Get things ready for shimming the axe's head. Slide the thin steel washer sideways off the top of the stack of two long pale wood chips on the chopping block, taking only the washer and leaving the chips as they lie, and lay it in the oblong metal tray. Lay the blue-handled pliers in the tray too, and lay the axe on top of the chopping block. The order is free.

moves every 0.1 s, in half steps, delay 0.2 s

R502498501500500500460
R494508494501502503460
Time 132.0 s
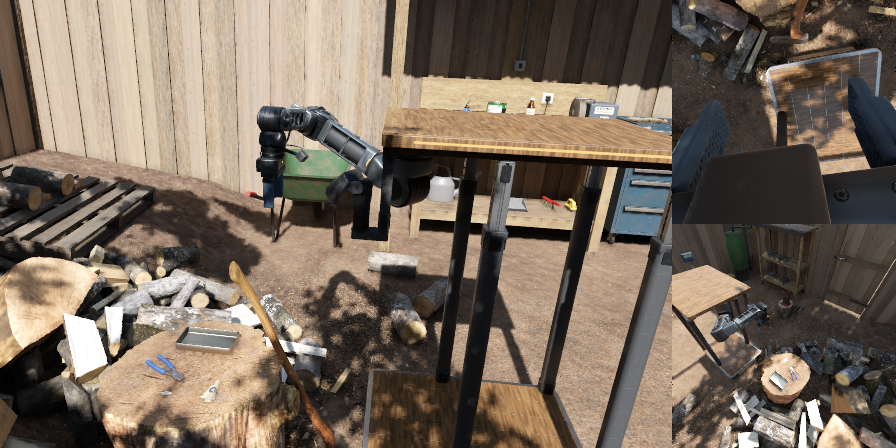C520 R461603588500600500511500599094e486558674

R480524483502504507460
R462542469501504509460
R448558460502506513460
R436574450503510516460
R428582443505510518460
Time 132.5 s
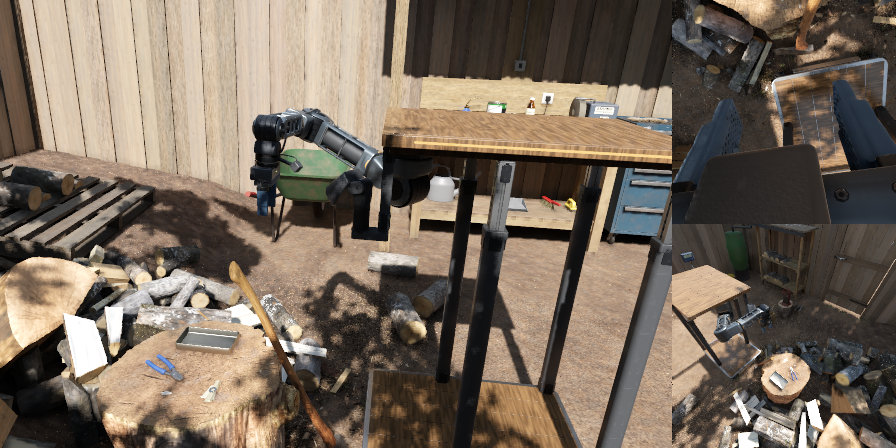C520 R456609585497600501513499599072e483560670

R425586440504510520460
R425588440503510522464
R424590444504510520500
R423590446504510520500
R423596452504510520500
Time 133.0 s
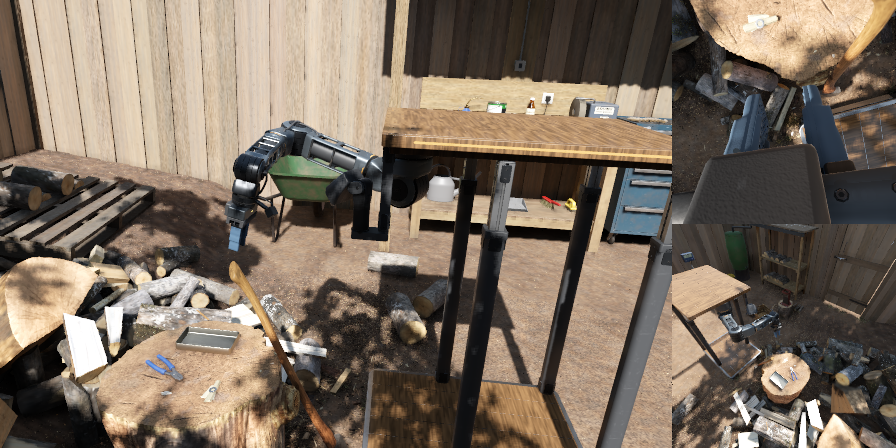C520 R437631570481598506523498597030e470568654

R424598461504508520500
R427600472504506520500
R430600482504506520500
R435600492505506518500
R437602501503504516500
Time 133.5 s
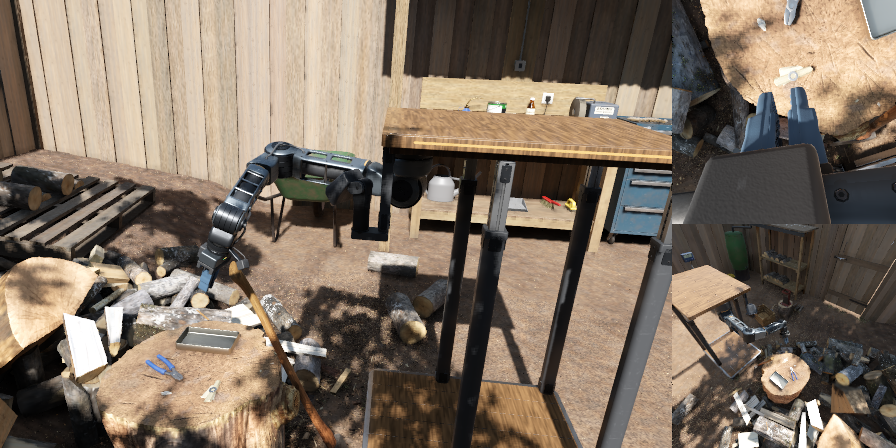C520 R416658558466593512531499595012e460582635

R439604508504504514500
R441602513504504514500e498576468
R443604515505502516500e501580465
R442606517505502516500
R442604517504504514500
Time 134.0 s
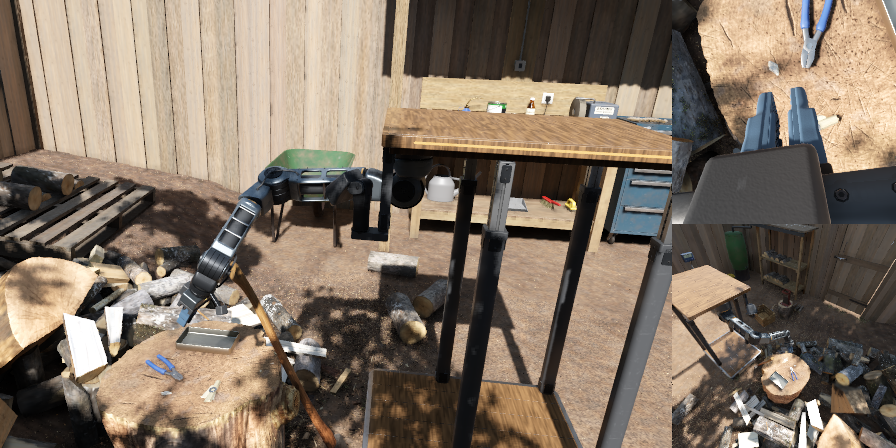C520 R397689558453586519536499593012e458601624

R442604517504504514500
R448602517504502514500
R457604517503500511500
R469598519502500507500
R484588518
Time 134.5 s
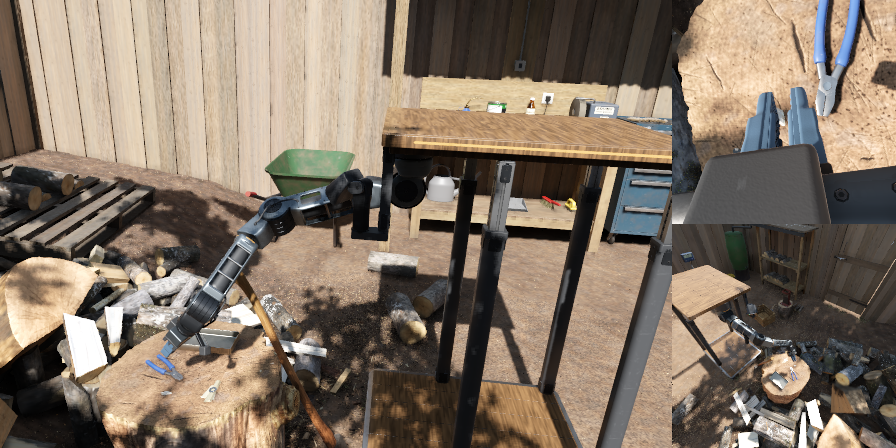C520 R382718562444579524539500592012e461622611

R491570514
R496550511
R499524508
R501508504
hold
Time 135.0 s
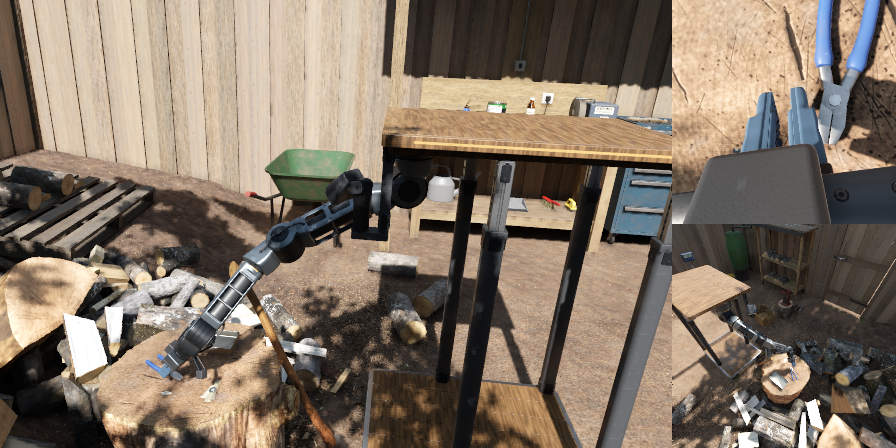C520 R378737566442578524539500592012e468639598

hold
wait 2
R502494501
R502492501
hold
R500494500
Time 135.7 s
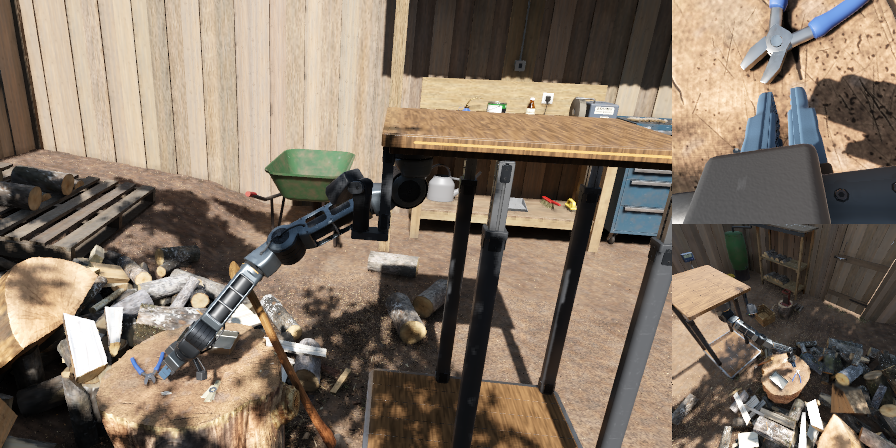C520 R378739566442578524539500592012e469640598

hold
hold
R485484500501496503500
R469468498502490507500
R453454497503484509500
R440446497503478509500
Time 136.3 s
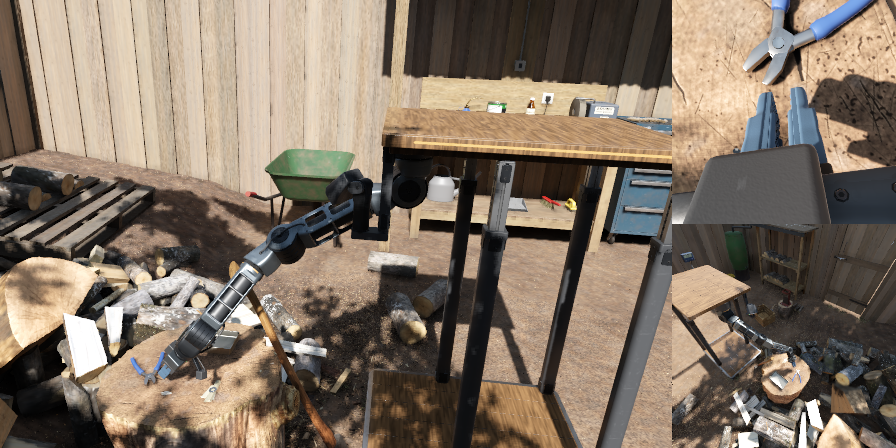C520 R377737566441578524538500593012e469639598

R432438495503476511500
R432438495503476511500
R439444495503478511500
R449452496501482509500
R465464499502488507500
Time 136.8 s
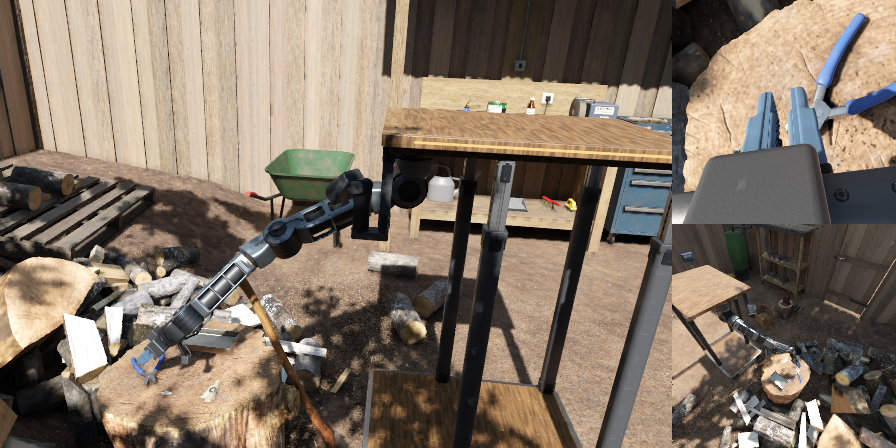C520 R361724565431571514520500598012e466634597

R477474499500492506500
hold
R497492501
hold
hold
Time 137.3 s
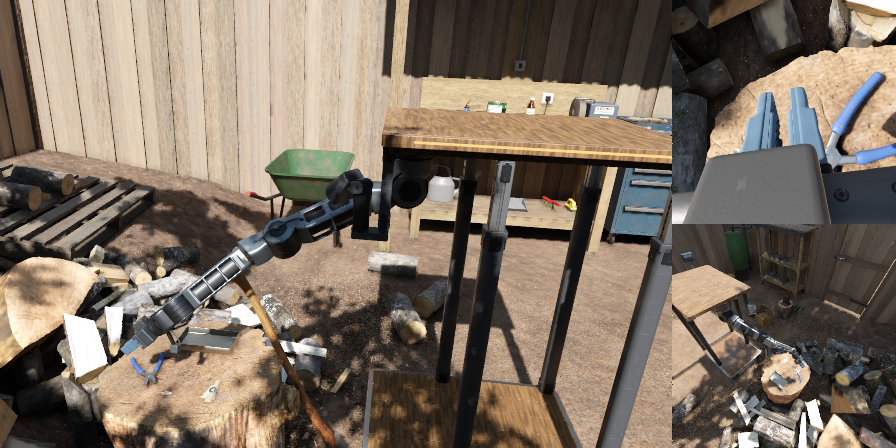C520 R352716564426567507509500600012e466633594

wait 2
R502500501e501506498
R502510501e500516500
R502524501e500530500
R502536501e504544493
R500544500e511554478
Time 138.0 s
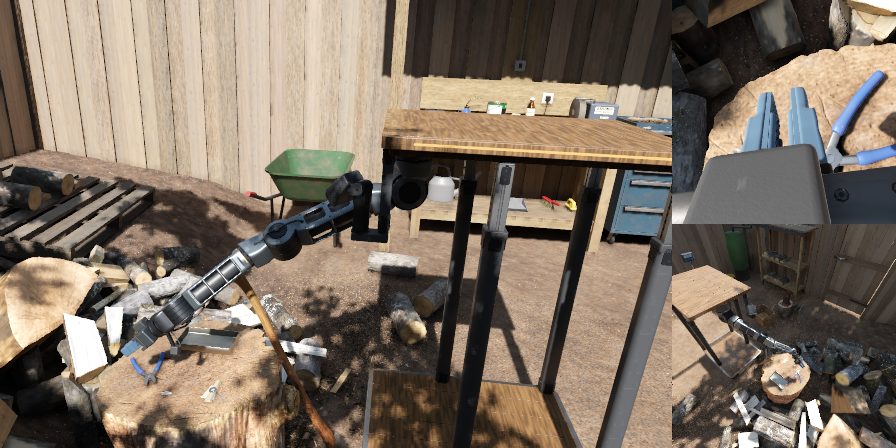C520 R352717564426567507509500600012e467635594

R500544500e508552482
R502542501e504548493
R502538501e500544500
R502536501e499542502
R501536503e501542498
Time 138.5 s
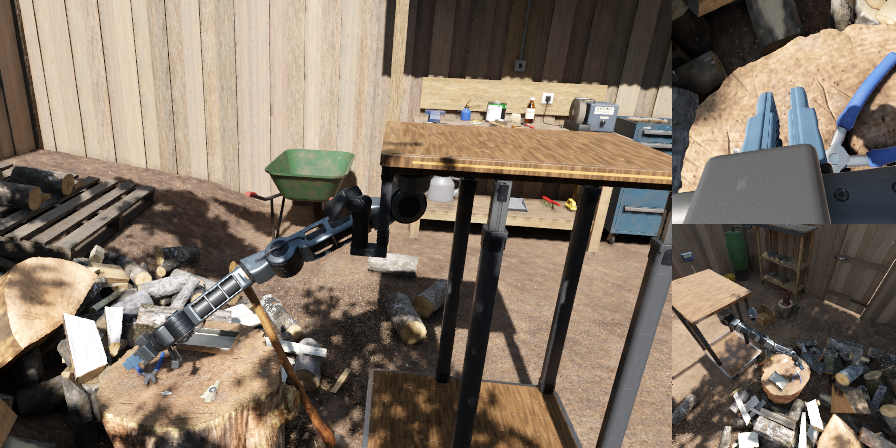C520 R352731564426567507509500600012e468647591

R502536501e501542498
R500534500e499538502
R500536500e499542502
R502534501e495538509
R502524501e489524522
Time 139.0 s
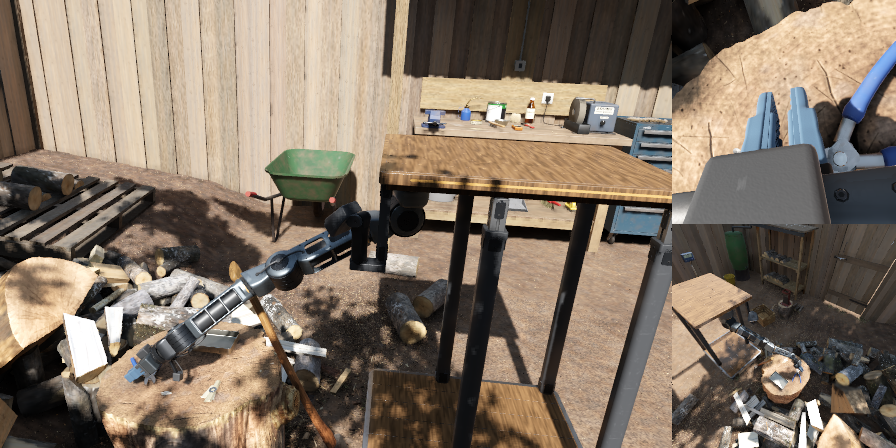C520 R351742564426567507509500600012e468658591

R501508503e488510517
R502496501
hold
hold
hold
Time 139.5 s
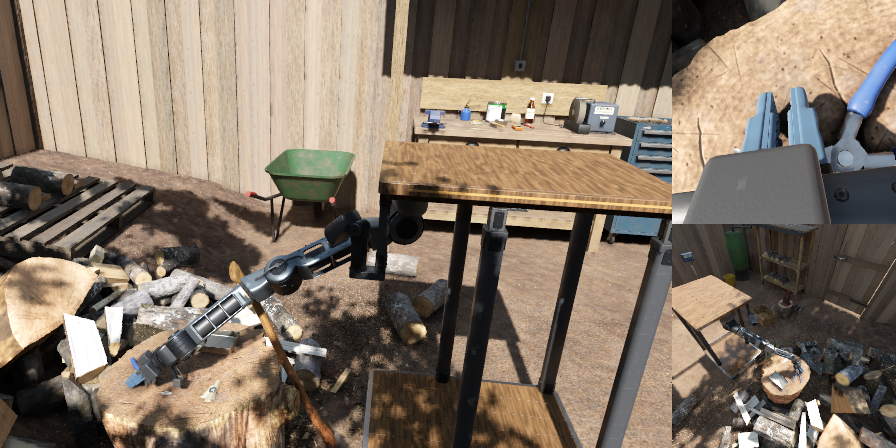C520 R352746564426567507509500600012e467663593

hold
R504496506500506500500
R507494511500514500500
R512494516500522500500
R516494522500530500500
R521494526499534497500
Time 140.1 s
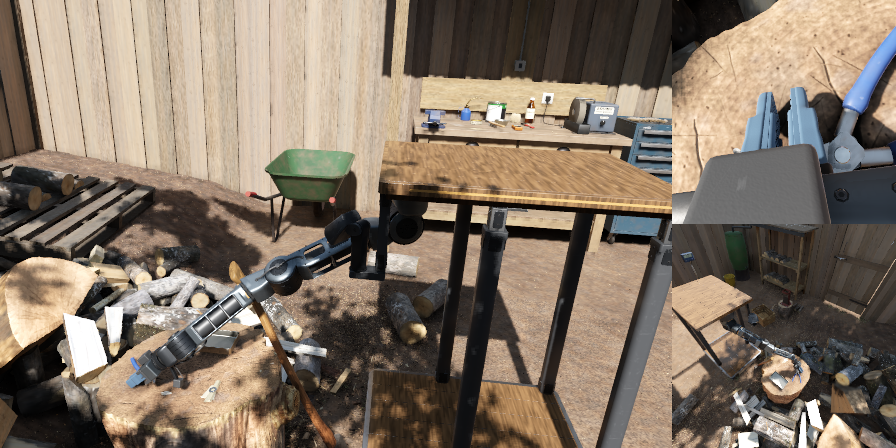C520 R352746565426567510514500599012e467663592

R527496528499536496500
R531496527498536493500
R537498522496536492500
R539496521496536494500
R540496519497534495500
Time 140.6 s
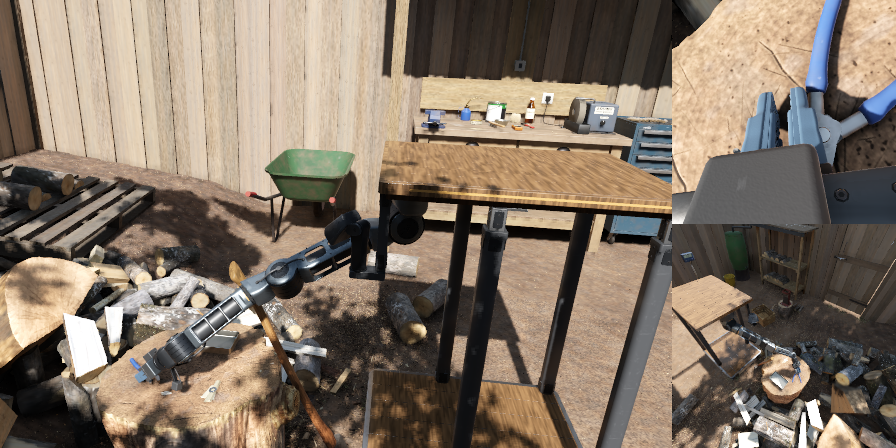C520 R358746571435569531543500590012e468664588

R542496520497536495500
R542496520497536497500
R543496522498536499500
R542496526500536500500
R540496534502536501500
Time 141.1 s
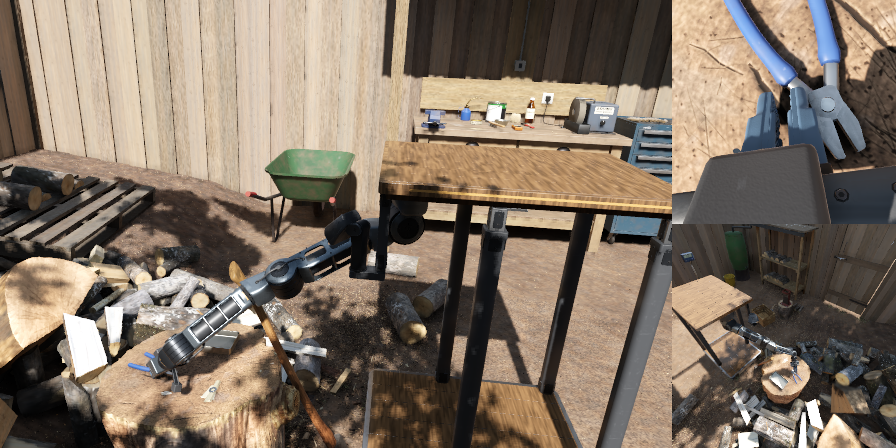C520 R367746576450573546568500573012e468662586

R536496537504532501500
R529496535504526501500
R520494528502518501500
R518486510
R516480497500504500500
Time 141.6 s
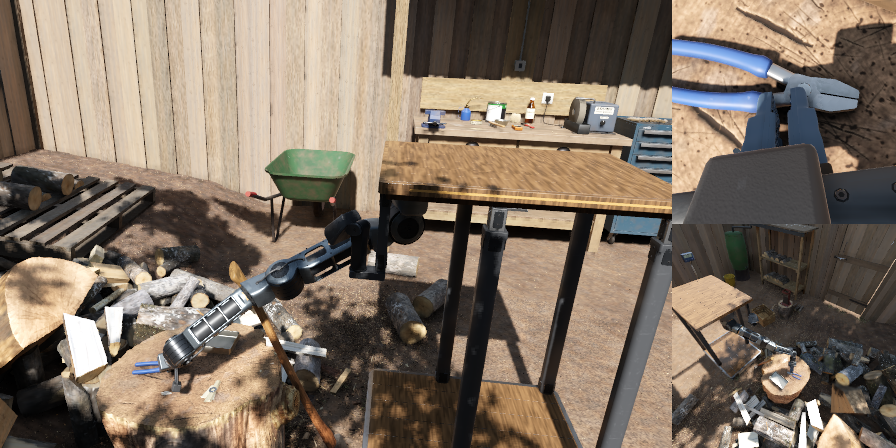C520 R378746585467572561588500547012e469663585

R511482493
R505492497500500500500
hold
hold
hold
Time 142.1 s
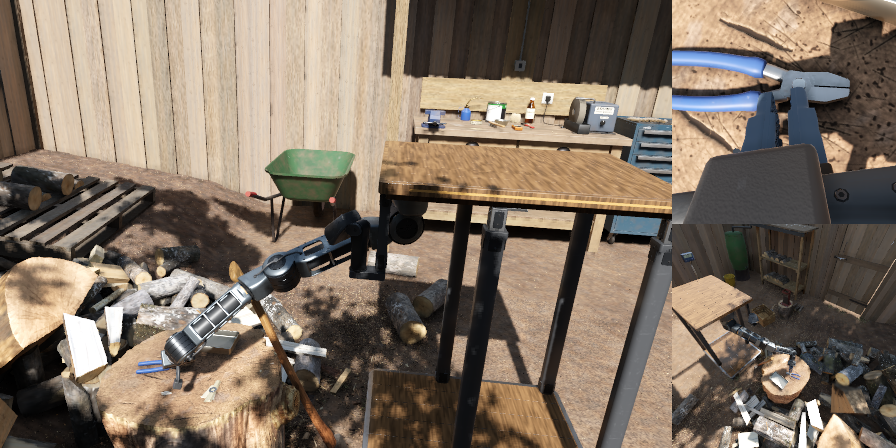C520 R381743585470572563590500543012e466660592

R500492500
R500486500e500494500
R502480501e501486498
R502474501e501478498
R502468501e501472498
R502462501e501466498
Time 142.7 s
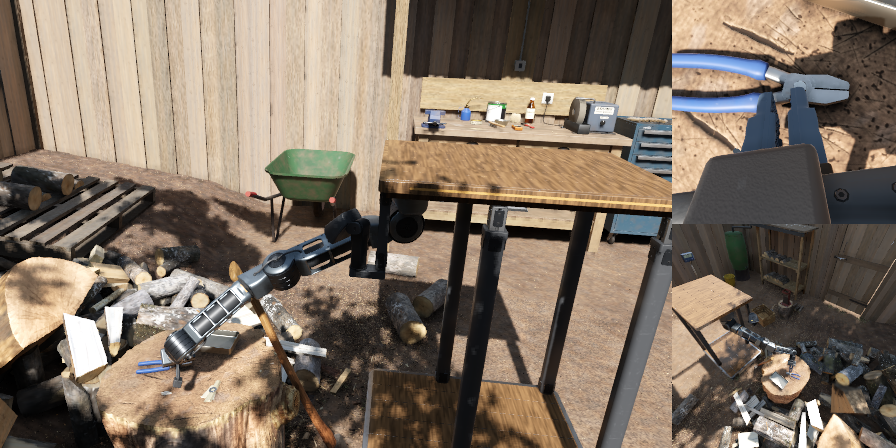C520 R381741585470572563590500543012e466658592

R502456501e501460498
R502450501e499456502
R501444503e496450505
R501440503e495446509
R500444500e496450505
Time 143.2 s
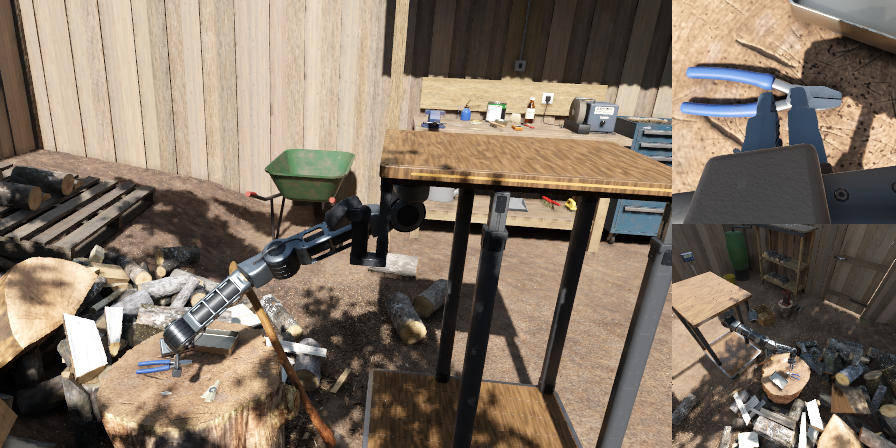C520 R381733585470572563590500544012e466648593

R500454500e501460496
R503456499e501462496
R503454499e501458498
R502452501e500458500
R502454501e501458498
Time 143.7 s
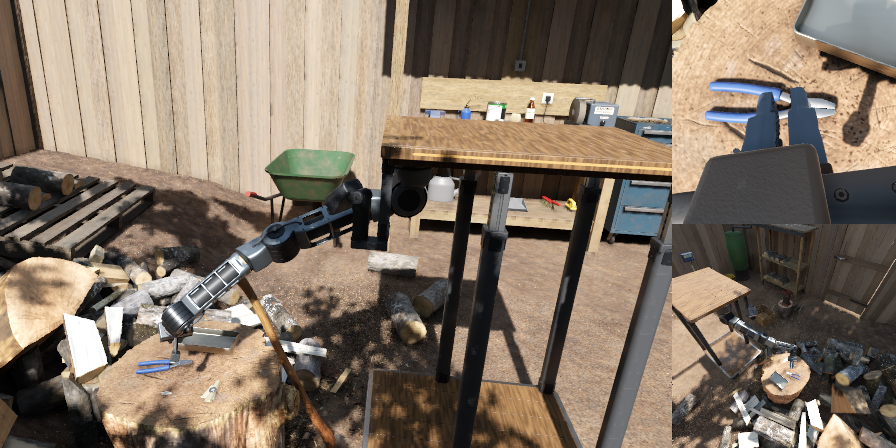C520 R381718585470572563590500544012e465635594

R501452503e500456500
R502454501e501460496
R502454501e501458496
R502452501e501456498
R499448502e500454500
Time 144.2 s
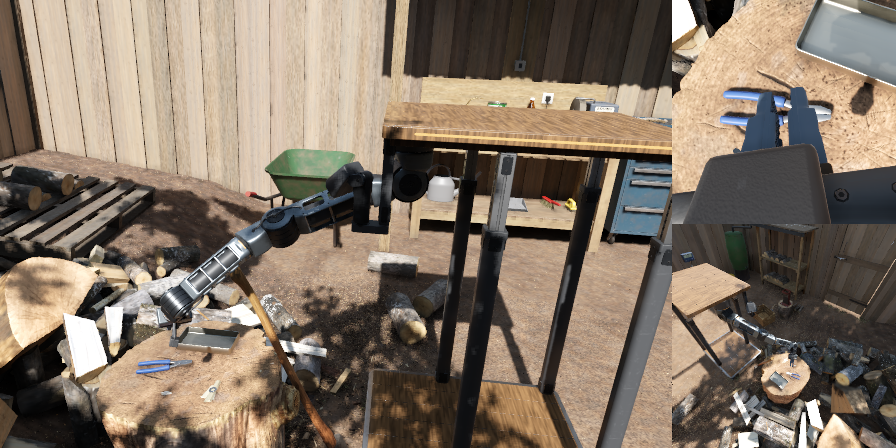C520 R381706585470572563590500543012e465623594

R502450501e501456498
R502452501e501456498
R502450501e500454500
R502452501e501456496
R502452501e501458496
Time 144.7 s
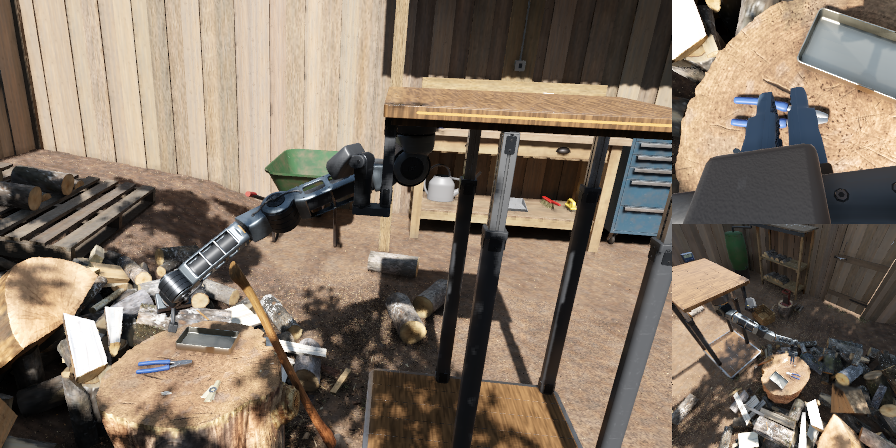C520 R381694585470572563590500544012e465611594

R502450501e501456498
R501448503e500454500
R502450501e501454498
R502452501e501456498
R502452501e501456498
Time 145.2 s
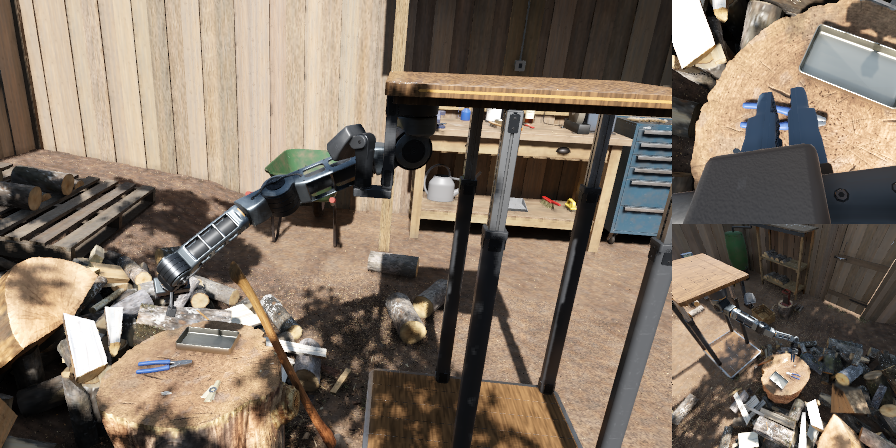C520 R381681585470572563590500543012e465598594

R502450501e500454500
R502450501e501454498
R501450503e501456498
R502450501e501456498
R502452501e501456498
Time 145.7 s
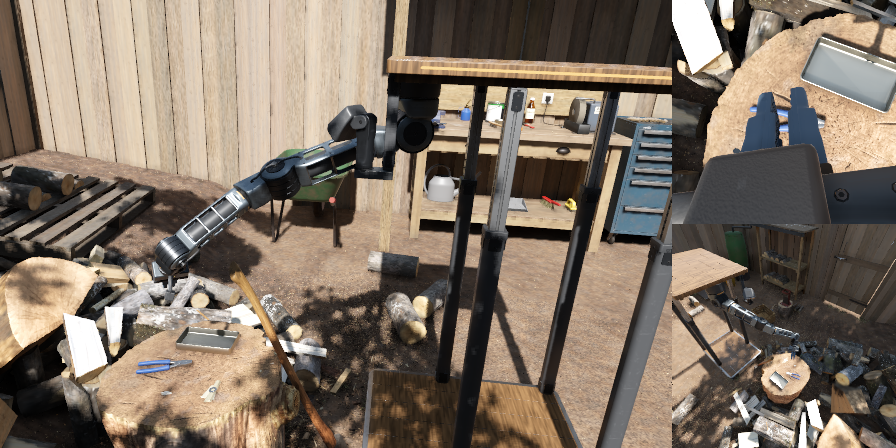C520 R381669585470572563590500544012e465586594

R502454501e501458496
R502454501e501458498
R502454501e501460498
R502454501e501460498
R501454503e501458498
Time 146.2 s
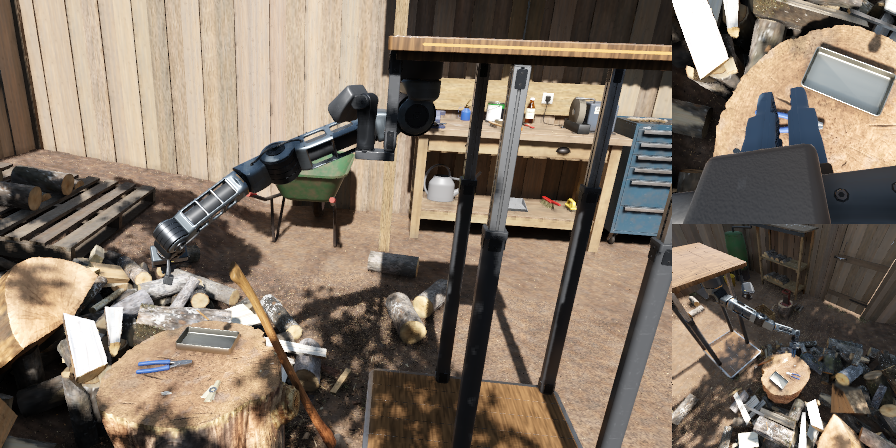C520 R381657585470572563590500544012e465574594

R502458501e501460496
R502462501e504466493
R504470501e506474489
R504476501e505480491
R502482501e501486496
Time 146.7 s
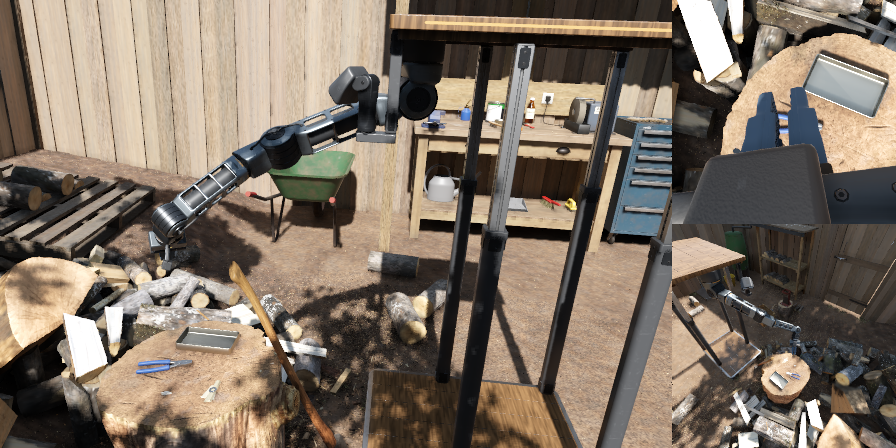C520 R380646585470572563590500544012e465563593

hold
hold
R501494503
hold
hold
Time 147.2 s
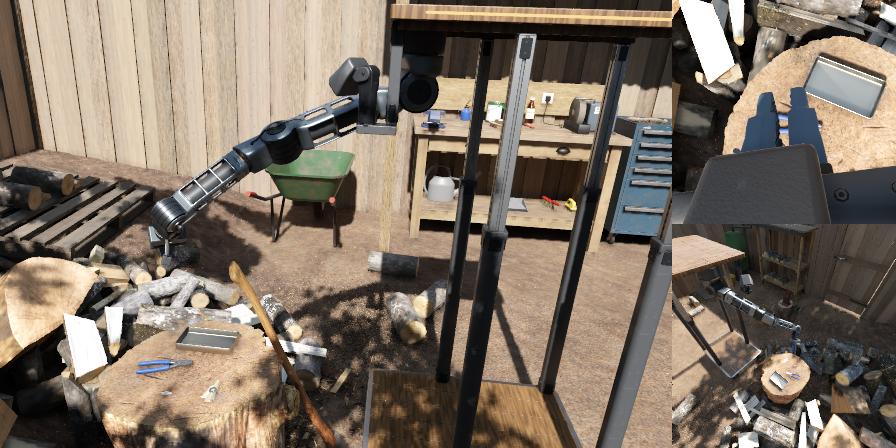C520 R381644585470572563590500544012e466560592

R515480500499496497540
R527462500496492494540
R537444502492486491540
R547432498489482488540
R559418500488480484540
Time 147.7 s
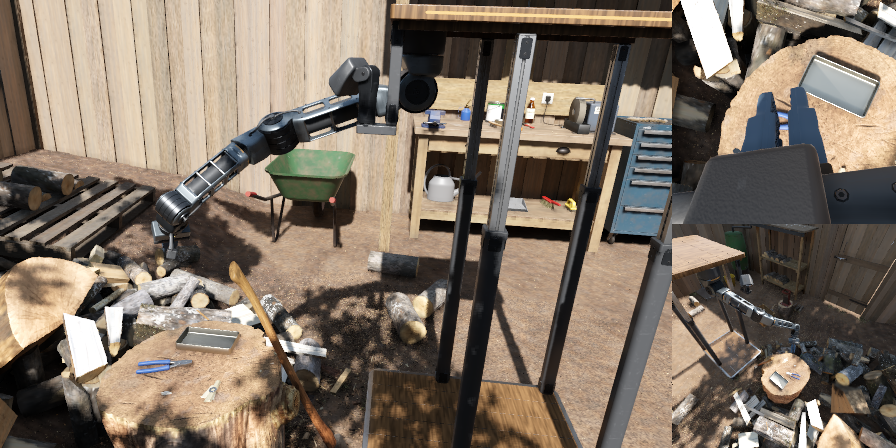C520 R384639585469574560588498547012e463556601

R569404501487476481540
R573398501487474481540
R576396499487474481540e508430591
R577396497486474479540e516436587
R577396497486474479533e519436578
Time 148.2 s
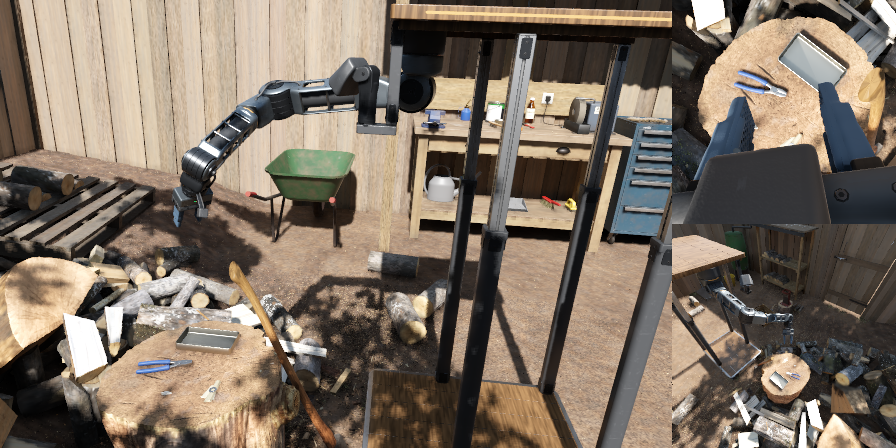C520 R401616584469584544575493566057e459536630

R576394499485474481500
R577394497487474481500
R578396498488472479500
R578396498486472479500e530452556
R577396497485474481500e530460550
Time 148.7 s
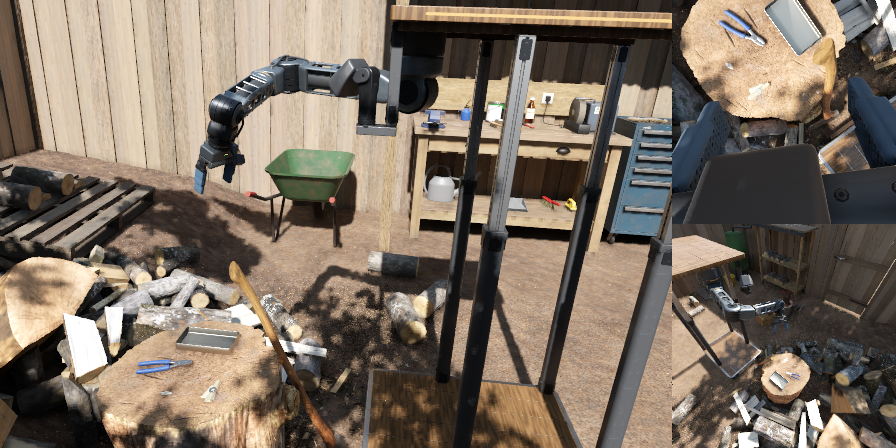C520 R421589584476593526554491584094e465518651

R578394498485474481500e531458546
R578394498488474479500e529460539
R578394498488472479500
R574402499487474481500
R563412499488478484500
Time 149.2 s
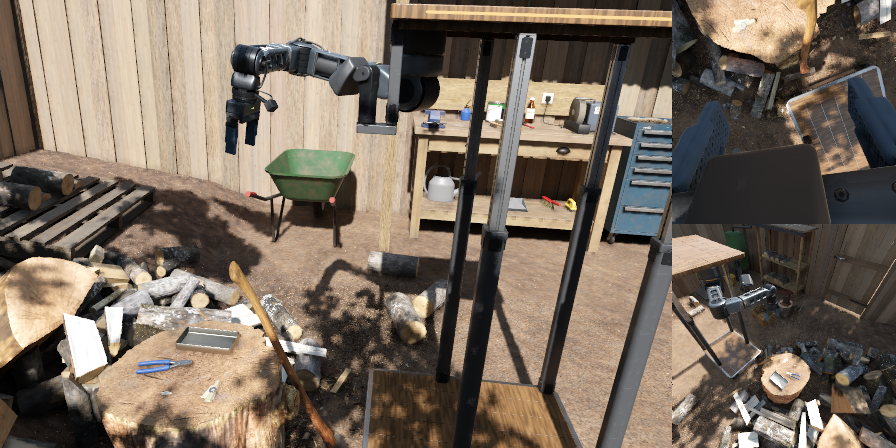C520 R439564584487598511533494594094e473506664

R552428500492482487500
R540446498493486489500
R526468498
R511486499
hold
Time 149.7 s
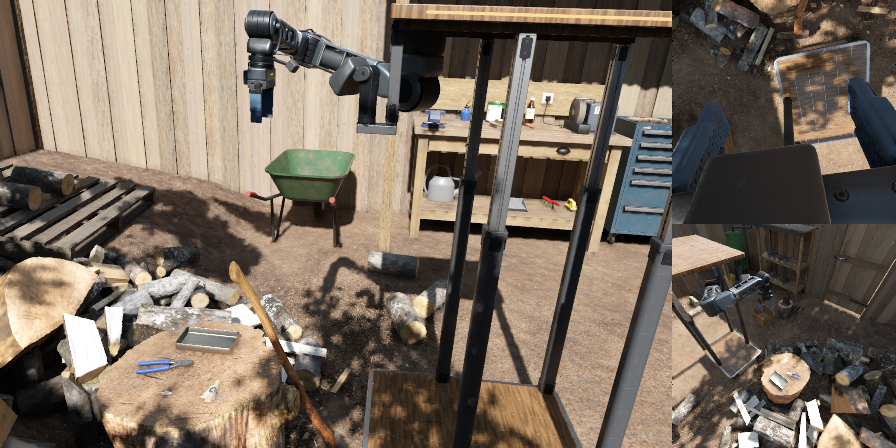C520 R454544584499600501513499599094e479499669

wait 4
R503498499
hold
hold
hold
R504490501e499496502
R504474501e499482502
R503458499e500464500
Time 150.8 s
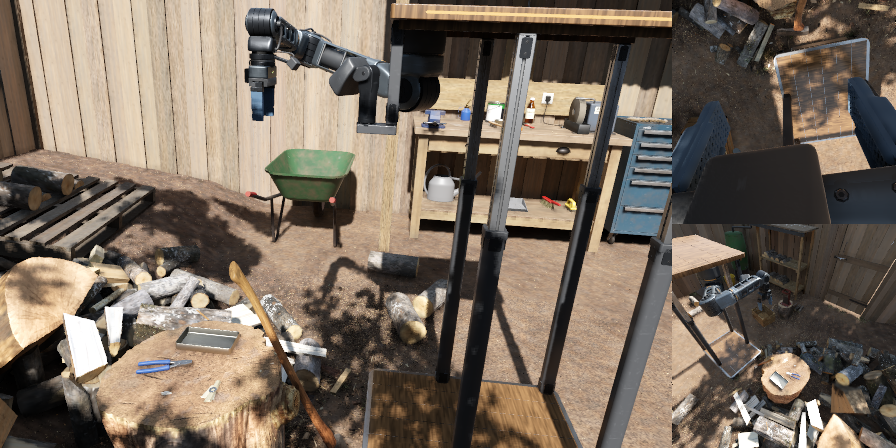C520 R455543584500600500513500599094e479499669

R503448499e501454498
R502446501e502454501
R502452501e502458501
R502462501e500466500
R503472499e499472502
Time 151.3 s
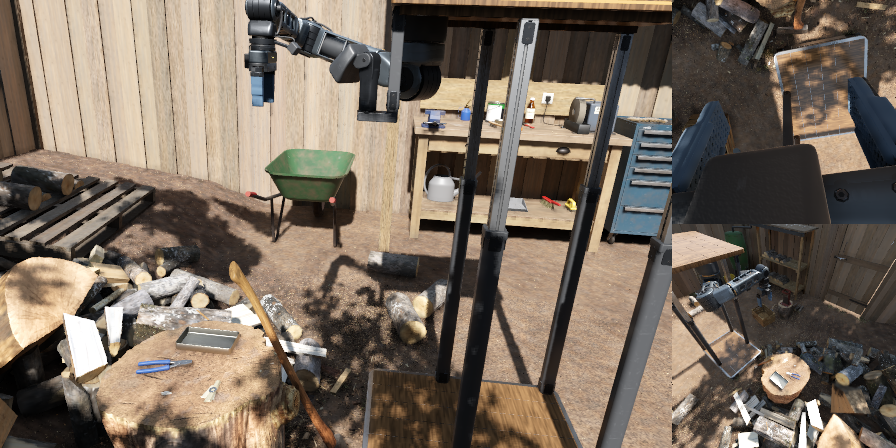C520 R455533584500600500513500599094e479490669

R503484499e497482501
Re497494501
hold
hold
hold
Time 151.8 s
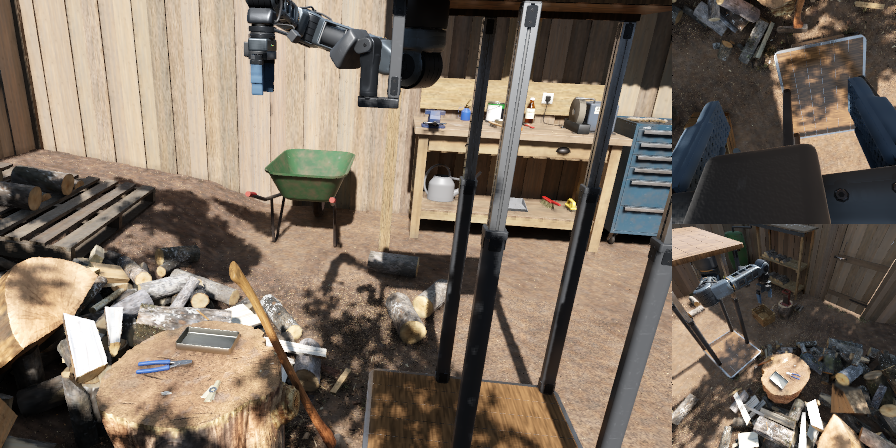C520 R455527584500600500513500599094e479483669

hold
R503498499498500499500
R504498495496500499500
R505498491494500498500
R507498483492502498500
R509498478490504497500
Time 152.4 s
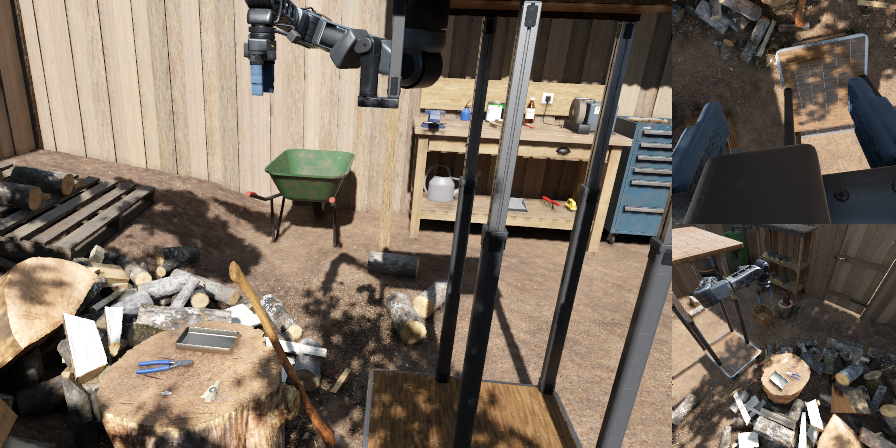C520 R455527583500600499513501599094e479484670

R511498472486504498500
R510498468482504496500e492534499
R512496464481506494500e489540496
R514496456478506491500e489538494
R517492453476508490500e489542494
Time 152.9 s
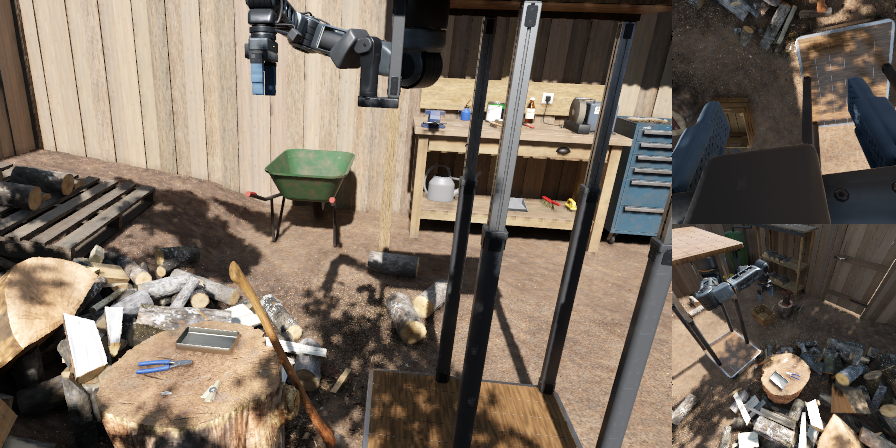C520 R457527577503599488516511598094e477489669

R520490450475508488500e488548492
R522486446471510486500e489554490
R522484444469510484500e490562493
R522478444468510481500e490560491
R525472443465512478500e492564485
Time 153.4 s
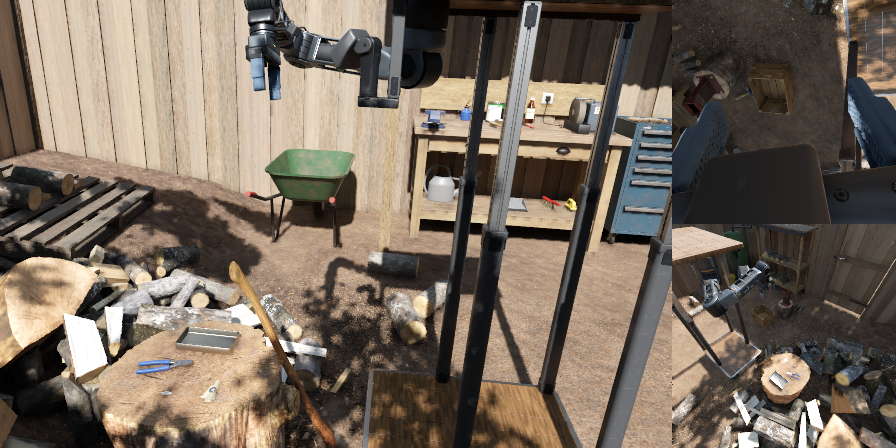C520 R461526564511593466525531592094e474501667

R525468443464514476500e494574486
R524460445462514473500e496574480
R523458449462514469500e499580479
R522450452462512467500e500578475
R520446458462512462500e504586470
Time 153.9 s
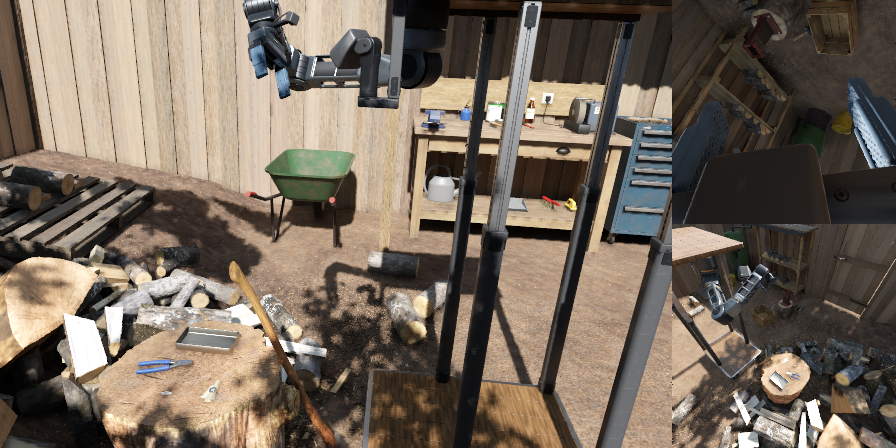C520 R467519549524574436544550574094e472519663

R516440463461514458500e508584469
R512438470460512455500e514586469
R507436479460512454500e517588466
R500434487460510449500e523592461
R495438496460508447500e528592459
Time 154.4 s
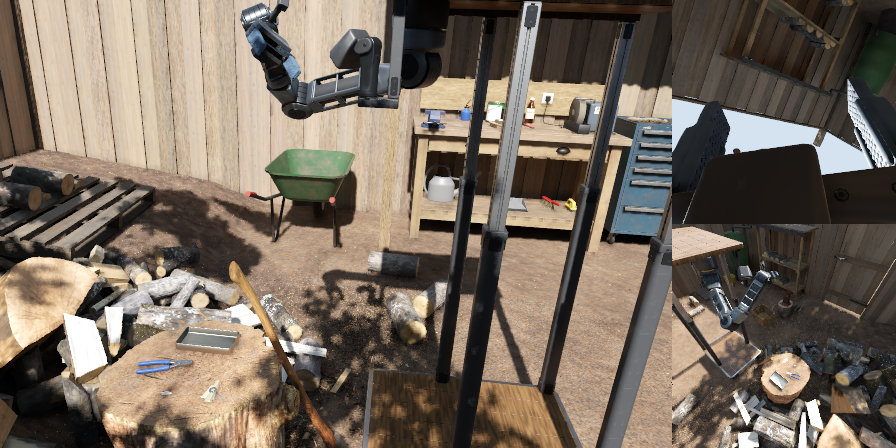C520 R471504538535536413571551549094e473540655

R491444503460506447500e534590454
R487454508462504448500e541590452
R485466514464500448500e545588452
R482478515466498449500e552586450
R479486519466498449500e556582449
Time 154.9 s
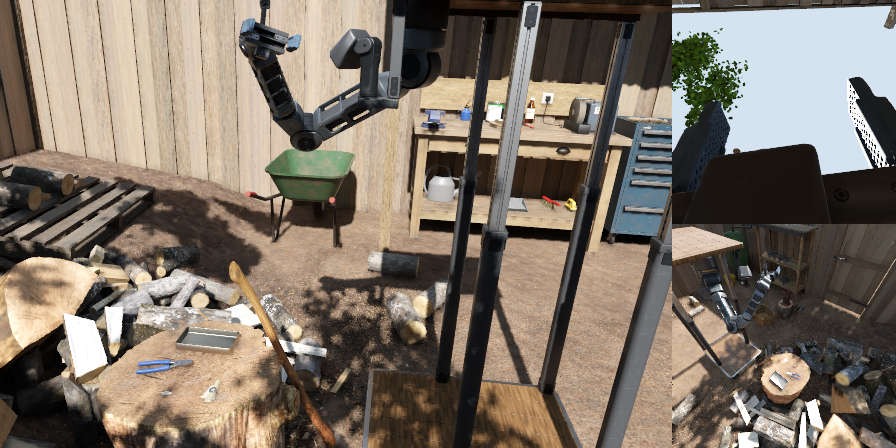C520 R469489537533486407592524529094e481564644

R477492520466498449500e563578449
R473502525468498450500e569574449
R468510527468496450500e574570448
R465520529469496448500e579564450
R464530528469496448500e583558451
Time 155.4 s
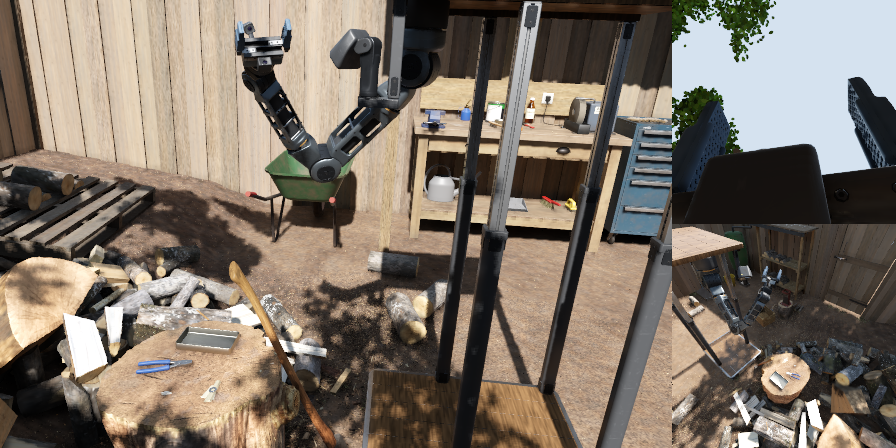C520 R463487542521449416595490529094e497585631

R465538531469496448500e589554453
R465550531470496448500e590548456
R464558533471496447500e593542459
R467566529473496447500e595534461
R472574529472498449500
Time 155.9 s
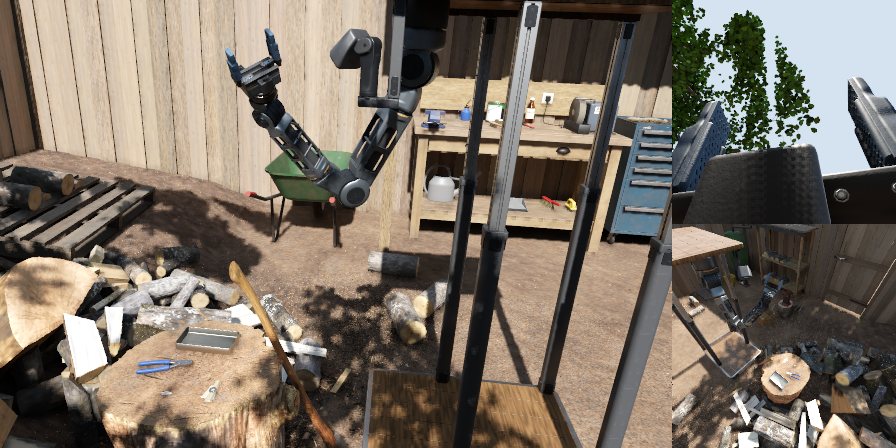C520 R451497551488423437578454542094e519600619

R477582526474498452500
R481590527474498450500
R486594525476498452500
R493598523476498452500
R497606522476498450500
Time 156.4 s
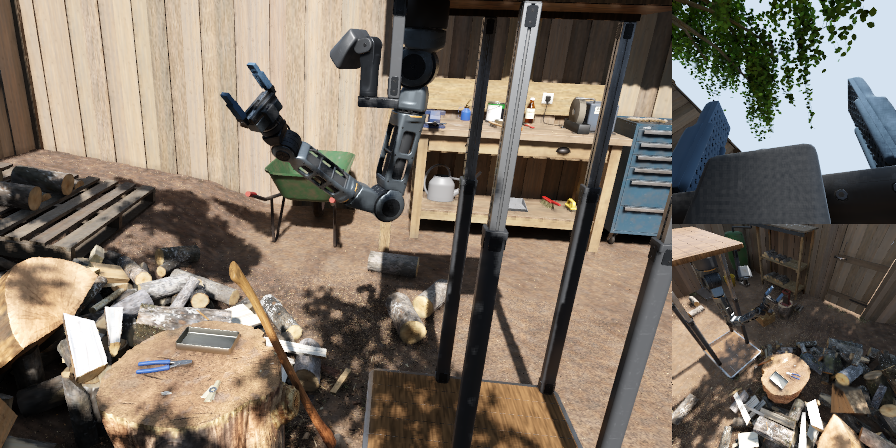C520 R443518558452425456549435558094e546607609

R496618524475498446500e592496490
R490642532470500436500e586492500
R483660541466502430500
R483664547464504429500
R488652551466508436500e538494525
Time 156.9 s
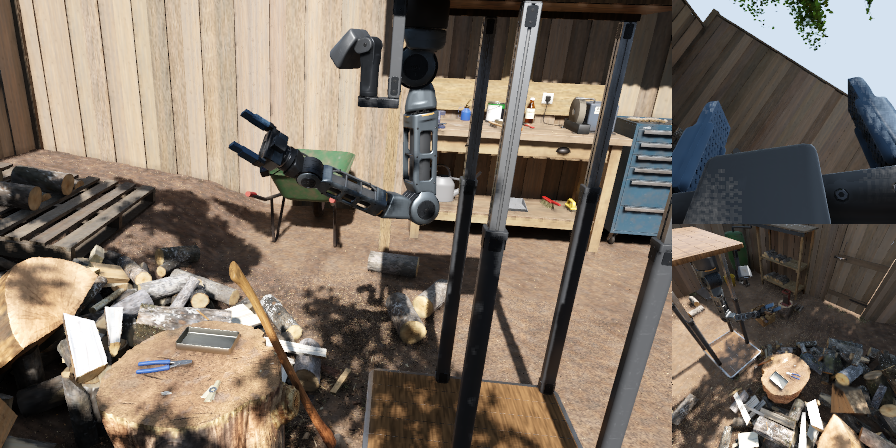C520 R440551565419449470513435575094e571607605

R497644556468512441500e529496526
R506634559471516447500e526496525
R514626559472520451500e522494528
R521614559474522456500e519494527
R525604560479522462500e517494526
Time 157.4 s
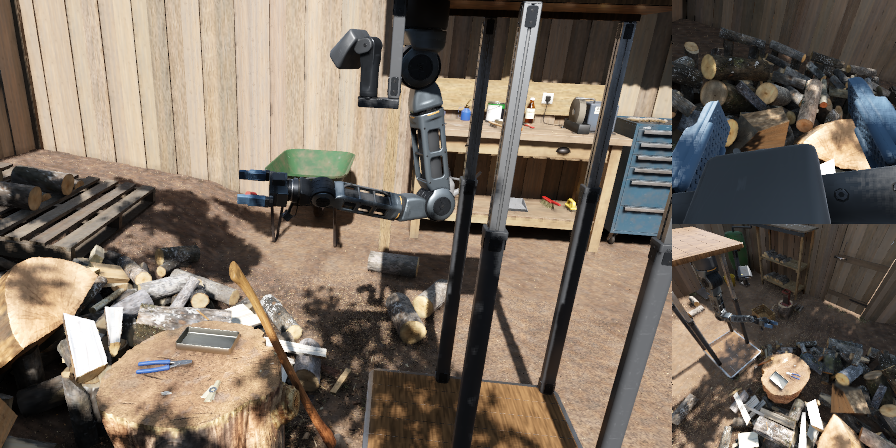C520 R437588577402491485489459591094e582606611

R529594560481522467500e514496528
R530582556484522472500e513496525
R531572554485522474500e510496522
R530560552488522477500e508496521
R529550547490520480500e506496521
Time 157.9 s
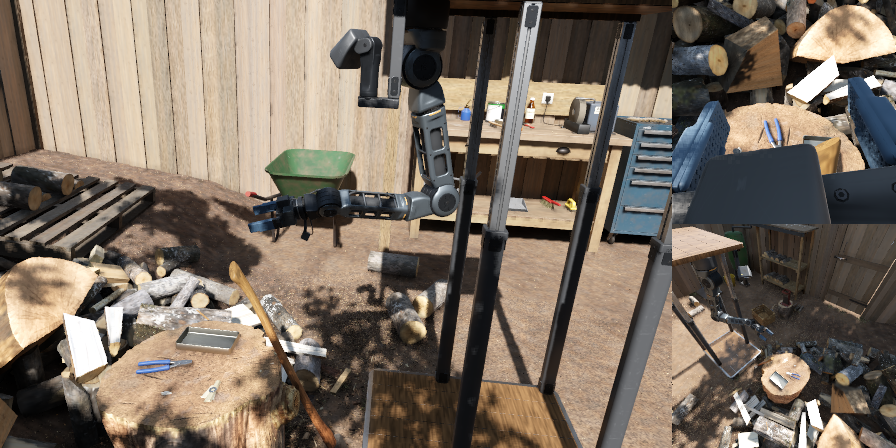C520 R444620595404529503499484599094e587604618

R526544542493518483500e505496518
R522534535494516487500e504496514
R520526530495514490500e503498511
R516518522496510492500e503498509
R512512516497506495500e502498507
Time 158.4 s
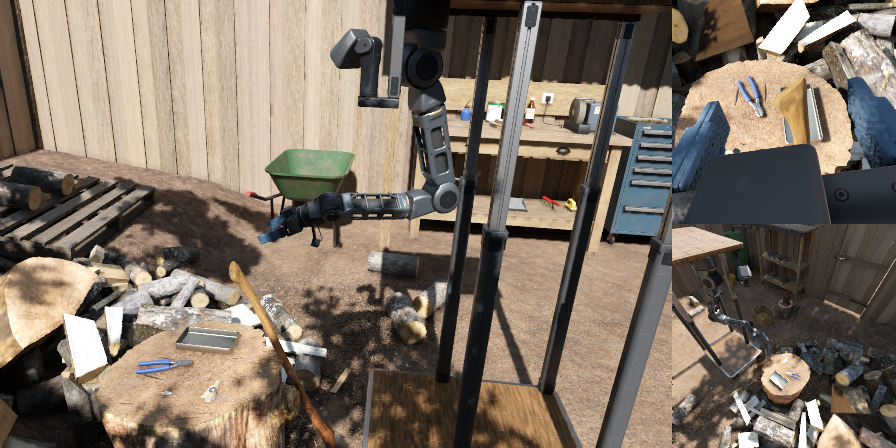C520 R450634607412545516514492599094e588603623

R508504509
R503500503
hold
hold
hold
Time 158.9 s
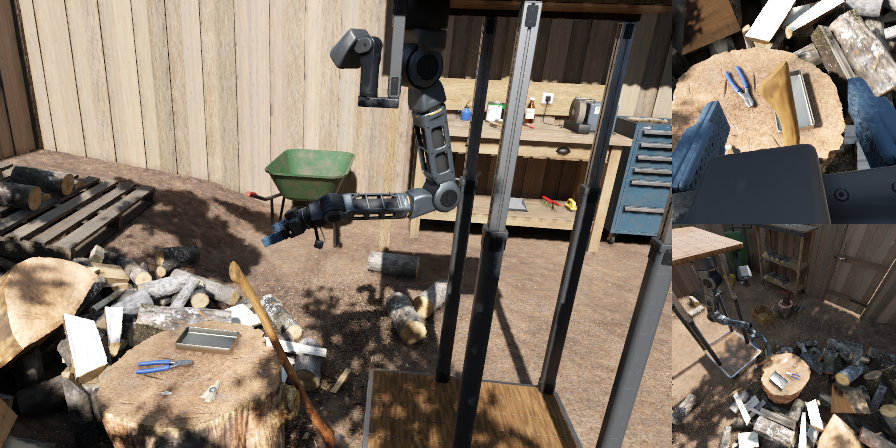C520 R453638610415549520519494598094e589602625

R499518502500502500486
R495542503
R493564502
R491576501
R491586503
R488592505
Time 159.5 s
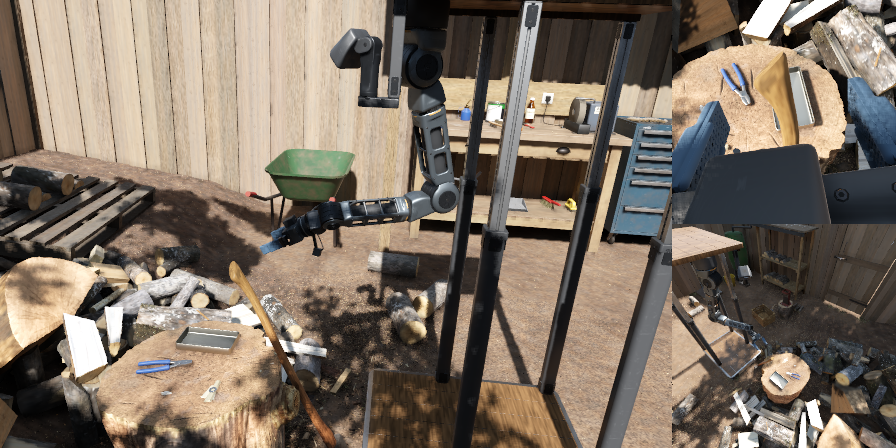C520 R451646611415549520520494598094e587603623

R489596503
R489594503
R486586506
R482574505
R480556504
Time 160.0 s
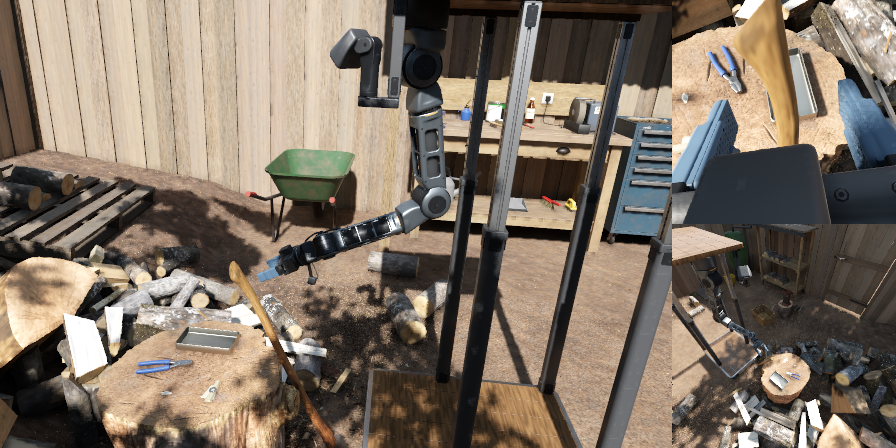C520 R448672612415549521520494598080e578606616

R484538505
R491518503
hold
hold
hold
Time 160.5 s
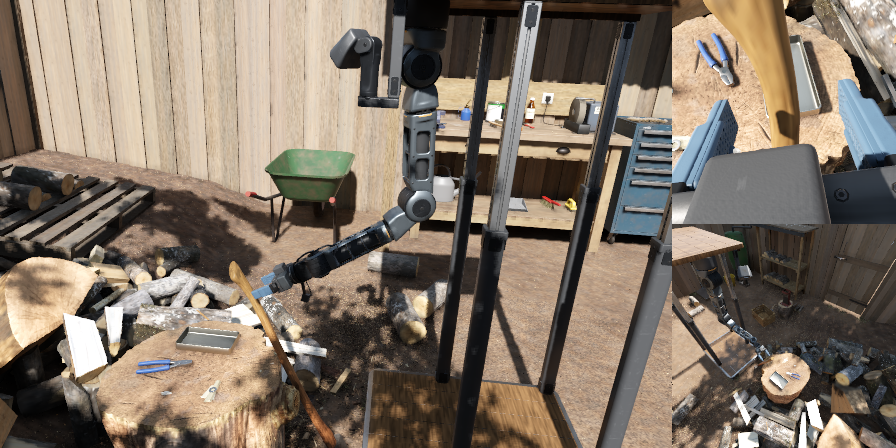C520 R443686613416549520520494598080e568608613

R485508501500500500494
R467520504
R458524505500500500494
R460524506
R461524509500500500494
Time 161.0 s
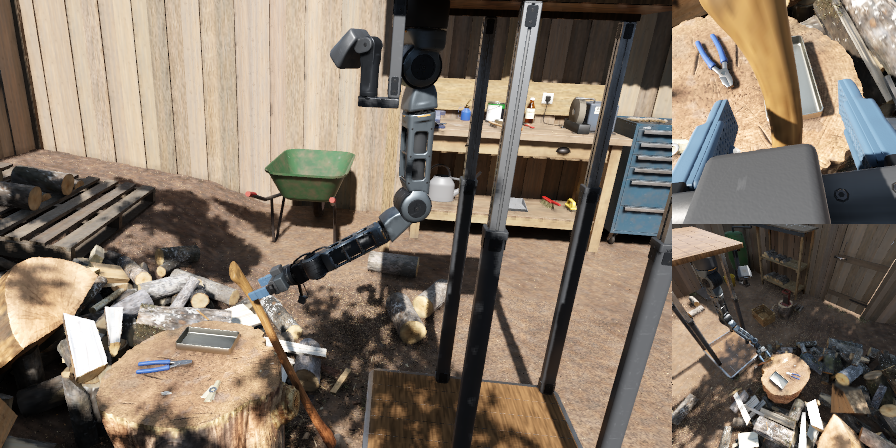C520 R440688613416550520520494598080e563608612

R461522509
R468516509500500500494
R475512507
R488506505500500500495
hold
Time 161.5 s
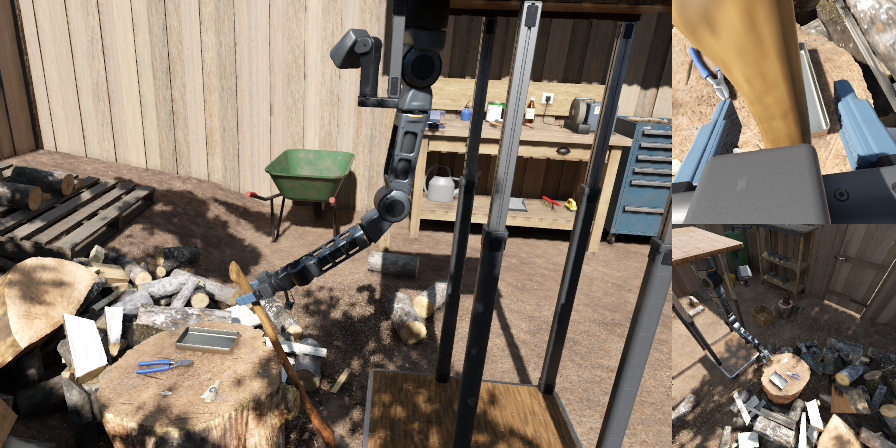C520 R430694615416549521520494598074e547608610

R502498501
R500496500500500500494
hold
R502496501500500500494
hold
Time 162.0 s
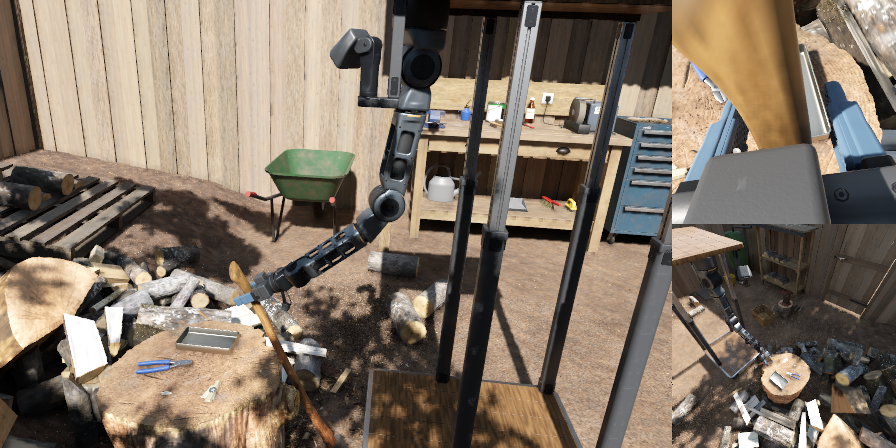C520 R427696616416550521520493598059e544607610

R500498500500500500494
hold
R502496501500500500494
hold
R502496501500500500494
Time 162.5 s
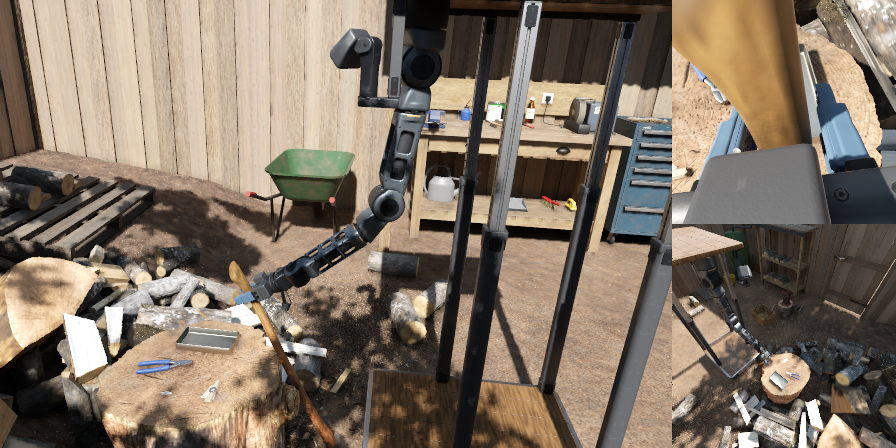C520 R427696616416550521520493598047e544607610

hold
R500498500500500500494
hold
R501498498500500500494
hold
hold
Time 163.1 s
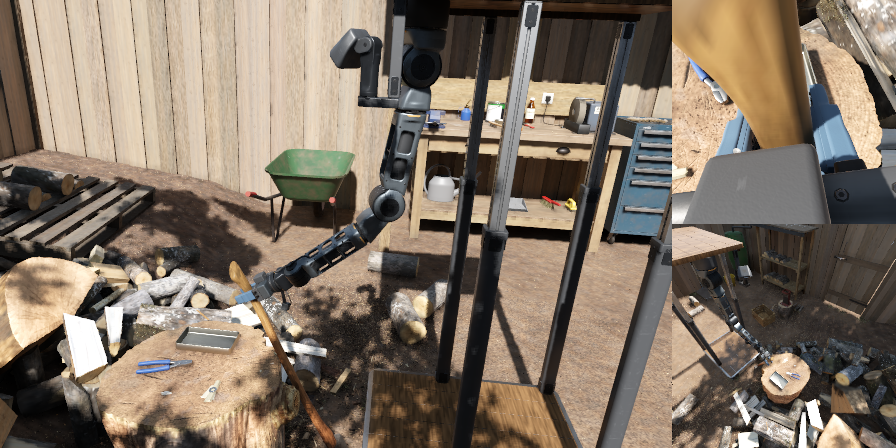C520 R427696616416550521520494598038e544607610

R512490495501498503500
R527482494503498505500
R543472491504500508500
R557466487505500510500
R569460482506500513500
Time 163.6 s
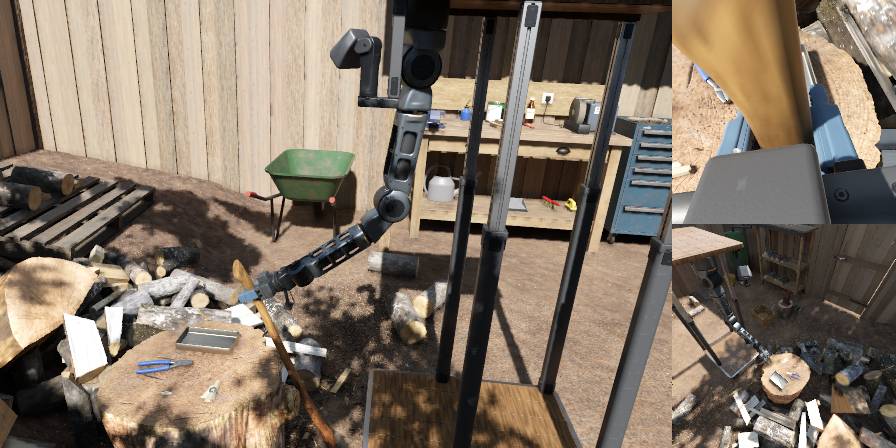C520 R431694615415548521521495598038e548608610

R578458481506500514500
R582458480506498514500
R582460480506498514500
R585462479506500514500
R584464481508500515500
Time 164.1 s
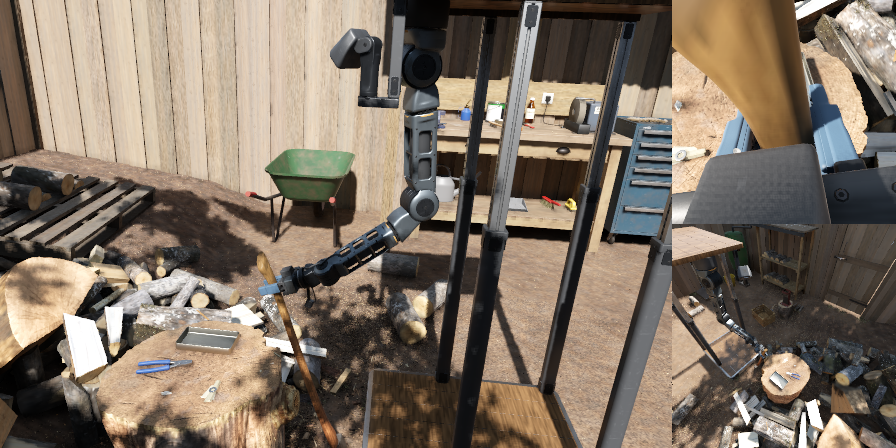C520 R449684611410537522521495598038e570607614

R586466480508500515500
R585468479508500515500
R585472477508500515500
R585474477506500514500
R587476478506500514500
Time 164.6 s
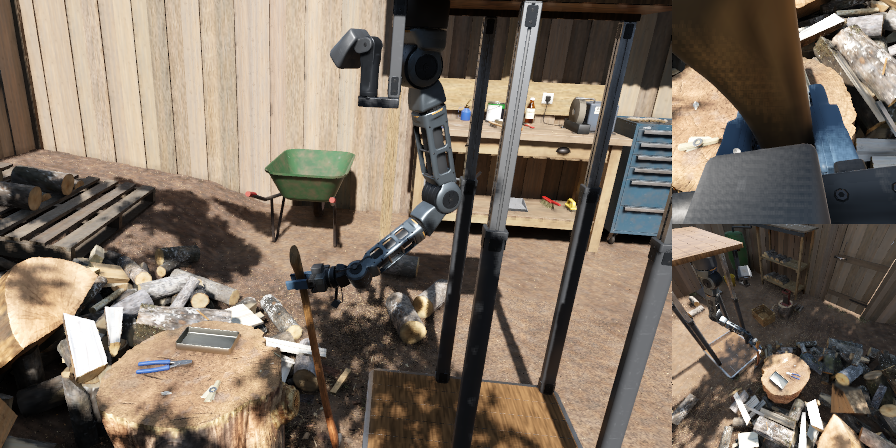C520 R471675606406525522522495597038e588603621

R587478478508500515500
R583482478508500515504
R578484479506500513500
R574486480506500513500
R570488478505500510500
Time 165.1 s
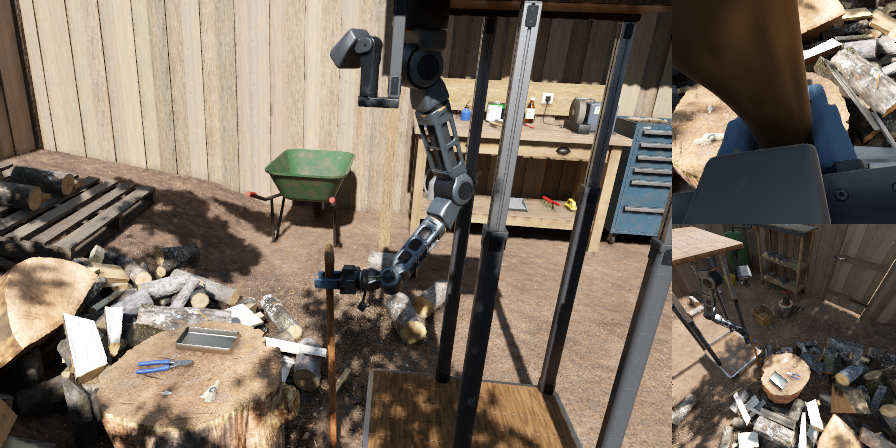C520 R494670601403512523522495597037e599598626

R564486479505500510500
R556480482505500510500e521492494
R537468489504500508500
R514452494504500506500
R503444499504498506500
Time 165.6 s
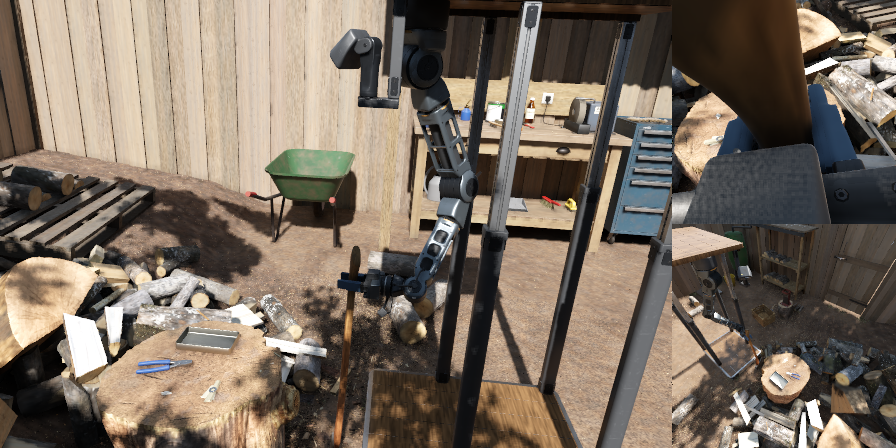C520 R509668596403502524524495597037e603597626

R502442501504498506500
R500444500500500506500
R500442500496500505500
R500456500494500504500
Re505496497
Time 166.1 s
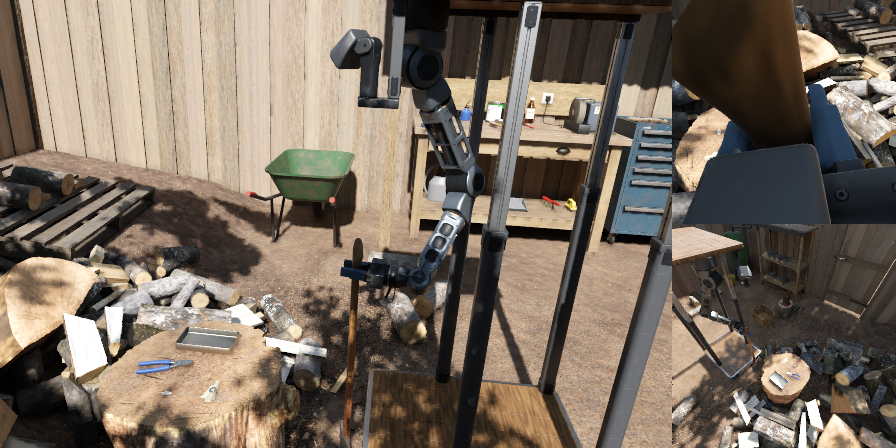C520 R511655596403495523524490597038e608593629

hold
hold
R500484500
R500478500
R500470500
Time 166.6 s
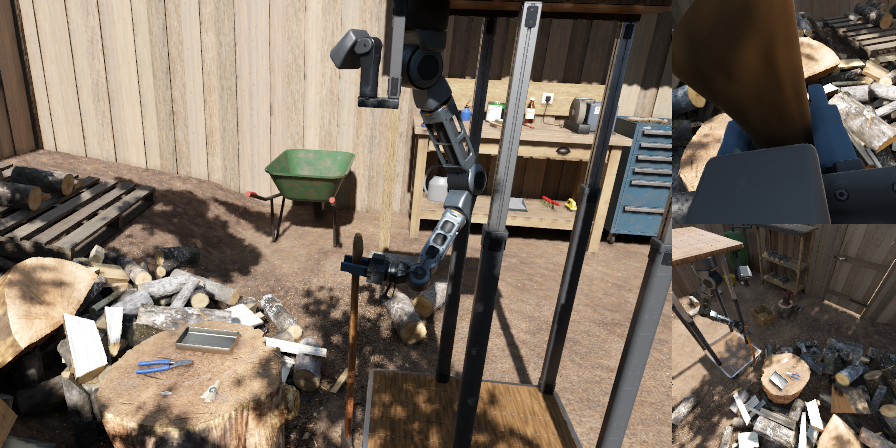C520 R511652595403493523524493597037e609592631

R500464500
R498456499e523484501
R499450497
R498440493496502499500
R497434489
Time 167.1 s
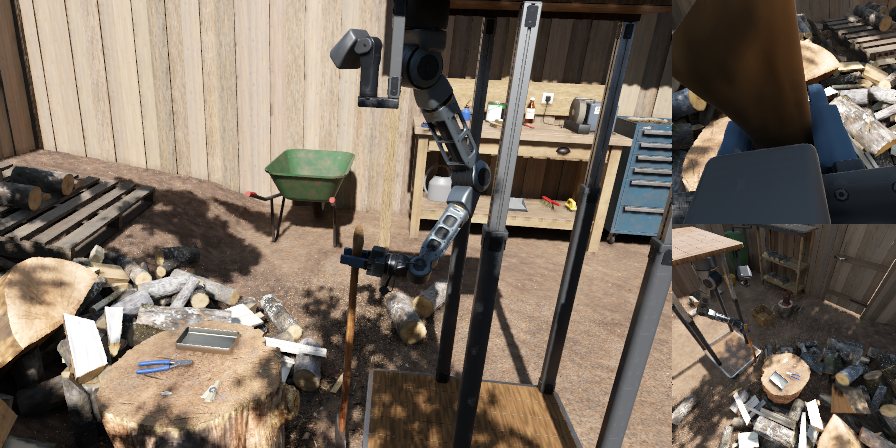C520 R511645595403493524524492597037e613590632

R493428483493502502500
R492422479492502504500e521486492
R492414474492504504500e522486484
R490408472492504504500e521488481
R487402468493504502500e518490478
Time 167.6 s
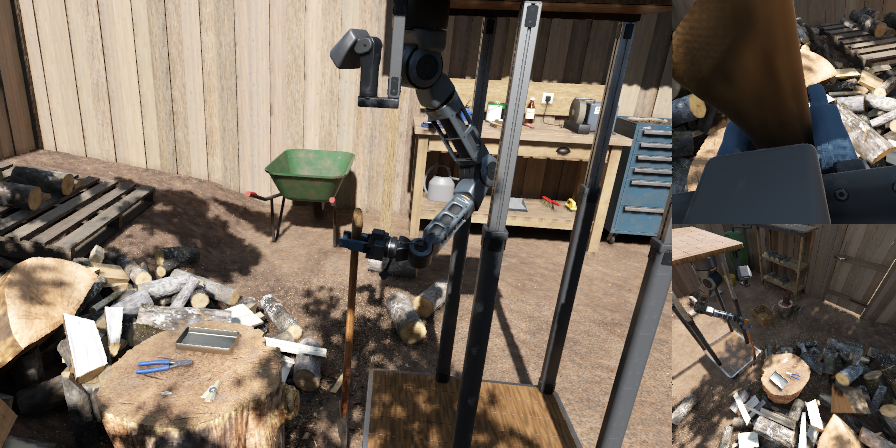C520 R510629591403494525526491596038e619585631

R486398464495504503500e515492473
R484396463495506503500e511496466
R481396462495506503500e508500461
R476396463495504503500e503504457
R474398464495504503500e498506455
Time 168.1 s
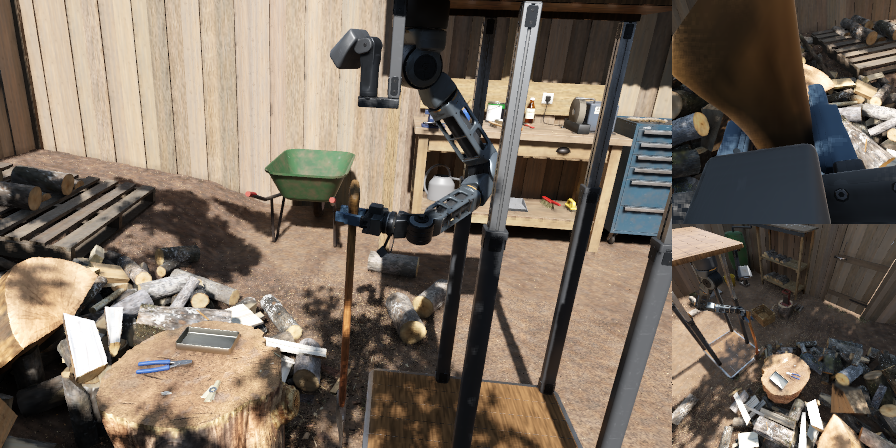C520 R506607583405493530530492595038e624583624

R471400467494504504500e489512450
R466404470e483514448
R458410474492500504500e477518448
R452416478e470520448
R446422485e465522447
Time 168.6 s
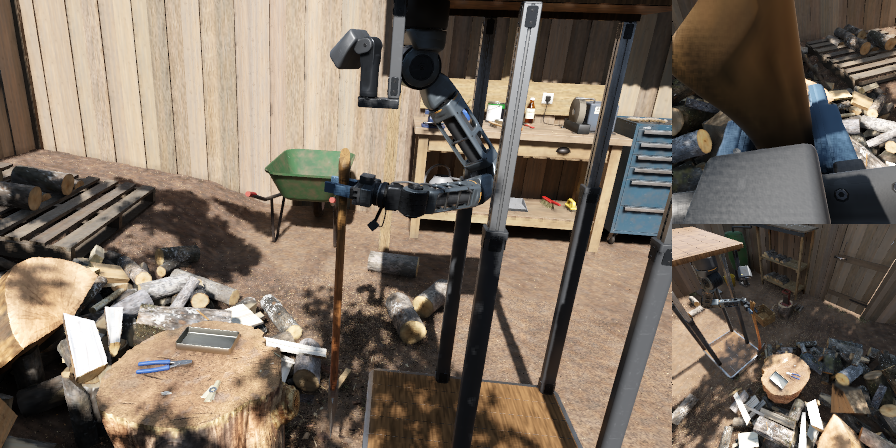C520 R498581572406492534534492594038e623585611

R442428492495496503500e462522448
R435434500496494501500
R431440505496492501500
R426448514496490499500
R424456522494488498500
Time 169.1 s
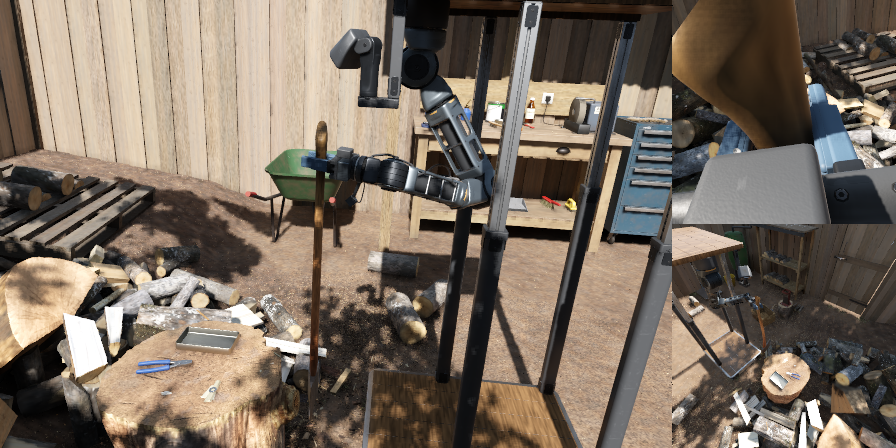C520 R481565569405492532532494594038e613591597

R423462530494486498500
R425468537494484498500
R427476544495484496500
R430484547496482494500
R436492549496482494500
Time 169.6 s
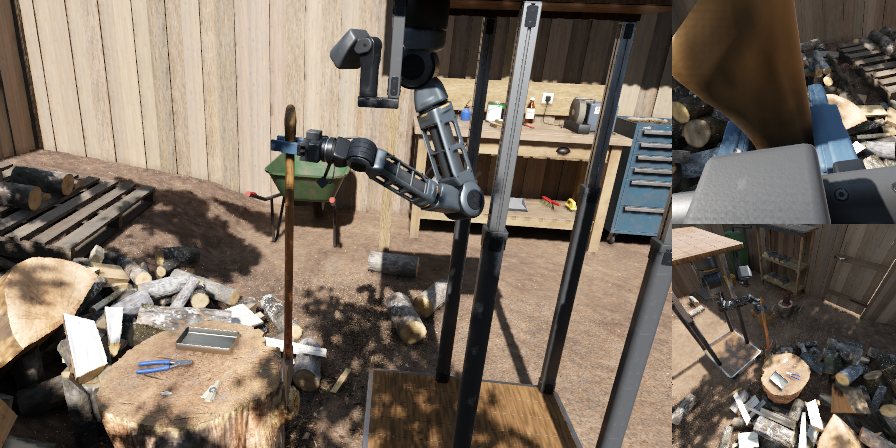C520 R460557576402494520521494598038e597598590

R442494549496484494500
R449494547496486494500
R458494545494486494500
R466496541494488494500
R472496541494490494500
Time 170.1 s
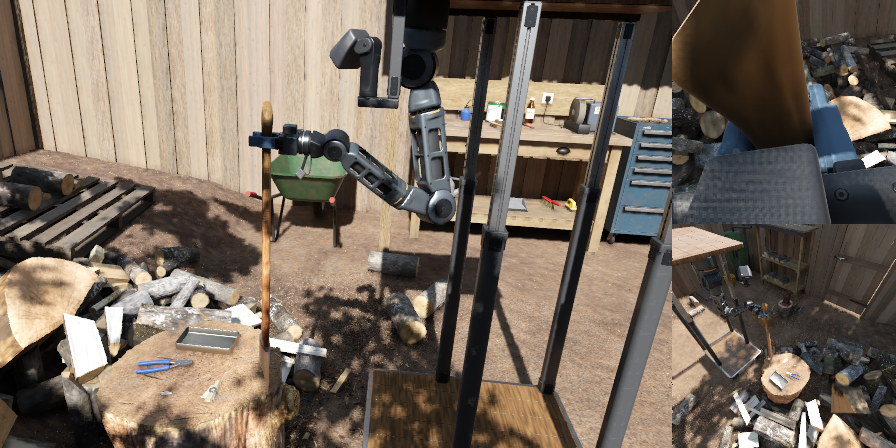C520 R445557587400496507507493599038e579605599

R479494539494490494500
R486494537494492494500
R492496531494494494500
R496496526494496494500
R498494520492496493500
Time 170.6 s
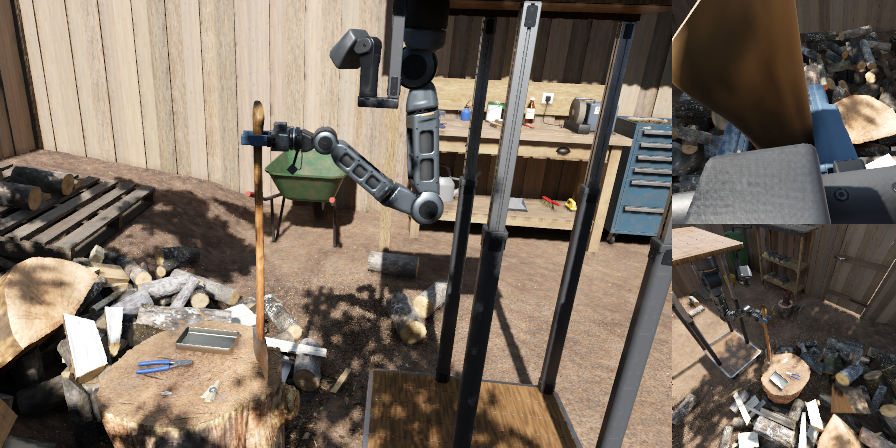C520 R437559599400499497497493600038e572607604

R500494515
R502494507492500493500
R503492503491500495500
R504490501491500495500
R504490501491500495500
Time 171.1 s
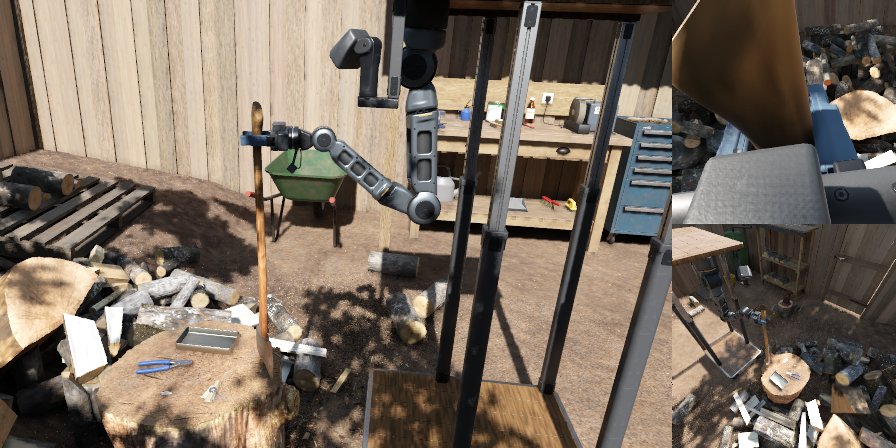C520 R436560602400501494494494600038e571607606

hold
hold
R504494501
R504500501e494510504
R502508501e494520506
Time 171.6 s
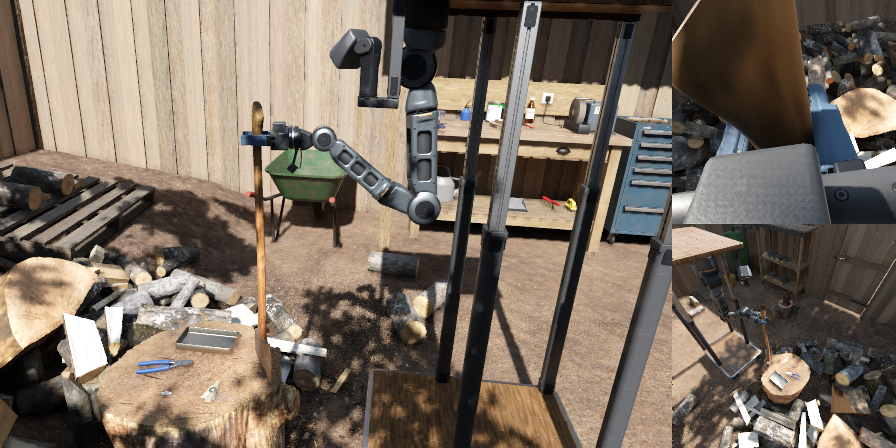C520 R436560602400501494494496600038e571607606

R502512501e491528503
R501518503e491534501
R503524503e493538502
R503538499e498540499
R501560496e509540497
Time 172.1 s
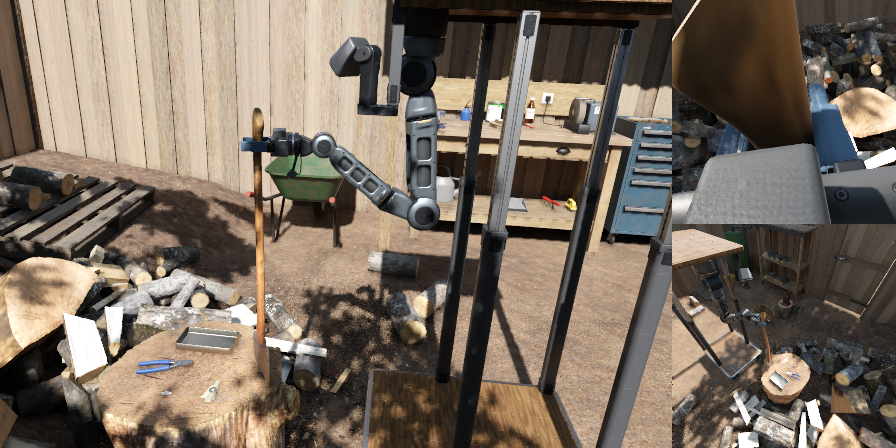C520 R436564603400501494494496600038e571612606

R500566494e516540497
R501574492501498498500e520538496
R501566492e516540497
R500564494e509540499
R500562494501500496504e509540499
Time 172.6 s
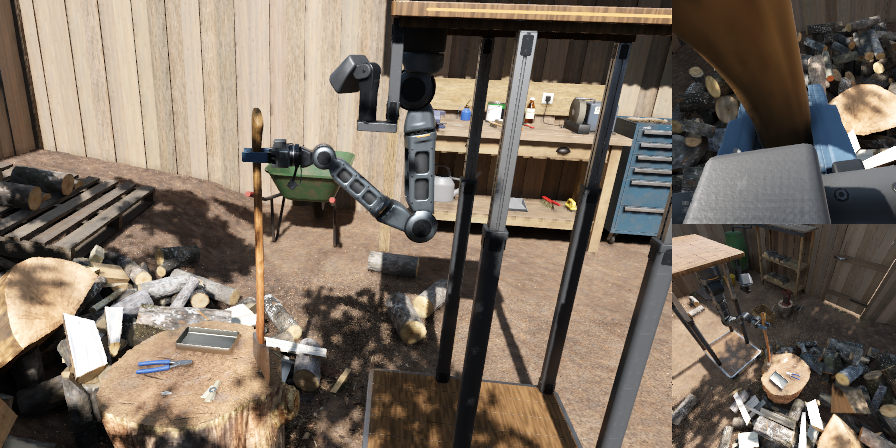C520 R436573603400499494494496600037e570622606

R502566494501500496500e511540497
R502578494e518540495
R501572492e513540498
R501578492e516540497
R500570494e511542497
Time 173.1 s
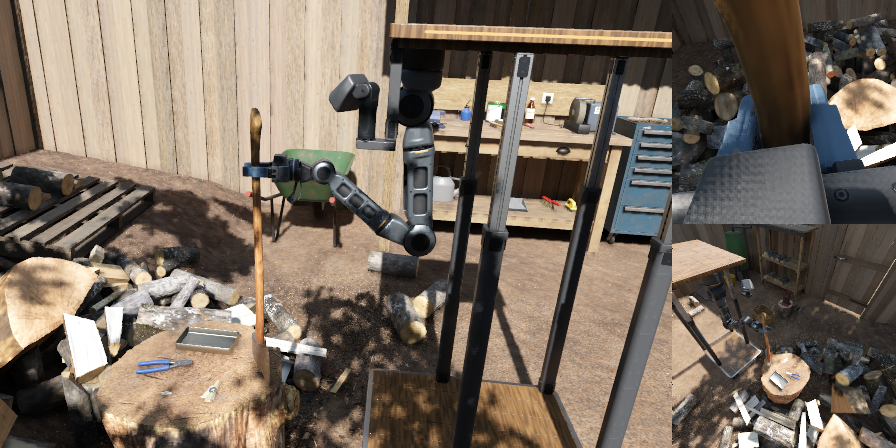C520 R436584603400499494494497600037e570633606

R501574492e511542497
R501570490e513540498
R501582492e520538498
R501574492e513538498
R501570492e511540497
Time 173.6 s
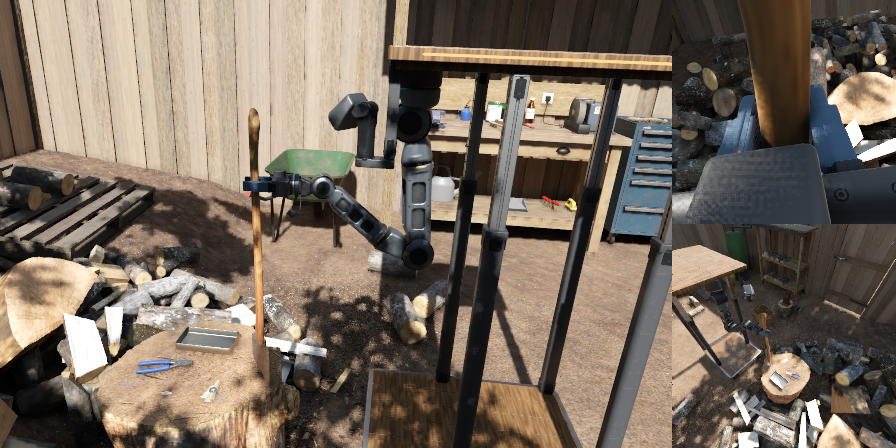C520 R436595603400499494494498600037e570645606

R501576490e516540497
R501576490504500493504e513540498
R499576489e513540498
R499586489e518538497
R501580490506498494500e518540497
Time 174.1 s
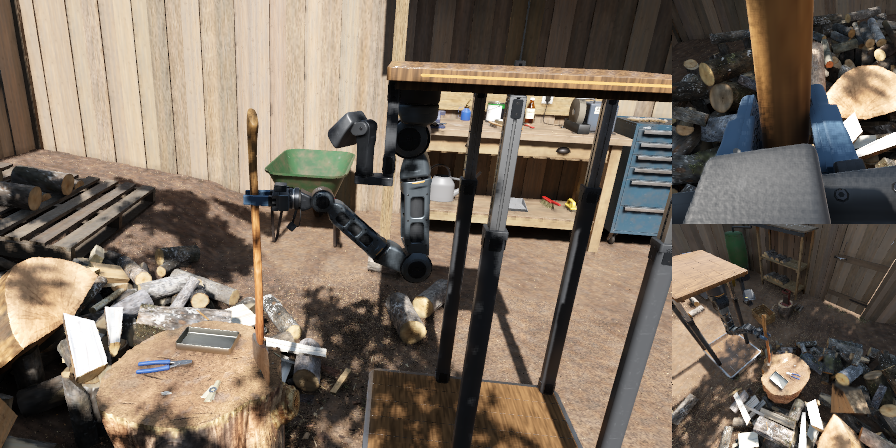C520 R436606604400498495495498600038e569656606

R501572490e511540497
R501574490e511540497
R501576490504498493504e515540499
R501576490e513540498
R501574490e513540498
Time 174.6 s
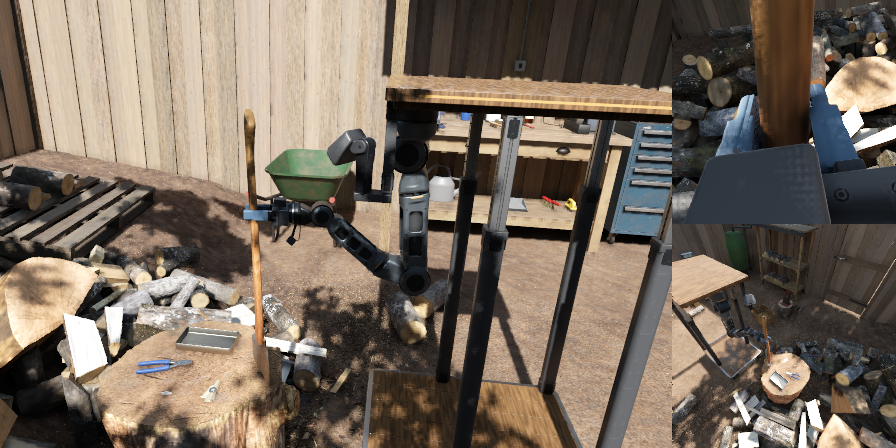C520 R436617604400498494494498600038e569668606

R499588489e518540497
R500584494506500494500e520540496
R499584496e516540497
R499574497e509542499
R498568499e506542500
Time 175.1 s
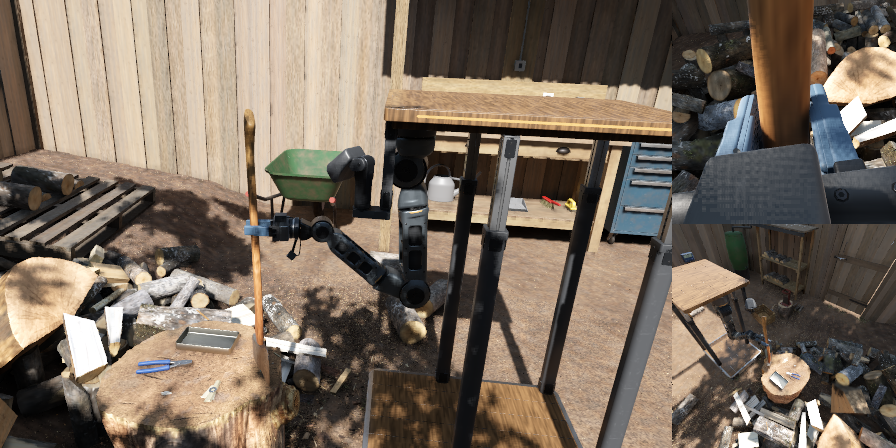C520 R437629602400498494494498600038e570679606

R497570501e506542500
R496574501e508542501
R495578503e509542499
R495580503e511542497
R497580503e511542499
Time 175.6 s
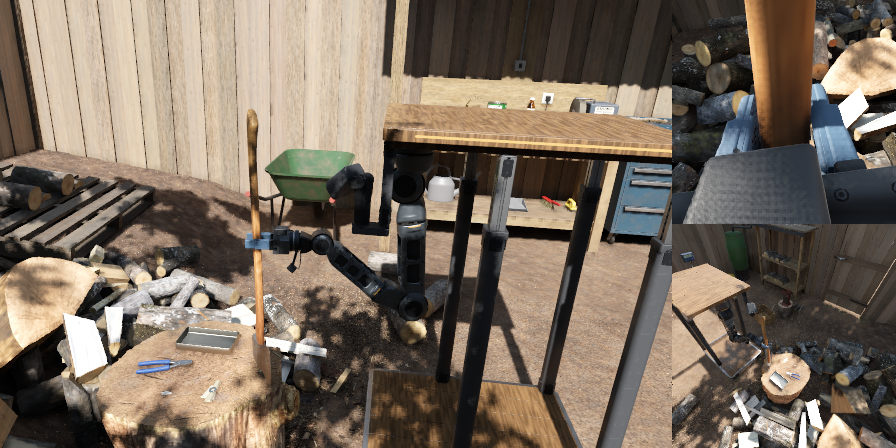C520 R437640602400498493493499600038e570691606

R497574503e508542501
R496574505e511542499
R496558507e502538501
R496550507e504528499
R496544507e513514498
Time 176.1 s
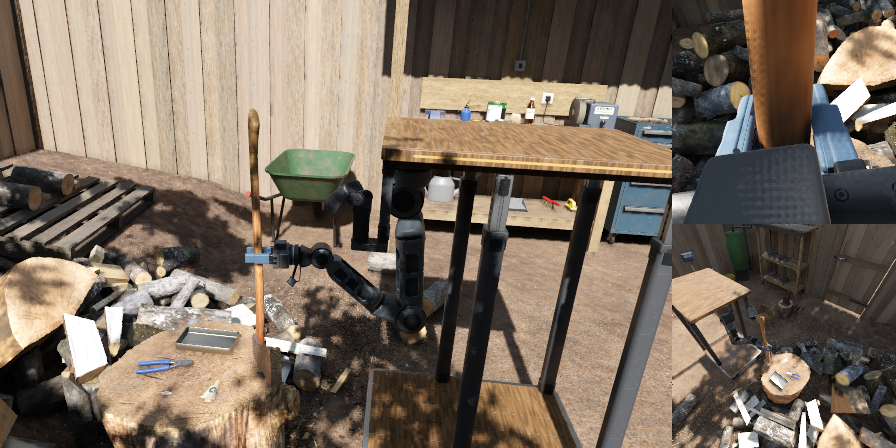C520 R437650601400499493493499600038e569702606

Re516506497
hold
hold
hold
R485528500509500492500
R474526489512500489500
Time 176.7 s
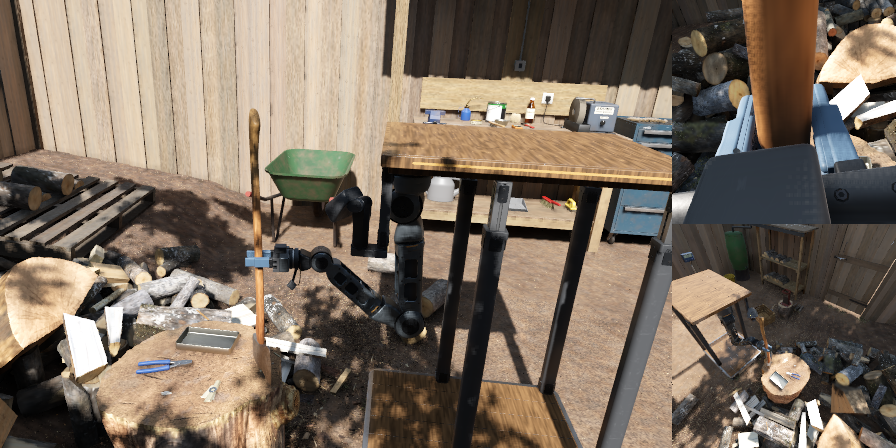C520 R437654602400499493493499600038e569707606

R460522481515500486500
R448518473516500484500
R436516465518500483500
R429518460518500483500
R427522460518498483500
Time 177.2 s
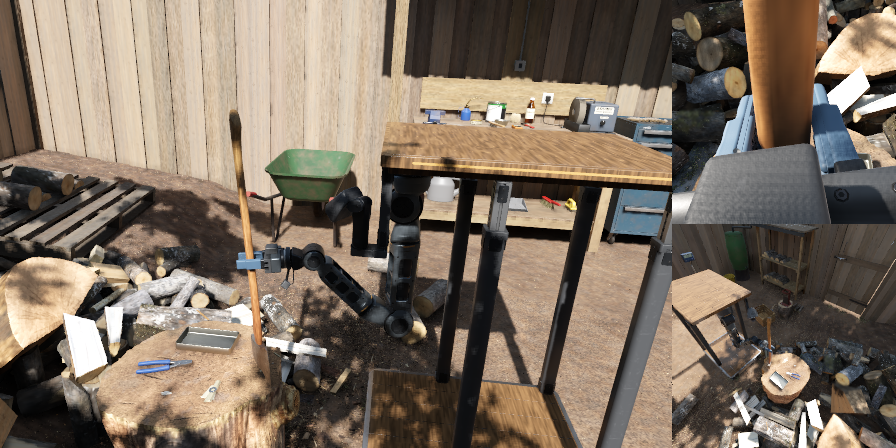C520 R429655597400507493493494600038e557707608

R428526462519496481500
R430530463519496481500
R430540463518496483500
R432546463516494482500
R433550466513494479500
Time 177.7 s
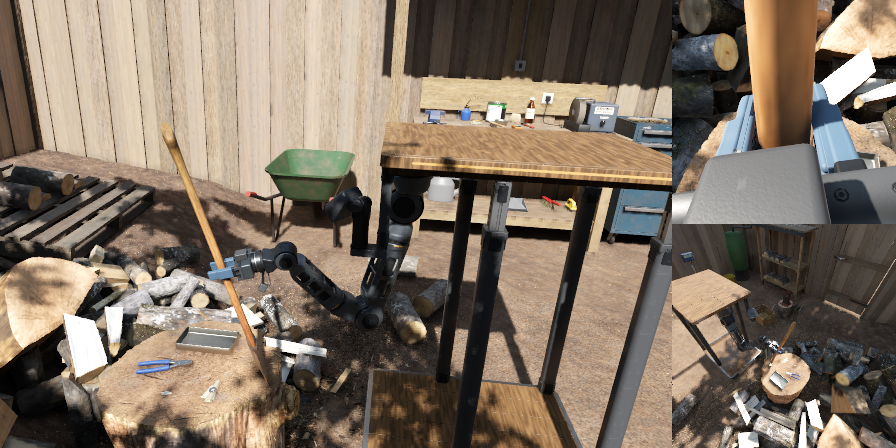C520 R412659587403522494491486599039e532704611

R436556471509492478500
R438560476505492477500
R440564478502492473500
R444568480498490472500
R447572481497490472500
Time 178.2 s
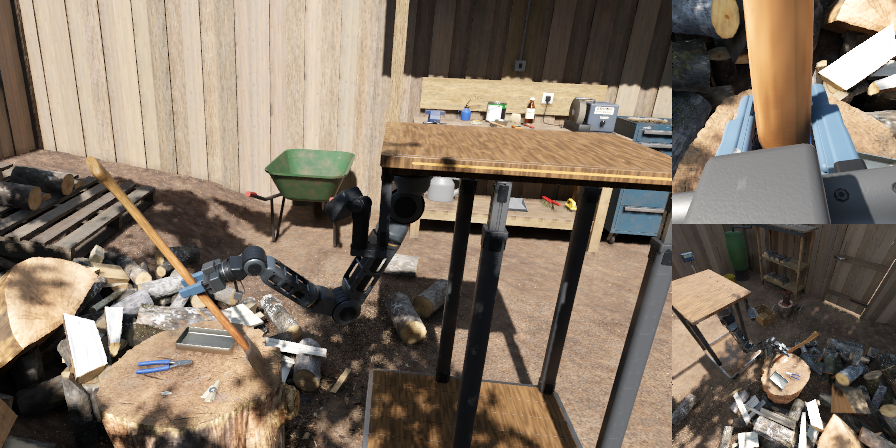C520 R391671577409541492483481597038e513697611

R452574485497492472500
R454578485497492472500
R458580486495492471500
R463584486495494471500
R468584488495496471500
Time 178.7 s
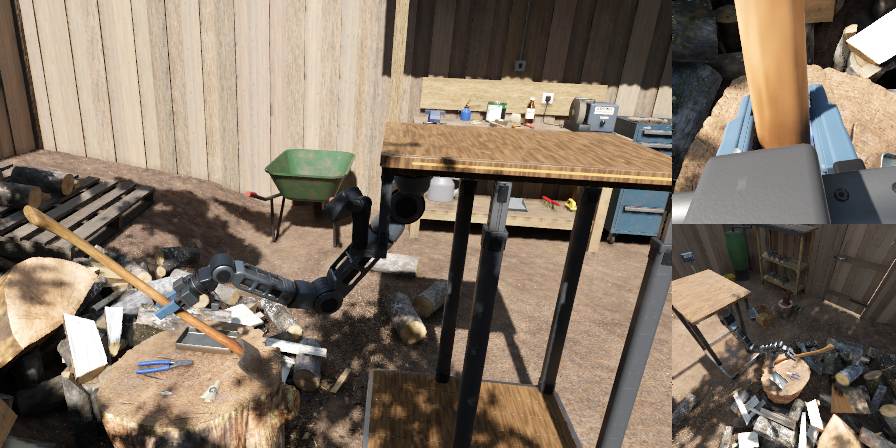C520 R376685571419557487476488596038e498688609

R474582489496496473504
R479572493497496478500
R484562497498498480500
R490556499502498482500
R492554499504498482500
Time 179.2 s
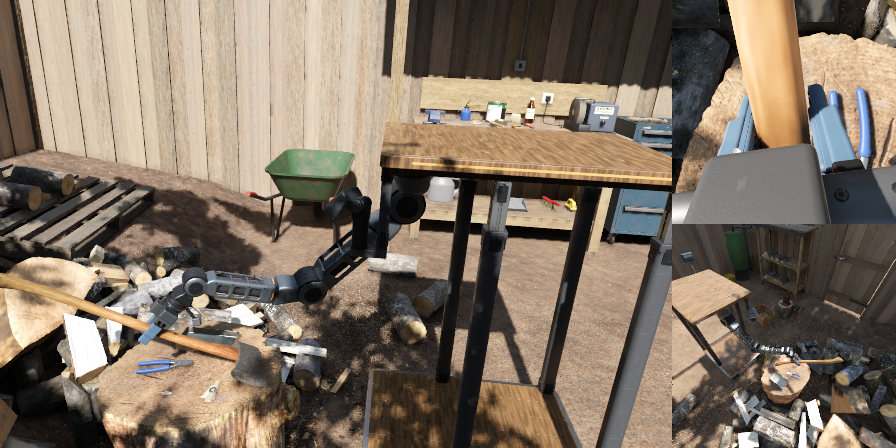C520 R363707565434573481472500596037e486677606

R494554500503498484504
R496548501502498486500
R497542501502500488500
R503526503502500492500
hold
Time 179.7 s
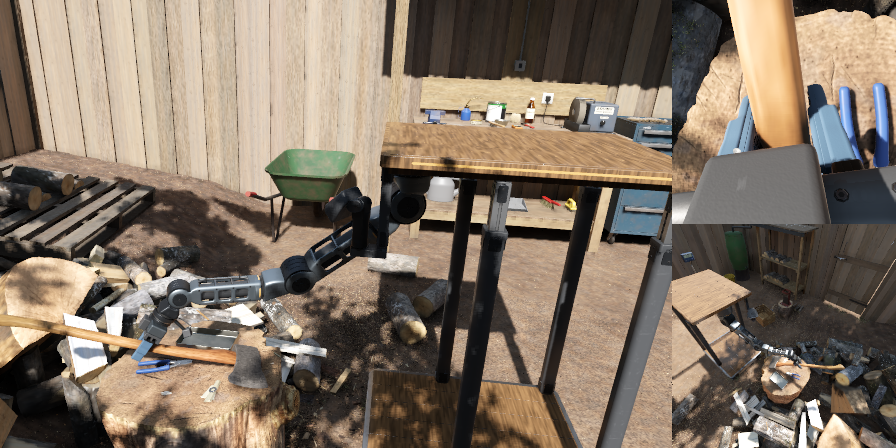C520 R358721563444581482472502596036e477665601

hold
R509504505
R509514505e501514503
R509530505e503530503
R511546506e503544503
R509554505e504546501
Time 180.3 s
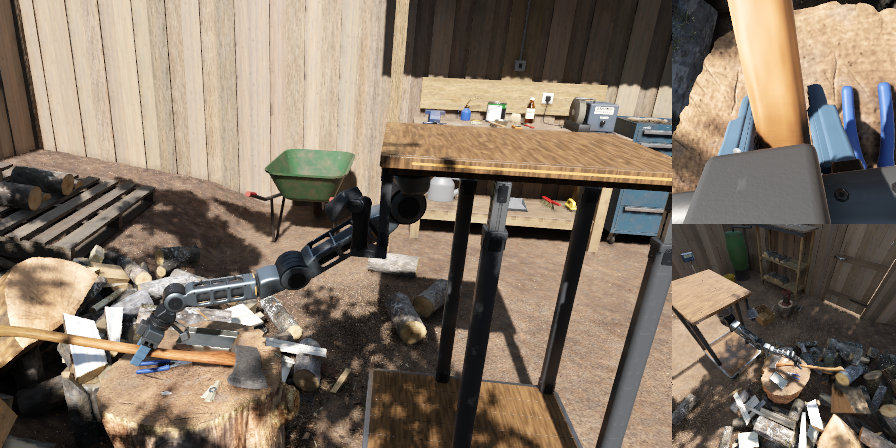C520 R357724563446583482472503596036e474662599

R509552505e504546501
R509544505e503548503
R509538505e505548504
R507530504e506550506
Re504536506
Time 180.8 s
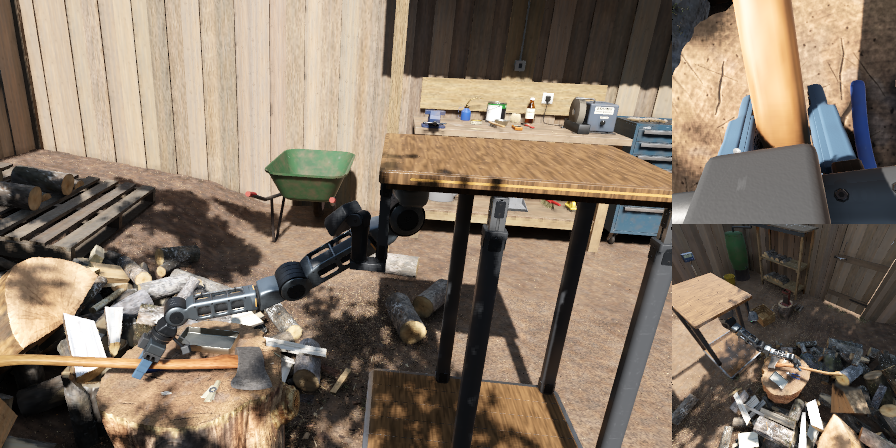C520 R357736563447583482472503596036e474672598

R509504505
hold
hold
hold
R507514504
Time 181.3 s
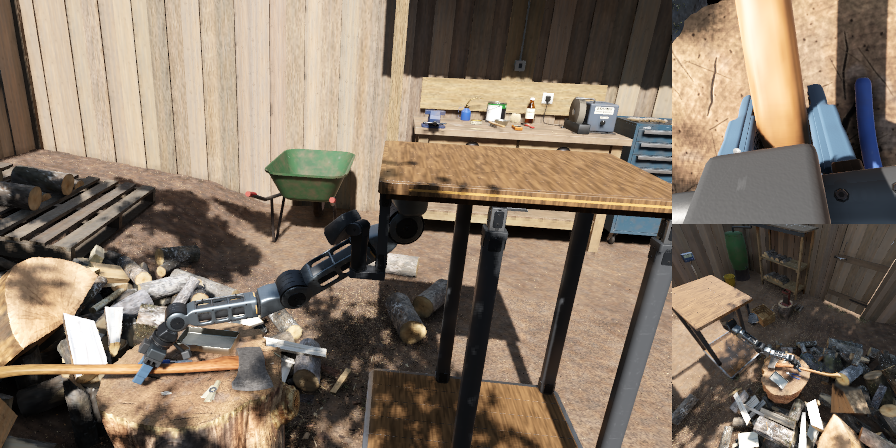C520 R357740563447583482472503596036e474678599

R505526504
R505530504
R505526504
hold
R507506504501498498500
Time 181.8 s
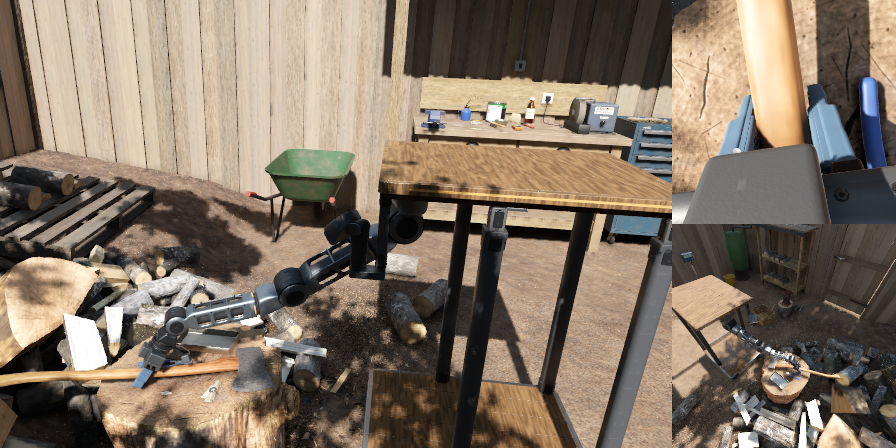C520 R357744563446583483473503596036e473675597

hold
hold
R507502504501498498509
hold
hold
R507506504501498498516
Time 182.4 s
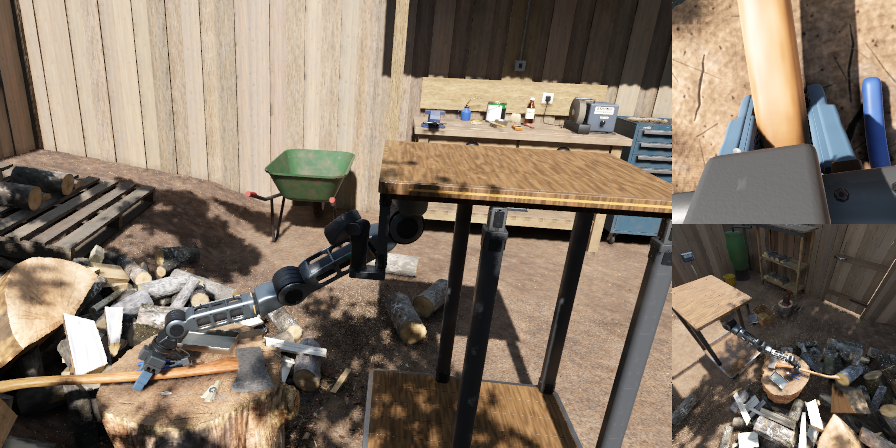C520 R357746563446583483473502596036e472674596

hold
hold
hold
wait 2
R505482504
R511460504501502496497
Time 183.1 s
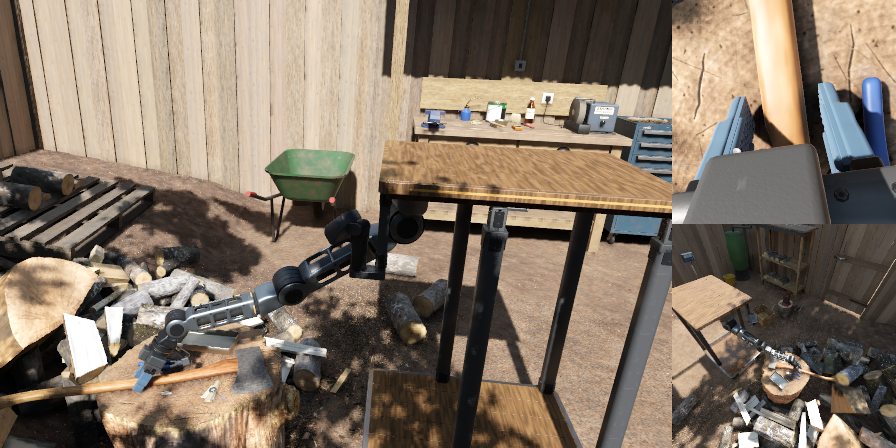C520 R357746563447583482472502596052e472674596

R540454500502508486500
R575464497502514475500
R600482497502518467500
R615496495504522461496
R622500493505522458500
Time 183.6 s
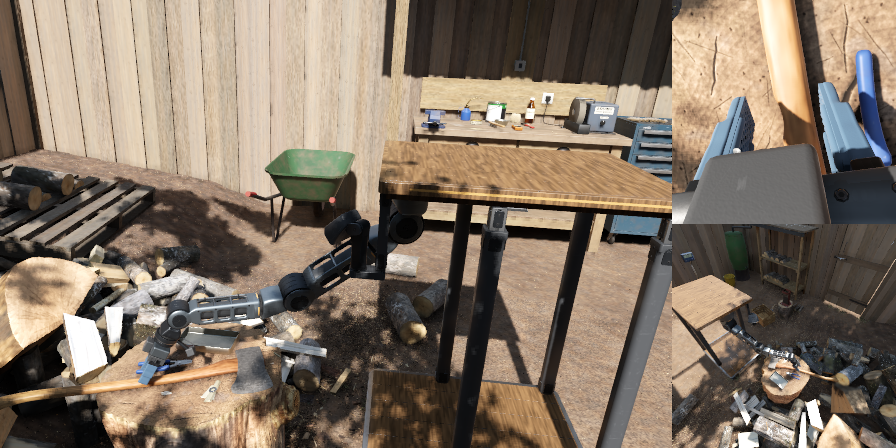C520 R365738563454587486477504597052e477683600

R624500494505522458497
R624500494505522458500
R620500493505522458497
R612500492506520462500
R597500493505518466497
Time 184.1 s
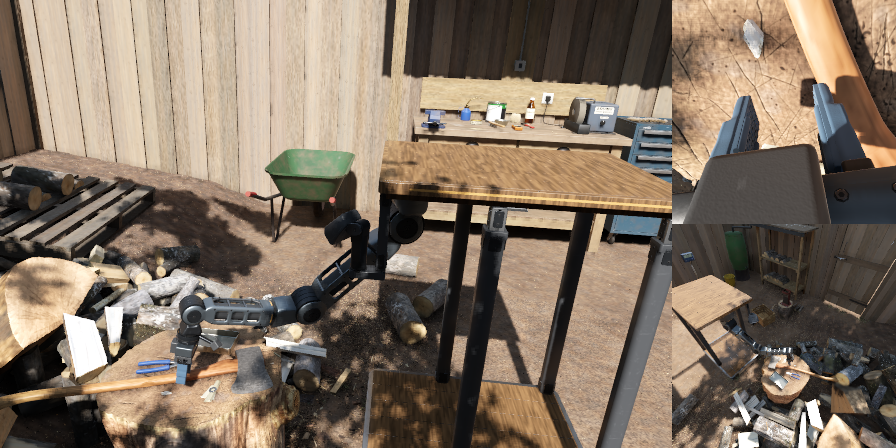C520 R396738562486599495498504600045e487693599

R564510496504512476500
R537518497502506486497
R517516499
hold
hold
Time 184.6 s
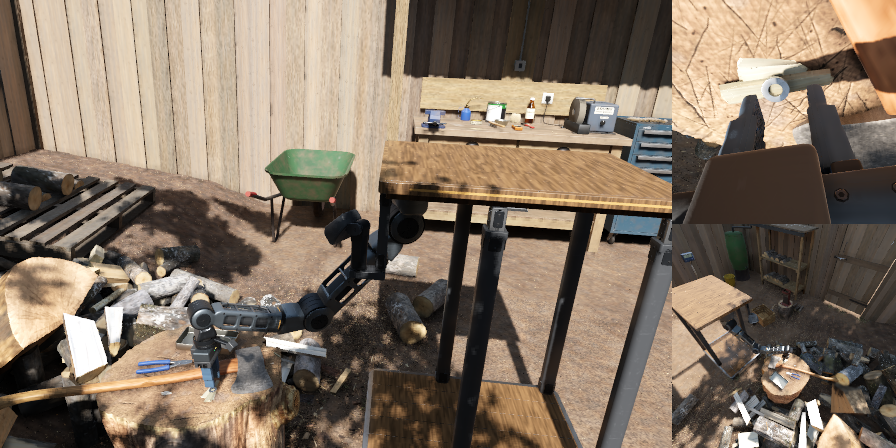C520 R416740560510600499512499599036e492698597

R500496500
hold
hold
hold
R499496502
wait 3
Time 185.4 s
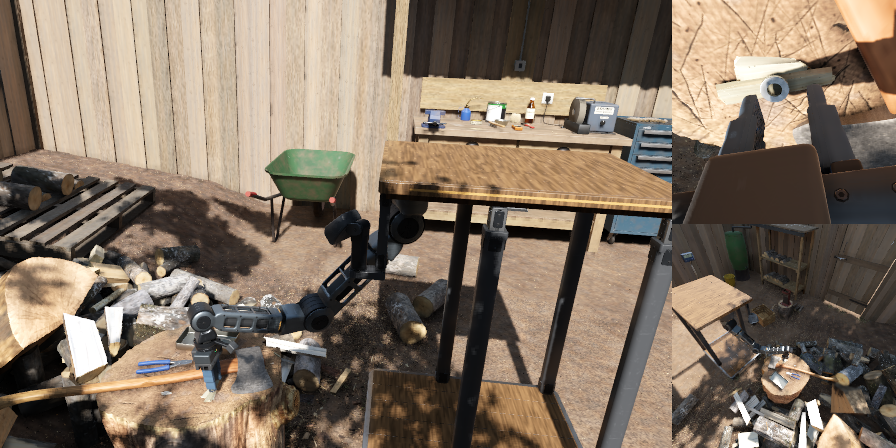C520 R417741560511599499512499599036e492698597

R501498498
R501502496
R500504494
R500506494
R500504494
R500504494
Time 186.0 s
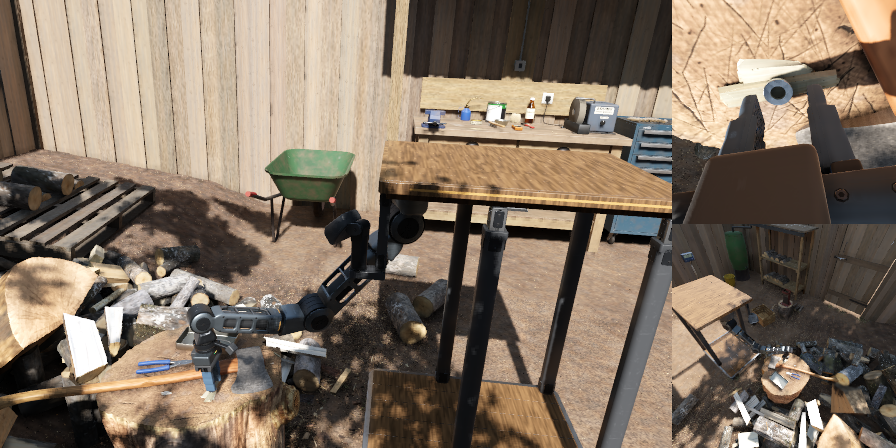C520 R417742559511599499512499599036e492697597

R500504494
R501504496
R502502501
R502500501
R502500501
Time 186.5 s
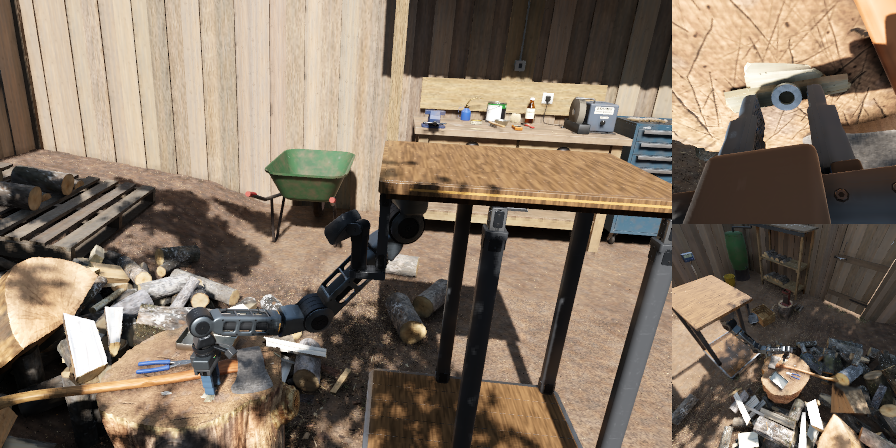C520 R416744558511599499512499599036e492697596

R502502501
R502502501
R500500500
R500500500
R502500501
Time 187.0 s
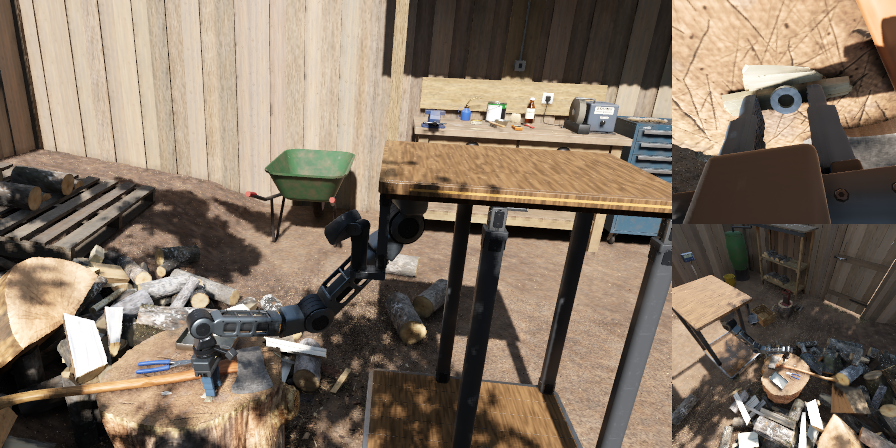C520 R417746558511599499512499599036e492697596

R502502501
R500496500
hold
hold
hold
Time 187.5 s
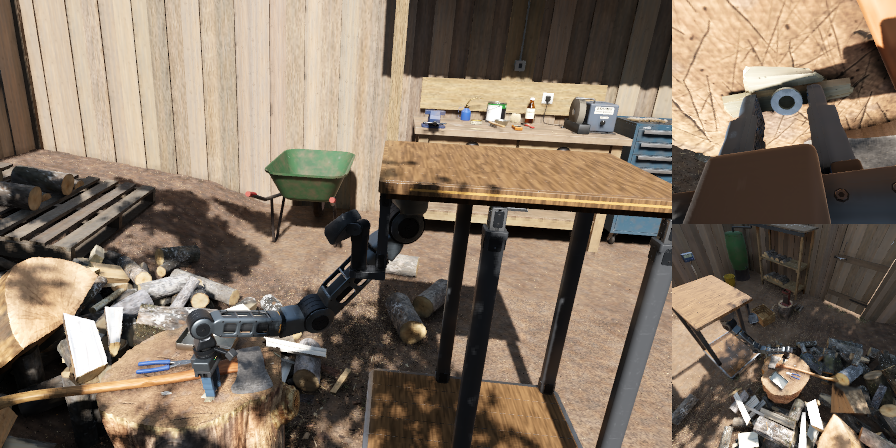C520 R417746558511599499512499599036e492697596

hold
hold
R502496501
R502496501500500500497
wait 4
R499496502500500500497
hold
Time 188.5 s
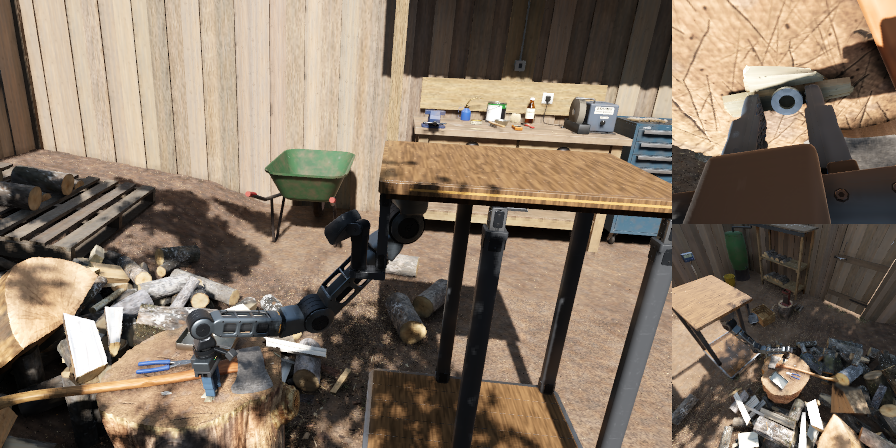C520 R417746558511599499512499599033e492697596

R502496501500500500497
hold
R502496501500500500497
hold
R500496500499500502497
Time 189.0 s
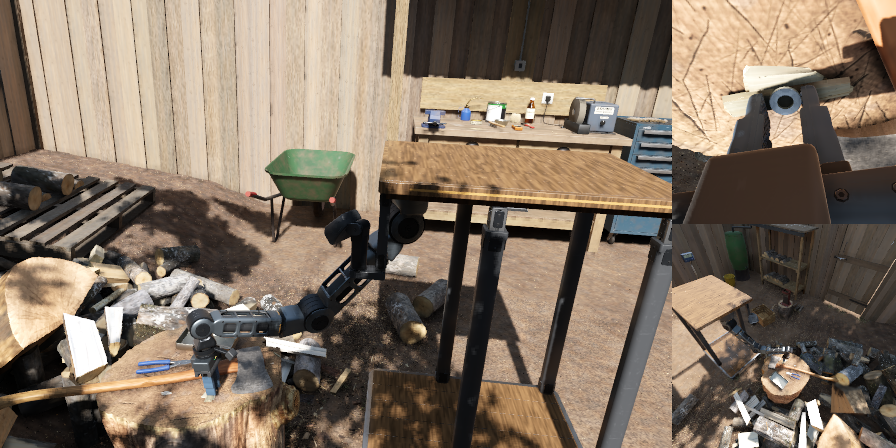C520 R417746558511599500512499599024e492697596

hold
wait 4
R499496502
R491496501
R482496503
R476496503
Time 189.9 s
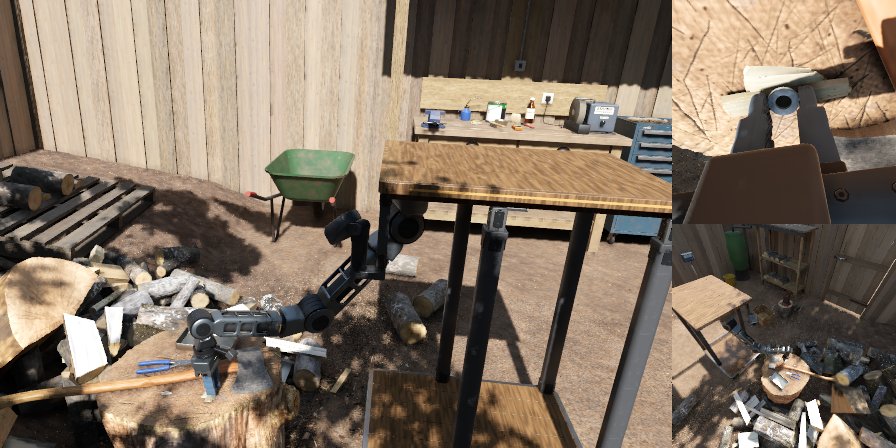C520 R417746558510599499512499599023e492698596

R475498505
R473496504
R475492505
R480476504500500506500
R486460506501500515500
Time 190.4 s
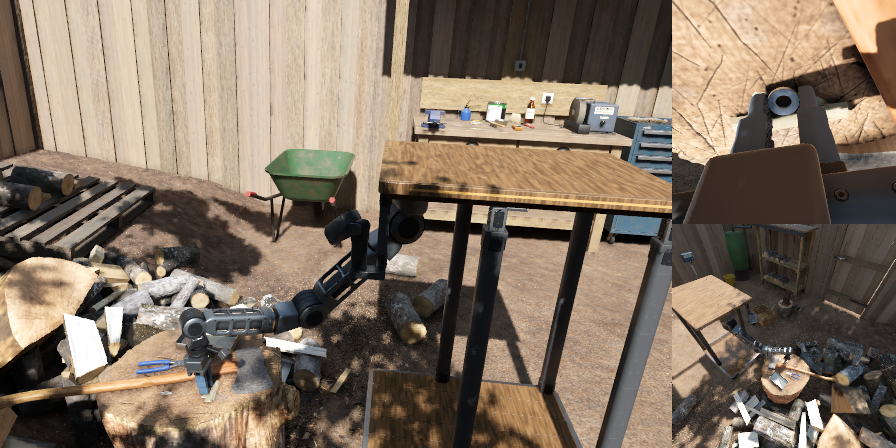C520 R410746559510599499512499599023e487693595

R491444522502500520500
R498442546502500520500
R505458577
R512480599
R515492610
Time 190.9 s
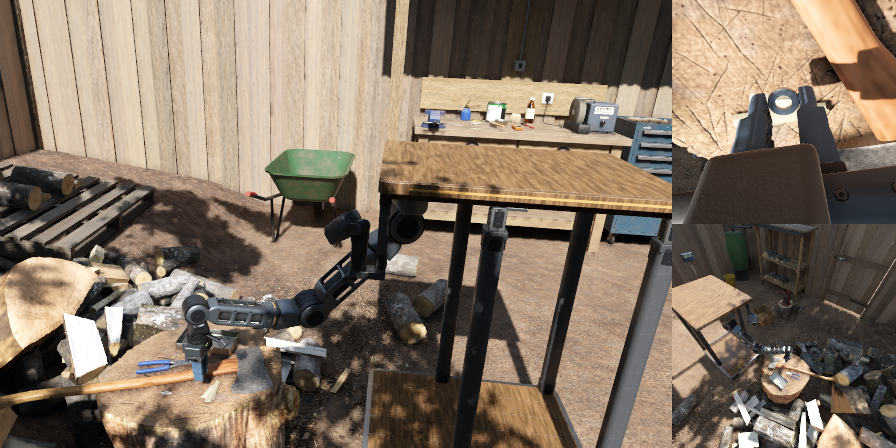C520 R406735564498600500512500599023e489695599

R516494608501500498500
R517494611499500496500
R517494609499500496500
R516494606
R514494599501500496500e509502562
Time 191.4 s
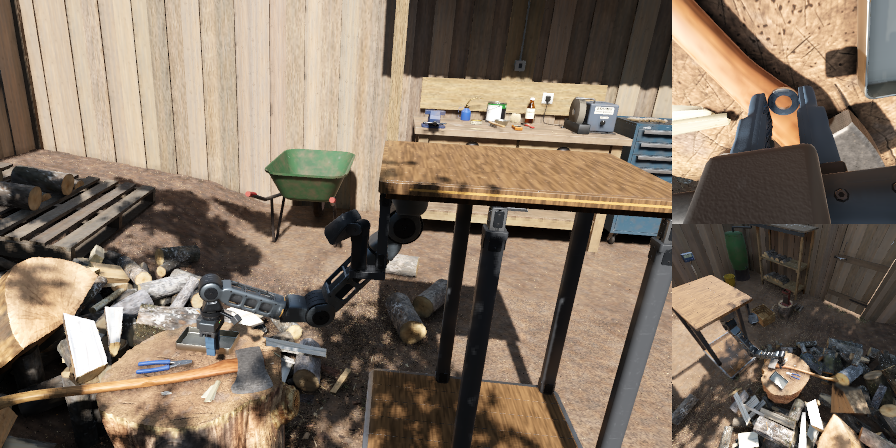C520 R409733589497600501512500599023e495702611

R513504590e510500566
R511516583
R510526560
R507526538
R503516518
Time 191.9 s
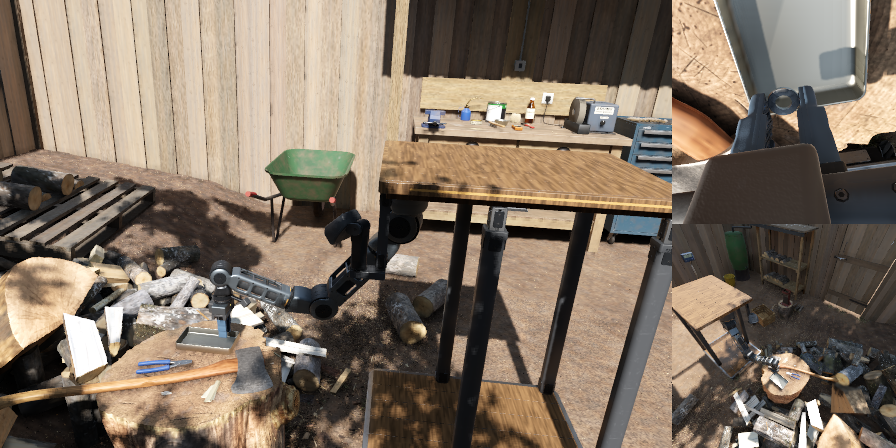C520 R413733616500600501512499599023e499703625

hold
hold
hold
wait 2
R501498498
hold
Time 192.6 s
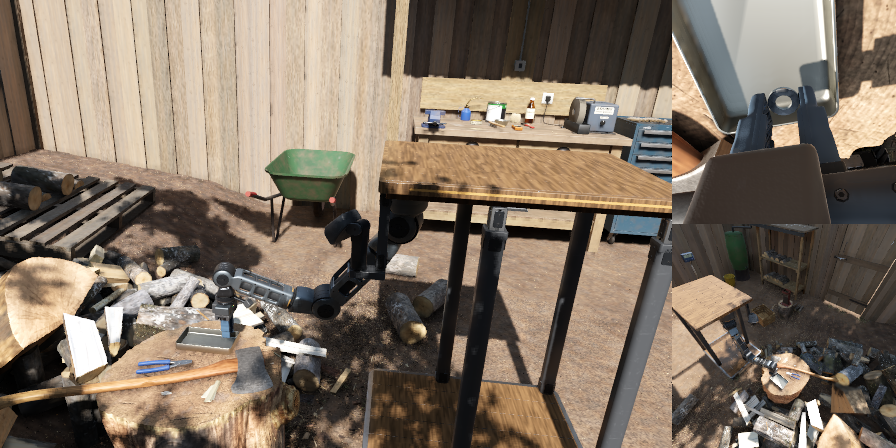C520 R414738624500600501512499599023e501704627

hold
hold
R499512497
R497526495
R499528496
R499522497
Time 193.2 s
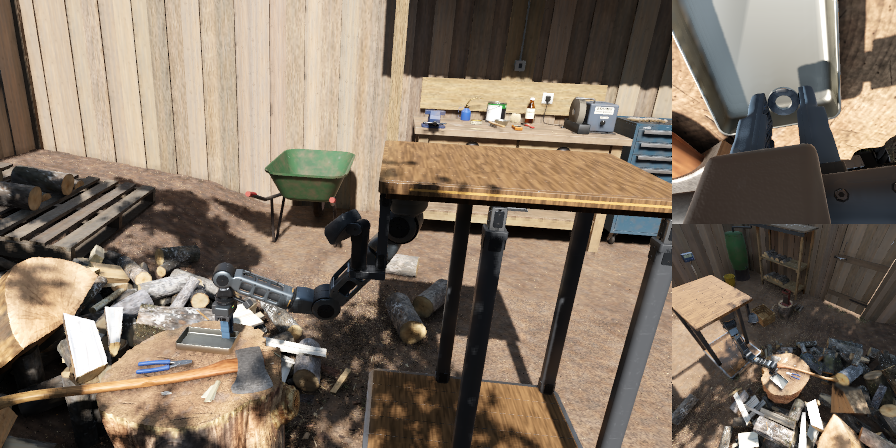C520 R414740623500600501512499599023e501704627

R498518499500500500500
R500514500500500500508
R502508501
hold
hold
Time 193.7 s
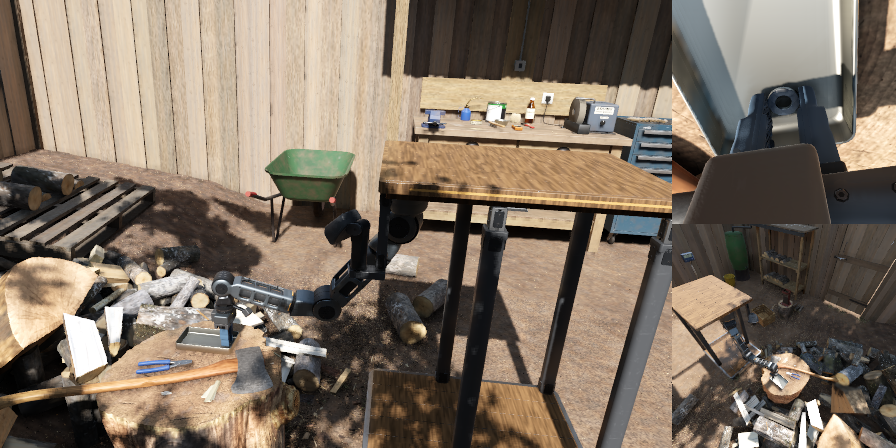C520 R413746622500600501512499599023e501705626

hold
hold
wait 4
R499472502
R498446499
R487424489499498504500
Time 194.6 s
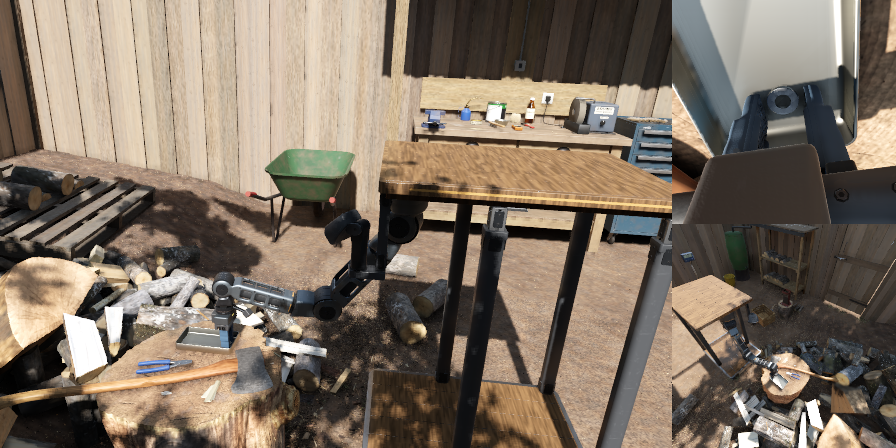C520 R413747623500600501512499599031e502705626

R471424474498492506540
R445446455500486513540
R425476438500480519540
R416494429499478523540
R412496427498478525540
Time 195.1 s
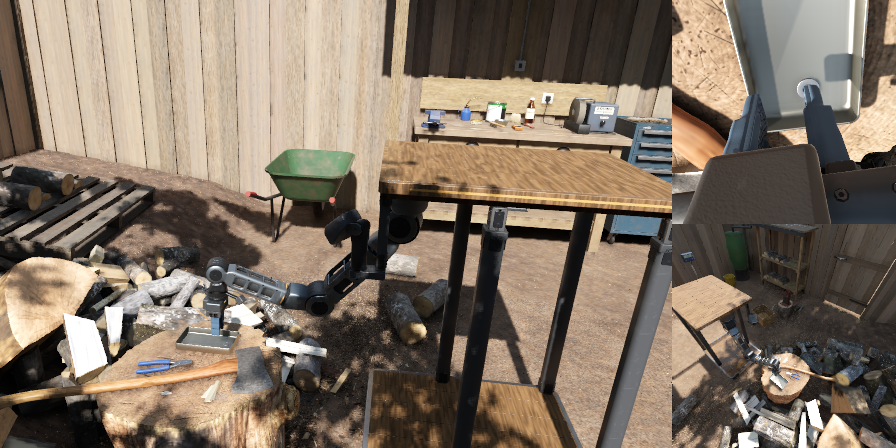C520 R405731615493600500505500600031e495700625

R413498426498478525536
R415498426499478523500
R421502432498480520500
R434506445498482518500
R459518466498488514500
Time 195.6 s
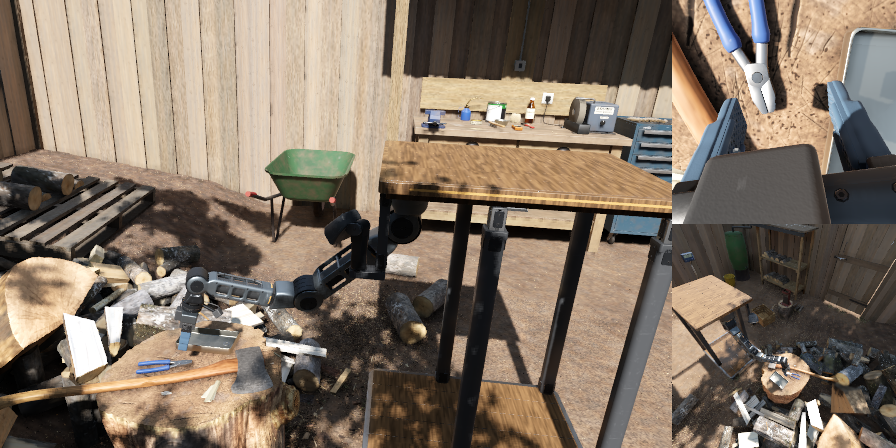C520 R381731596474596496485500599070e485692618

R483526486
R499520497
hold
hold
hold
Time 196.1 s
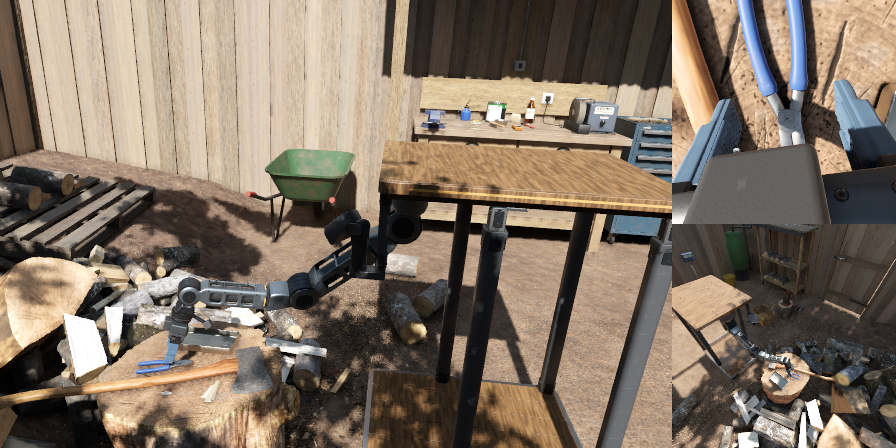C520 R374736589467594493478500598074e481688614

R500496500
R498498499500500500503
R483506494
R467516491
R457520490
R458522488
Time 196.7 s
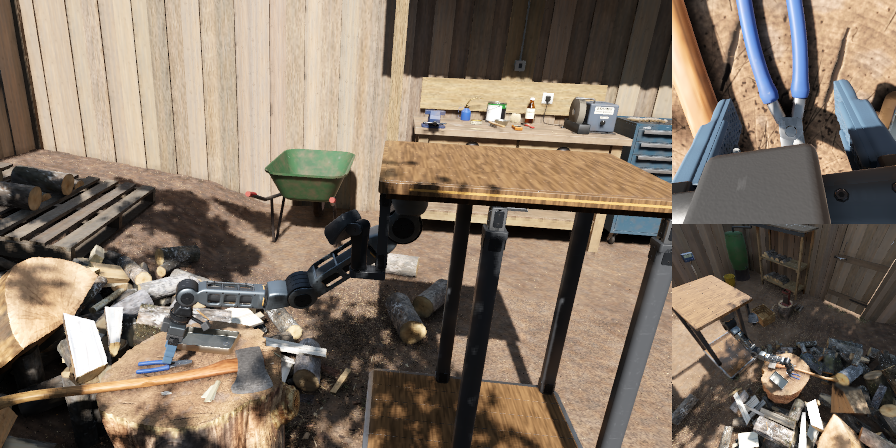C520 R371737588467594493478500598075e479686613

R469522492
R485522495
R494522498
R498520499
R502510501
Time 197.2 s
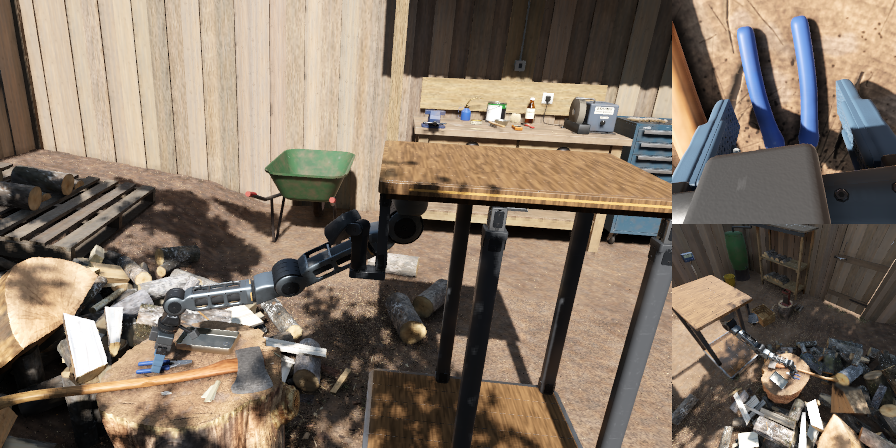C520 R363744586467594493478500598077e470672606

R502500501
R502498501
R502498501502500501460
R502498501502500501460
R502498501500500500460
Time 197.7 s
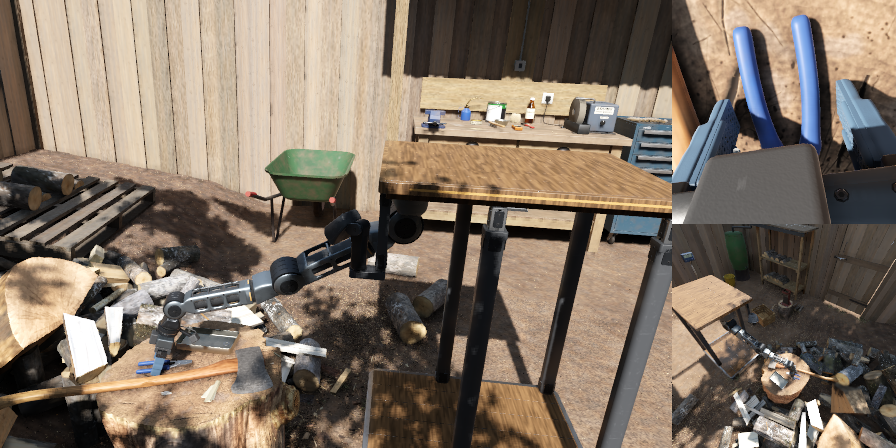C520 R363747586467594493478500598077e469670605

hold
hold
R499498502502500501460
R499498502502500501460
R502498501502500501490
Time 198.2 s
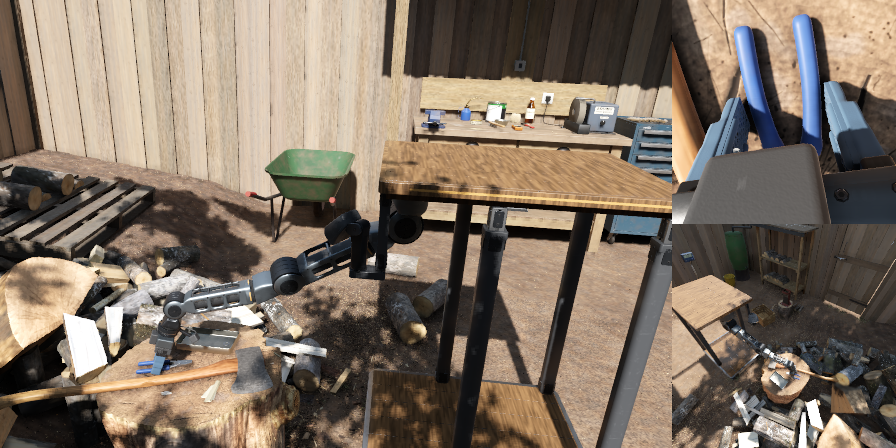C520 R363747586467594492478500598056e469670605

R502498501500500500490
R502498501500500500490
hold
hold
hold
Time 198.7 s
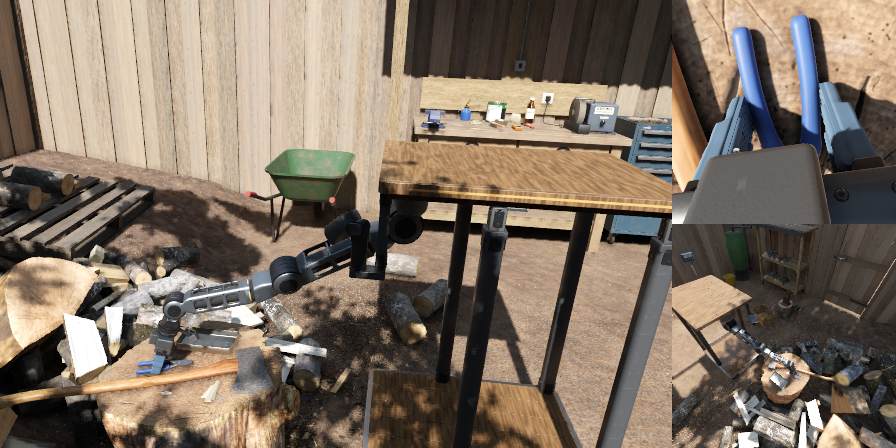C520 R363747586467594492478500598053e468669605

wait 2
R506476502
R510452503
R514430509501502503500
R522426522499506502500
R538446546500512500500
R549470568500518500500e545556550
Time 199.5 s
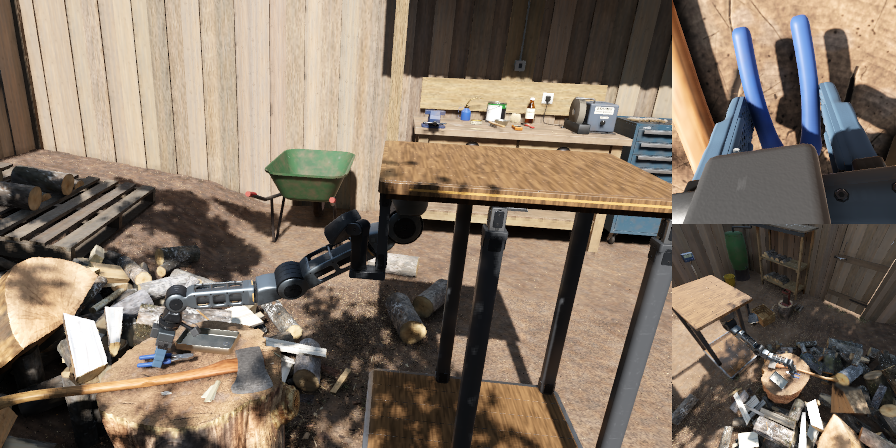C520 R365739587467594493478499598053e473677609

R558488582500522500500
R558494586500524500500
R560496587500524500500
R558496586500522500500
R553502578500520500500
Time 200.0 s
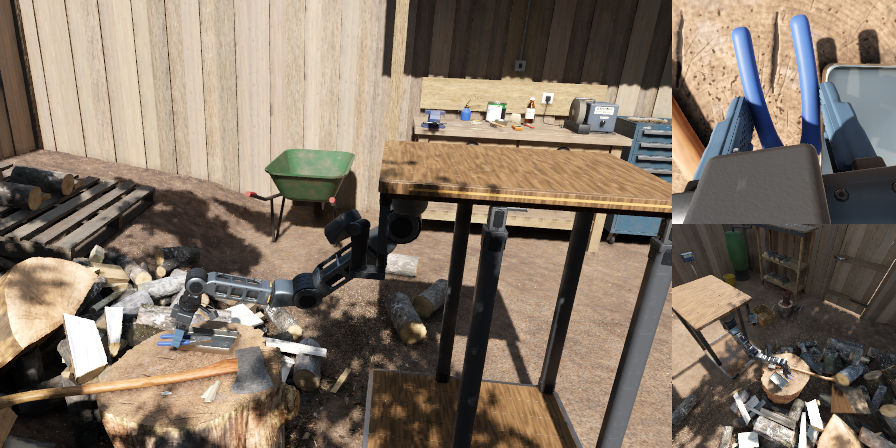C520 R378732605466594499495499600053e485692621

R544508567500518500500
R527518540501512498500
R510522514
R501514503
hold
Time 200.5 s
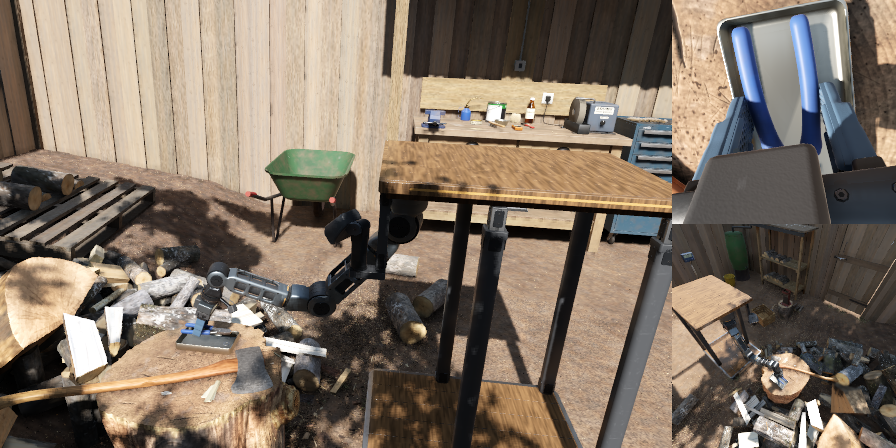C520 R390734623466594504511500599053e497702626

hold
hold
R500512500
R500528500
R502530501
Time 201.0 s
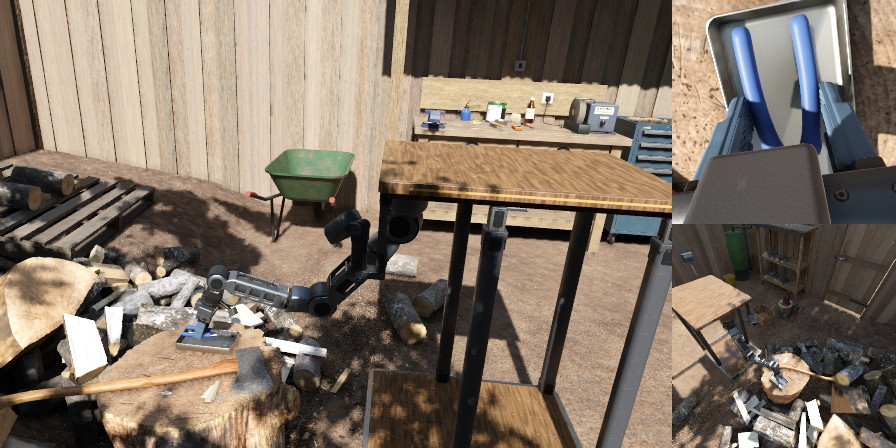C520 R390737623467594505512499599053e497702626

R502522501
R503518499
R503516499499500502511
hold
R499498502500500500500
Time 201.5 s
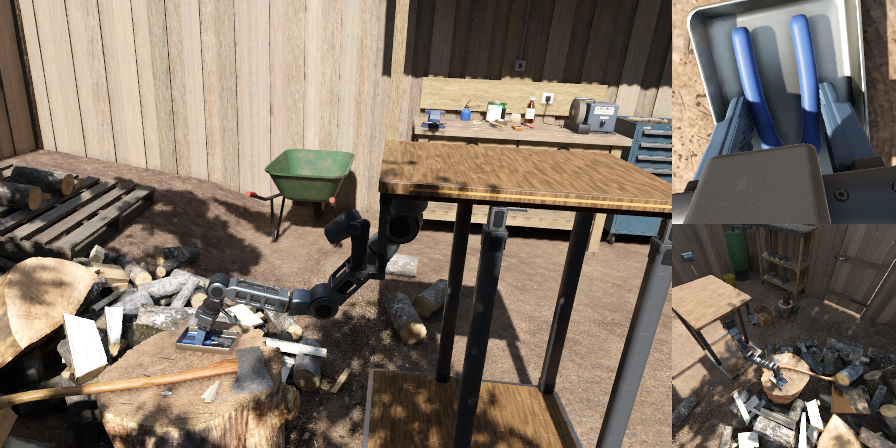C520 R390745623467594504512499599053e499703626

R499496502
hold
hold
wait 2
R501474498
R503446499
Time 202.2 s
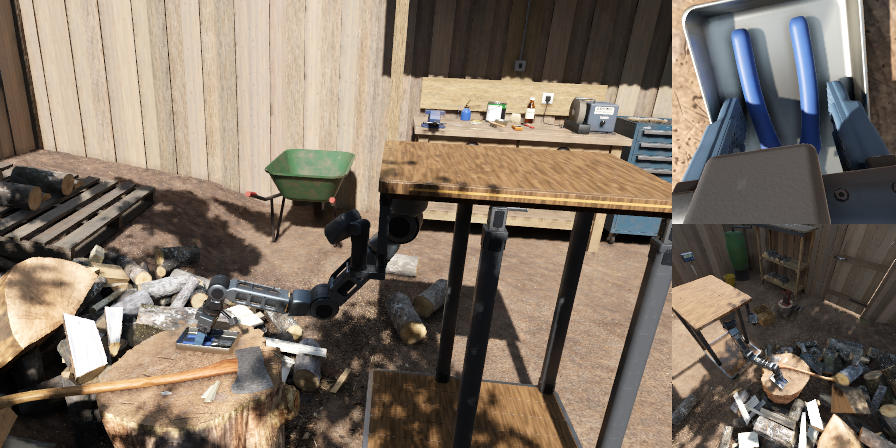C520 R390746623466594504512500599064e499703625

R511422499
R521412499
R541412496
R560414496
R571420496
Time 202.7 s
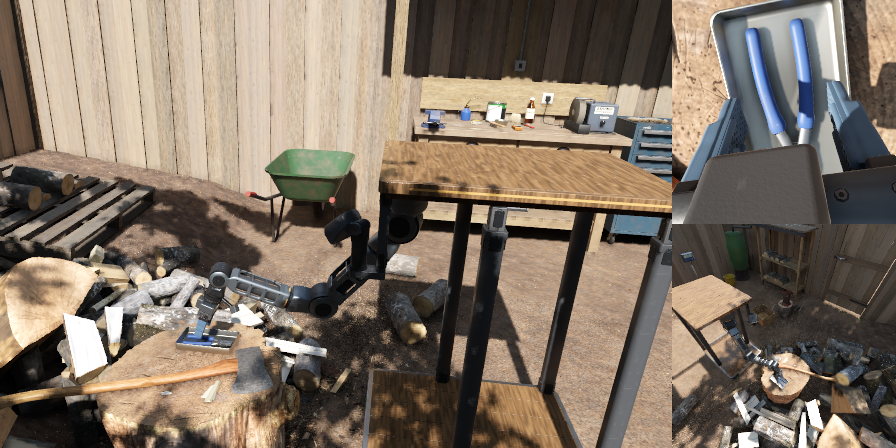C520 R392731623466594504511500599064e498703626

R571426496
R561438494e515510507
R547450496
R528472498
hold
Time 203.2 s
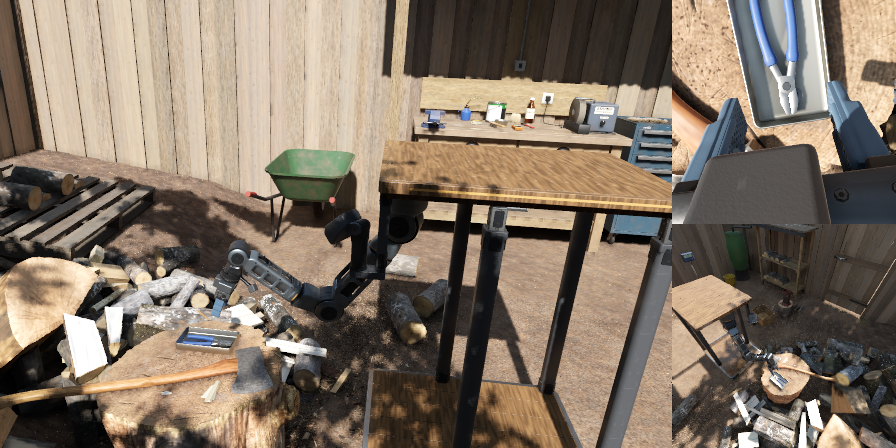C520 R409711622466594504511499599064e504706627

hold
hold
R503496499
hold
hold
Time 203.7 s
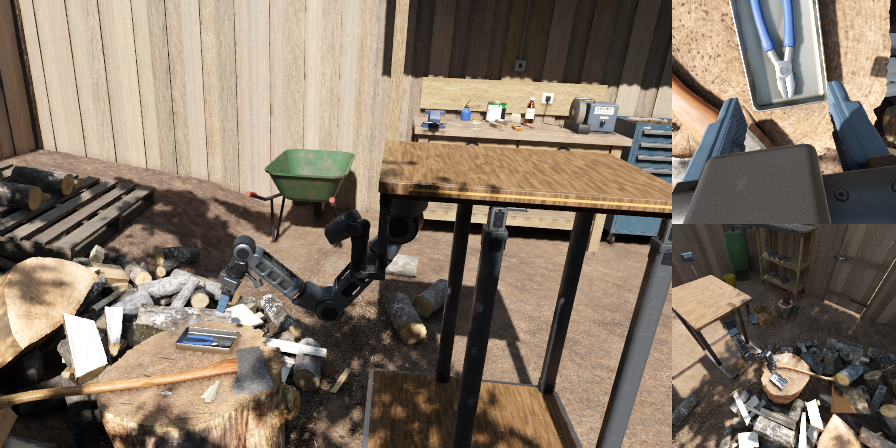C520 R412708622466594504511499599064e504707627

hold
hold
hold
hold
hold
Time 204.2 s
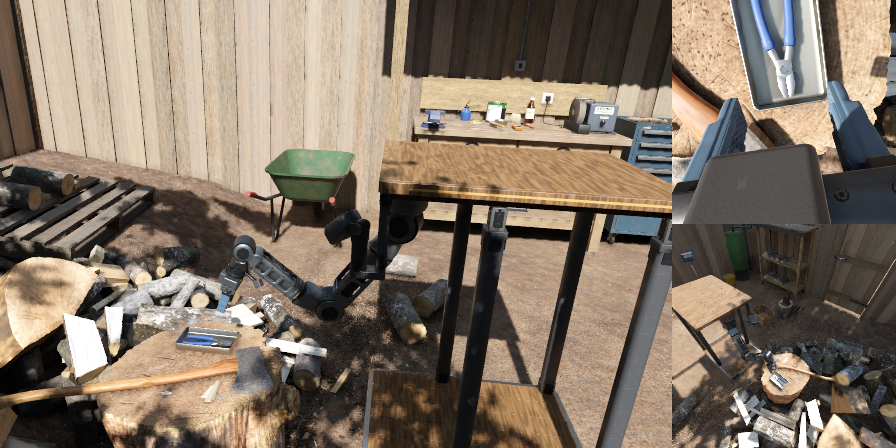C520 R413708621466594504511499599064e504707627

hold
hold
hold
hold
hold
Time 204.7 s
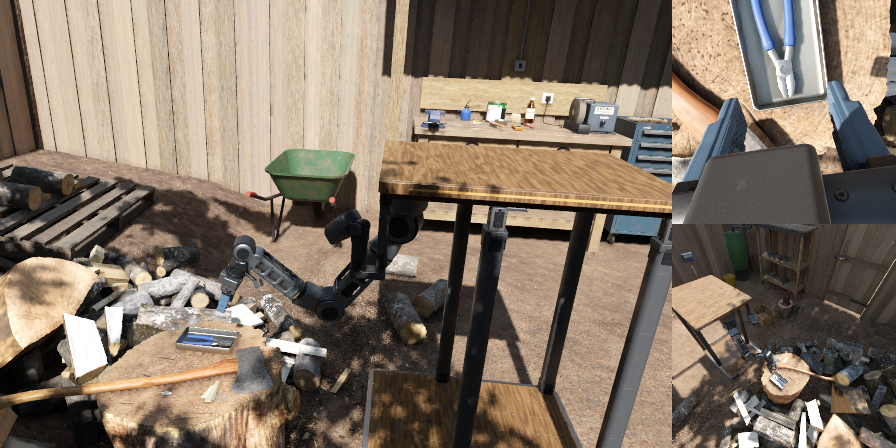C520 R413708621466594504511499599064e504707627

done
